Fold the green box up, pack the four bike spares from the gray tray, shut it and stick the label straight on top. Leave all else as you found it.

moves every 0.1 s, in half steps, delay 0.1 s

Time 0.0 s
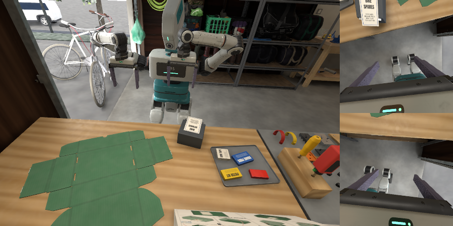C538 R438612465500600500401500513128e390558520 L520602454500600500401500513128e591548475

hold
R500496500 L500496500
R500488500e500488500 L500488500e500488500
R500476500e500474500 L500476500e500474500
R500464500e500464500 L500464500e500464500
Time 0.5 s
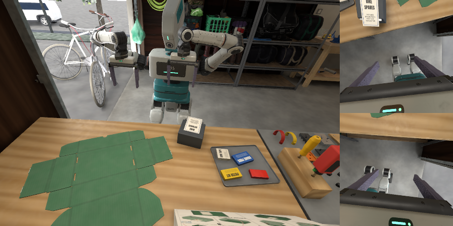C538 R438609465500600500401500513128e390555520 L520599454500600500401500513128e591546475

R500456500e500460500 L500456500e500460500
R500450500e503456499 L500450500e497456501
R500452500e503456499 L500452500e499456502
R500456500e500458500 L500456500e500458500
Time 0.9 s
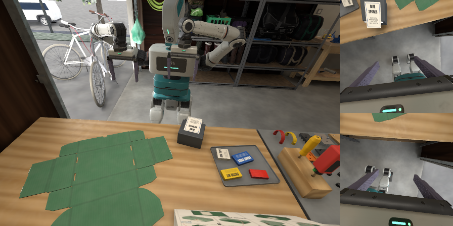C538 R438599465500600500401500513128e390546520 L520589454500600500401500513128e590536476

R500460500e500460500 L500460500e500460500
R500464500e500462500 L500464500e500462500
R500462500e500462500 L500462500e500462500
R500462500e500462500 L500462500e501462498
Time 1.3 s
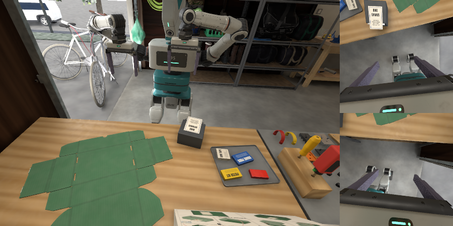C538 R438590465500600500401500513128e390537520 L520580454500600500401500513128e590528476

R500462500e500460500 L500462500e500460500
R500462500e500460500 L500462500e500460500
R500458500e500460500 L500458500e500460500
R500460500e500460500 L500460500e500460500
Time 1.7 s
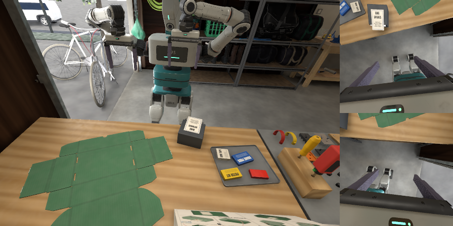C538 R438581465500600500401500513128e390528520 L520571454500600500401500513128e590519476

R500460500e500460500 L500460500e500460500
R500462500e500460500 L500462500e500460500
R500462500e500460500 L500462500e500460500
R500468500e498462499 L500468500e501462498
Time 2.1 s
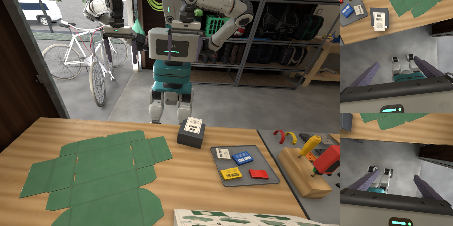C538 R438572465500600500401500513128e390519520 L520562454500600500401500513128e590510476

R500478500e497470501 L500478500e504470498
hold
hold
hold
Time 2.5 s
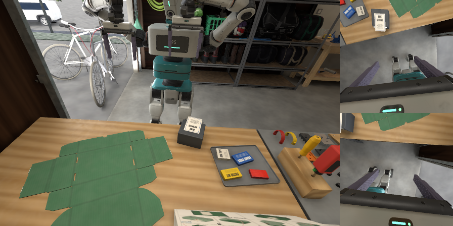C538 R438570465500600500401500513128e390516520 L520560454500600500401500513128e591506475

hold
hold
hold
B500500492
B500500476
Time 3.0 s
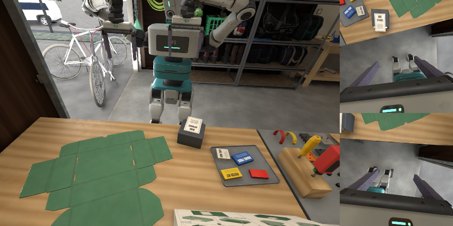C538 R438570465500600500401500514128e390516521 L519560454500600500401500514128e590506475

B500500459
R496500502 B500500446
L497500501 B500500439
L497500501 B500500437
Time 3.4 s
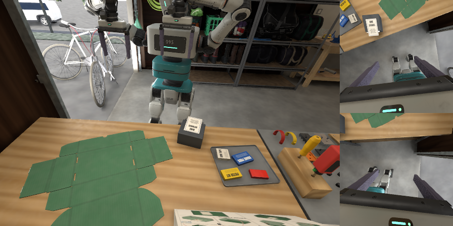C538 R426570477500600500404500529128e387516540 L505560454500600500404500529128e578506463

B500500441
B500500451
B500500466
L503500499 B500500484
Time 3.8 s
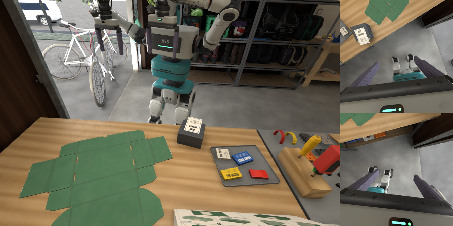C538 R416570491500600500410500543128e387516559 L490560456500600500410500543128e564506454

R504498498 B504500498
B515500507
L500500496 B528500512
B540501516
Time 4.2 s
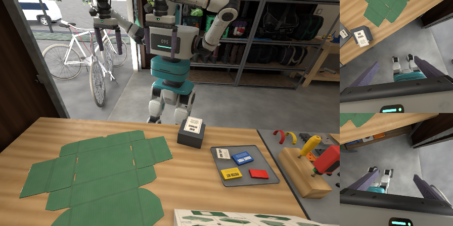C538 R415569485500600500409500542128e385516552 L489559451500600500409500542128e563506449

B550501520
R499502497 B557501523
B560501524
B561501525
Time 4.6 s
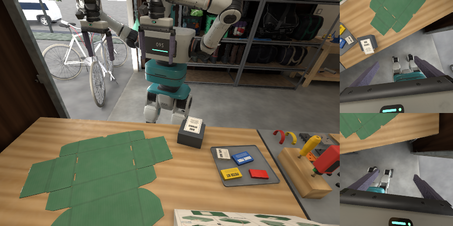C538 R409570456500600500406500535128e375516521 L486560427500600500407500535128e560506431

L502500501 B559501524
B553501521
R502498501 B544501518
L500498504 B534501514
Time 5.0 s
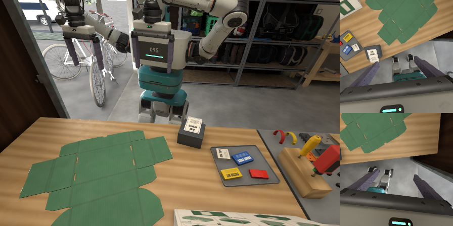C538 R406570427500600501404500529128e367516490 L485560403500600500404500529128e558506413

B522501509
B509500504
hold
hold
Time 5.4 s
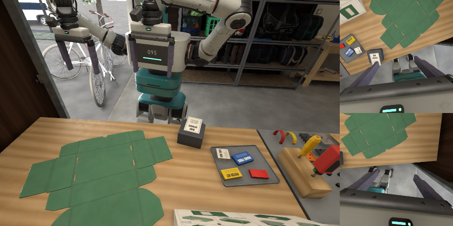C538 R406570420500600500404500527128e366516483 L485560398500600500404500527128e558506408

R499500502
hold
hold
hold
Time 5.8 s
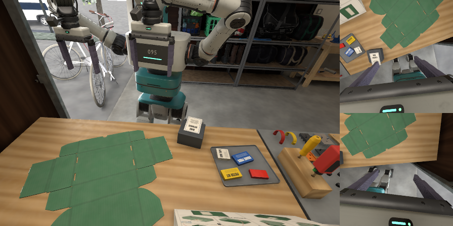C538 R405570421500600500404500527128e366516483 L485560398500600500404500528128e558506408

hold
L499500502
L497502505503498502500
L494504513507494504500
L491504521511490505500
L487506527514486504500e503498502
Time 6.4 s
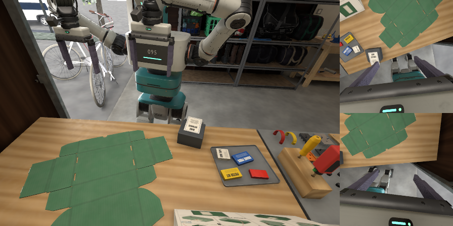C538 R405570421500600500404500527128e366516483 L484560400498600504403497524128e558507408

L484506532517482506500e506496506
L481504540522478510500e508500503
L479502548527474510500e510504499
L474498552532470509500e510504499
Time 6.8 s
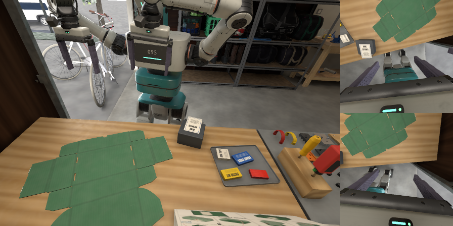C538 R405570421500600500404500527128e366516483 L480561408490598517401489509128e560506409

L469494556535464508500e510504499
L467486559541460507500e513504499
L464478560546456506500e514504500
L459470557552452505500e514506500
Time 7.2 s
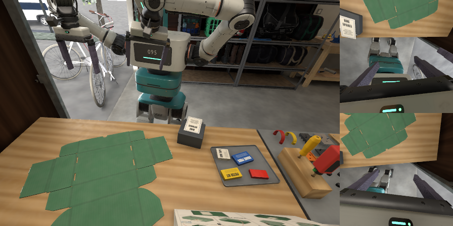C538 R405569421500600500404500527128e366516483 L473559421477589540404486476128e562507409

L454460553557448501500e516506501
L451450547563446498500e517506499
L448440536567444496500e520508499
L447432523573440490500e519508500
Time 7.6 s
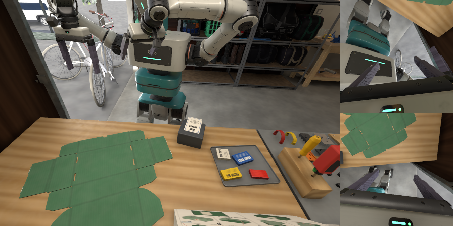C538 R405569421500600500404500527128e366516483 L462550432456566561422506438128e565508409

L446426506580438487500e521508501
L445424486586438484500e522508500
L447426464593438481500e522510500
L451430440600440478500e521510501
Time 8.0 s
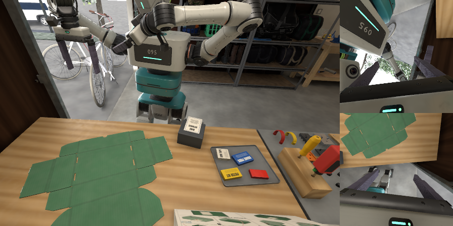C538 R405569421500600500404500527128e366516483 L450533432431532565460558429128e569509409

L455436419604440479500e521510501
L459450397607440478500e519508503
L466468376607440478500e517508504
L475486358605440482500e517506504
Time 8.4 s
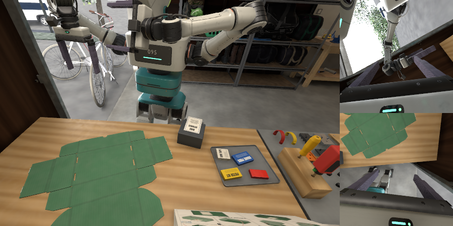C538 R405570421500600500404500527128e366516483 L441521412408502540496599486128e573511410

L486508348603438483500e514502504
L500536345603436481500e511500505
L516564349603434481500e507500504
L530586358601434480500e501502498
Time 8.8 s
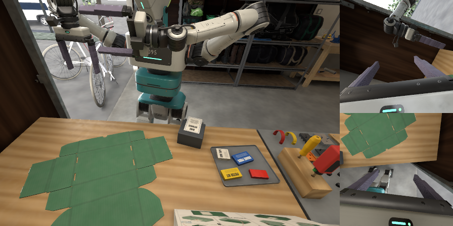C538 R405570421500600500404500527128e366516483 L439526378400502493497579562128e575511411

L537600372594438480500e492506490
L538600386584440480500e482508484
L538598403575442479500e471508479
L538592420567444481500e463506476
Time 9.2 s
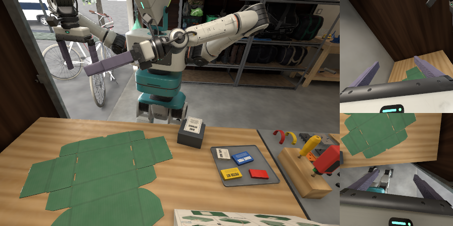C538 R405570421500600500404500527128e366516483 L447547352415534460467524591128e572513407

L538586434561446482500e460510474
L538582448557446485500e456516472
L537576462553448484500e456520472
L536570471547450485500e455524471
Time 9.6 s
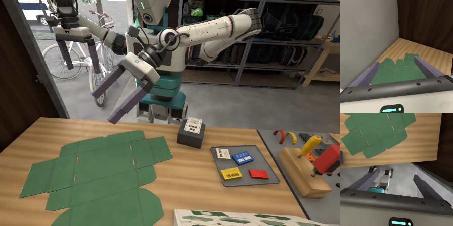C538 R405570421500600500404500527128e366516483 L455566338439564453433490573128e563517401

L533564478545450486500e454526472
L532560487542452487500e454530472
L530556493538454486500e457532475
L529552502535456487500e460536477
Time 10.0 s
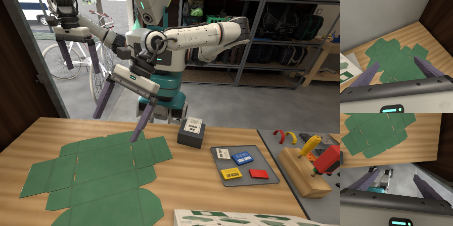C538 R405570421500600500404500527128e366516483 L462580334463584461410478538128e553523395

L530546510534460488500e463534481
L528544516531462489500e466532483
L525538521529464488500e466530486
L524534522528468487500e467528488
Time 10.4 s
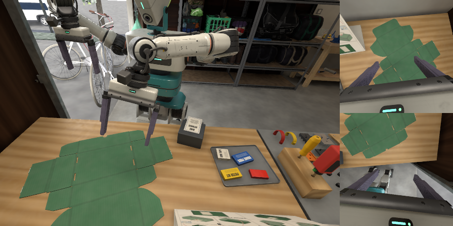C538 R405569421500600500404500527128e366516483 L469591337482595475402482503128e545531391

L521530523525472487500e472526492
L518526524521476490500e477524492
L516522522518478490500e483524494
L515518521515482491500e484520495
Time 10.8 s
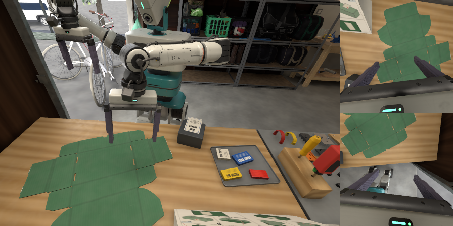C538 R405570421500600500404500527128e366516483 L473597342494599490402492479128e540536389

L511514519513486491500e488514497
L507510514509490494500e489510498
L505506508507494497500
L504504505
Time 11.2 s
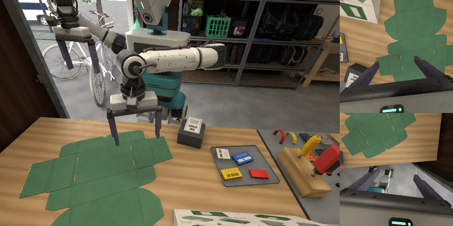C538 R405570421500600500404500527128e366516483 L475600346499600499405499469128e538539388

hold
L500500500500500500500
hold
hold
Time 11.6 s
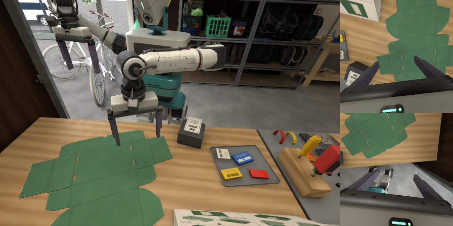C538 R405570421500600500404500527128e366516483 L476600346500600500405500469128e538539388

hold
R504502498499500497500
R511504490499502494500
R522504481497504491500
R532506473495506485500
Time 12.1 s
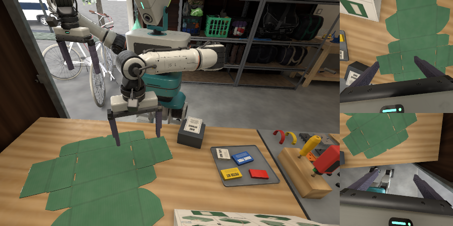C538 R407570419503600499404503528128e366516482 L476600346500600500405500469128e538539388

R542508465495508478500e501502487
R551508454493512474500e504502483
R559506445493514470500e502506478
R566502435492516464500e500510474
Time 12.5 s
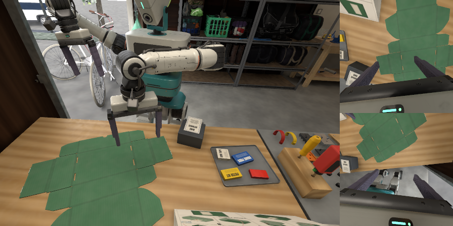C538 R417572410520598494409520535128e367517477 L476600346500600500405500469128e538539388

R569498426490522460500e498514473
R570494417489526457500e500516471
R571486405492530454500e500518467
R568480394492536450500e502520463
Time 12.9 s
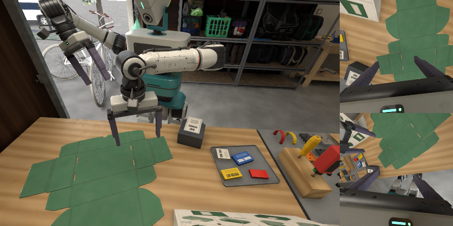C538 R432571393546587483426548547128e367520470 L476600346500600500405500469128e538539388

R560470384492542445500e501524465
R549460377496548440500e502528463
R533452367500554433500e503530462
R514450357504560431500e504532460
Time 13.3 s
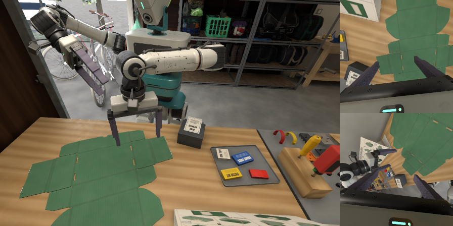C538 R445564367569562462471572563128e368525461 L476600346500600500405500469128e538539388

R487452351507566431500e504534460
R458462351511568428500e506538461 L500500500
R429476355512572427500e508540462
R402488361517576423500
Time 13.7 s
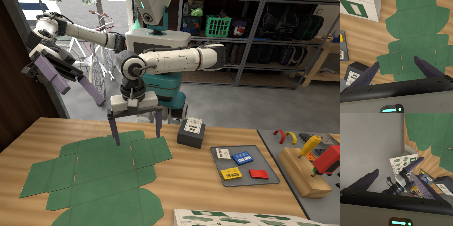C538 R440555335566529430542563566128e370533452 L476600346500600500405500469128e538539388

R386488374525578406500
R384480399529574388500
R391480425530566379500
R396494443530560376500
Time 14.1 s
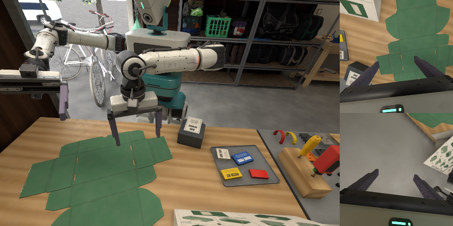C538 R417552310532510406595496532128e373539445 L476600346500600500405500469128e538539388

R402518456529556378500
R408540469526554381500
R418558483525554388500e513522480
R432572494526552393500e515516481
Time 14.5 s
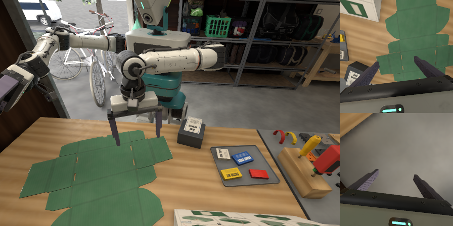C538 R396557302501517401555418487128e376544440 L476600346500600500405500469128e538539388

R450580504523550401500e516516479
R464584512522548410500e514516483
R479582518523544417500e514514483
R490578522522542426500e512512489
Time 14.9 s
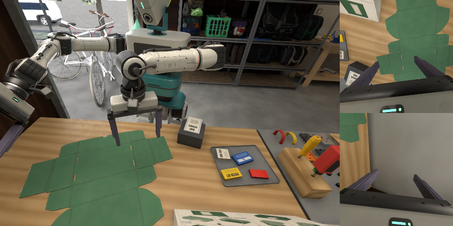C538 R386575303485540410477410463128e379547437 L476600346500600500405500469128e538539388

R503572525521538435500e511510490
R510564525520534444500
R512552522519528453500
R515544521515522462500
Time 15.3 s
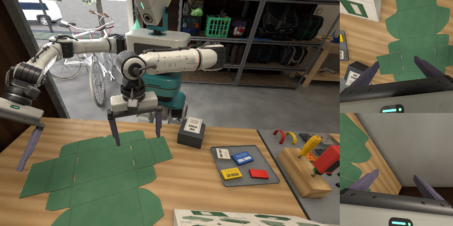C538 R386590308486561422429439465128e381550435 L476600346500600500405500469128e538539388

R512534518512518470500
R511524512509514479500e507498493
R507514507506508487500
R502506504
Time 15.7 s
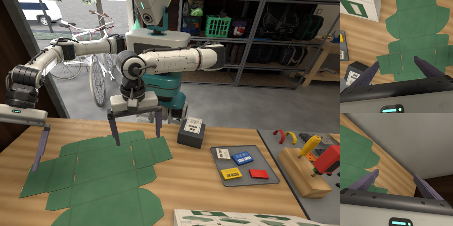C538 R389597312490569428414458471128e382551434 L476600346500600500405500469128e538539388

hold
R500500500
hold
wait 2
R500526500500500500460 L524528499500500500460
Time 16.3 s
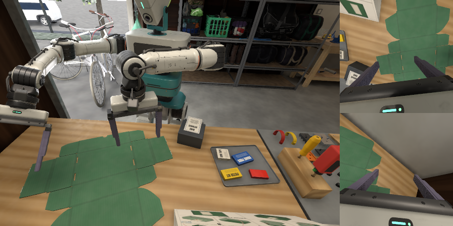C538 R389597312491570429413459471128e382551434 L476600346500600500405500469128e538539388

R499552502500500500460 L552556498500500500460
R500570500502500501460 L562570497501500498460
R500572500 L556572498
R500586500 L540586500
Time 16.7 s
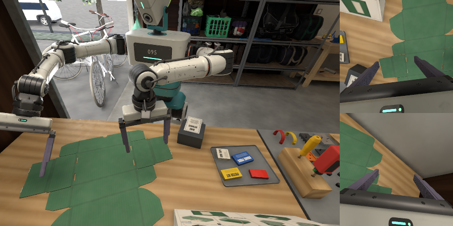C538 R389609312491570430413459471116e382557433 L486612346500600500405500469116e550545387

R497600501498500499460e509544494 L524600499500498500460e521538497
R500608500500502500460e514546493 L513608499500500500460
R500602500500500500460e518552490 L504604500500500500460
R502580501500500500460e517544492 L500580500500500500460
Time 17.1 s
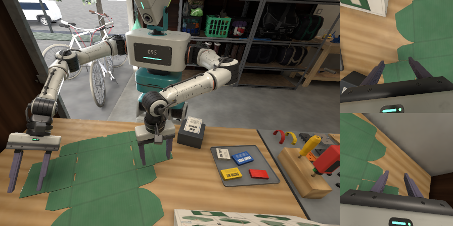C538 R389631312490571430413460471038e385568432 L491634346501600500405501469088e552555386

R499552502500500500472e511526498 L498552499
R500524500 L500524500499500502460
L502508501500500500460
L500500500500500500460
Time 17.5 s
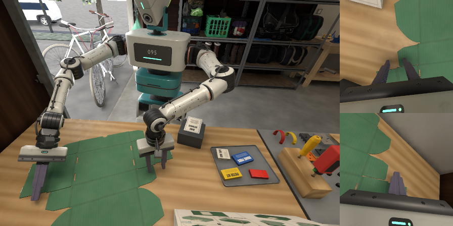C538 R389641312491570430413459471000e387572431 L491644346500600500405500468048e552559385

L497498501500500500460
L500498500500500500470
hold
L500500500
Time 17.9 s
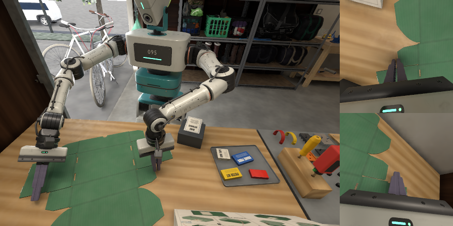C538 R389641312491570430413460471000e387572431 L491644346500600500405501469006e552558385

hold
hold
hold
R507504512502500489500 L507502512
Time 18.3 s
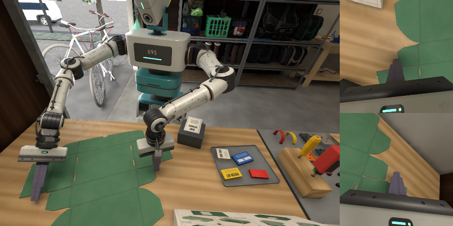C538 R389641312491570430413460471000e387572431 L491644346500600500405501469000e551558385

R514506523506500480500 L513504520
R510512518505500484500 L509512515
R508518510 L500518507
R506516509 L494514506
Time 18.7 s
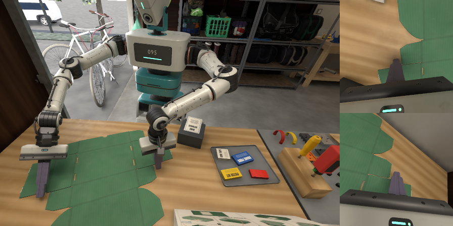C538 R391643316498573432410469470000e384573433 L492646349500600500405500468000e554559386

R505504515500502500500 L493508507
R499504528508508498500 L491508513500506500500
R488504540517512496500 L489508517502510501500
R484506547521514497500 L489508517502512501500
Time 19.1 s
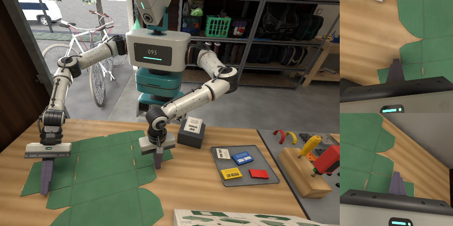C538 R391643321495576436408472473000e381571435 L492646350501600499404500471000e554559386

R483508549523516498500 L491508518503512499500
R485510550522516495500 L491508518503512499500
R485512550522516495500e493484503 L492508516503512499500
R484512551524514496500e495482504 L490508520503512499500
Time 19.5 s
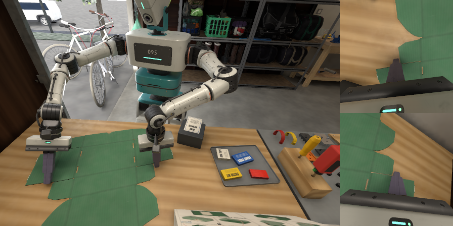C538 R388644331491585448404478481000e378567437 L490646352501600499402500480000e554559386

R483512553524514496500 L488508518503512499500
R483512553523516494500 L488508518504512500500
R484512554523514494500 L488508518503512502500
R486512555523514494500 L488508518502512501500
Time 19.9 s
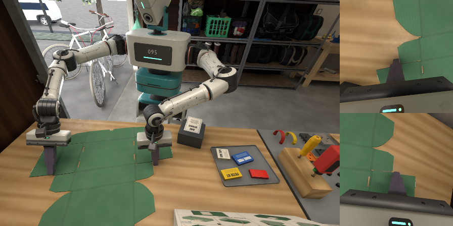C538 R385644342490593464402485488000e377565438 L489646354500600499401500488000e554559386

R486512555522514492500 L487508520503512499500
R486512555522514492500 L486508517503512499500
R486512555523514494500 L487508516503512499500
R486512555524512492500 L484508521504512500500
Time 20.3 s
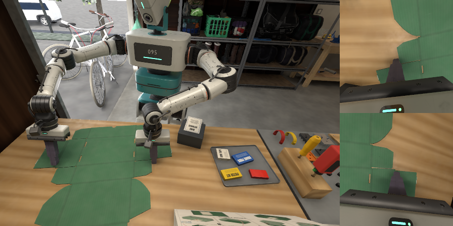C538 R383645353492597479400491497000e375564440 L487646356501600499400501496000e553559386

R488512556523512491500e494498506 L484508521502512501500
R487514558523512491500e493498507 L483508520502514501500
R488512556521512490500e491500511 L483508520503512499500
R491512544517510492500 L485508516503510499500
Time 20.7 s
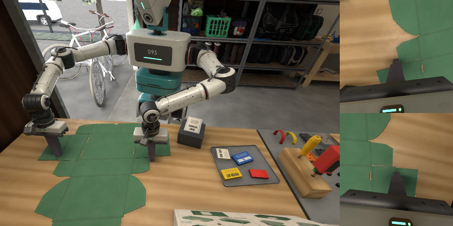C538 R380645364498600495400498505000e373563441 L485646359501600499400501504000e552559385

R492512531512506496500 L487508513
R495510518 L491508511
R496510507 L493506507
R489504495 L496502500
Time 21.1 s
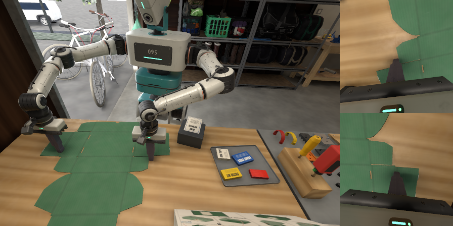C538 R380645368500600500400500508000e373563442 L484646360501600499400501507000e551559385

R481500485 L499496487502502501500
R484498473 L498494473
R497498467 L498498470
R502506478 L499508480
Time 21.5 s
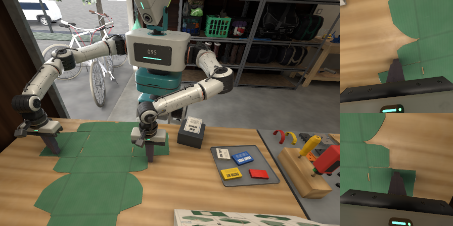C538 R377645364500600501400500508000e378564437 L484645355501600500400501508000e549560385

R500516493 L498514492
L499512497
R498516499
hold
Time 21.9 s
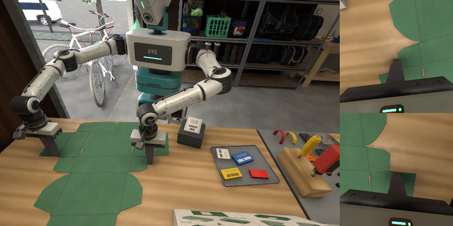C538 R377645363500600500400500508000e379565436 L484646355500600500400500508000e549560385

hold
R498502496 L499500497
R499490490498500499500e500500500 L501490498e503486499
R501484479490494501500e491488506 L504488505500494500500
R506484473483488501500 L507490514500488500500
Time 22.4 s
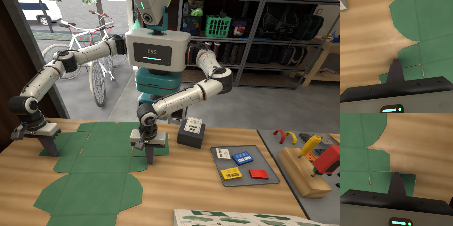C538 R377644360500600497400500506000e378564436 L484644355501600500400501506000e550559385

R506486468478486500500 L508494517500486500500
R506490468477488499500 L506496516500486500500
R502500482478492500500
R502512497481498500500 L501504503
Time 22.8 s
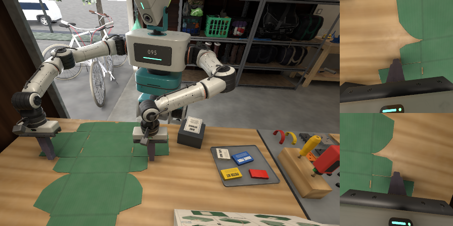C538 R378642355500598481400500497000e373563441 L485644358500600500400500497000e552558385

R502520504488500500500 L499514502
R503522507 L497522505
R507514507 L496516507
R511506512 L496506509
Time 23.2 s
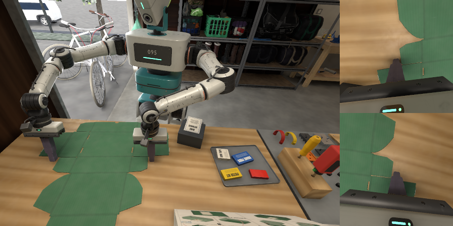C538 R379645356500597476400500497000e370565445 L485646358501600500400501497000e552559385

R510504525500504500500 L498506511500506500500
R507504540500510500500 L501506510502510501500
R506504549501512498500e474488533 L504506512503512499500
R505504548504512498500 L505506510503512499500
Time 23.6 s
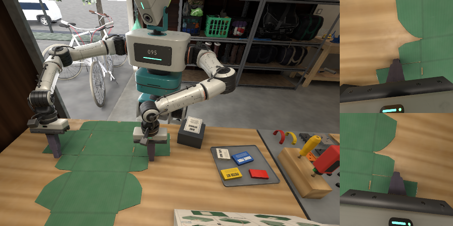C538 R381645363499597475400500503000e365563451 L485646359500600500400500503000e552559385

R505504537503508499500 L505506508501510498500
R503504525503504499500 L506506506501506498500
R502504516503502499500
R498504506504502500500
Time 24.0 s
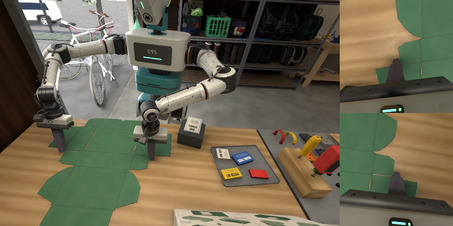C538 R382645368498597475400500508000e362562455 L485646360500600499400500507000e553559386

R489498495516500498500 L508500495
R482494484527500498500 L510492485
R488494471530500498500 L504492472
R496498469530500498500 L498496470
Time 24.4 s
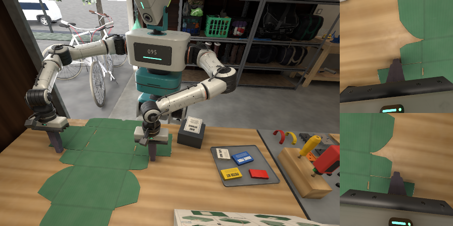C538 R379645365499600492400500508000e371563444 L486645357501600500400501507000e553559386

R501506479519500500500 L496506481
R504514491 L498514492e494504498
R498512499 L500512500e498502499
L500510500
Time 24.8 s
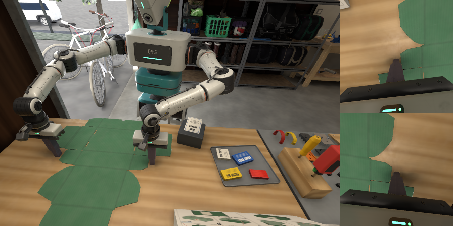C538 R380646362500600500400500508000e379565436 L486646354500600500400500507000e551560385

R498506499500500500500
hold
hold
R503504499 L498506499500502500500
R506500499 L495502497
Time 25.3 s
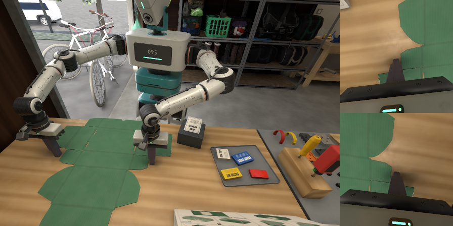C538 R380646362500600500400500508000e379565436 L486646354500600500400500507000e551560385

R514500497 L487500499
R517498496 L481502500
R514488497 L487502501
R508478498
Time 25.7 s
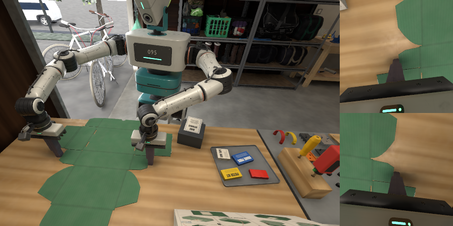C538 R382646362499600500400499508000e379564436 L484646354501600500400501508000e549560385

R513472499
R517468496
R522464495499500497500e501476498
R528464497500500496500
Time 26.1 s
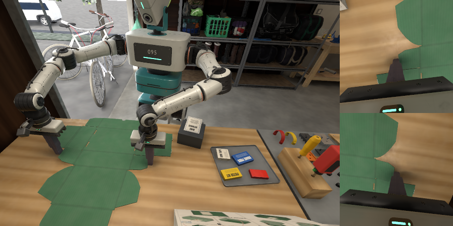C538 R383639362499600500400499508000e379561436 L484646354501600500400501508000e549560385

R535468497499500487500 L497502501
R541474495499500480500
R554484494497498475500
R564492493497498475500 L498502499
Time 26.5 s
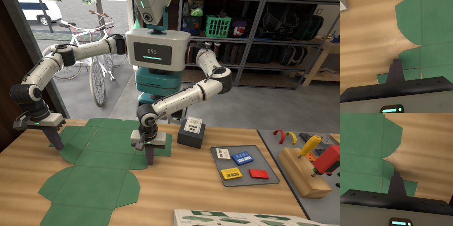C538 R389632361508600499401508509000e378559437 L484646354501600500400501508000e549560385

R560500496499500483500
R555504495
R551514495500500496500
R547524494e513506491
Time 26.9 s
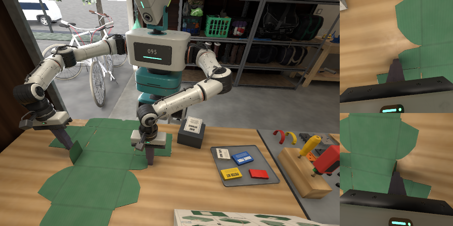C538 R403632360518598499402518508000e380561435 L484646354501600500400501508000e549560385

R538532496
R528536497
R520538499
R513536499
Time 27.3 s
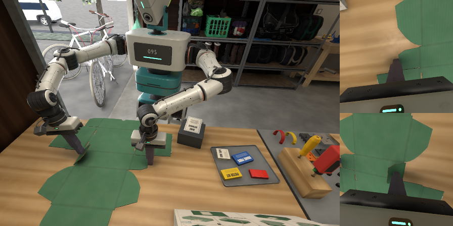C538 R410639360519598499402519508000e382564433 L484646354501600500400501508000e549560385

R506532499
R503528499
R500518500 L496500500
R500512500 L493500500
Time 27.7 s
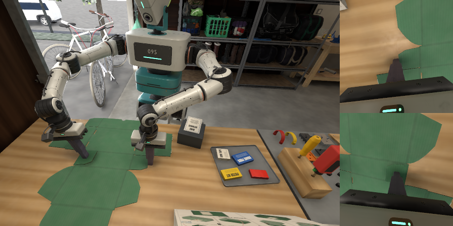C538 R412644360519598499402519508000e383566433 L484646354500600500400500508000e549560385

L490492501
L487480501
L484470502
R500512500500500500500 L480466501
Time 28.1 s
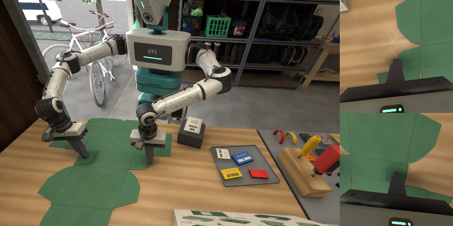C538 R412644360519598499402519508000e383566433 L483643354501600500400501508000e548558385

L477464502
L473464502
L467466503501500513500
L459472505502500523500e516490501
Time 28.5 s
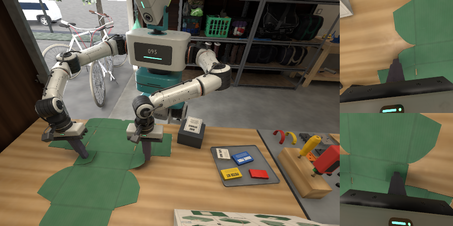C538 R411644360518598498402519508000e383566433 L480635354501600500400501508000e547555385

R504512500 L449482505503500525500
L439492506504500524500
L437502505502500516500
L443504504502500508500
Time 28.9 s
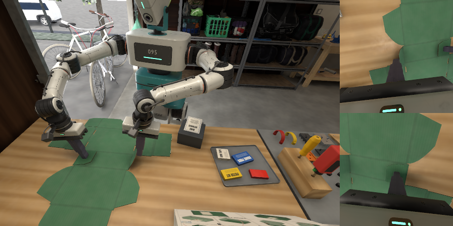C538 R411644360519598498402519508000e383566433 L469631355484599501402484507000e547556385

L447514504
L453526503499500502500
L461534501
L471538500
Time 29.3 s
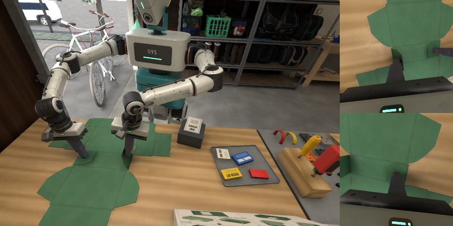C538 R411644360518598498402519508000e383566433 L458635356482598501402481508000e538560385

L481536500
L488534500e484510502
L491528499
L494520498
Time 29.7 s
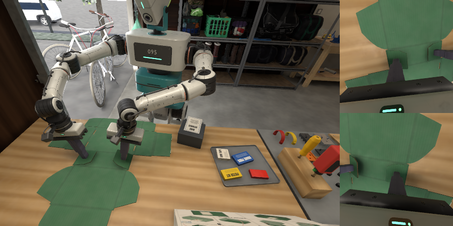C538 R411644360518598498402519508000e383566433 L454642356481598501402481508000e534562386

L498512499
hold
hold
R486462500502500501500 L516454498500500496500
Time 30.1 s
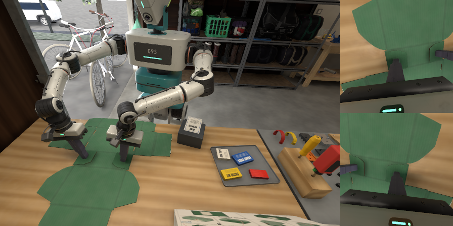C538 R411644360518598498402519508000e383566433 L454644356481598501402481508000e533563386

R466416504501500506500 L536408499500500493500
R448394519501500510500 L555398514499500490500
R440412542501500513500e458442535 L564420537500500486500e548440503
R445462571501500513500e438460560 L562468566500500488500e553458503
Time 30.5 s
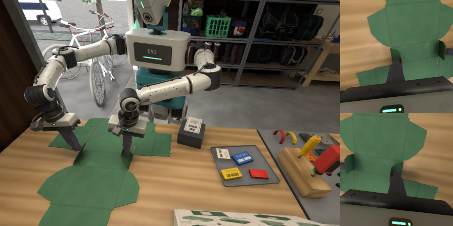C538 R403627362513599499401513508000e377555438 L463627358487599500401487508000e542551386

R458508599502500508500e425488583 L555512592501500491500e556484502
R465530613501500506500 L552532605501500491500e550494504
R467534614501500506500 L549534608500500493500
R469536615501500506500 L549534608502500494500
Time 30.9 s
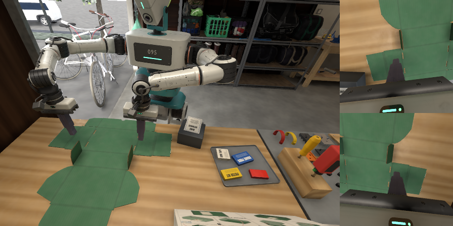C538 R393629384506600499401506508000e361555458 L475629378494600499400494508000e554549386

R469536615504500505500 L548534607502500494500
R469536615504500505500 L548534607503500492500e516504501
R469534611504498505500 L548532602503500492500e504504500
R476526585502500504500 L537524579e497504501
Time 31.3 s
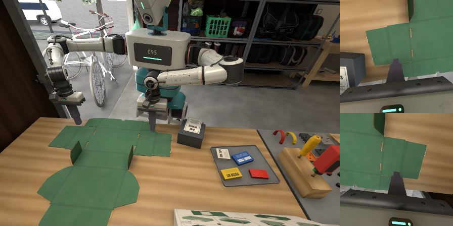C538 R386636409502600499400502508000e353558479 L485636402498600500400498508000e558550387

R486518555 L524518551502500497500
R494510527502500501500 L513510525
R497504508
hold
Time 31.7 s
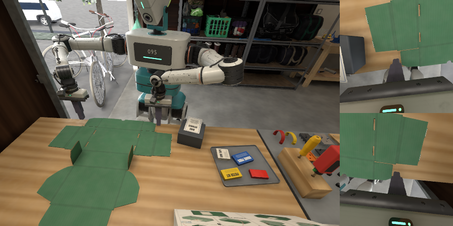C538 R384639420500600500400500508000e351559487 L490639411500600500400500507000e557551387

L498500499500500500500
hold
hold
hold
R501518503 L500520500500502500500
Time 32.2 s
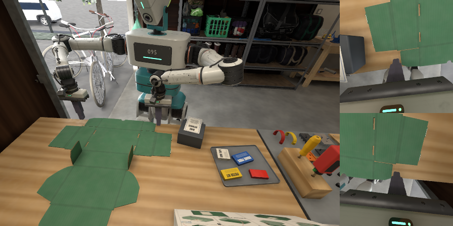C538 R384639420500600500400500508000e351559486 L490639411500600500400500507000e557551387

R502536504 L498536499
R503534502 L496532500
R504520500 L496520500
R512510500 L490510501
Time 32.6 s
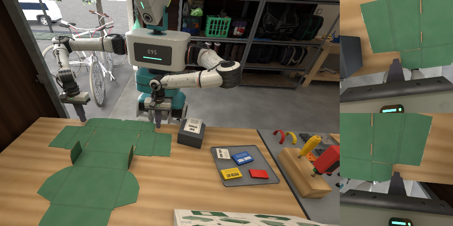C538 R384645420500600500400500508000e351560485 L489645411501600500400501508000e555554386

R514502500 L484504502
R511490498 L487500501
R508478498 L493500500
R513470499
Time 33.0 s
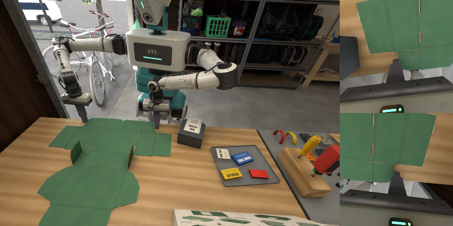C538 R386644420499600500400499508000e352560485 L488646411501600500400501508000e553555386

R516466498
R523466498e502484494 Le500500500
R527466498 L494502501
R534468496499500487500 L496502500
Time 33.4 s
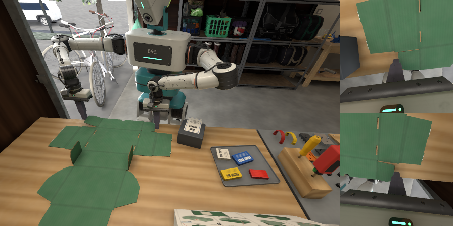C538 R388637420499600500400499509000e352557484 L488646411502600500400502508000e553555386

R541474495498500477500
R553482496497500475500 L497500501
R563492495497500475500
R564504493499500483500 L498502499
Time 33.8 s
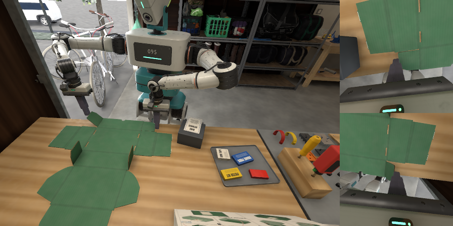C538 R397631419512599499401512509000e352557485 L488646412501600500400501508000e553555386

R558504495499500490500
R553512496
R545522496
R537532498
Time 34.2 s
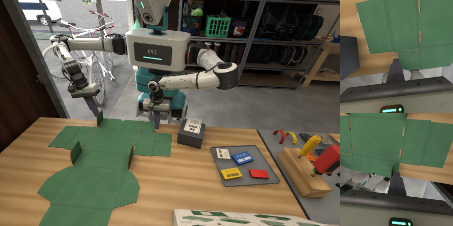C538 R409633418518598499402519509000e353558478 L488646412501600500400501508000e554555386

R528536497e506506475
R518536497e504506479
R513534499e504508486
R507532500
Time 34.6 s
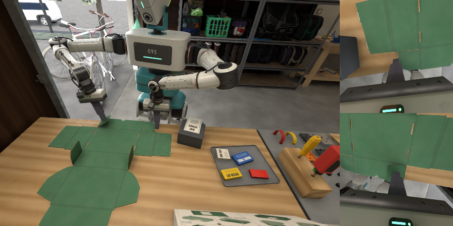C538 R415641418519598499402519508000e354560474 L488646412501600500400501508000e554555386

R504528498 L498500499
R501518498 L496500500
L493498500
L490490501
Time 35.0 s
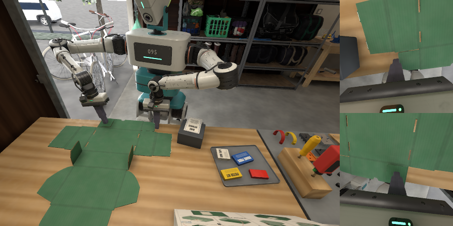C538 R416644418519598498402519509000e354561473 L488646412501600500400501508000e553555386

L488480500
L486472500
L480466501
L476464501
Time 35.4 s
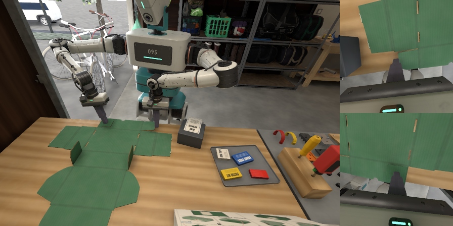C538 R416644418518598499402518509000e354561473 L487641412502600500400502508000e552552386

L471464500
L466466502500500514500
L458472502502500523500e521488504
L446482503502502527500e515498503
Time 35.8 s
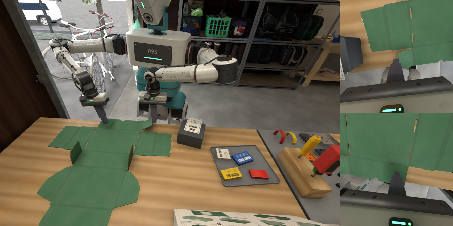C538 R416644418518598498402518508000e354561473 L482633412497600500400497508000e553548386

L435490505503502525500
L437498505504500517500
L443504504501500510500
L447514504
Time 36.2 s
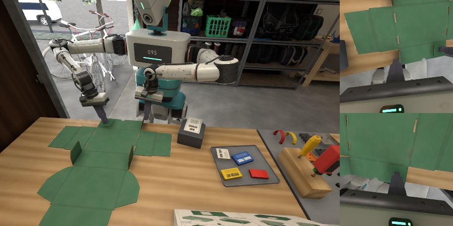C538 R416644418518598498402519508000e354561473 L470632413483598502402483508000e549551386

L453524503
L463532502
L471536500
L481536500
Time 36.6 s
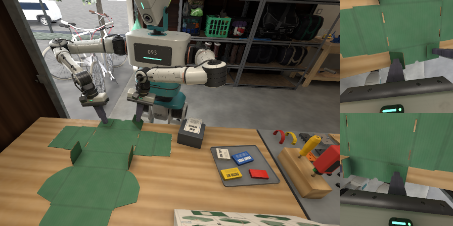C538 R416644418519598498402519508000e354561473 L460637414482598501402482508000e540555385

L488534500
L491528499
L496520500
L498510499
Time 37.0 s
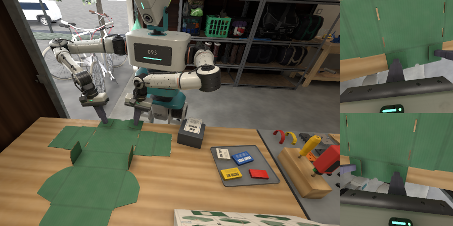C538 R416644418519598498402519508000e354561473 L458643414481598501402481508000e537559385

L498504499
hold
hold
R490474501500500500500 L510468499501498498500e509470501
R478438500501498503500e494474520 L521434497
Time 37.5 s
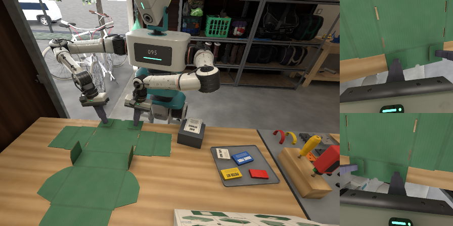C538 R416644418519598499402519509000e354561474 L458643414482598502402482508000e538556385

R473414497500498504500e496464517 L526418493499500494500e521464501
R473418494501500506500e498466511 L526422493500500493500e521458504
R478440493501500506500 L520442491
R485458490500494504514 L512460493499504494511
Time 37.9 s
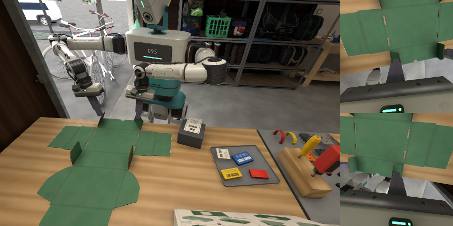C538 R410627417515599499402515508000e353554477 L463627413485599501401485507000e544547386

R496480473496470502500 L502480501493530493500
R504498457493444500529 L491494506488556492522
R506504449492434502500 L488500507485568493500
R506504449489432502514 L486500507485570493526
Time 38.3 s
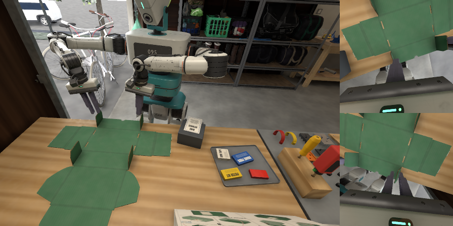C538 R409623410514599499403514479029e356554470 L463623413490599499407491536018e538545387

R506504449490430501500e517498459 L487498509485570493500e465488506
R505502448490430501515e518496457 L486498507485570493511e466484509
R506502447489432502500e519502460 L486498507485570493500
R506504449487432501516e520504461 L482502510484570492509
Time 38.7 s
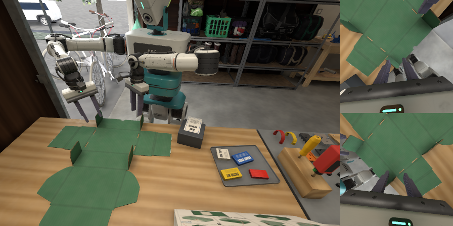C538 R410624399514599500427510432058e360554460 L460622415493599492439502579045e531542388

R507512452490430501500 L467514514483568489500
R508524455489430502522 L449530517481564485506
R507556464490436505500 L431548522480560483500
R506582475491444506500 L425558523480552483500
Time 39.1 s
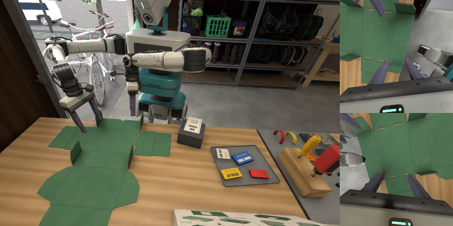C538 R412628388513599499472503404096e365557452 L451627418496598482486518597060e513544394

R503576488495466504500e512524482 L451556516486532489500
R500552496e506514494 L482546505
R501524498 L497526501499502502500
R502508501 L500508500
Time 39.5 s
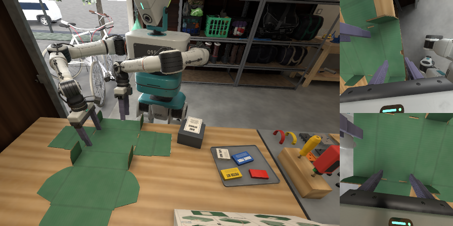C538 R413642386511599500492501400096e367562449 L443638421499597474507526596060e502549399

hold
R500500500500500500500
hold
R500500500
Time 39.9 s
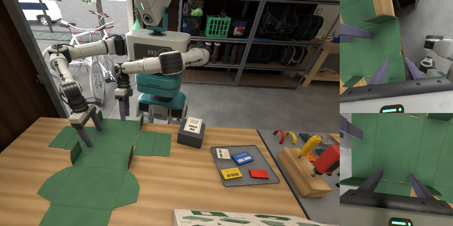C538 R413642386510599499492500400096e367562449 L442638421499597474508526596060e502549398

hold
hold
R498510499 L498518499
R497520498 L497534498e491512503
R498524499500498500500 L497534498
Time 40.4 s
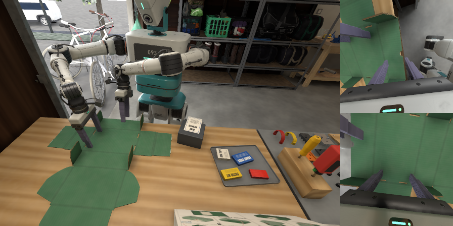C538 R413644386510599499492500400096e367563449 L442642421499597474507526596060e501550399

R500522500 L498524496
R501520503 L499514487
L499502480
L499486483
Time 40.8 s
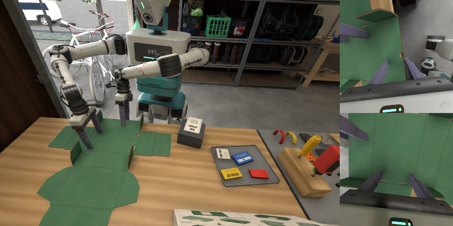C538 R413645386510599499493500400096e367563448 L442645419499597474507526596060e502552398

L498472489
L497462486
R501520503 L497456482
L497454475
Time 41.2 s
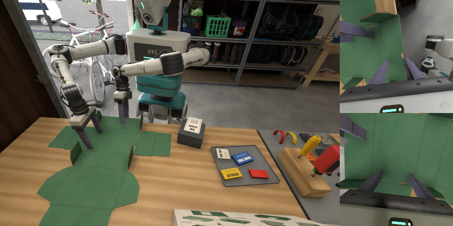C538 R413645386510599499492500400096e367563448 L442638417499597475508525596061e504549397

L496456469
L494462461502498501500
L493472455507498500500
L493484448513500499500
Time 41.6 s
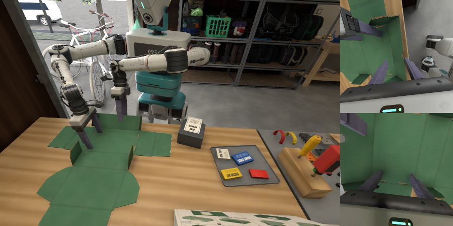C538 R413645385510600499492500400096e367563448 L442630411499598478508522597062e508546395

L492498445517500499500
L496508447522498500500e524520485
L497518453524498499500
L498540466517500499500
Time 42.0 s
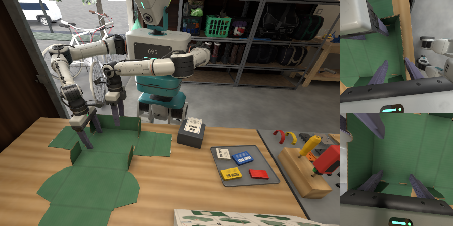C538 R413645385510600499492500400096e367563448 L440630402500600496507504600061e513551392

L499562476510500499500
L499566487
L499570490
L497554493
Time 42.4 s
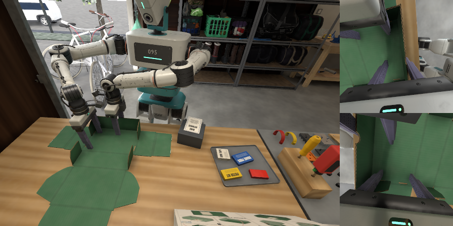C538 R413645385510600499492500400096e367563448 L440643399500600501508499600061e513560392

L500540496e496514502
L499526497
hold
hold
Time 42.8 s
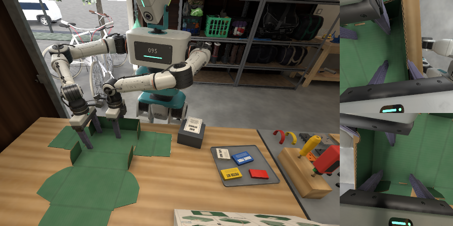C538 R413645385510600499492500400096e367562448 L440645399500600498507502600060e513560392

R501468503
R497418498501500498497
R483398468503500502500
R469418444510498506495
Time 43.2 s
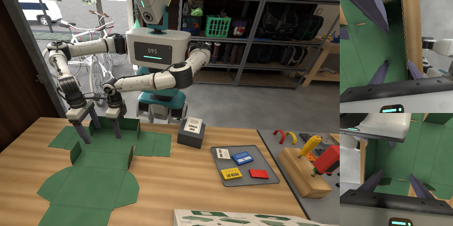C538 R411631384509600500492501400093e368557448 L440645399500600497507503600060e513560392

R463446428513498509500e558466440
R460466422512500510500
R463486424511500509500
R473518431507500507500
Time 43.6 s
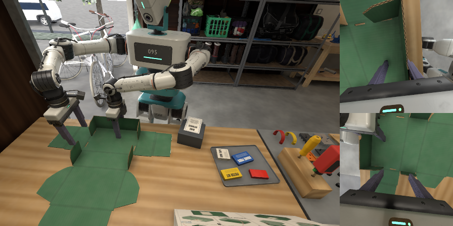C538 R404622368503599510493510401091e382553434 L440645399500600497507503600059e512560392

R480544435504500505500
R488554456
R493554481
R494538494
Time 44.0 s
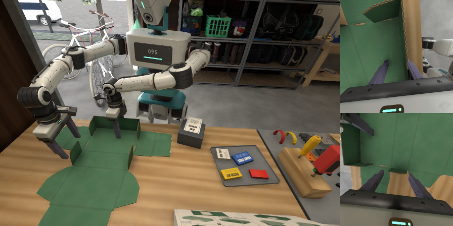C538 R401631360501599513493513401091e395559426 L440645399500600497507503600059e512560392

R498518496
hold
hold
hold
hold
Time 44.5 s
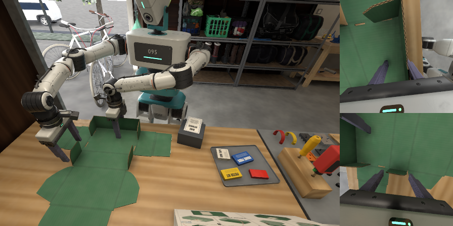C538 R401633360501599512492512401091e395560426 L440645399500600497507503600059e512560392

hold
R496506495
hold
R498506496
hold
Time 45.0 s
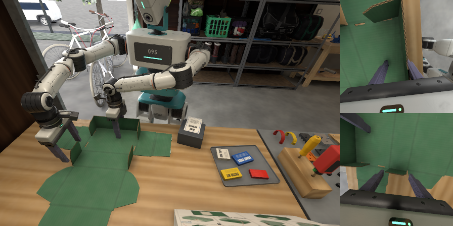C538 R401634359501599512492512401091e395561426 L440645399500600497507503600059e512560392

hold
R499506497
R501518498
R499530502
R498522506
R498506511
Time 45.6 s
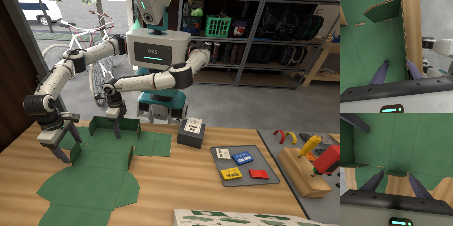C538 R401637360501599512492512401091e394562426 L440645399500600497507503600059e513560392

R500486514e474480512
R500470519
R500462529
R502464537
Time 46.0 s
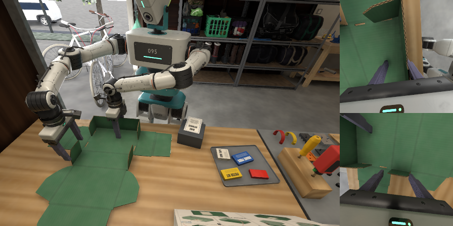C538 R401632363501599510492510401093e386557430 L440645399500600497507503600059e512560392

R501470546506500499497
R502478552
R502488556
R502496556507500500500
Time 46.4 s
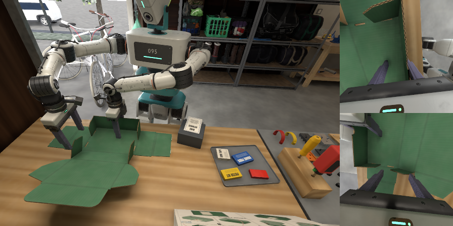C538 R402624372501600509492509401092e377553438 L440645399500600497507503600059e512560392

R501506553500500500500
R501516550493500500500e455496547
R500520548493498500500e462496544
R499524542497498501493
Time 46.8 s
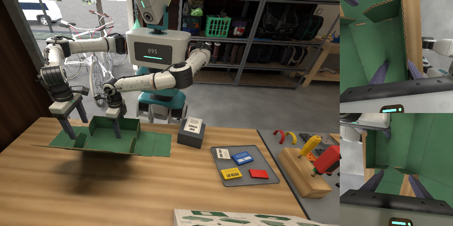C538 R403623382500600502492502400091e367552448 L440645399500600497507503600059e512560392

R499526531
R499528523508500498478
R497528515
R497528508509500501465
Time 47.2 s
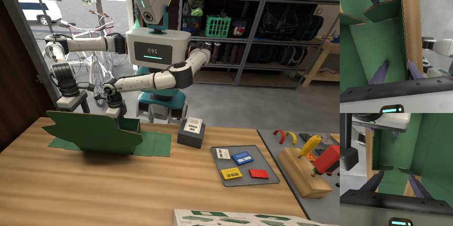C538 R404625388500600499492499400076e364553452 L440645399500600497507503600059e512560392

R497522501
R498518499
R498520499
R498522499
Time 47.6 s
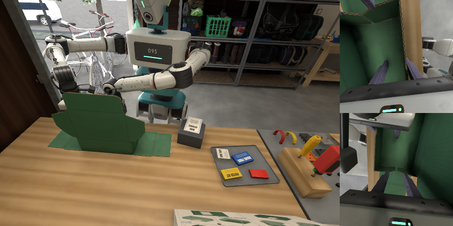C538 R403627389500600501492501400052e365553451 L440645399500600497507503600059e512560392

hold
hold
L498474499
L501424498
R497522501503500499500 L516392494e527440491
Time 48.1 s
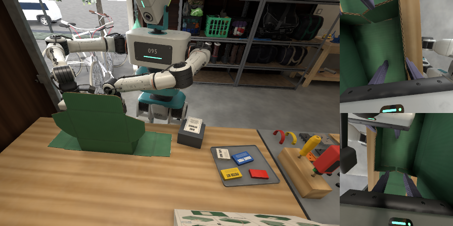C538 R403627389500600501492501400051e365553452 L440641399500600499507501600060e514556391

L540396490503494499488e546440487
L571428486503476499500e574454481
R497522501 L599462483501456498473e597468479
L613482483501442498500e611478483
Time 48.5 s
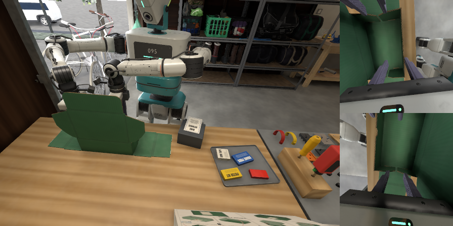C538 R403627388501600501492501400051e365553452 L452622396500600499495501600039e530546388

L617492485501436498487e615484491
L615500484501432498500e614488500
L613506480501430498493e612494508
L603522469504428498500e601506513
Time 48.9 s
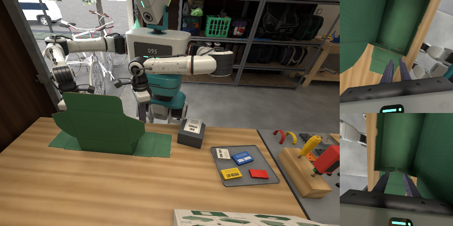C538 R403627388501600501492501400051e365553452 L478620393499600499448501586013e555543387

L593536460504428498496
L586544455501426498500
L582546453499426497493
L581550455499428497500
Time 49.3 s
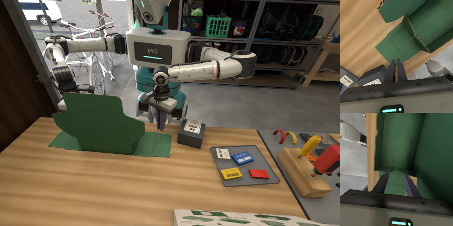C538 R403627388501600501492501400051e365553452 L498627385500600500411500545000e574548392

L574552459500436500500
L545552474500460500500e534516514
L515546488
L500526496499498497500
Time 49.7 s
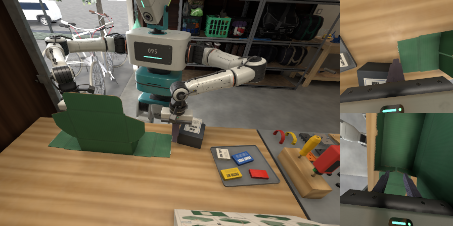C538 R403627388500600501492501400051e365553452 L511638378500600500400500508000e581552395

L498510499
hold
hold
hold
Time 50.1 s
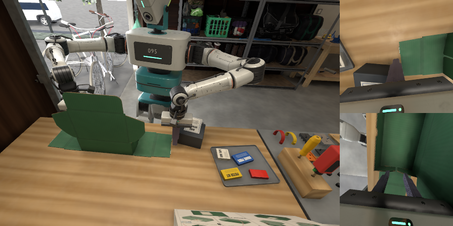C538 R403627388501600501492501400051e365553452 L511640378501600500400501508000e581552394

hold
hold
L498502496
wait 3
L498516492
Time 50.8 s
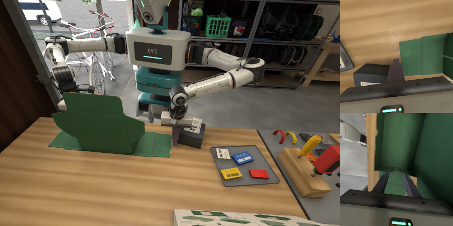C538 R403627388501600501492501400051e365553452 L511640378500600500400501508000e581553394

L497530486500502500500
L495528490
L493518496500502500500
L489510498
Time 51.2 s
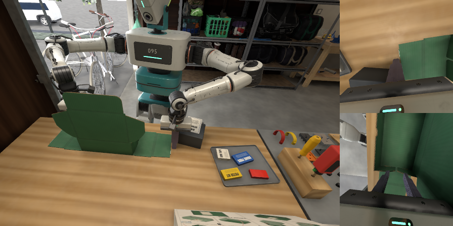C538 R403627388501600501492501400051e365553452 L510645376500600500400500509000e579555393

L486504500
L487490499
L491478499
L487468499
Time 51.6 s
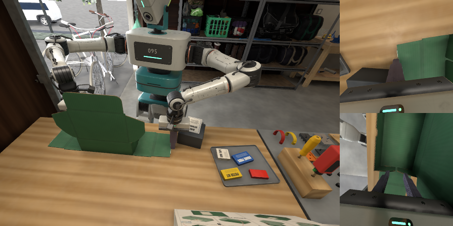C538 R403627388500600501492501400051e365553452 L509643376501600500400501509000e577554393

L484466499
L478466500501500503500
L471468500
L467470500
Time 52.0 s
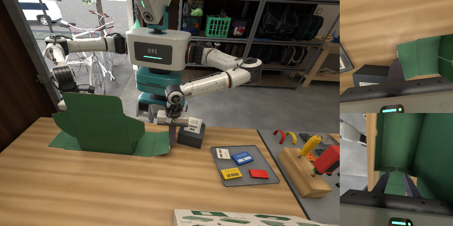C538 R403627388500600501492501400051e365553452 L506636376502600500400502509000e576551392

L461472501
L458476502501500510500e488486497
L454484501503500518500
L453492503502500523500
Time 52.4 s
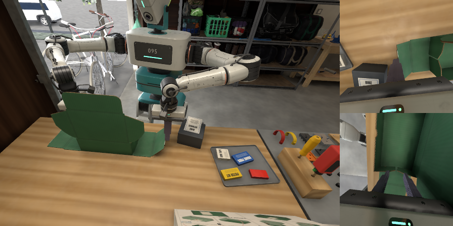C538 R403627388500600501492501400051e365553452 L500630377497600500400496509000e574549392

L453500503502500523500
L454508501503502521500
L464512501503500518511
L484524499501500517500
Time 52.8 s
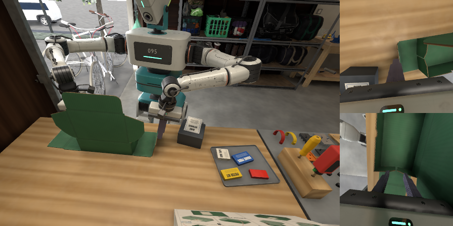C538 R403627388501600501492501400051e365553452 L491630378482598502402482509000e576552392

L504544498501500517523
L511556498502500516500
L508550498501500513524
L503518499502500508500
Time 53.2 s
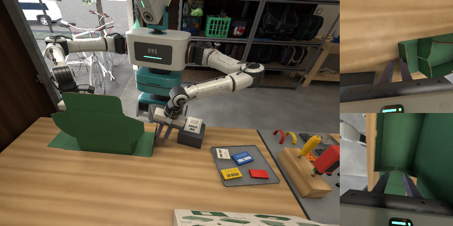C538 R403627388500600501492501400051e365553452 L493639377471596502405471509033e583559395

L498486499501500503512
L490464501e500480500
L478458500501500503500e495480497
L466458502501500506500e484484492
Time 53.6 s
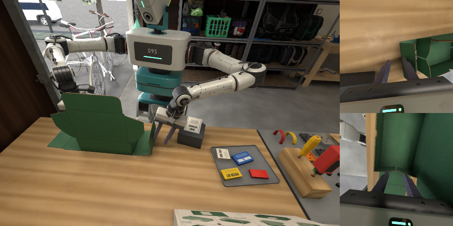C538 R403627388500600501492501400052e365553452 L491634378468595503406468508044e584556396

L456460502501500506500e473482487
L448466502
L443474504500500504500
L438482503501500506500
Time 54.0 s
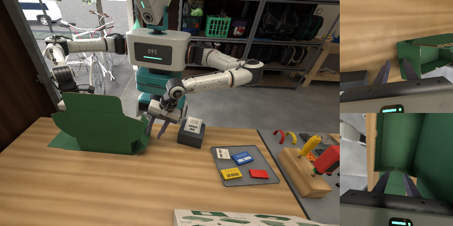C538 R403627388501600501492501400051e365553452 L481626379465594503407465508045e577553393

L438490503501502506500
L438500503
L440506504500500500500
L440510504
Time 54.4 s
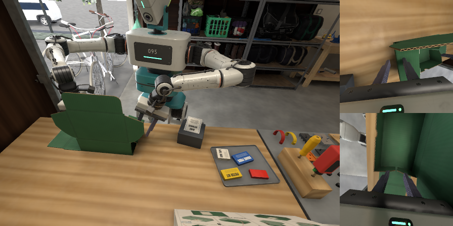C538 R403627388500600501492501400051e365553452 L468625380463593503408463509045e567553389

L445512505e447496487
L466510502e467494493
Le489498498
hold
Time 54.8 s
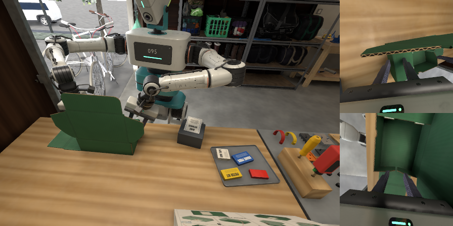C538 R403627388501600501492501400052e365553452 L461626381463593503408463509045e559553387

hold
L498504499
hold
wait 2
L494518494484494485500
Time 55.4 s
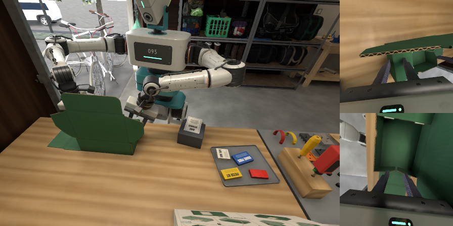C538 R403627388501600501492501400052e365553452 L460626381463593503408463509045e559553387

L489532491468490472500
L490530486462490473500
L496524483463492481500
L499520483463492483500
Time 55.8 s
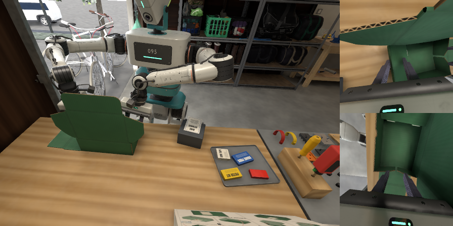C538 R403627388501600501492501400052e365553452 L459631379480595477402482509045e544546386

L498518484462494485500
L497516482460496488500
L499516480458496492500
L499514480458496495500
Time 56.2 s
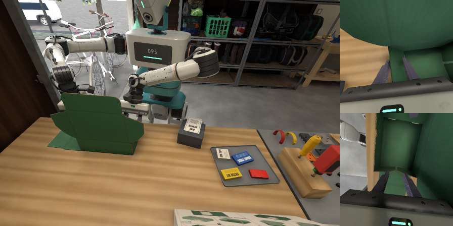C538 R403627388501600501492501400052e365553452 L459634375489585448401493509045e530545388

L497514482460498496500
L498512484464498496500e437512517
L499510487470498495500
L497506486473500497500
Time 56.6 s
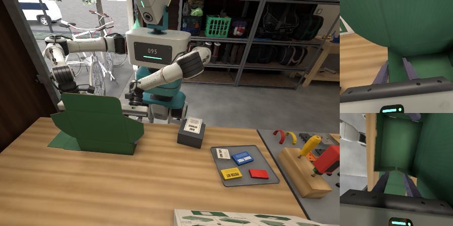C538 R403627388501600501492501400052e365553452 L458636373493568427400498508045e517548391

L500506486475500498476
L505506489482500498500
L511504490491500499500
L515504491
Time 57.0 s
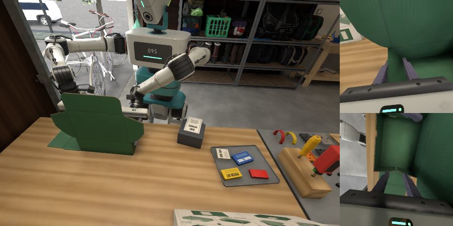C538 R403627388501600501492501400052e365553452 L459637371493557418400500509046e512551392

L515504491
L515504491
L511504490
hold
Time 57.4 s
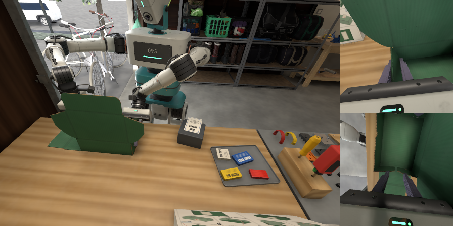C538 R403627388501600500492501400052e365553452 L461637370492557418400499510025e514551392

L510504492501496498495
hold
L509502494499498497500
hold
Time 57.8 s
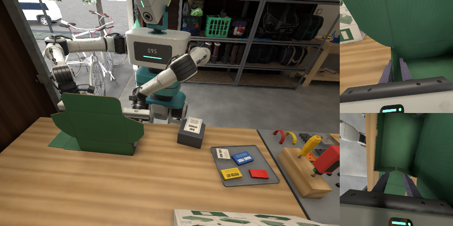C538 R403627388501600501492501400051e365553452 L461637370492557419400499510023e514551392

hold
L508502495499496497490
L508502495499496497490
L505502496501498498490
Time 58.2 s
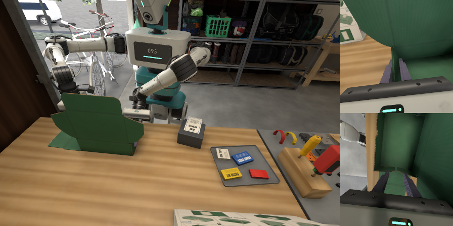C538 R403627388501600501492501400051e365553452 L461637370492557418400500509019e514551392

L503506495
L503516495
L502524497e502528497
L500534496e502538497
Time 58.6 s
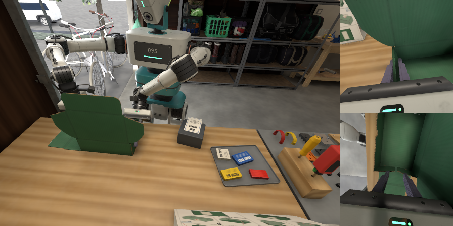C538 R403627388501600500492500400051e365553452 L462638370492557418400500509014e515553391

L500542496e498538499
L499548494501498498495e492538502
L499546494
L497542491
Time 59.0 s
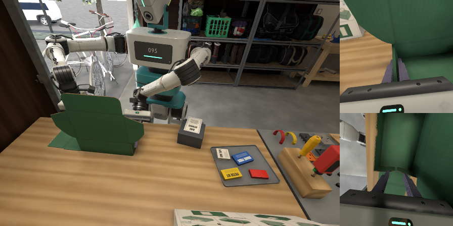C538 R404627388500600500492500400052e365553452 L462641370493562422400499508013e518555390

L497538491487500499500
hold
L498536489
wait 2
L496520488484500499510
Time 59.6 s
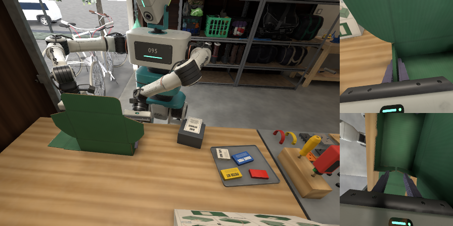C538 R404627388500600500492500400052e365553452 L462641370493563422400499508012e518555390

L496506488484500499509
L496490488
L495476490
L495480492
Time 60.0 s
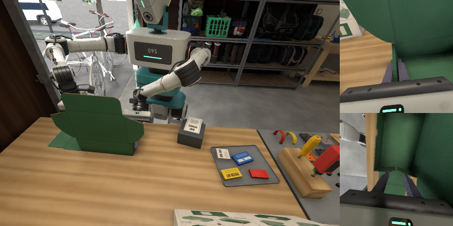C538 R403627388501600501492501400052e365553452 L462639370493561421400500509023e518554390

hold
hold
hold
hold
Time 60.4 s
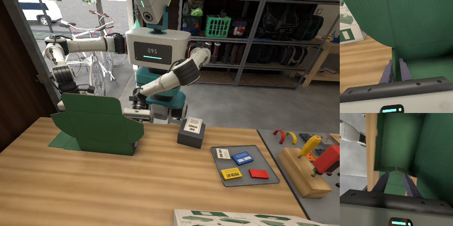C538 R403627388501600501492501400052e365553452 L462637369493557418400500509022e517555390

hold
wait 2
L501502498
hold
hold
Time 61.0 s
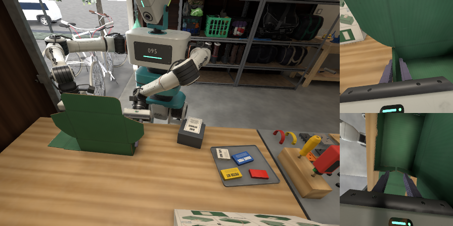C538 R403627388501600501492501400052e365553452 L462637369493557418400500509022e517555390

hold
L499502497500500500487
hold
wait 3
L498502499
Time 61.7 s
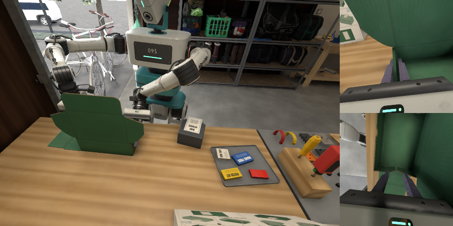C538 R403627388501600501492501400052e365553452 L462637369492557418400500509010e517554390

L498506499501498498500
L498516499e491506503
L498526499501498498496e488510504
L498532499
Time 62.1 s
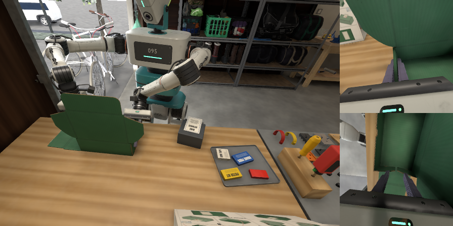C538 R403627388500600500492500400052e365553452 L462638369492557418400500509009e517554390

L498542499
L497548501501498498495
L498550499501498498495
L498554499
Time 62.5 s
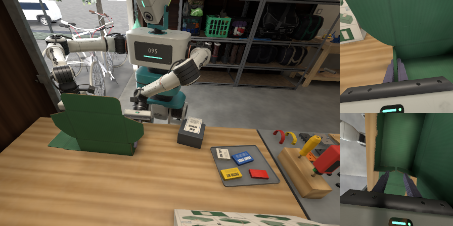C538 R403627388500600500492500400052e365553452 L462639369492558419400500510009e517555390

L498552499
hold
L497548498
hold
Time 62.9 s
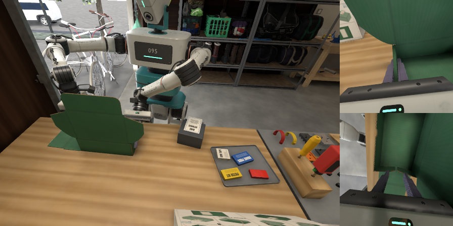C538 R403627388500600500492500400052e365553451 L462640369492560420400500510009e518555390

hold
L498532496493498500512
L498516496
L498500496e481500507
L497486498
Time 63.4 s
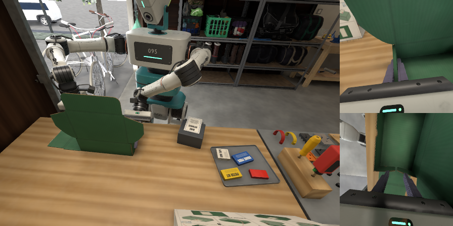C538 R403627388500600501492501400052e365553452 L462640370492560421400500510009e518555390

L495482497
hold
hold
hold
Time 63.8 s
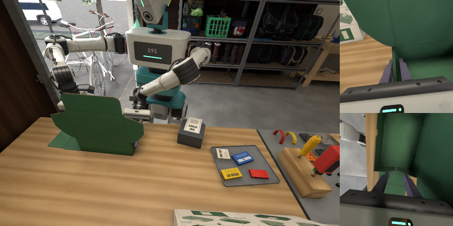C538 R403627388501600501492501400052e365553452 L462637369492558419400500509021e517554390

L501502498498498499487
hold
hold
L499502497
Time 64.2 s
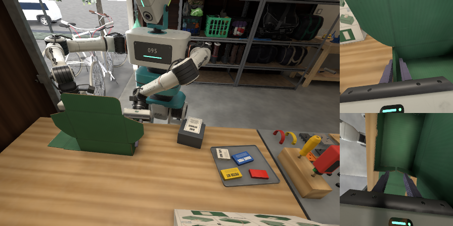C538 R403627388501600501492501400052e365553452 L462637369493557418400500508021e516554391

hold
hold
L498506496
L499514497
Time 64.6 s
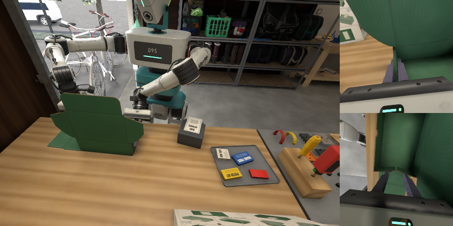C538 R403627388501600500492501400052e365553452 L462637369493557418400500509009e516554390

L499524497501498498496
L499534497501498498509
L499538497500498500490
L498540496497498498497
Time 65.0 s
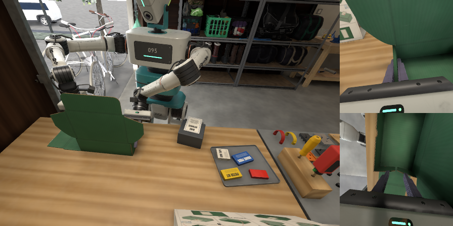C538 R403627388500600500492500400052e365553452 L462639370492559420400499509010e518555390

L499542494
L499542494
L500540493
hold
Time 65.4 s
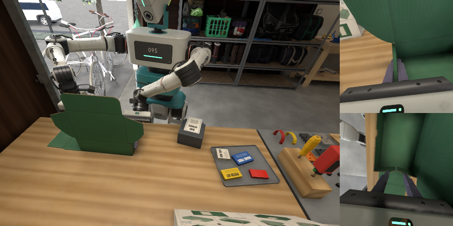C538 R403627388500600500492500400052e365553451 L462641370493562422400500509009e518556390

hold
hold
R476498515504520500492 L498536492486498500507
R453476529504542500480 L498534492
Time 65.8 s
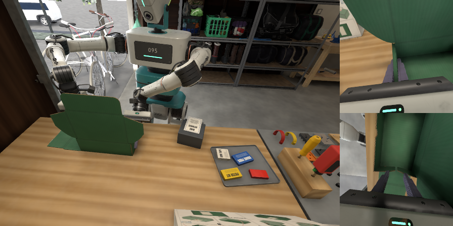C538 R402627390500600501486501401052e364553453 L462641370491563423401499510016e519556389

R433468530500558500500
R425480528500568500470 L502528489
R423498520500572500500 L502526489
R422508510500572500483
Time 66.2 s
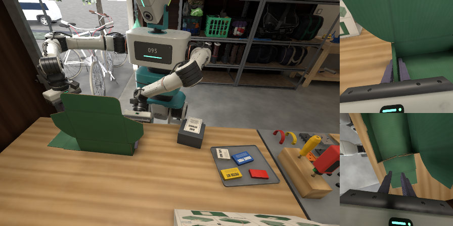C538 R386622396500600500441500420022e357552465 L462642370491563423401498510016e520556389

R422522495500572500500e491502521 L505524489
R424534482502572501494 L504524491483496496500e464526512
R425538476502572501500 L504524491e464526512
R425540476500572500493 L502522489e466526512
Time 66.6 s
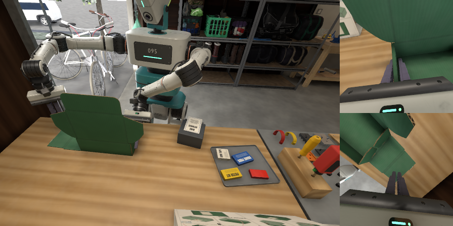C538 R370627394500600501407501463007e357554467 L462641370491563423401498511016e519555389

R425544476499570502500
R431548477501564503500 L504520491
R458550485499540502500 L504520491
R484548492499516502500
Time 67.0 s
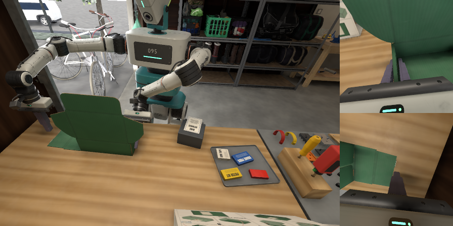C538 R357637390500600500400500507000e358558464 L462641370491563423401499511016e519555390

R497530498
hold
hold
hold
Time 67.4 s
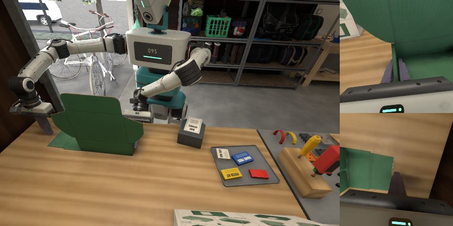C538 R356641390499600500400499509000e358559463 L462641370491562422401499511016e519555390

hold
R500518500501502498500
R502530504501504498500
R502530504
R503522499
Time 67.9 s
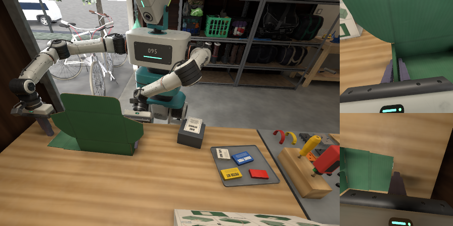C538 R357644391500600500401500511000e358561464 L462641370491562422401499511016e519555390

R509512497
R514504497
R509492497
R505480496e499484502
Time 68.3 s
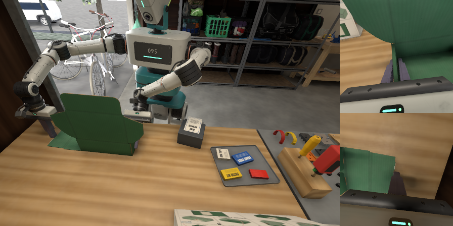C538 R359646391500600500401500511000e358561463 L462641370491562422401499511016e519555390

R508472495
R512468496
R518468495
R525470495
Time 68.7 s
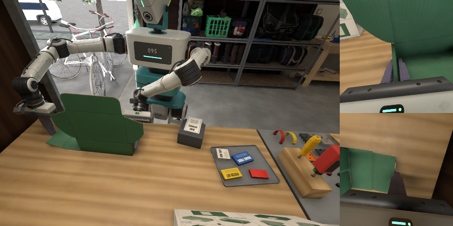C538 R360639391499600500401499511000e358558464 L462641370491562422401499511016e519555390

R530472493
R535474494
R540480493499498490500
R546486492497498482500
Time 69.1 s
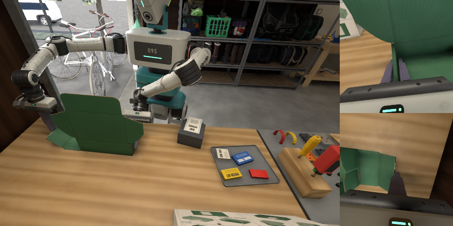C538 R364632390499600500401499511000e358555464 L462641370491562422401499511016e519555390

R548494493498498477500
R546502492498500477500
R539502492499500480500
R532506494499500480511
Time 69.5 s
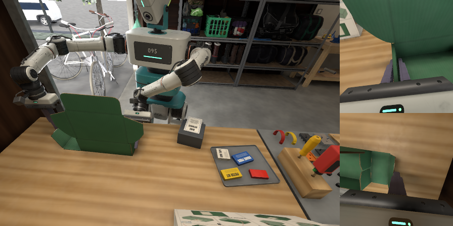C538 R374629389513599498402514511000e357557464 L462641370491562422401499511016e519555390

R515526495497500482500
R494548498498500484523e497516501
R487558499500500486500
R489552498500500486526
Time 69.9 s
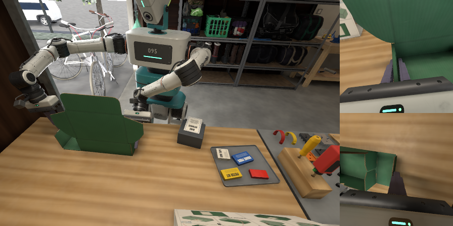C538 R375636389526597497404526510018e357560465 L462641370491562422401499511016e519555390

R496522500
R499488497499500497512
R508466495499500497500
R518460495499500497500
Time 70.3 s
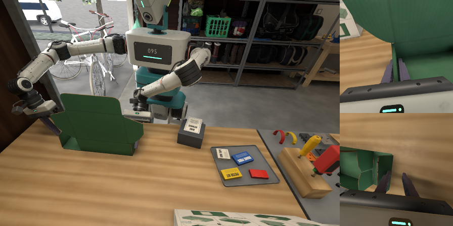C538 R374637389531595497406531510044e357561465 L462641370491562422401499511016e519555390

R530460493499500497500
R543460492499500494500
R550466492499500494500
R553476491500500496500
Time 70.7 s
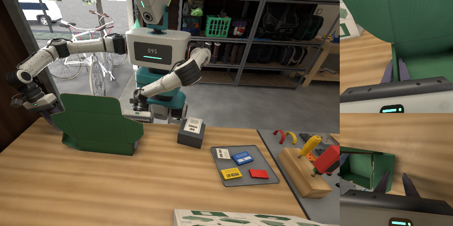C538 R382628388534594496406534510044e357559465 L462641370491562422401499511016e519555390

R556484491502500494500
R559492490499500494500e506490487
R559502490e505492489
R556508491501500498500
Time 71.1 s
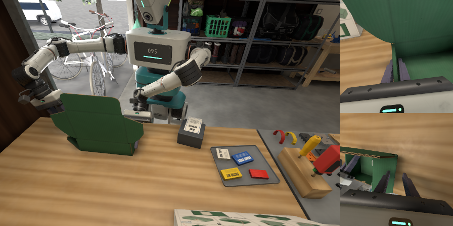C538 R394625387537593496408537510045e358557463 L462641370491562422401499510016e519555390

R554510490
R551510490
R531510492
hold
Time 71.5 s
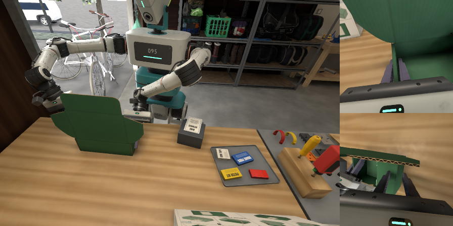C538 R406625386537593496408537510045e360558459 L462641370491562422401499510016e519555390

hold
hold
hold
R500520493488504518500
R503532488474510533500
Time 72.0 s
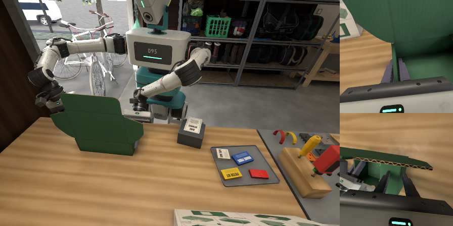C538 R407626385536593495407536510045e359557460 L462641370491562422401499510016e519555390

R501530484468510532500
R496524483467508526500
R496522483467506522500
R498518484467506522500
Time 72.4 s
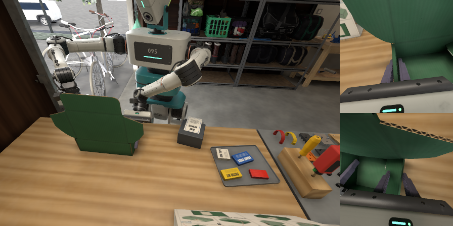C538 R407631383512594470402516510046e357557465 L462641370491562422401499510016e519555390

R496520483465506518500e492510516
R496518481462504514500
R496518481461502513500
R497516479461502513500
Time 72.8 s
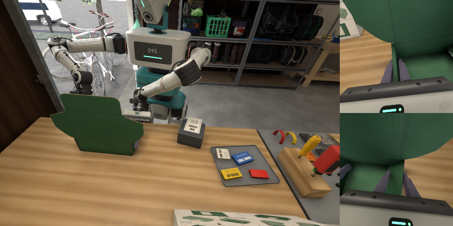C538 R407634380499583444401506511046e356561469 L462641370491562422401499511016e519555390

R496512481465502511500
R496510483471500508500
R495510485474500507500
R494510484476502508475
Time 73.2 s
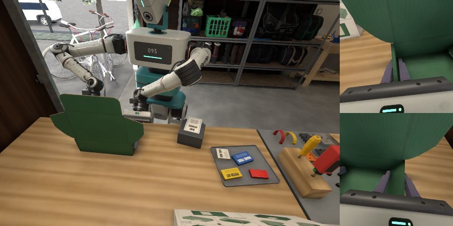C538 R407636377494566425401502510046e355569471 L462641370491562422401499511016e519555390

R489506488482502505500
R482504491492500502500
R478504493
R485506493
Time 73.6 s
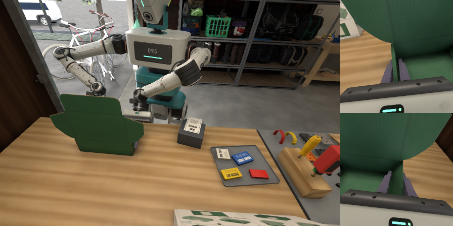C538 R405636376493558419400501509026e355571474 L462641370491562422401499510016e519555390

R484508492
R482508488
hold
hold
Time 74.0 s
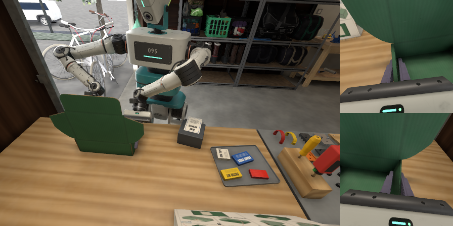C538 R404637375493558419400501509023e355571475 L462641370492562422400499510017e518555390

hold
hold
R485504493499504502487
Re502496494
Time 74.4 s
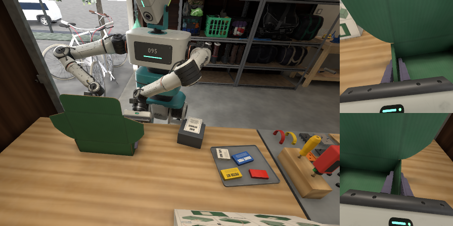C538 R404637375493558419400501509022e355572475 L462641370492562422400499510017e518555390

hold
hold
hold
R493508493
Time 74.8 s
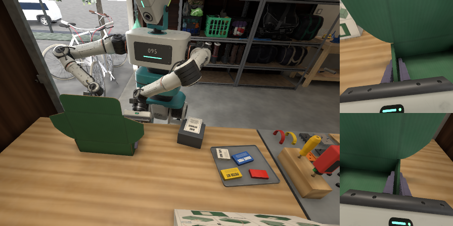C538 R404637375493558418400501509015e355571475 L462641370492562422400499510017e518555390

R493518493501504503494
R493526493
R494536494
R494542494
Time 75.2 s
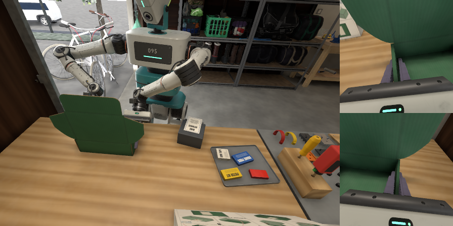C538 R403638375493557418400501509011e355571475 L462641370492562422400499510017e518555390

R496548495
R496548495
R495546492
R495544492
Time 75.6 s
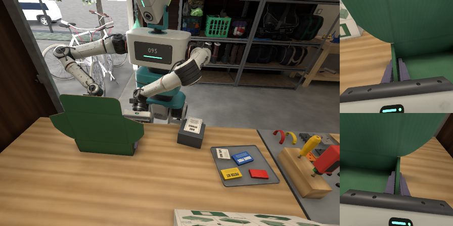C538 R403640375493560420400501509011e355571474 L462641370492562422400499510016e518555390

hold
hold
R495528492492504502510
R495512492
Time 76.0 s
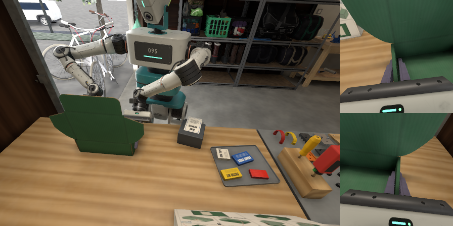C538 R403640375493561421400501509011e355571474 L462641370492562422400499510016e518555390

R497496491
R497482491
R498480489
R494492494
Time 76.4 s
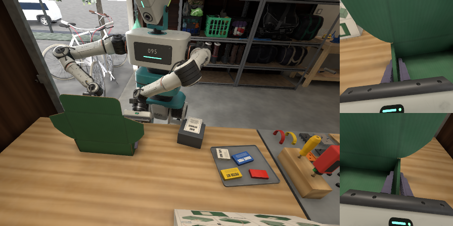C538 R403638375492559420400501510021e355571474 L462641370492563422400499510017e518555390

hold
hold
hold
hold
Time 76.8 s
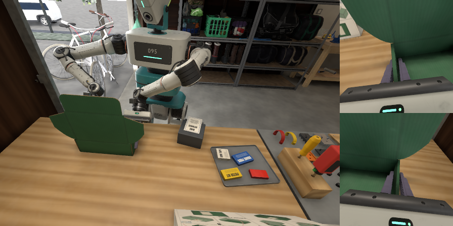C538 R403637375491557419401500511021e355572474 L462641370492562422400499510017e518555390

R498502496500500500487
hold
hold
R497504498
hold
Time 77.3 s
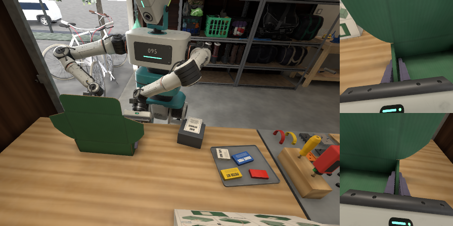C538 R403637374493557418400501510010e355571475 L462641370492562422400499510017e518555390

hold
R499508497
R499516497e505500484
R499526497e506510487
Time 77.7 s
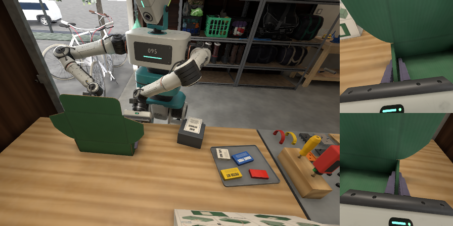C538 R403637375493557418400501509010e355571475 L462641370492562422400499510017e518555390

R498536499e508518488
R498542499
R498546499
R498544499
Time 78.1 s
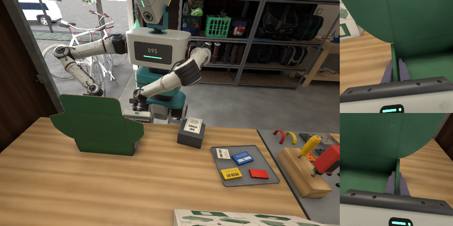C538 R403640375493559419400501509010e355571474 L462641370492562422400499510016e518555390

R498544496
R498544496
hold
hold
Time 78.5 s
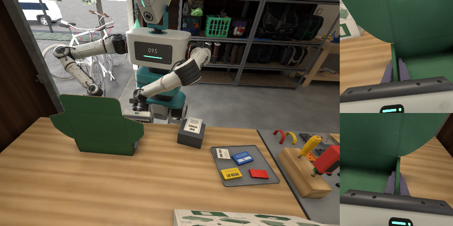C538 R403640375493560420400500509010e355571473 L462641370492562422400499510016e518555390

hold
R499520494493504500516 L503508488487500499510
R499500494 L504496486
R499494494 L504492483
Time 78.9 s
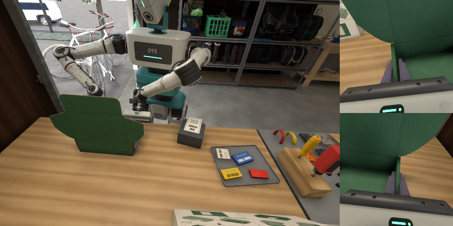C538 R403641375493562422400501510010e355571473 L462641370491562422401499510016e519555390

R499488494 L503490495491500499500
R498472506499502502500 L504450517511500498500e521454497
R500446514507502500500 L508404539531496496505e551414495
R504434524518500497500 L530396553541480503500e564422496
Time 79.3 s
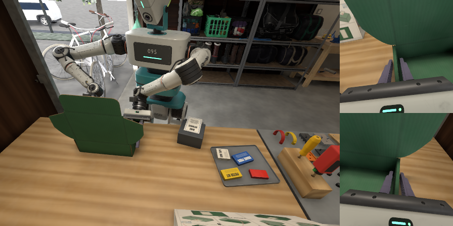C538 R402636375491561421401500511026e354568475 L463632371493566425400500509031e524545389

R504438531528500497500 L554416556541462510507e566450497
R502440530531500496500 L572442547532446513500e556472498
R498438525531500496496 L586464536525434513507e552488498
R491438518530500498500 L602478523520430513500
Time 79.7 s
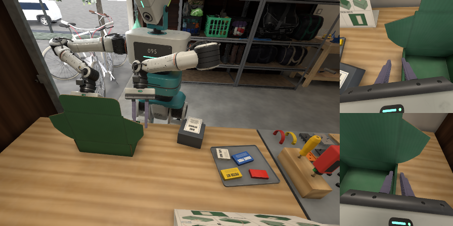C538 R403621382493576435401500511026e353556476 L475616382507583445403493477045e538537388

R486436510527498498492e506452490 L619488508517430514505
R483434504525498497500 L630500486514436511500
R481434500524500496496 L635510471513446509505
R478436500523500498500 L635516463513450509500
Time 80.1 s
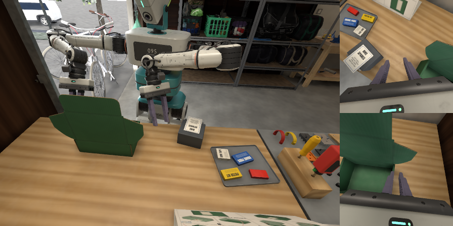C538 R399607384495587451401500510014e355547474 L502614381521591463426490433055e564540390

R477434499523500498496 L635516461512452510505e633524548
R477434499523500498500 L634516462511452509500e624524558
R478434500522502500500 L634514462512452508504e605526563
R478434500522502500500 L632516461512452508500e589526565
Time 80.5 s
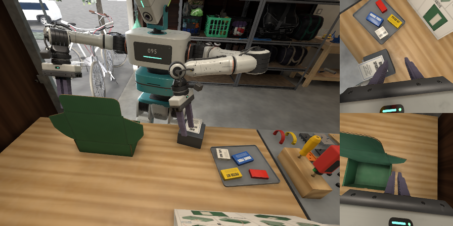C538 R394592384497594467401500510010e358540468 L531617373524595481456493410064e591546402

R478434500521500497490 L630518460510454506503
R477434502521500497500 L623534465508460505500
R477436502522500500500e532460466 L608550472507468504500
R484450499517500499500 L576556482503482502500
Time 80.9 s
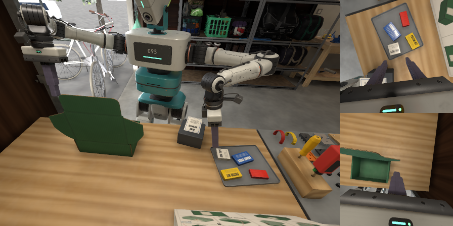C538 R389577384499598483401501510000e364533461 L559623365522598497488499401067e605552414

R489468498510500499500 L541548491
R493488500504500500500 L516528498
hold
hold
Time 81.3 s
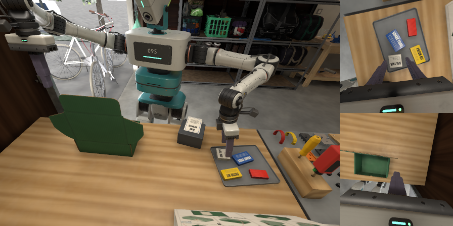C538 R387571384500599490401501510000e367530458 L568631364521598499493500400067e607555416

hold
hold
hold
R499500502
R501498503
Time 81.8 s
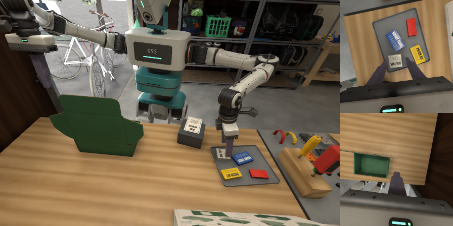C538 R387571384499599490401500510000e367530458 L568631364521598499493500400067e607555416

L499500502
hold
L500500500
R500500500
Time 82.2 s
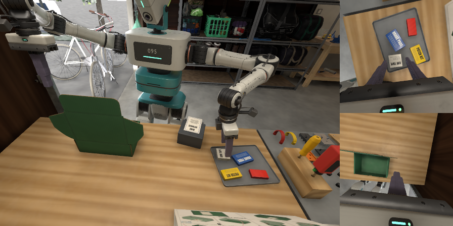C538 R387571384499599490401500510000e367530458 L567631364521598499493500400067e607555416

L500502500
L508522503
L516546505
L514550504
L505540503
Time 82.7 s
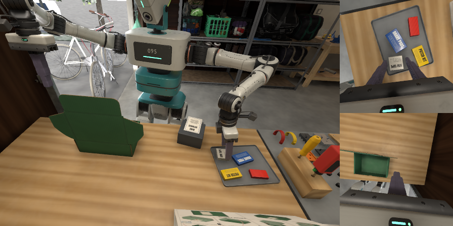C538 R388570384499599490401500510000e367530458 L570639365521598499493500400067e607557417

L502526501
L499518502500502500490
L499510502
L500504504
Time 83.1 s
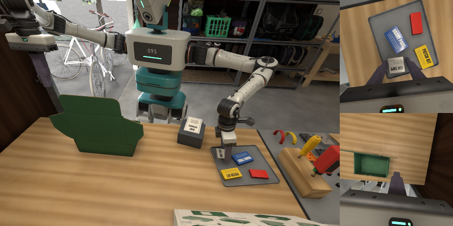C538 R387570384499599490401500510000e367530458 L570643365521598499492500400067e607558417

hold
hold
L500500500500500500489
hold
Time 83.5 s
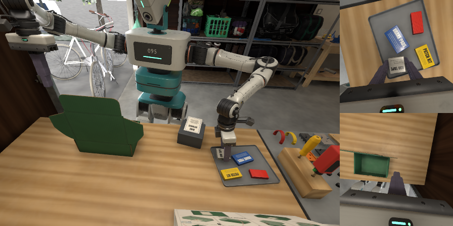C538 R387570384499599490401500510000e367530458 L570643365521598498492500400055e607558417

hold
hold
L497442501
L487386501e507472512
L464376508500506500500e493468493
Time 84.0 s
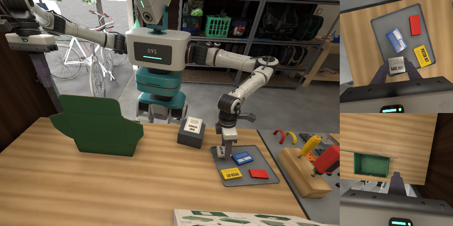C538 R388571384499599490401500510000e367530458 L569631365521598498492499400054e608555419

L436396514501514498500e479470474
L405436522503528499500e462470456
L381470530503540499500e449470446
L371488534500544500500e436474440
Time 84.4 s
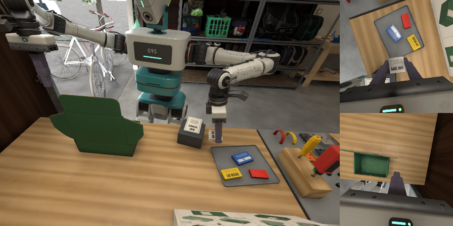C538 R387571384499599490401500510000e367530458 L549616370521598494472500404054e601548410

L369492534499544502500e427476439
L367494536502544501500e416474439
L369492534502546501500
L367492533501546503500
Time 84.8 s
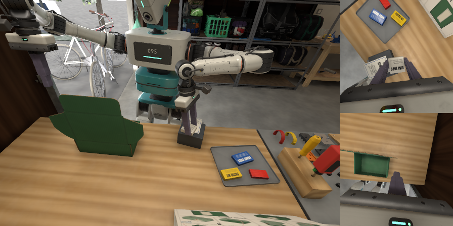C538 R387571384499599490401500510000e367530458 L520614377519597487441501419054e582543397

L366492535501544503500
L367492533502544501500e388486464
L368494532502546501500e383486475
L365498525501546503500e384492485
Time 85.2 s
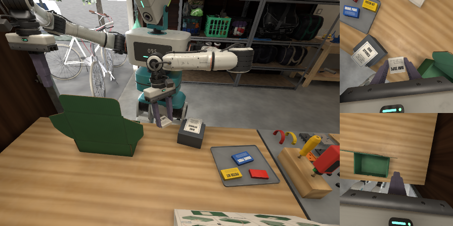C538 R387570384499599490401500510000e367530458 L491612385514598483418502443054e556540388

L362500518501544503500e386498493
L363504514501544503500e385506502
L361506508501546503500e389512510
L363506507501546503500e391516518
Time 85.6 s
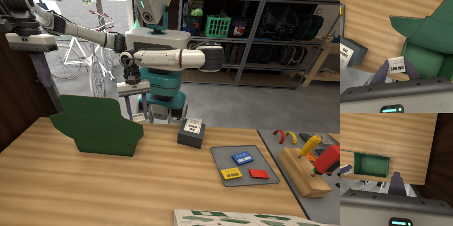C538 R387570384499599490401500510000e367530458 L461613388507598481403502474054e530541389

L363506507498544503500e392516528
L363512507498544503500e395518537
L370518507498540503500e401522543
L407526504498524503500
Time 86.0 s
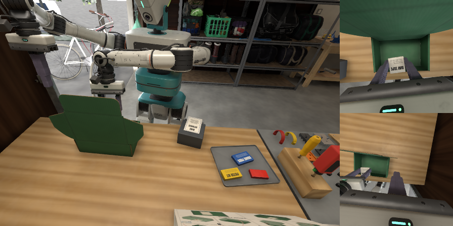C538 R387571384499599490401500510000e367530458 L431616391500598480400502507054e506545397

L447532501
L478520498499502502500
hold
L499500497
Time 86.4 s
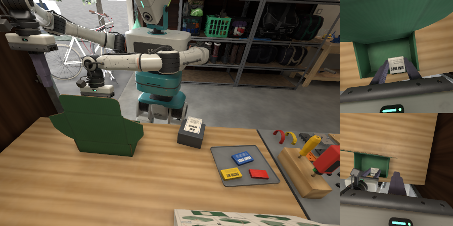C538 R387571384499599490401500510000e367530458 L424620391499598479401501511054e500548400

hold
hold
hold
L501500498
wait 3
L501530491500498500500
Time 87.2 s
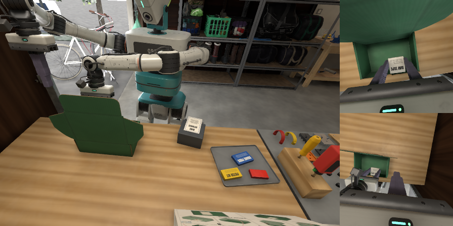C538 R387571384499599490401500510000e367530458 L424620391499598479401501510054e500548400

L501558484500496500500
L499574490
L499574497
L499566502e499530502
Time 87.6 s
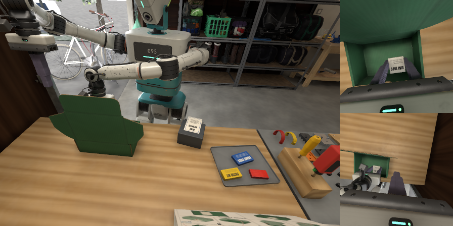C538 R387571384499599490401500510000e367530458 L424635389499598479400501509054e499557400

L500552500e496520502
L500536500
L500522500502500501510
L500510500
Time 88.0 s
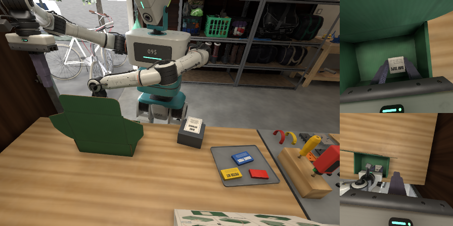C538 R387570384499599490401500510000e367530458 L424643389499598480400501509054e498561400

hold
hold
hold
hold
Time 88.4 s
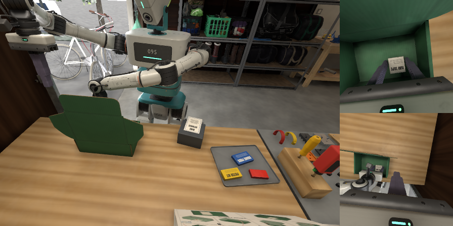C538 R387571384499599490401500510000e367530458 L424644389499598480400500509064e498561400

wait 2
L500500500
L500490500
L500438500
L506386499
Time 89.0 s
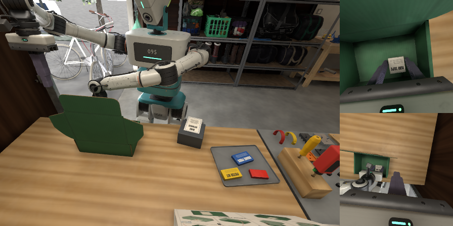C538 R387571384499599490401500510000e367530458 L424642389499598480400500509064e499558400

L528372497e535426482
L560388496500498500505e559430471
L599428495500492500500e590448460
L630470493501490498509e616468456
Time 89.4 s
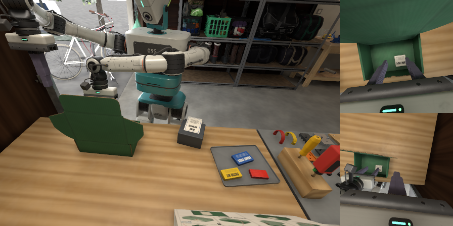C538 R387571384499599489401500510000e367530458 L433616388498598479400499508064e513544393

L646488492501488498500
L647492493501486498504
L647494493502486497500
L647496493502486497504e634494498
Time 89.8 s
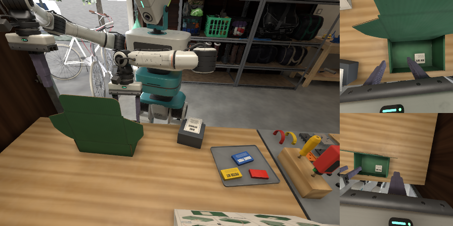C538 R387570384499599490401500510000e367530458 L464613386499598478400499499077e542541387

L646500487502488497500e637496512
L646506480502488497504e639506525
L645510474502488497500
L643512471501488498503
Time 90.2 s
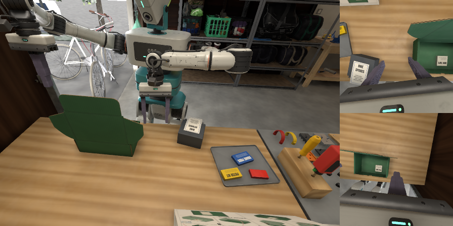C538 R387570384499599490401500510000e367530458 L496612383501598479401499490085e573542393

L644514469501488498500
L644514469502490497504
L642514468500490496500
L643514466499488497503
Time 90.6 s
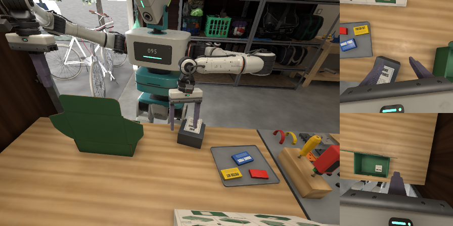C538 R387570384499599490401500510000e367530458 L527615376503598480402499482092e600550410

L642514468501488498500
L642514468501490498504
L643514466499490497500
L640516467499488497500
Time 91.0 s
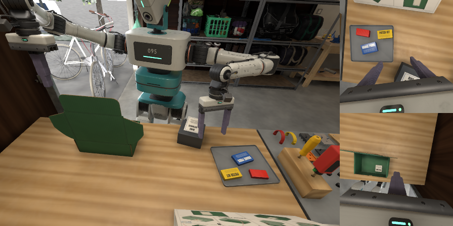C538 R387570384499599490401500510000e367530458 L558618369505598480403499474099e615557430

L633532471499490497500
L618550476499492497500
L582556486
L545550493498498499503
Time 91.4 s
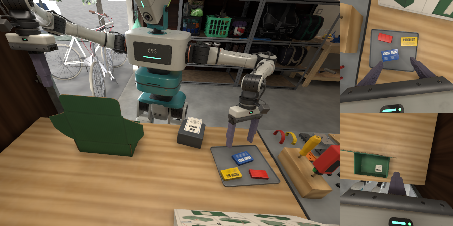C538 R387570384499599490401500510000e367530458 L585626363507598481405500468099e619559441

L518530497
hold
L500502500
L500500500501500498503
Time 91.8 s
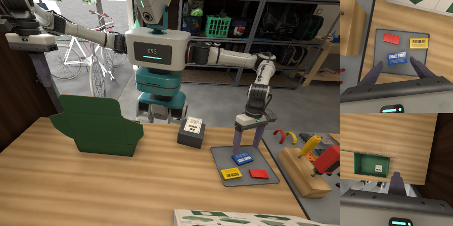C538 R387570384499599490401500510000e367530458 L589631362507598480405500467102e619560442

hold
hold
hold
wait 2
L499526490
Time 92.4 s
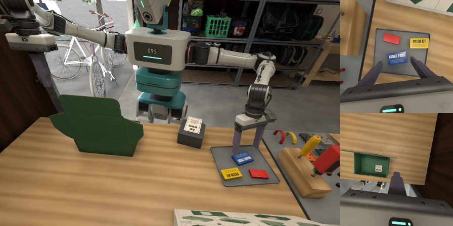C538 R387570384499599490401500510000e367530458 L589631362508598481406501467102e619560442

L501550484
L503550488
L500536496
L500524500
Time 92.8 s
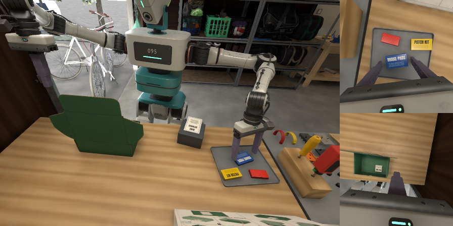C538 R387571384499599490401500510000e367530458 L589640360508598481405501467102e618560438

L500518500
hold
L500502500
hold
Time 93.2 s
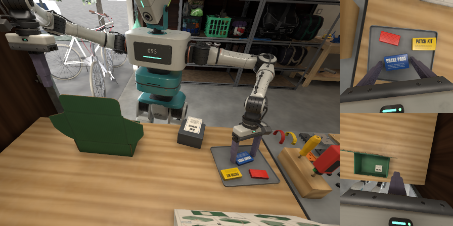C538 R387571384499599490401500510000e367530458 L589643360508598481405501467102e618560438

L500500500499500502473
hold
hold
hold
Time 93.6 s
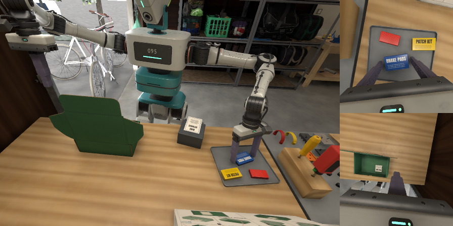C538 R387570384499599490401500510000e367530458 L589643360507598480405500467086e618560438

hold
hold
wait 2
L496446500
L489392502
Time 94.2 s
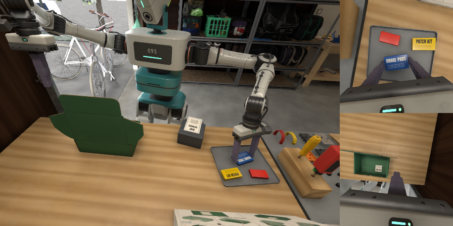C538 R388571384499599490401500510000e367530458 L589639360507598480406500467084e618560439

L470378507
L446396510501502498500
L413434517501506498500
L387470527503508499500
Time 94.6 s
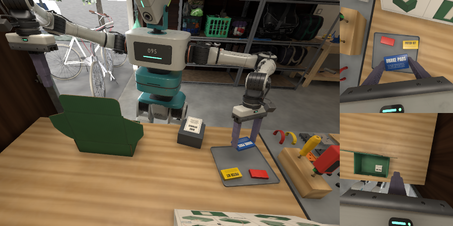C538 R387570384499599490401500510000e367530458 L577617362507598480405500469084e617558436

L375488531502510501500
L375492531502510501500e466484435
L375494531502510501500e458478428
L374494533499510502500
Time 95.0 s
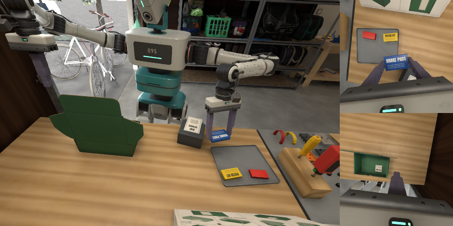C538 R387570384499599490401500510000e367530458 L549615369506598480403501476084e610555421

L374494533499508502500
L375494531502508501500
L377494532502510501500
L375494531501510503500e402478427
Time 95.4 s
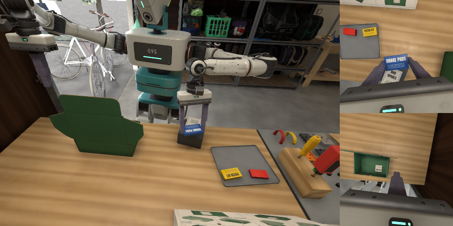C538 R387570384499599490401500510000e367530458 L522614376505598479402501482084e592551402

L375494531501510503500e396478436
L376492530501510503500e388484445
L376494527499510502500e382486455
L374496521499510502500e377488466
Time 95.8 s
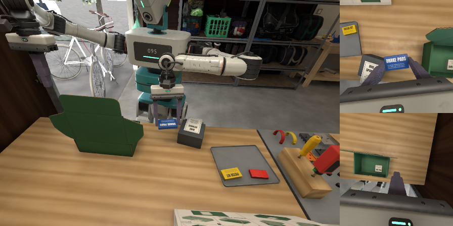C538 R387571384499599490401500510000e367530458 L494612383503598479401501489084e567547389

L372500506501510503500e379496477
L373502490501512503500e384502487
L374504478499512502500e387500498
L373506475499512502500
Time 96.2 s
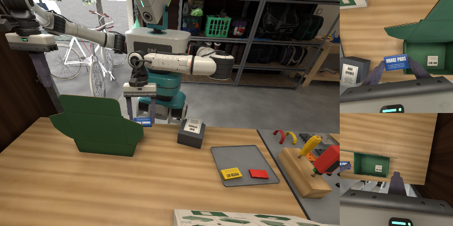C538 R387571384499599490401500510000e367530458 L466613382502598480400501497084e540546386

L374506474499512502500
L375506472498512503500
L375512472498512503500
L382518476498510503500
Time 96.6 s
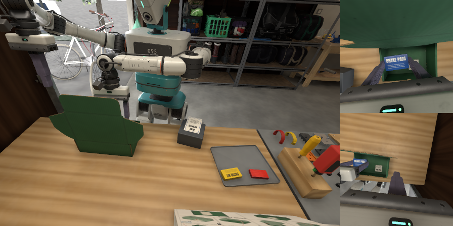C538 R387570384499599490401500510000e367530458 L439615377500598480400501506084e513549392

L414526485
L450530492496504502500e455514526
L482520495
L496506495
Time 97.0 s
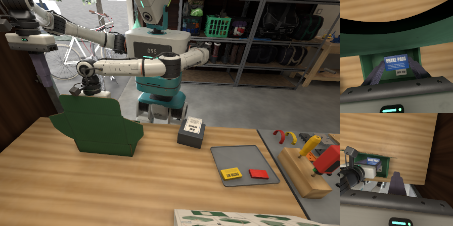C538 R387570384499599490401500510000e367530458 L425620376499598479400501509084e501552399

hold
hold
hold
hold
L499528497
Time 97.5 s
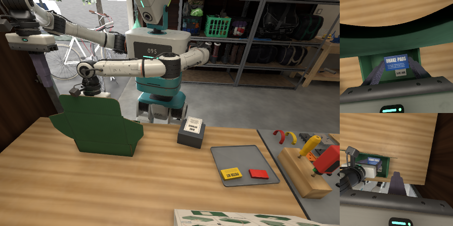C538 R387571384499599490401500510000e367530458 L426620375498598479400500509084e501553398

L499558497
L498574499
L500574500
L500566500
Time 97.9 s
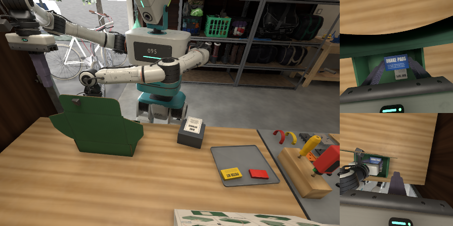C538 R387571384499599490401500510000e367530458 L425633375499598479400501509084e500561399

L500552500e498522503
L500536500
L500522500500500500510
L500510500
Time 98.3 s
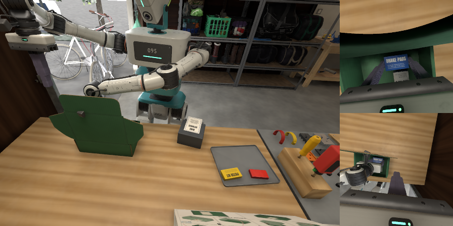C538 R387570384499599490401500510000e367530458 L425643375499598479400501509084e500565400

L500504500
hold
hold
hold
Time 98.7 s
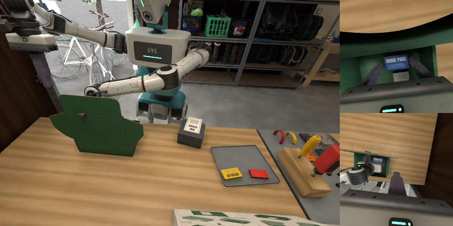C538 R387571384499599490401500510000e367530458 L425644375499598479400500509094e500565400

hold
hold
L500440500
L503382499
L524368499e532426480
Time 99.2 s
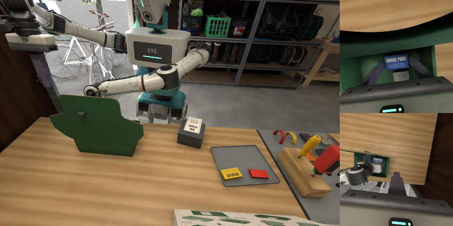C538 R387571384499599490401500510000e367530458 L425635375498598479400500509094e501559398

L550388499500504500496e557430470
L584428506501514498500
L611466517503526499492
L626486522503532499500
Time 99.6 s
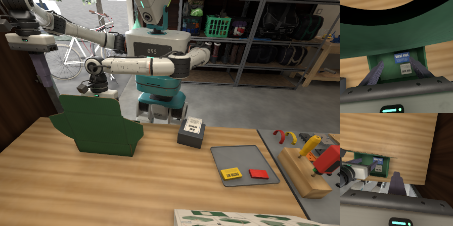C538 R387571384499599490401500510000e367530458 L439615376497598479401500517086e520549390

L633492526501536498496e644492472
L636494528501536498500e646494487
L637494527502536497496e646500502
L636496514502538497500e648508517
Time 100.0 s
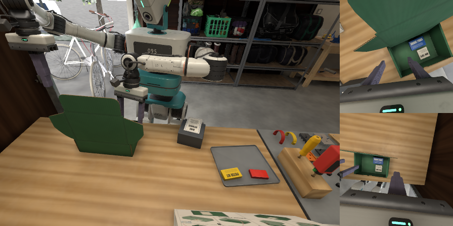C538 R387571384499599490401500510000e367530458 L468613382490598480409500542078e553548386

L635500497502538497496e648514533
L632506473502536497500e641518548
L627510451502534497496e627520558
L623514439502534497500e609520563
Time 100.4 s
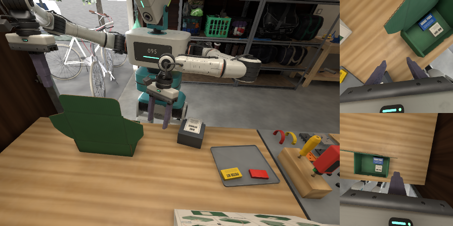C538 R387571384499599490401500510000e367530458 L497613378486598484425500566070e584551396

L620514435501534498497
L619514434501534498500
L620512432500532500496
L619512434498532499500
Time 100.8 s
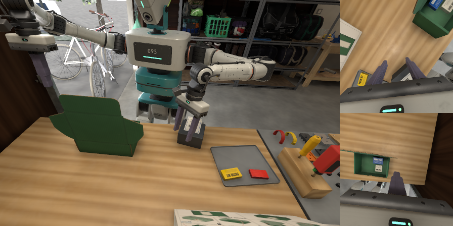C538 R387570384499599489401500510000e367530458 L523616364482598489444499583063e602556410

L619512434498534499496
L619514434499534497500e516500522
L619514434499534497500
L613528442498530499500
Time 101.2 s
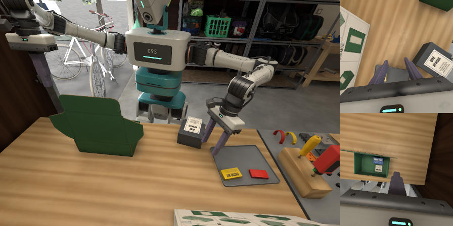C538 R387570384499599489401500510000e367530458 L550618350480598494466499594059e606557415

L604548453498524499500
L577556469497514498500
L545552486498506496497
L519532496
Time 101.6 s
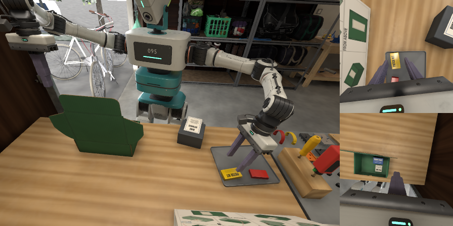C538 R388571384499599490401500510000e367530458 L570628341479598497481499598059e606560415

hold
L500502500
hold
hold
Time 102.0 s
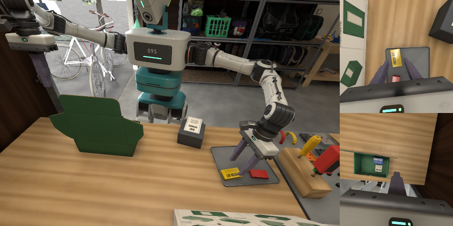C538 R387571384499599490401500510000e367530458 L571631341480598496481500598056e606561415

hold
L488524500
L481548500
L487550499500502500500
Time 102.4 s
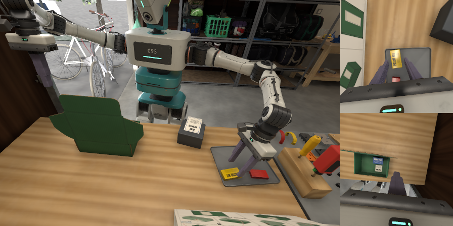C538 R387570384499599490401500510000e367530458 L569636341480598496481500598056e605562414

L497538501
L499526502
L500518500499500502489
L501510498
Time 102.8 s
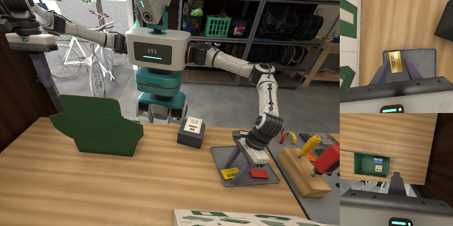C538 R387570384499599490401500510000e367530458 L569643341480598496482500598056e605564414

L500502496
hold
hold
L500500500500500500489
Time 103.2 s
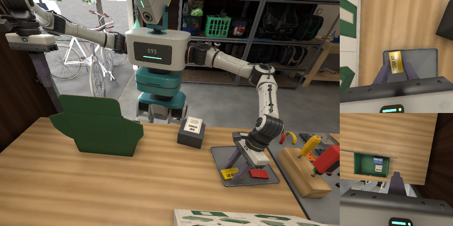C538 R387571384499599490401500510000e367530458 L569643340480598496482500598045e604564414

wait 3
L500500500500500500492
hold
hold
L497446501e505478503
L490394501
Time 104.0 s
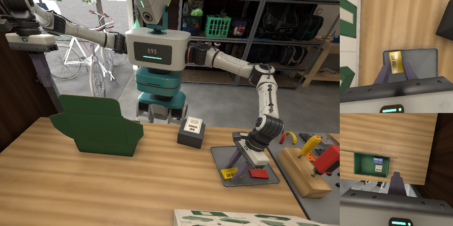C538 R388571384499599490401500510000e367530458 L568639340479598496482500598041e605562414

L473380509501496498500
L455396518503492499500
L428432534502484501500
L403468551500476500500
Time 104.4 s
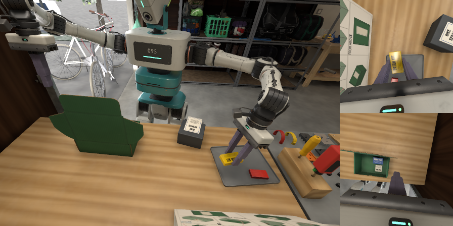C538 R387571384499599490401500510000e367530458 L558617344480598494475500597041e606557415

L393488559500470500500
L390492560502470501500e489488488
L392496561503470502500
L392494561502470501500
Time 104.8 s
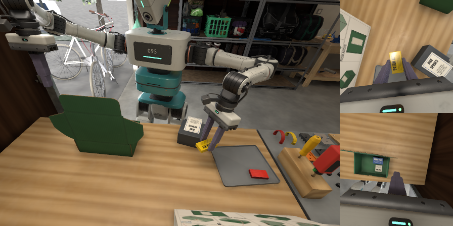C538 R387571384499599490401500510000e367530458 L534615357483598490454501589041e603555412

L392494561502470501500
L392494561501470503500
L392494561501470503500e438482448
L393494562502470501500
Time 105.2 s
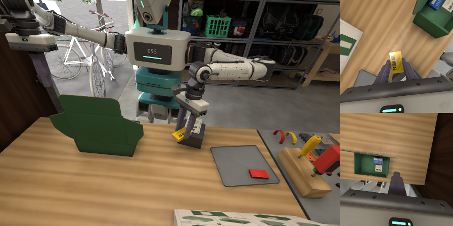C538 R387570384499599490401500510000e367530458 L510613371485598486435501576041e592553402

L393492559502468501500
L390494556501468503500
L386496536499462502500
L384500513500456500500e364482460
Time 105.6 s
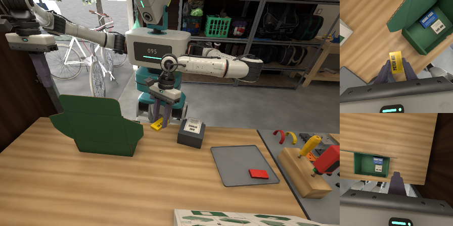C538 R388570384499599490401500510000e367530458 L486612382489598482417501556041e568549389

L382506488502450501500e364482474
L384510470499448502500e370494488
L385514464498448503500e370508499
L391522466498454503500e379510510
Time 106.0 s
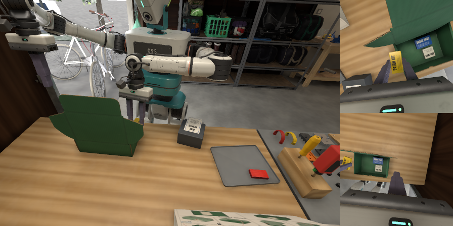C538 R387571384499599490401500510000e367530458 L460614378497598480402501521041e537548386

L420528480498472503500e411516512
L454530494e452520507
L482520498e484514502
L497508498e496506500
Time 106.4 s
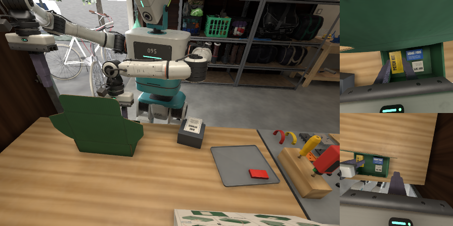C538 R387571384499599490401500510000e367530458 L448620375499598479400500509041e524551388

L501502498500500500500e500498500
L501500498
hold
hold
hold
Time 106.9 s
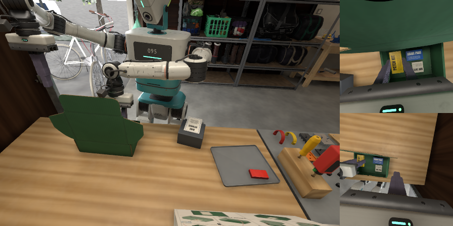C538 R387571384499599490401500510000e367530458 L448620375499598479400500509041e524550388

L501528498
L501560498
L500576500
L500574500
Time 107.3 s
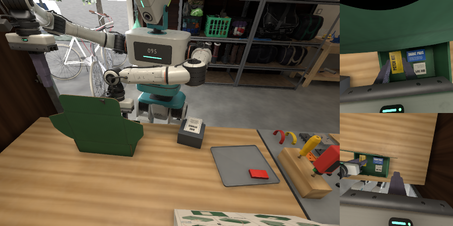C538 R387571384499599490401500510000e367530458 L448631375499598479400501509041e524556388

L500564500
L500552500
L500536500e494514501
L499524502500500500512
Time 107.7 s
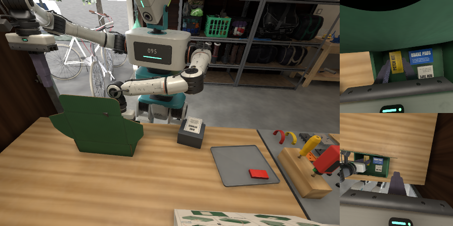C538 R387571384499599490401500510000e367530458 L448643375499598479400501509041e523562388

L500510500
hold
hold
hold
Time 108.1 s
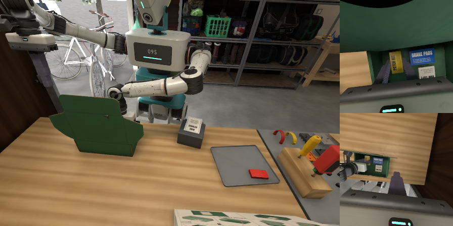C538 R387570384499599490401500510000e367530458 L448644375499598479400500509053e523563388

hold
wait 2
L498440499
L503382499
L524368499e532428494
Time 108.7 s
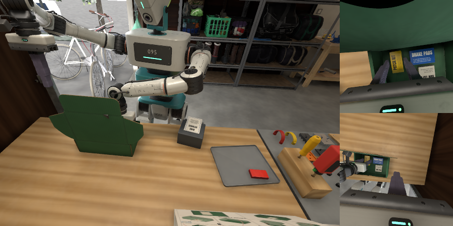C538 R387571384499599490401500510000e367530458 L448635375498598479400500509053e524557388

L551386502500500500507e552434493
L587424516e585456490
L617464533501500498513e610478492
L631482537e621488500
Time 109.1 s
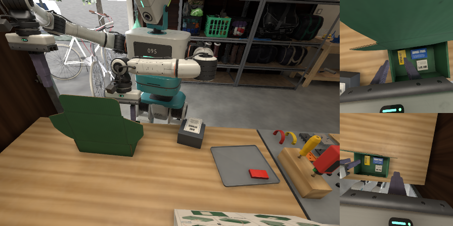C538 R387571384499599490401500510000e367530458 L463614377498598479400500509063e542547386

L636490533503498499504e628494511
L637498509
L637504483
L634508465
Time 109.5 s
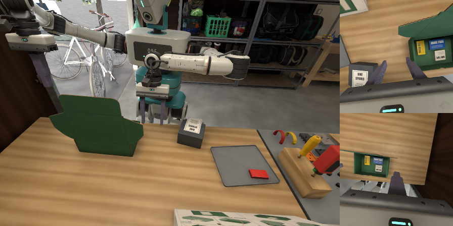C538 R387571384499599490401500510000e367530458 L492612381497598479400499508070e572548391

L632510454502498497505
L630512450e609516568
L630512450499500497503e597514574
L630510450
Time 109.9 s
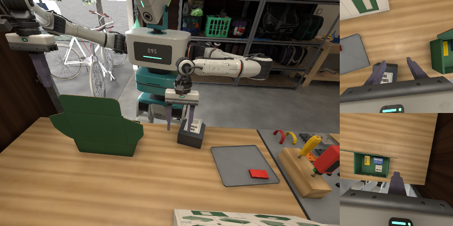C538 R387571384499599490401500510000e367530458 L520615371498598480400500508078e597552406

L630510450501498498503
L630510450501498498500
L628510449498500499503
L628508449498500499500
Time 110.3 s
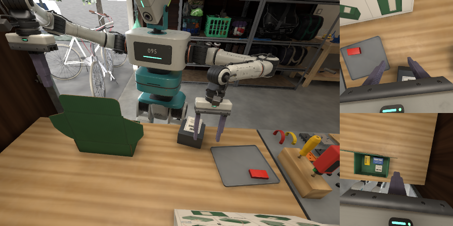C538 R387570384499599489401500510000e367530458 L549617360498598480400500508084e610556422

L628510449
L628510449
L627514451499498497504
L619530455
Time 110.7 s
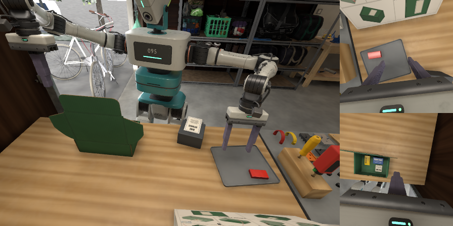C538 R387571384499599489401500510000e367530458 L578619349498598480400499508088e614558429

L606548464
L573554478
L540548490
L514528497
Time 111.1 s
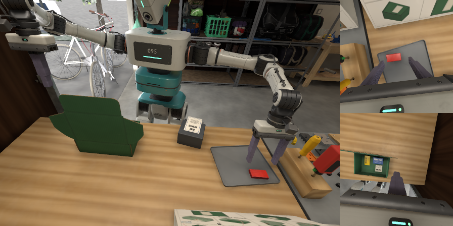C538 R388570384499599489401500510000e367530458 L598629343498598480400500507088e615559430

hold
L500500500
hold
hold
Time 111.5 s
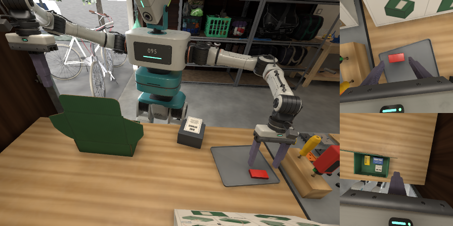C538 R387570384499599490401500510000e367530458 L599631343499598480400501507088e615559430

hold
hold
hold
L497500501
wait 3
L499526490
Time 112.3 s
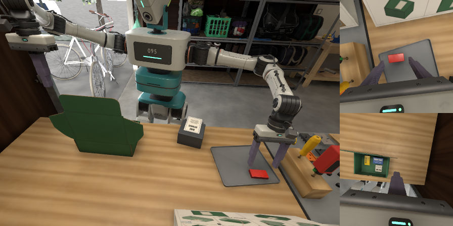C538 R387570384499599490401500510000e367530458 L598631343499598480400501507088e615559430

L497548482
L499550487e494500484
L500538496
L500524500
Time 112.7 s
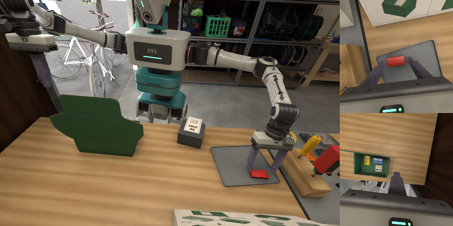C538 R387570384499599490401500510000e367529458 L598640341499598480400501507088e613560426

L499518502
hold
L500502500
L500500500499502502472
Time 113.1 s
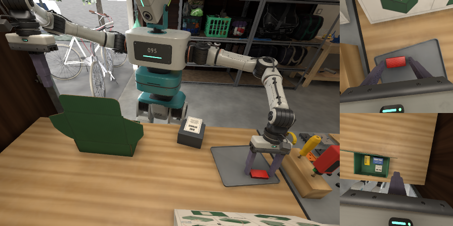C538 R387571384499599490401500510000e366530459 L598643341499598480400501507088e613560426

hold
L502500501500500500500
hold
hold
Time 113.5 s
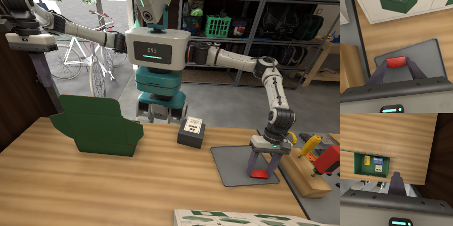C538 R387571384499599490401500510000e366530459 L598643341499598479400500508069e613560427

hold
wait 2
L496442500
L486388500
L465376511
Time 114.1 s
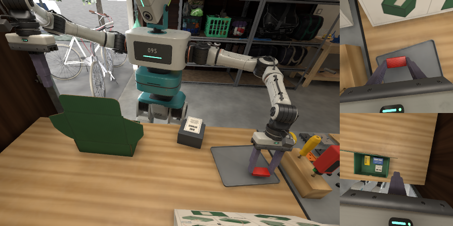C538 R388570384499599490401500510000e367530458 L597631341498598479400500508069e614559428

L440396519
L410436533
L384474544
L375492550
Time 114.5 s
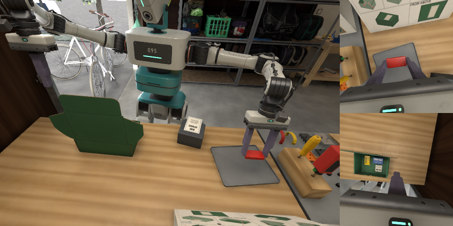C538 R387571384499599490401500510000e367530458 L578616347499598479400501507069e614557428

Re502500501 L374494552e486490474
L374496552e479484465
L374494552
L373496554
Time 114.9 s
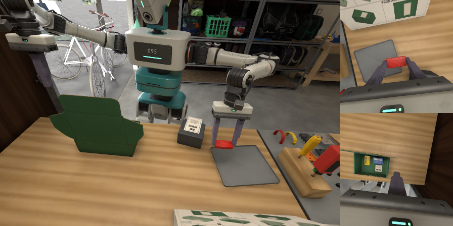C538 R387570384499599490401500510000e367530459 L551615358499598479400501507069e609555420

L374496552
L375494550
L375494550e425478428
L377496551500502500500e415476429
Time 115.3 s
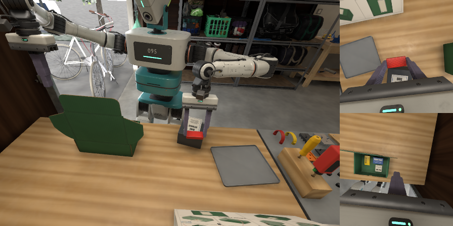C538 R387570384499599490401500510000e367530459 L523613370499598479400501507069e596551405

L377494551e401478432
L377494551e390480439
L375494550e382482448
L374496545e375486458
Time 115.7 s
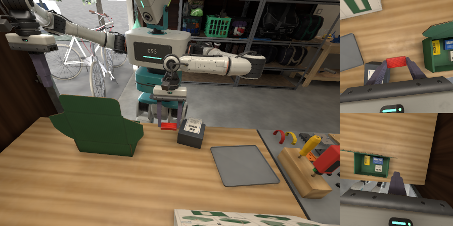C538 R387571384499599490401500510000e367530459 L496612381500598479400501508069e571546391

L372500539e370492469
L370506533e369494482
L368510527501502503500
L369514523
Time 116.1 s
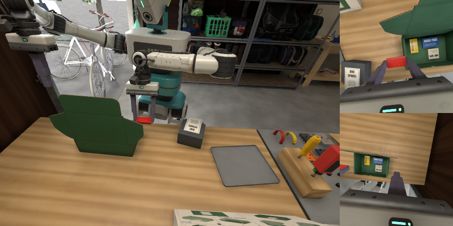C538 R387571384499599490401500510000e367530459 L467613388500598480400501508069e541545386

L377520518
L411528512
L449534505
L478522498
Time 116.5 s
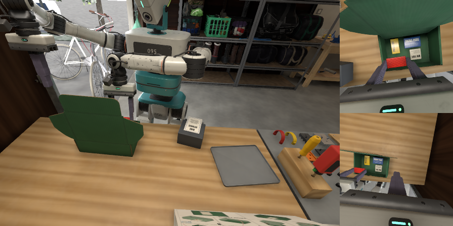C538 R387571384499599490401500510000e367530459 L447619392499598480400501509069e521549389

hold
hold
hold
hold
hold
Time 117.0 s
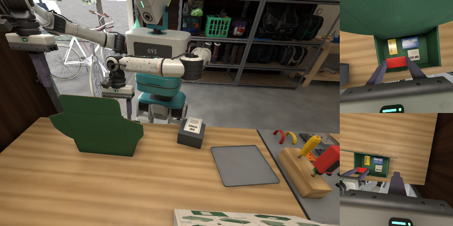C538 R387570384499599490401500510000e367530459 L446620391498598479400500509069e521550389

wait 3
L502530501
L503560502500502500500e499526497
L502574501e496528500
L500574500
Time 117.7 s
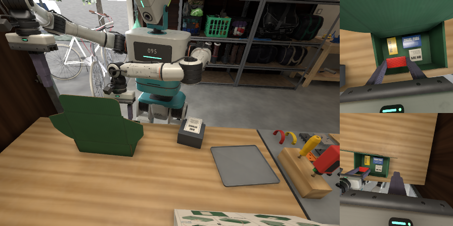C538 R387571384499599490401500510000e367530459 L447631392499598479400501510069e520554389

L500564500
L500550500
L500536500
L500524500500500500510
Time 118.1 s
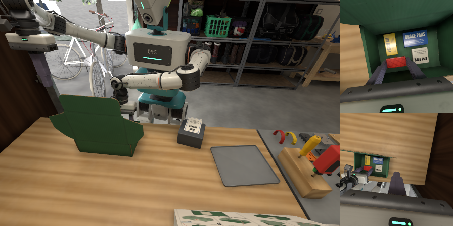C538 R387570384499599490401500510000e367530458 L447642392498598479400500510069e520561389

L499512502
hold
hold
hold
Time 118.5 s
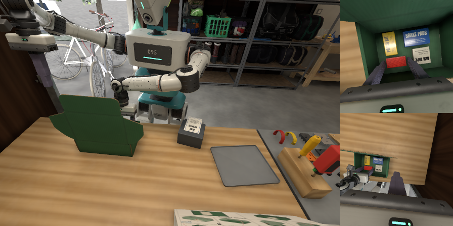C538 R387571384499599490401500510000e367530458 L447644392498598480400500510079e519562389

hold
L501456498
L501414498
L506398499
L517406499e520444499
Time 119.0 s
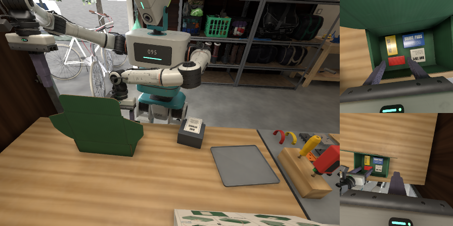C538 R387570384499599490401500510000e367530458 L447629392498598479400500510079e521554389

L545424496e545452493
R507500500 L569448492500506500497
R542504501497500501500 L561472490500532500500
R580508501494500501500 L541488488501560498500
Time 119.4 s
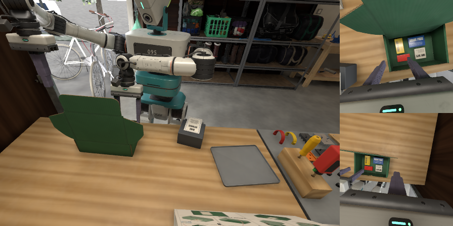C538 R391571384499599489401500510000e367530458 L459616390495598479402500520079e535547387

R594508499 L528496490501574498500
R596504495497498501500e526484474 L528498490500576500494
R591494485500498500500e540476464 L530496491500576500500
R585478471504500498500 L530494491500576500500
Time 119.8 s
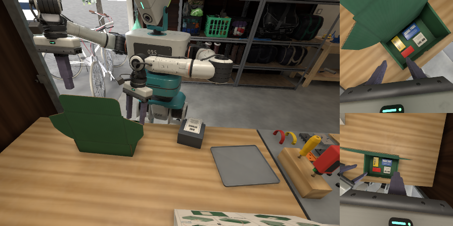C538 R412571383498599486400499510000e373527452 L465615388485598485429500570070e550550386

R576466459508500498500 L527498491500576500500
R569462449510500499500 L522506492501574503503e546514506
R564472441508500498500 L506522494500574504500
R558486440506500499500 L488538500498572506506
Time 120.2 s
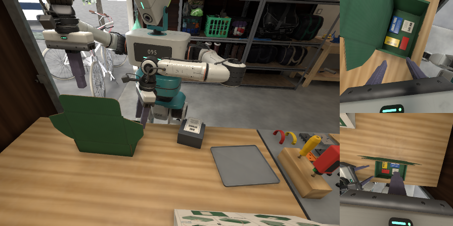C538 R428564372499600494400500510000e393522438 L470617386477597496478499598070e560554387

R540502449503500499500 L480538501497558508500
R524510463 L483530501498538506500
R507508481 L490516501498518503500
hold
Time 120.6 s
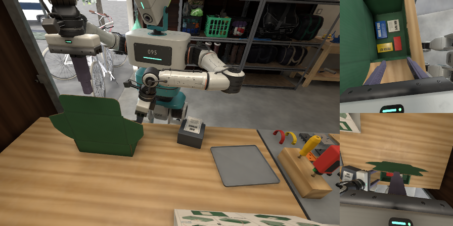C538 R434565364499600496400500510000e405524431 L466624387473596503509500600076e559560387

R498500499
hold
hold
hold
hold
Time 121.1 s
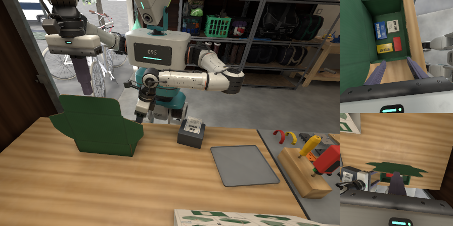C538 R434565364499600495400500510000e404524431 L466623387473596502509500600076e560560387

hold
hold
R500498500
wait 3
R498516499 L499510502
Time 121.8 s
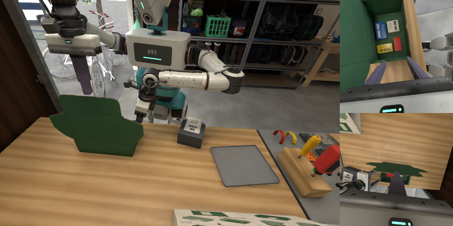C538 R434565364499600495400500510000e404524431 L466623387473596502509500600076e560560387

R498528499500498500500 L499518502
R497520498 L497518501
R499508502 L500512500
R501510517494500501500e469492518
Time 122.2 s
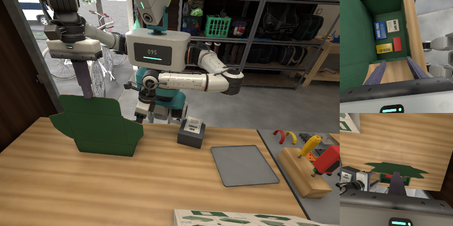C538 R434568364499600494400500509000e402525431 L466625387472596502509500600076e560561387

R503514535490500501500
R504522538487500501500 L500512500
R502530530484500502500
R502538530484500502500
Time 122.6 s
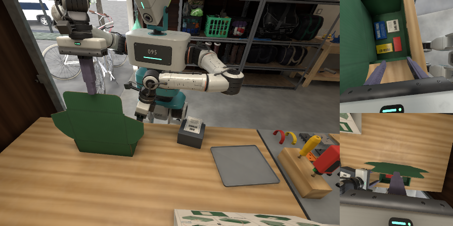C538 R434569372498598482400500509000e390523439 L466625387472596502509501600076e560561387

R501546532486500500500
R502552527484500502500
R501550524482500503500
R500546522482500503500
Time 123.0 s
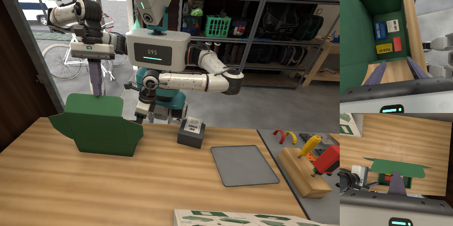C538 R435576378497595468400500510000e380525446 L466625387472596502509500600076e560561387

R501546517483498501500
R501546513488498500500e478510516
R500546507493500500500
R500546500494500501500
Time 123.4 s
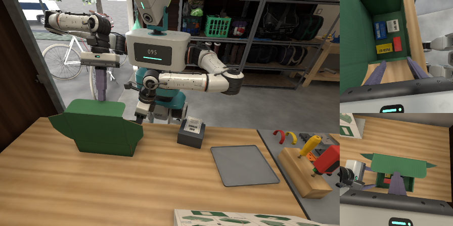C538 R435585382496591458400500509000e374528450 L466625387472596502509500600076e560561387

R499546494496500500500
R499540494496500500500
R499530494497500501500
R499516497
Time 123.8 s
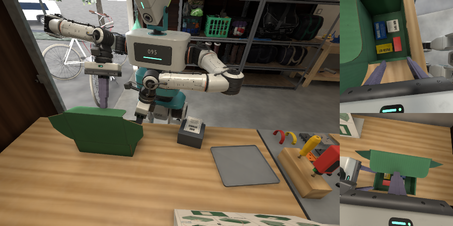C538 R435593381496589455400500509000e373531449 L466625387472596502509500600076e560561387

R499506497
hold
hold
R501496517
R502488537
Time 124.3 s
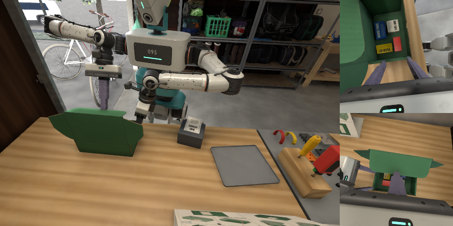C538 R435594382496589455400500509000e373531450 L466625387472596502509500600076e560561387

R503478547
R496470547504500500510 L503508499
R456464531510500499508e474490545 L509484497
R413460513513500499512 L516454494500500500493
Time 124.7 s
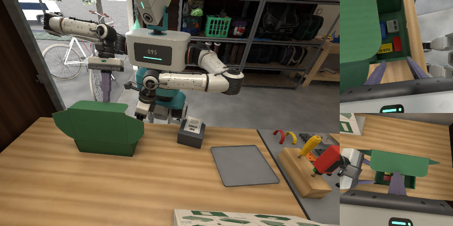C538 R434588392496590457400499509000e369529457 L466625387472596503509500600076e560560387

R391458506516492498500 L520436487501500503500
R395460504516480501511 L526438481501500506486e534472510
R412470493515458503500 L531442475500500507500
R428480487514438504509 L529442473502500508479
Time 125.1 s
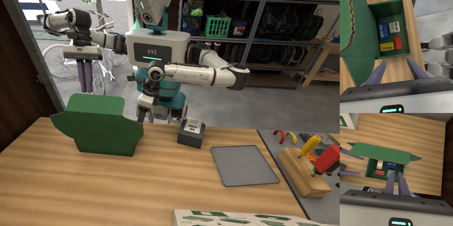C538 R412579393501594467400500497021e361534468 L471612383469595503509500600073e568555389

R438486486511430505500 L527442472502500508500
R443488485508428505507e501506491 L527442472502500508493
R444490483508428505500e509500479 L529442473501500510500
R446492477508428505503e516500465 L530442472500500507493
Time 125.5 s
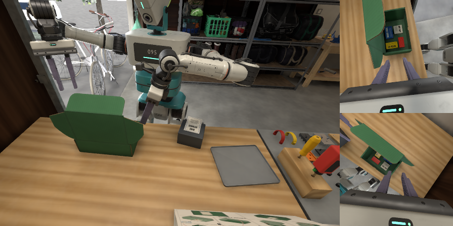C538 R398576389513597479415500447037e360537467 L478599377463593503509500600048e575552392

R453502462505428503500e523502450 L528444468500500507500
R458510447501428503500e532504440 L526450464500500507500
R464518434497428501500e545504427 L516472453501500506500
R470520428496432500500 L505492441
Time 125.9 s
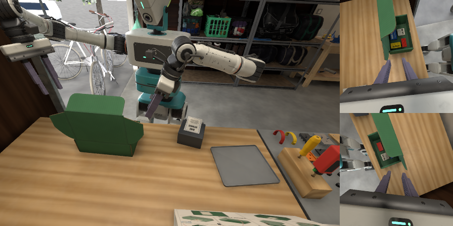C538 R388576380521597492456502410040e368537453 L484587370457590503509501600041e578550393

R477520440496446500500 L498502448
R485514460494464501500 L497504465
R494506480496482502500 L498504484
L500502496
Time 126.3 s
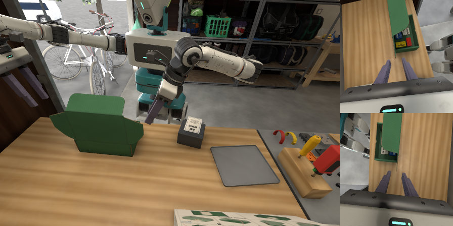C538 R384580369525597498490500401040e378538441 L483587360457590504510500600041e575551392

R499500497 L501500498499498502500
hold
hold
hold
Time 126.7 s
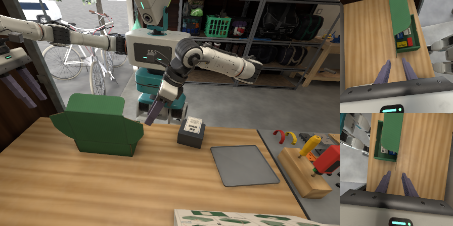C538 R384580369524597498490500400040e378538441 L484588360456590503509500600041e575551392

hold
R507534500500500500497 L483532501500500500497
R513566499 L467562503500500500496e488520492
R514580497 L460574503e480524490
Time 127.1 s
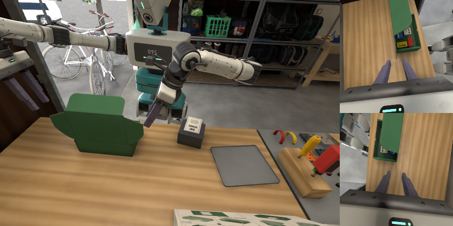C538 R385587369524597498491500400038e375541443 L480594360457590504509500600037e574553391

R516576498 L463568505e484526492
R514558500 L473554504500500500500e487522494
R509536501 L483534501
R503518502 L490518501
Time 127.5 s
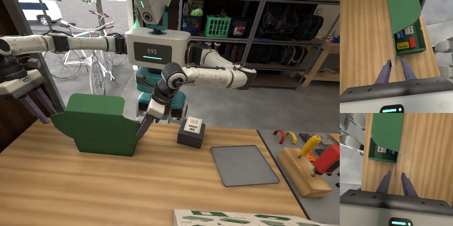C538 R388600369524597498491500400037e371547444 L474606361457590504509500600037e570558389

hold
hold
R500500500500500500463 L503498499500500500463
hold
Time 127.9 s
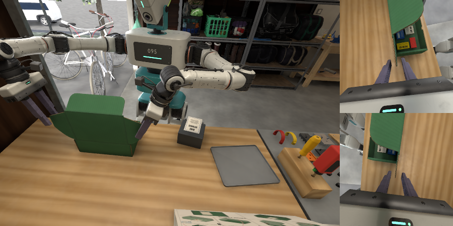C538 R388600369524597498490500400037e371548444 L474607361457590504509500600037e570558389

hold
L500500500
hold
hold
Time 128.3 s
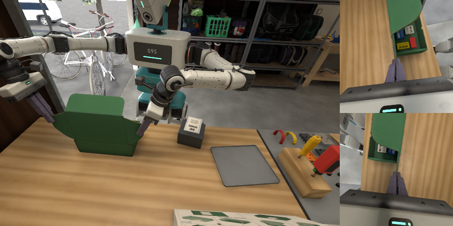C538 R388600369524597498490500400002e371548444 L474607361457590504509500600002e570558389

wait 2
R505500510500524500500 L499500513500476500500
R508500522498548499500 L496500524500452500500
R512500529498556499500 L494500532497444501500
R515500529500556500500e469498549 L490500530500444500500
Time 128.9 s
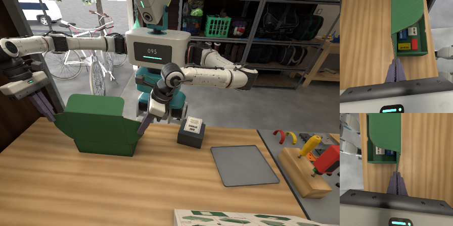C538 R389601372522597491468499405002e365548453 L474607364457590492485501599002e574557391

R517500525501556498500e475492546 L486500529500444500500e488476497
R520500525499556497500 L483502530500444500500e472470492
R523500524498556499500 L482502529499444502500e458478487
R524502522497556498500 L480502528497444501500
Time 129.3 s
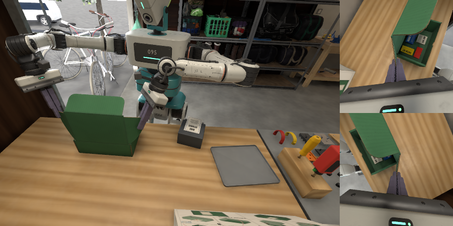C538 R392601378517597481431498428002e359547463 L471607370463589474445502583002e570552390

R525502521495556497500 L477504525496446502500
R526502519495556497500 L475506524495446504500
R529504518493556496500 L474506521493446503500
R530506517492554495500 L473506520492446505500
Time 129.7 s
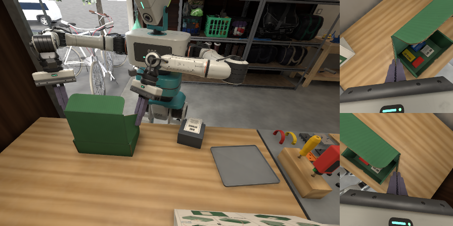C538 R398601382507595471407496464002e357547468 L467608375476587457415503552002e553549386

R529506514490554494500 L472508518491446506500e400488500
R527508513487552494500e500492504 L474510519487448509500e401494505
R521518519474538495500 L480518520476462508500
R513528528463524498500 L488528523464478508500e414498516
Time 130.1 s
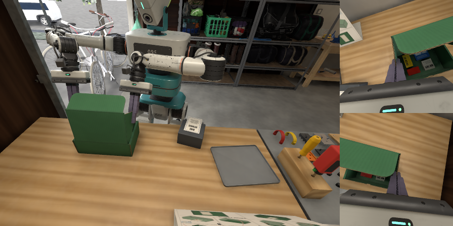C538 R404603385497592460400498504002e356547471 L461609379492581442401501514002e532549387

R506536532457512501500 L495534526458490506500e412476526
R502538530457502503500 L499536523456498505500e401470539
R503528521472500503500 L502528516469500504500e428482530
R503512509490500501500 Le469494515
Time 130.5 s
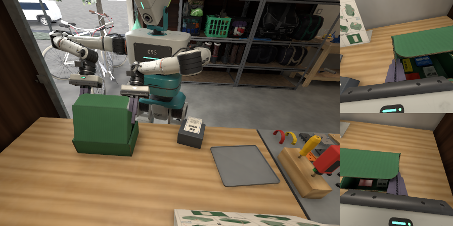C538 R405611392493573432401501511002e352556485 L460616384493557418400500508002e513544393

L501504498500500500500
L501504498
R501500498502500501518
hold
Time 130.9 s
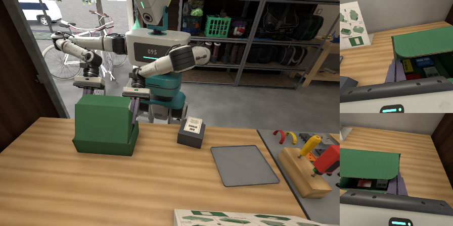C538 R406611392493571430401501511002e352556486 L461616384493555417400499508002e512543394

hold
hold
hold
hold
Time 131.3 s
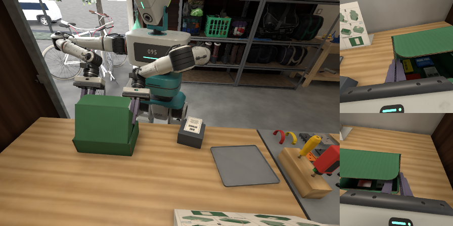C538 R406611392493572431401501511020e352556485 L461616384493555417400499508002e512543394

hold
R498504506507496500500
R497510515513494499500
R499512521517494499500
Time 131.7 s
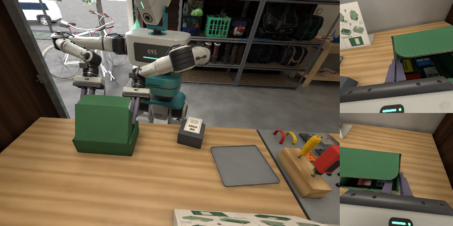C538 R406612394495575434400501509020e351555486 L461616384493555417400500508002e512543394

R498514522518494497500
R499514523518494497500
R498512525519498500500
R485508519517500499500
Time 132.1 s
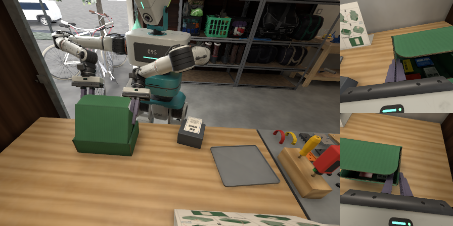C538 R405615399498584445400501506020e351554487 L460616384493555417400500508002e512543394

R466504512516500498500
R444502506516500498500
R433500504516498501504
R446486499517480511500
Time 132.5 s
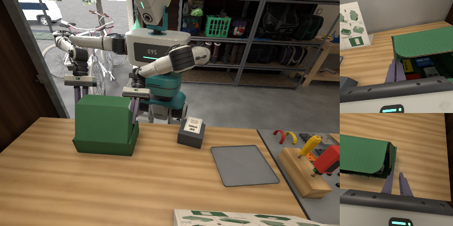C538 R394615401499590455400501505020e351555492 L460616384493555417400500508002e512543394

R470466495515452521507
R485452493512434526500
R488450492513430528504e505472474
R489452491513430528500e507466471
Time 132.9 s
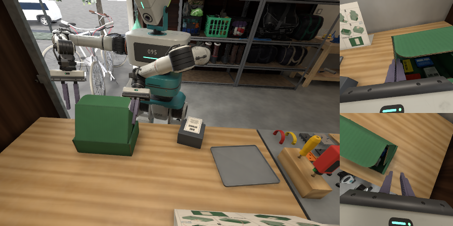C538 R389606400500594465409486461031e352551488 L460616384493555417400500508002e512543394

R492454490512428526507e509470468
R498456489514428523500e510478459
R507458485517428518507e513476451
R511460483516428515500e517472447
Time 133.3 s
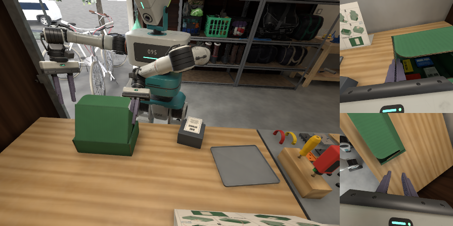C538 R389596398501597475446480418045e354545480 L460616384493555417400500508002e512543394

R511458483516428515507
R518462483520432513500
R533466478526438512506
R562476473536462507500
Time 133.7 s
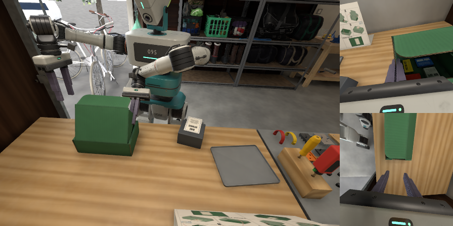C538 R394588394501600492496492400058e361538464 L460616384493555417400500508002e512543394

R593490470547492501500e599462369
R613500473543508499500e611462383
R619502477529510500500e605466415
R620504484514506500500e587480439
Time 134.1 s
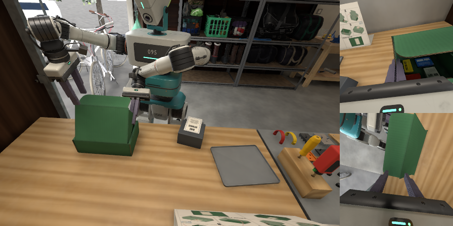C538 R417586388501597523497523403058e383530440 L461616384493555417400500508002e512543394

R620506491504502500503e569492456
R600508496e551498469
R570506495e536500481
R537514498498500499500
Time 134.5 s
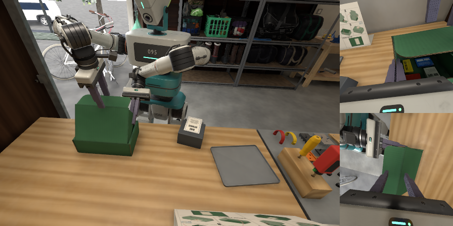C538 R438588387500597525496525403058e396529432 L461616384493555417400500508002e512543394

R513526499497500498503
R501526498491500499500
R498518499484500499500
R499512497480500501500
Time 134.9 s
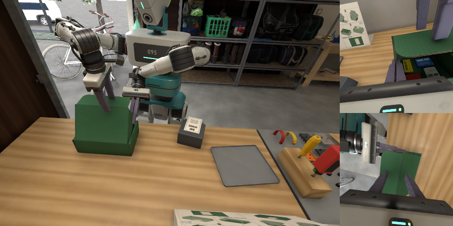C538 R440592387501598518496518402061e393530433 L460616384493555417400500508002e512543394

R499512497480500501500
R499516494481500500500
R498520492479500499500
R500524488488500500500
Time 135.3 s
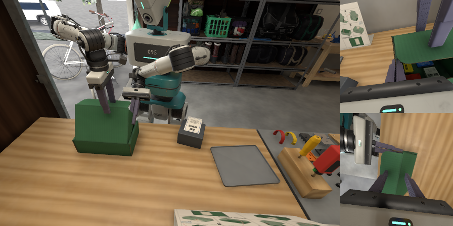C538 R440596386500600503496503400062e387530437 L460616384493555417400500508002e512544394

R500524486504500500500
R500520488
R502510494504500500500
hold
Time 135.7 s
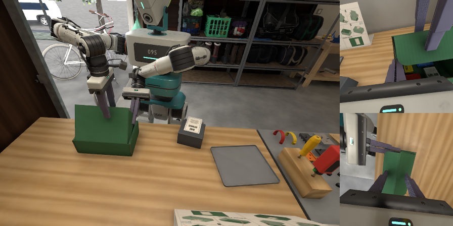C538 R440599384500600505496505400062e389532435 L461616384494555417400500508002e512544394

hold
L500502500502500501518
hold
hold
L500502500
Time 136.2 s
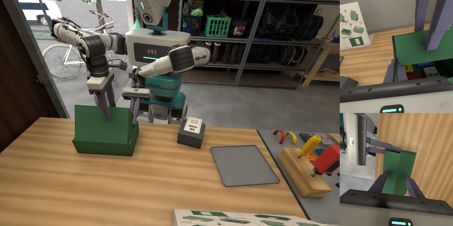C538 R440599384500600506496506400062e389532435 L461617384494555417400500508020e512544394

L498502511504498500500e496496502
L498504544513494499500e476486515
L498504565520490499500e472488518
L499502554522494500500e490490508
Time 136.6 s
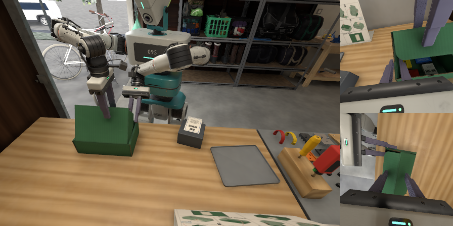C538 R440599384500600506496506400061e389532435 L460617393497562422400500503020e508542396

R498504499 L502498534522498500500e508480503
L502496527522500500500e512474503
L505496525522500500500e523482494
L525498513522500500500
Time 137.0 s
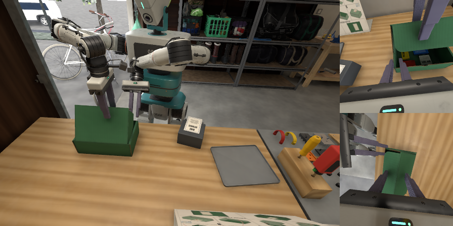C538 R440599384500600506496506400061e389532435 L461617400498574433400499502020e511538396

L547500504524500499500
L563502498527500498500
L560500496528508497505
L537500491523534491500
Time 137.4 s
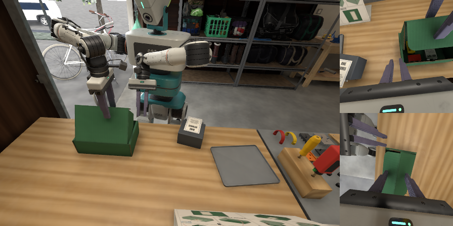C538 R440599384500600506496506400061e389532435 L473616400497586449400500505020e531538389

L514500485517556485510
L504500483514564485500
L503498485514566485506e578502500
L504498486514566485500e569504504
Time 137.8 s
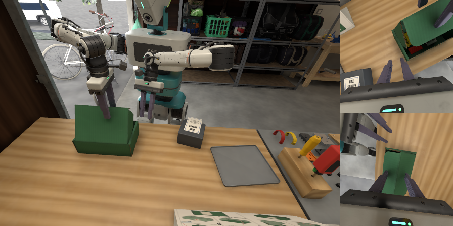C538 R440599384500600506496506400061e389532435 L475616397486592464413506549037e550539388

L503500485514566485508e557512504
L499502483512568489500e547516504
L493506481510568492515e537520502
L484512480509568497500e524526499
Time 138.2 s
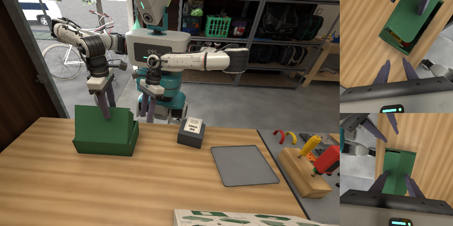C538 R440599384500600506496506400061e389532435 L475617393480596481449506586060e561542389

L476516478507568500515
L470518476507570504500
L468520479507562504500
L467522488502538504500
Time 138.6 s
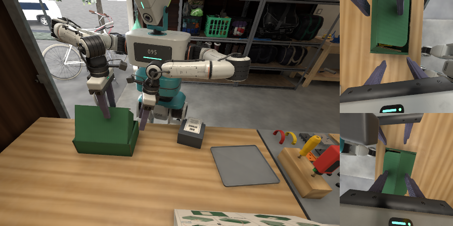C538 R440599384500600506496506400062e389532435 L469620388473596500497500600075e561550388

L469522497499516502500
L483514501
L496504500
hold
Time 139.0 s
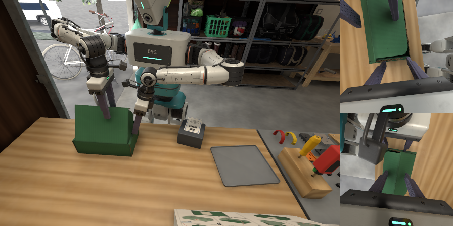C538 R440599384500600506496506400061e389532435 L465623388473596501504500600075e558552387

hold
hold
L499510497500502500500
L499520497500504500500
L500518500500504500500
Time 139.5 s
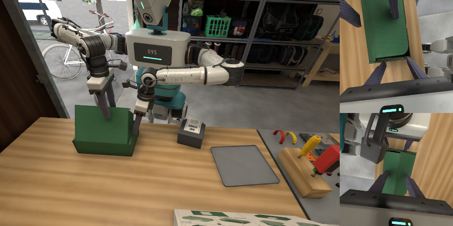C538 R440599384500600506496506400062e389532435 L465625388473596501505500600075e558553386

R499504502 L500512500
R501518510498502499500
R503534518493504500500
R501542520480504501500
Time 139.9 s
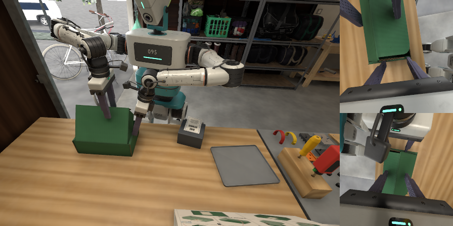C538 R440602386500600503494503400061e386533436 L465625388472596501506500600075e558553387

R501542520470502502500
R500542519466502502500
R500542514466500502500
R500538512466500502500
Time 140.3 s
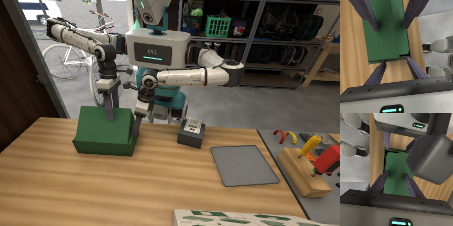C538 R441611391498598479494479403062e378533443 L465625388472596501506500600075e558553387

R499536509470500502500
R499530509476500501497
R500526507484500502510
R500520507504500500500e506500494
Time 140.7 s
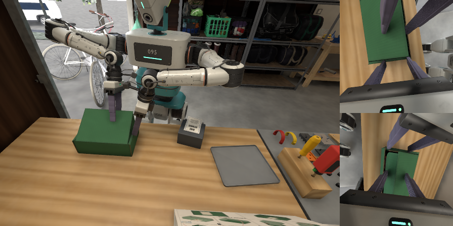C538 R441617393497592460494460409061e375535445 L464625388472596501506500600075e558553387

R500516507527500498500
R501516510533500497500
R500520512532500499511
R500522514532500499500
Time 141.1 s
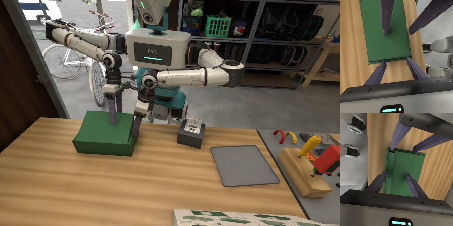C538 R441620395498598478494478403075e377536443 L464625388472596501506500600075e558553386

R500526512533500497500
R500524507528500497500
R500522504522500500500
R499516502513500499500
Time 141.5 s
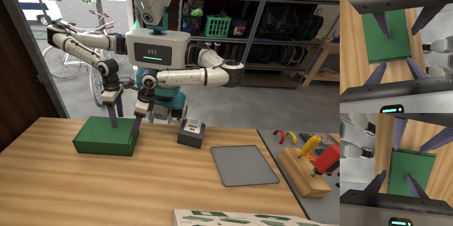C538 R441625397500600498493498400075e380540438 L464625388472596501506500600075e558553387

R500512500
hold
hold
hold
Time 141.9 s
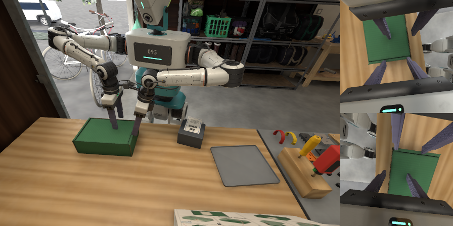C538 R441626397500600499493499400075e380541438 L464625388472596501506500600075e558553387

R499472502e502480504 L510480499e506482506
R499446502 L516454498e513470506
R500456500 L510460499
R502484501 L503486502
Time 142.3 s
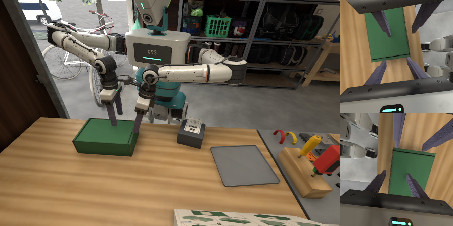C538 R441618397500600500493500400075e380537440 L467619388473596501506500600075e560549387

hold
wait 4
R500502500
hold
R500502500
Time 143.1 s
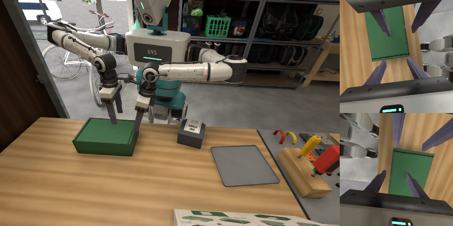C538 R441618397500600500493500400075e380537439 L466619388473596502506500600075e560549387

hold
hold
B496500501
B487500505
B475500512
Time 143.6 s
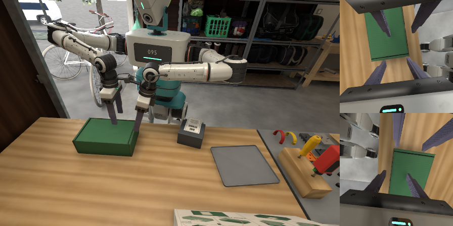C538 R442619399500600500494500400075e381537441 L468619389473596502506500600075e561549390

B463499518
B452499522
R502498501 L502498501 B444499525
B440499527
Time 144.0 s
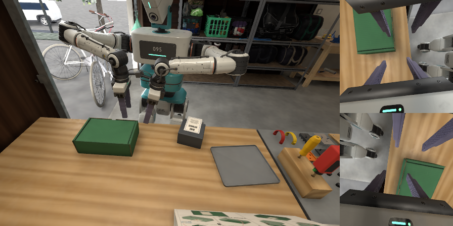C538 R453618415500600500500500400075e390537453 L479619407473596500499500600075e572549414

B439498528
B440498527
B445499525
B452499522
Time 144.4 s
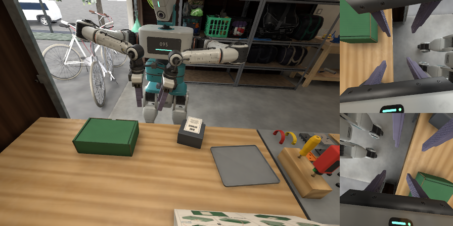C538 R466618439500600500509500400075e399537471 L493619433473596497491500600075e585549447

B461499518
R497502498 L498502499 B473500513
B486500507
hold
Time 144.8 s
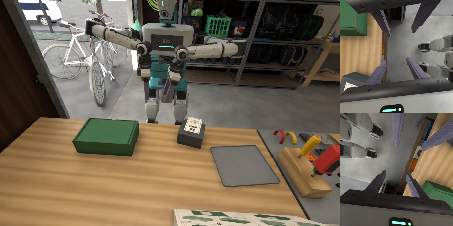C538 R471618450500600500513500401075e403537480 L498618446473596496487501599075e590549463

hold
hold
L500500500
hold
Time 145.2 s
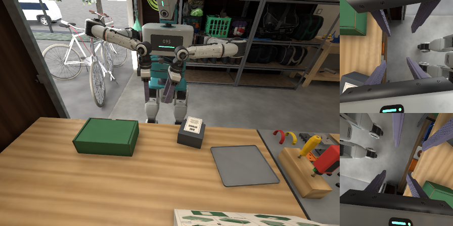C538 R471618450500600500513500401075e403537479 L498619445473596496487500599075e590549463

hold
hold
R495486463500498500489 L541492484472506496490
R490472427500494500478 L583482468443512492479
R491468414500492500500 L595480459433514493500
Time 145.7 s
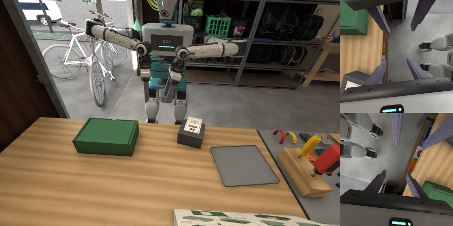C538 R470616444500600500514500401075e405538478 L504618443475595483490515598075e598547468

R490468413500494500467e530498486 L591484454434512491469
R487470413499494502500e539496484 L587494449435512489500
R489470417497494501485e542498482 L585502445435512489490
R490470422497494501500 L580508442439512492500
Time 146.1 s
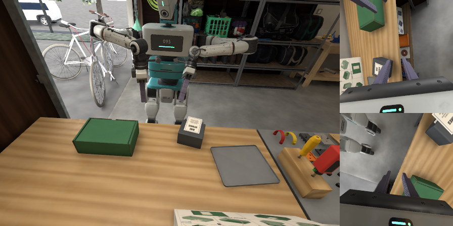C538 R468609425500600501519501402032e413538474 L524615432477577441502561579034e616552481

R491472425499494502500 L574510441442512494500
R492478435499496502496 L565510458449510494495
R494484451497496501500 L551510490461508494500
R495490471 L532506506476504496500
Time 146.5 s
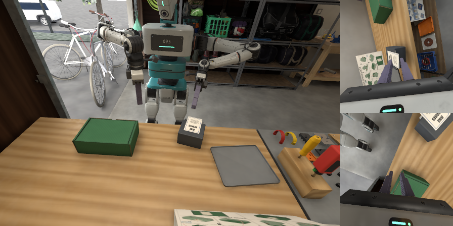C538 R466604410500600501523501403026e424539471 L540618423474550417511587549028e628563497

R496496488 L513502506489502498500
hold
hold
hold
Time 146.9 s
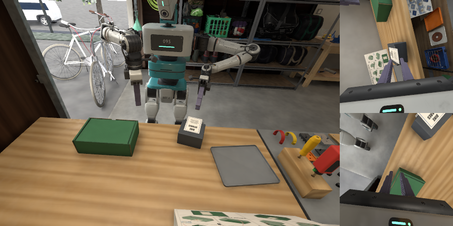C538 R465603408500600500524500403026e425540471 L542619424473544414513590542028e629564499

hold
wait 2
R499498497 L499500497
R500498496
hold
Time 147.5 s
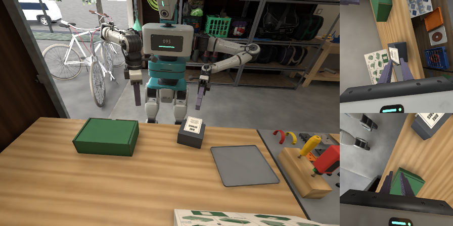C538 R465602407500600500524500403026e425540470 L542619424474544414513590542028e629564499

hold
hold
L494520480482500505500e490536489
L488538459465500511497e479568477
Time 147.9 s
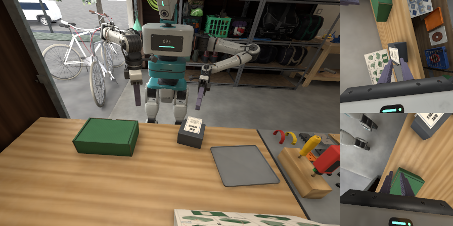C538 R465602407500600500524500403026e425540470 L542620422473539412512592537028e628567498

L482542450464502512500e471566467
L479532448469504511500e466552464
L483520456481502507500
L488508466492500502500
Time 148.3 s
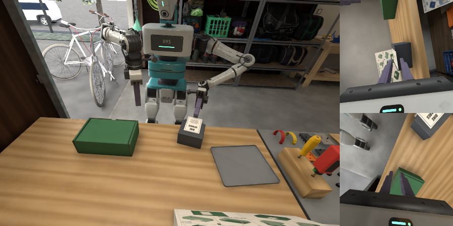C538 R465603407500600500524500403026e425540470 L538627411470516406505599516025e622579491

L495502482498500499475
hold
L500500500
hold
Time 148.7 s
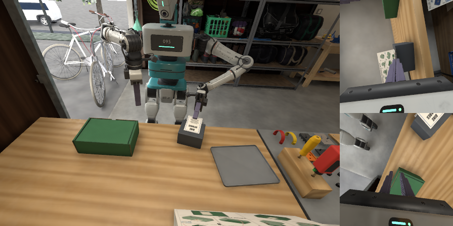C538 R465602407500600500524500403026e425540470 L537626409470514406505599514000e621579490

hold
L510476525512500496500
L516442549523500494500
L506422549529496492500
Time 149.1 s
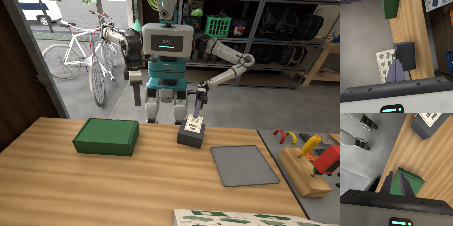C538 R465603407500600500524500403026e425540470 L539620413470523407507597522000e625574494

R501498503 L486424529531492492500e503436488
L455442518530484493500
L425460516522474495500
L410470521517470496500
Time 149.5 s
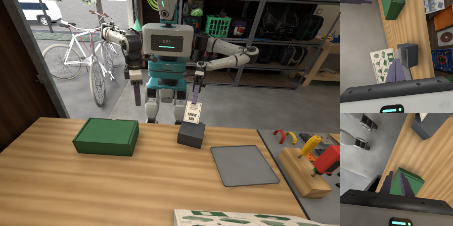C538 R465603407500600500524500403026e425540470 L530607419482542411507591542000e616564480

L408470529514468500500
L407470530514466500500e323492402
L407470530514466500500e317470430
Re500500500 L407470526513468499500e326444460
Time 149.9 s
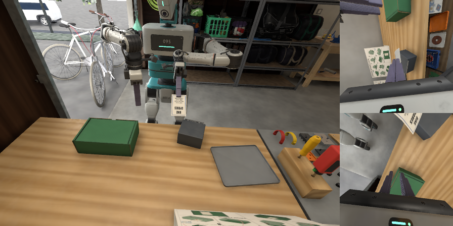C538 R465603407500600500524500403026e425539470 L510601425504553415495585552000e578561459

L405472522513470499500e341430485
L401486510510478499500e358430506
L400504497507488500500e380438520
L417512489e411454524
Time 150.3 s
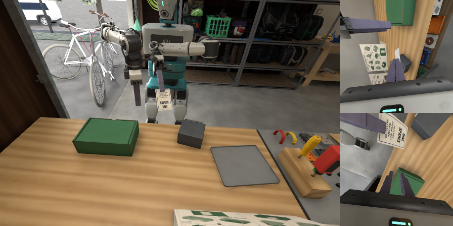C538 R465603407500600500524500403026e425539470 L489598427520558421486581557000e546546459

L441512488502500501500e445470519
L469508492e472486510
L489504495e493494503
hold
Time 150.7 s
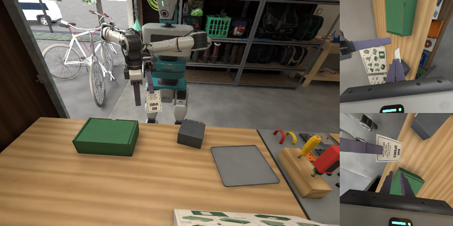C538 R465602407500600500524500403026e425539470 L480599425520559422486581557000e538542462

hold
hold
hold
B505500496
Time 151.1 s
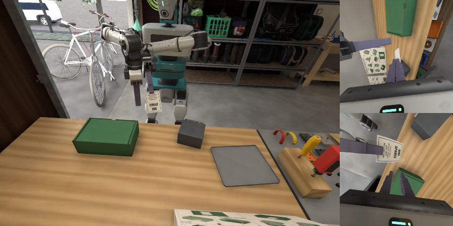C538 R465603407500600500524500403026e425539470 L480599425520559422486581557000e538542462

B516500487
B530499475
R496504495 L498504496500500500500 B543499464
B552498457
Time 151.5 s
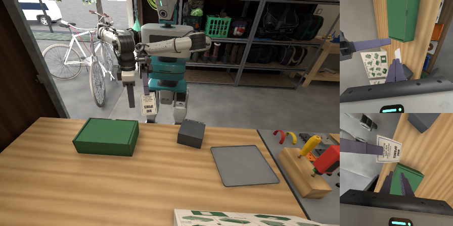C538 R454602398500600500517500401026e418539464 L470599415514559420490581558000e531542447

B557498453
L498500499 B559497451
B557497452
B551498457
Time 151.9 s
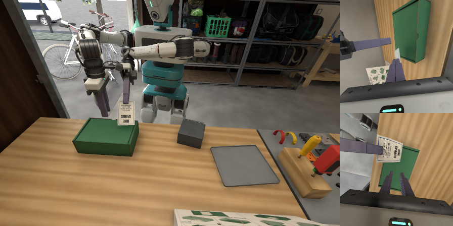C538 R428603381500600500502500400026e402539452 L446599396502559419498581559000e511542419

B542499464
B531499474
B517499485
R503498502 L503498502
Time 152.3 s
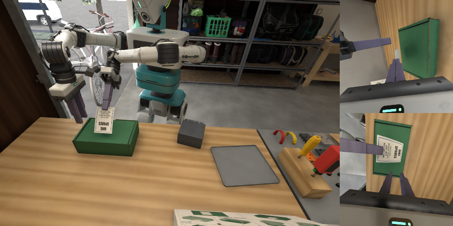C538 R411603374500600500494500400026e392539446 L431600386495559419504581559000e498542404

hold
hold
hold
R497502498
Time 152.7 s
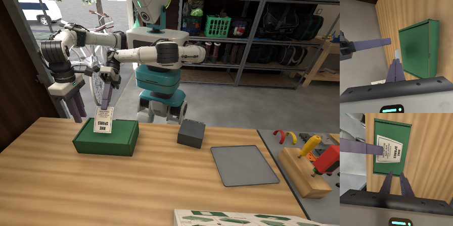C538 R412603374500600500494500400026e393539447 L432599387495559419503581559000e498542405

hold
hold
hold
R507506500 L501526498e493492507
R517512504 L502548497e491498506
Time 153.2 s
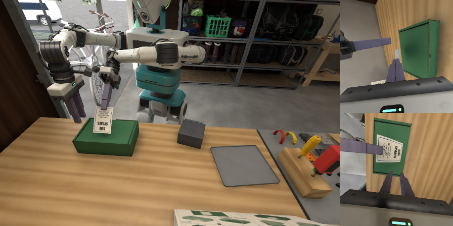C538 R412603374500600500494500400026e393540447 L432600387495559419503581559000e498541405

R526520505 L503540499e493506503
R531526503 L501526506e494510501
R536528504 L501528517
R537528505 L502536527
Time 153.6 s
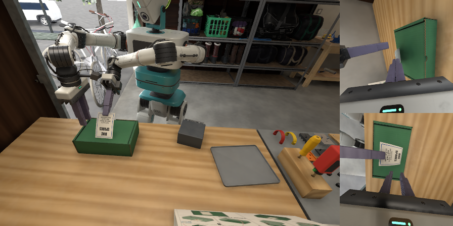C538 R418607375500600500494500400026e393541446 L432608387495559419503581559000e496544406

R539530506 L501544524
R542532505 L501546520
R544534505 L502544511
R542536505 L501538506
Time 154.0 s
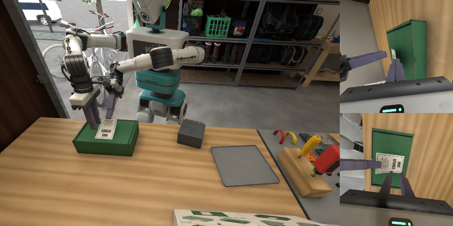C538 R427614376500600500494500400026e395544444 L433618392495559419503581559000e492550407

R527542510 L501522503
R509548513e492514502 L499506502
R500544507
R499532502 L500500500500500500510
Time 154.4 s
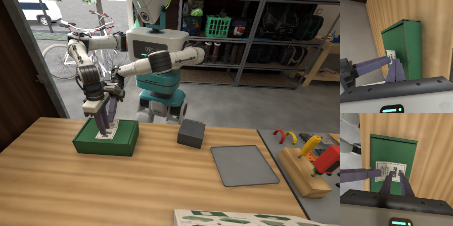C538 R432624378500600500494500400026e395548443 L432622393495559419503581559000e492552407

R500516500
hold
R500514500
hold
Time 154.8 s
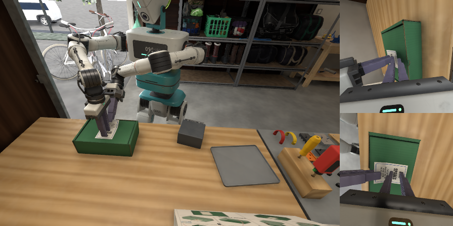C538 R432625378500600499493499400026e395548443 L433622393495559419503581558010e492552407

L500494507
L500488514
L504486519
L512486518503500499500
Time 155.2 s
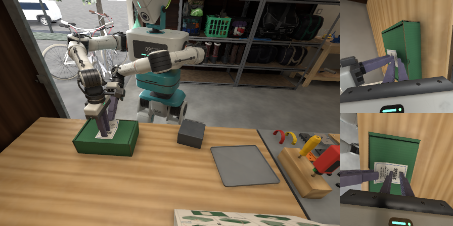C538 R432625378500600499493499400026e395548443 L433620395495559419503581558010e491551408

L533488507513500499500
R500512500 L554492497525500497500e563460462
R500500500 L574494493533500497500e585446457
R499486502 L584492495533500497500e600460455
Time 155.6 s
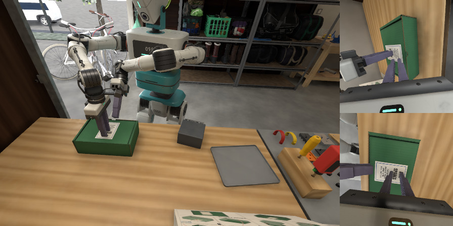C538 R432625378500600499493499400026e395548443 L442617397495568427504573568010e503544401

R501480510 L591490495534500498500
R502482523 L594488494537498498500
R502492544 L594486494537498495500
R502500556 L590484494537500495500
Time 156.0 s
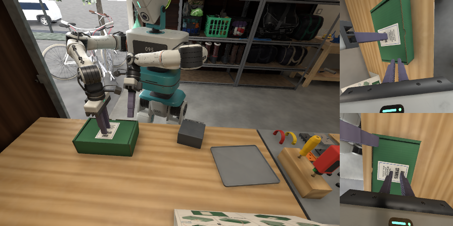C538 R432622382500600500494500400026e391545446 L462615396496585448505552585010e531541392

R502510544 L580480494537500498500
R502518523 L567480496535498497500
R501524510e497504501 L540488497521498497500
R499524502
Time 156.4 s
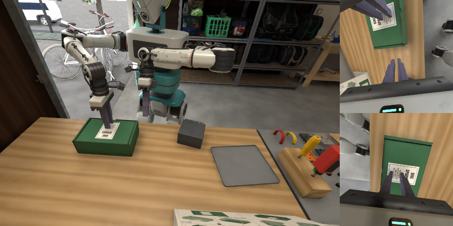C538 R433625390500600500494499400026e387545448 L478611395497596472506529596010e552542392

R500514500
hold
hold
hold
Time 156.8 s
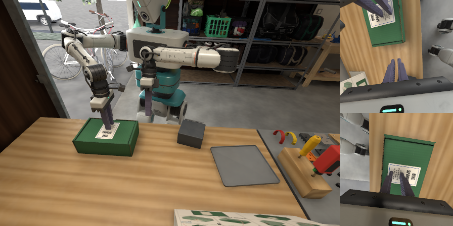C538 R432626390500600499493499400026e387545449 L479610395498596472506528596010e552542392

hold
R487468501503502499507 L501492498500500500520
R471426500503504499531 L501484498500500500540
R445412500500510500500e476458530 L500480500500500500540
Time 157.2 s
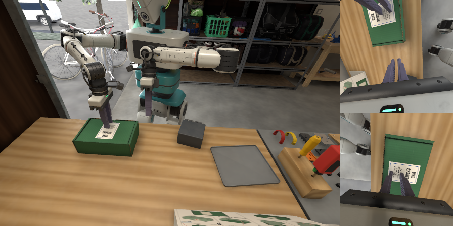C538 R429618390500600500492500400040e385542450 L479609395498596472506528596010e552542393

R420424506500514500540e467464536 L500480500500500500540
R407432504501516498500e463476538 L498480499501500498540
R411438502501516498512e471478534 L498480499501500498540
R434452503502512501500 L500486500500500500524
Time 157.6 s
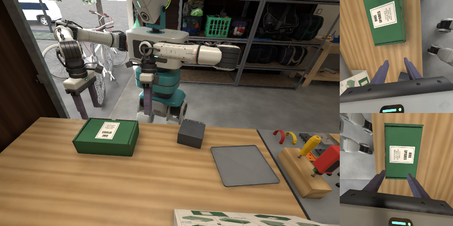C538 R411603391501600500480500402090e378536459 L479604395499596473506527596076e552539393

R457468503501508503500 L502490501
R478484500
R493496500500502500500
hold
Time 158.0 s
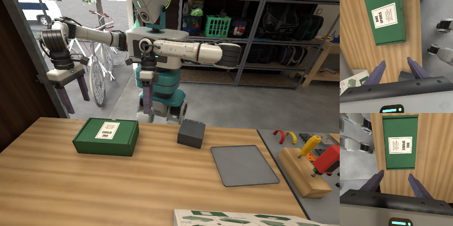C538 R405598391500600500477500403090e376534461 L479603395498596472506528596080e552539393

hold
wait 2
R502502501
L501502503
hold
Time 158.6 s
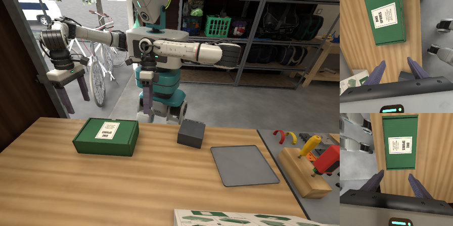C538 R405598391500600500476500403090e376534461 L479603395498596472506528596080e552539393

L500500500
hold
hold
hold
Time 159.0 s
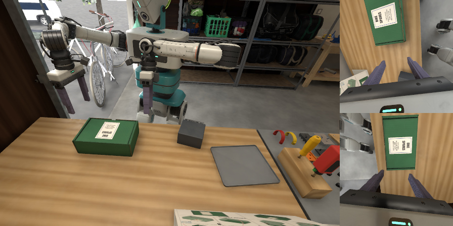C538 R405598391500600500476500403090e376534461 L479603395498596472506528596080e552539393

hold
hold
hold
hold
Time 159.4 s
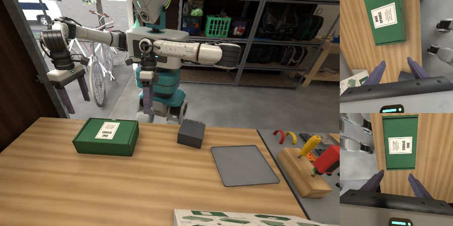C538 R405598391500600500476500403090e376534461 L479603395498596472506528596080e552539393

done
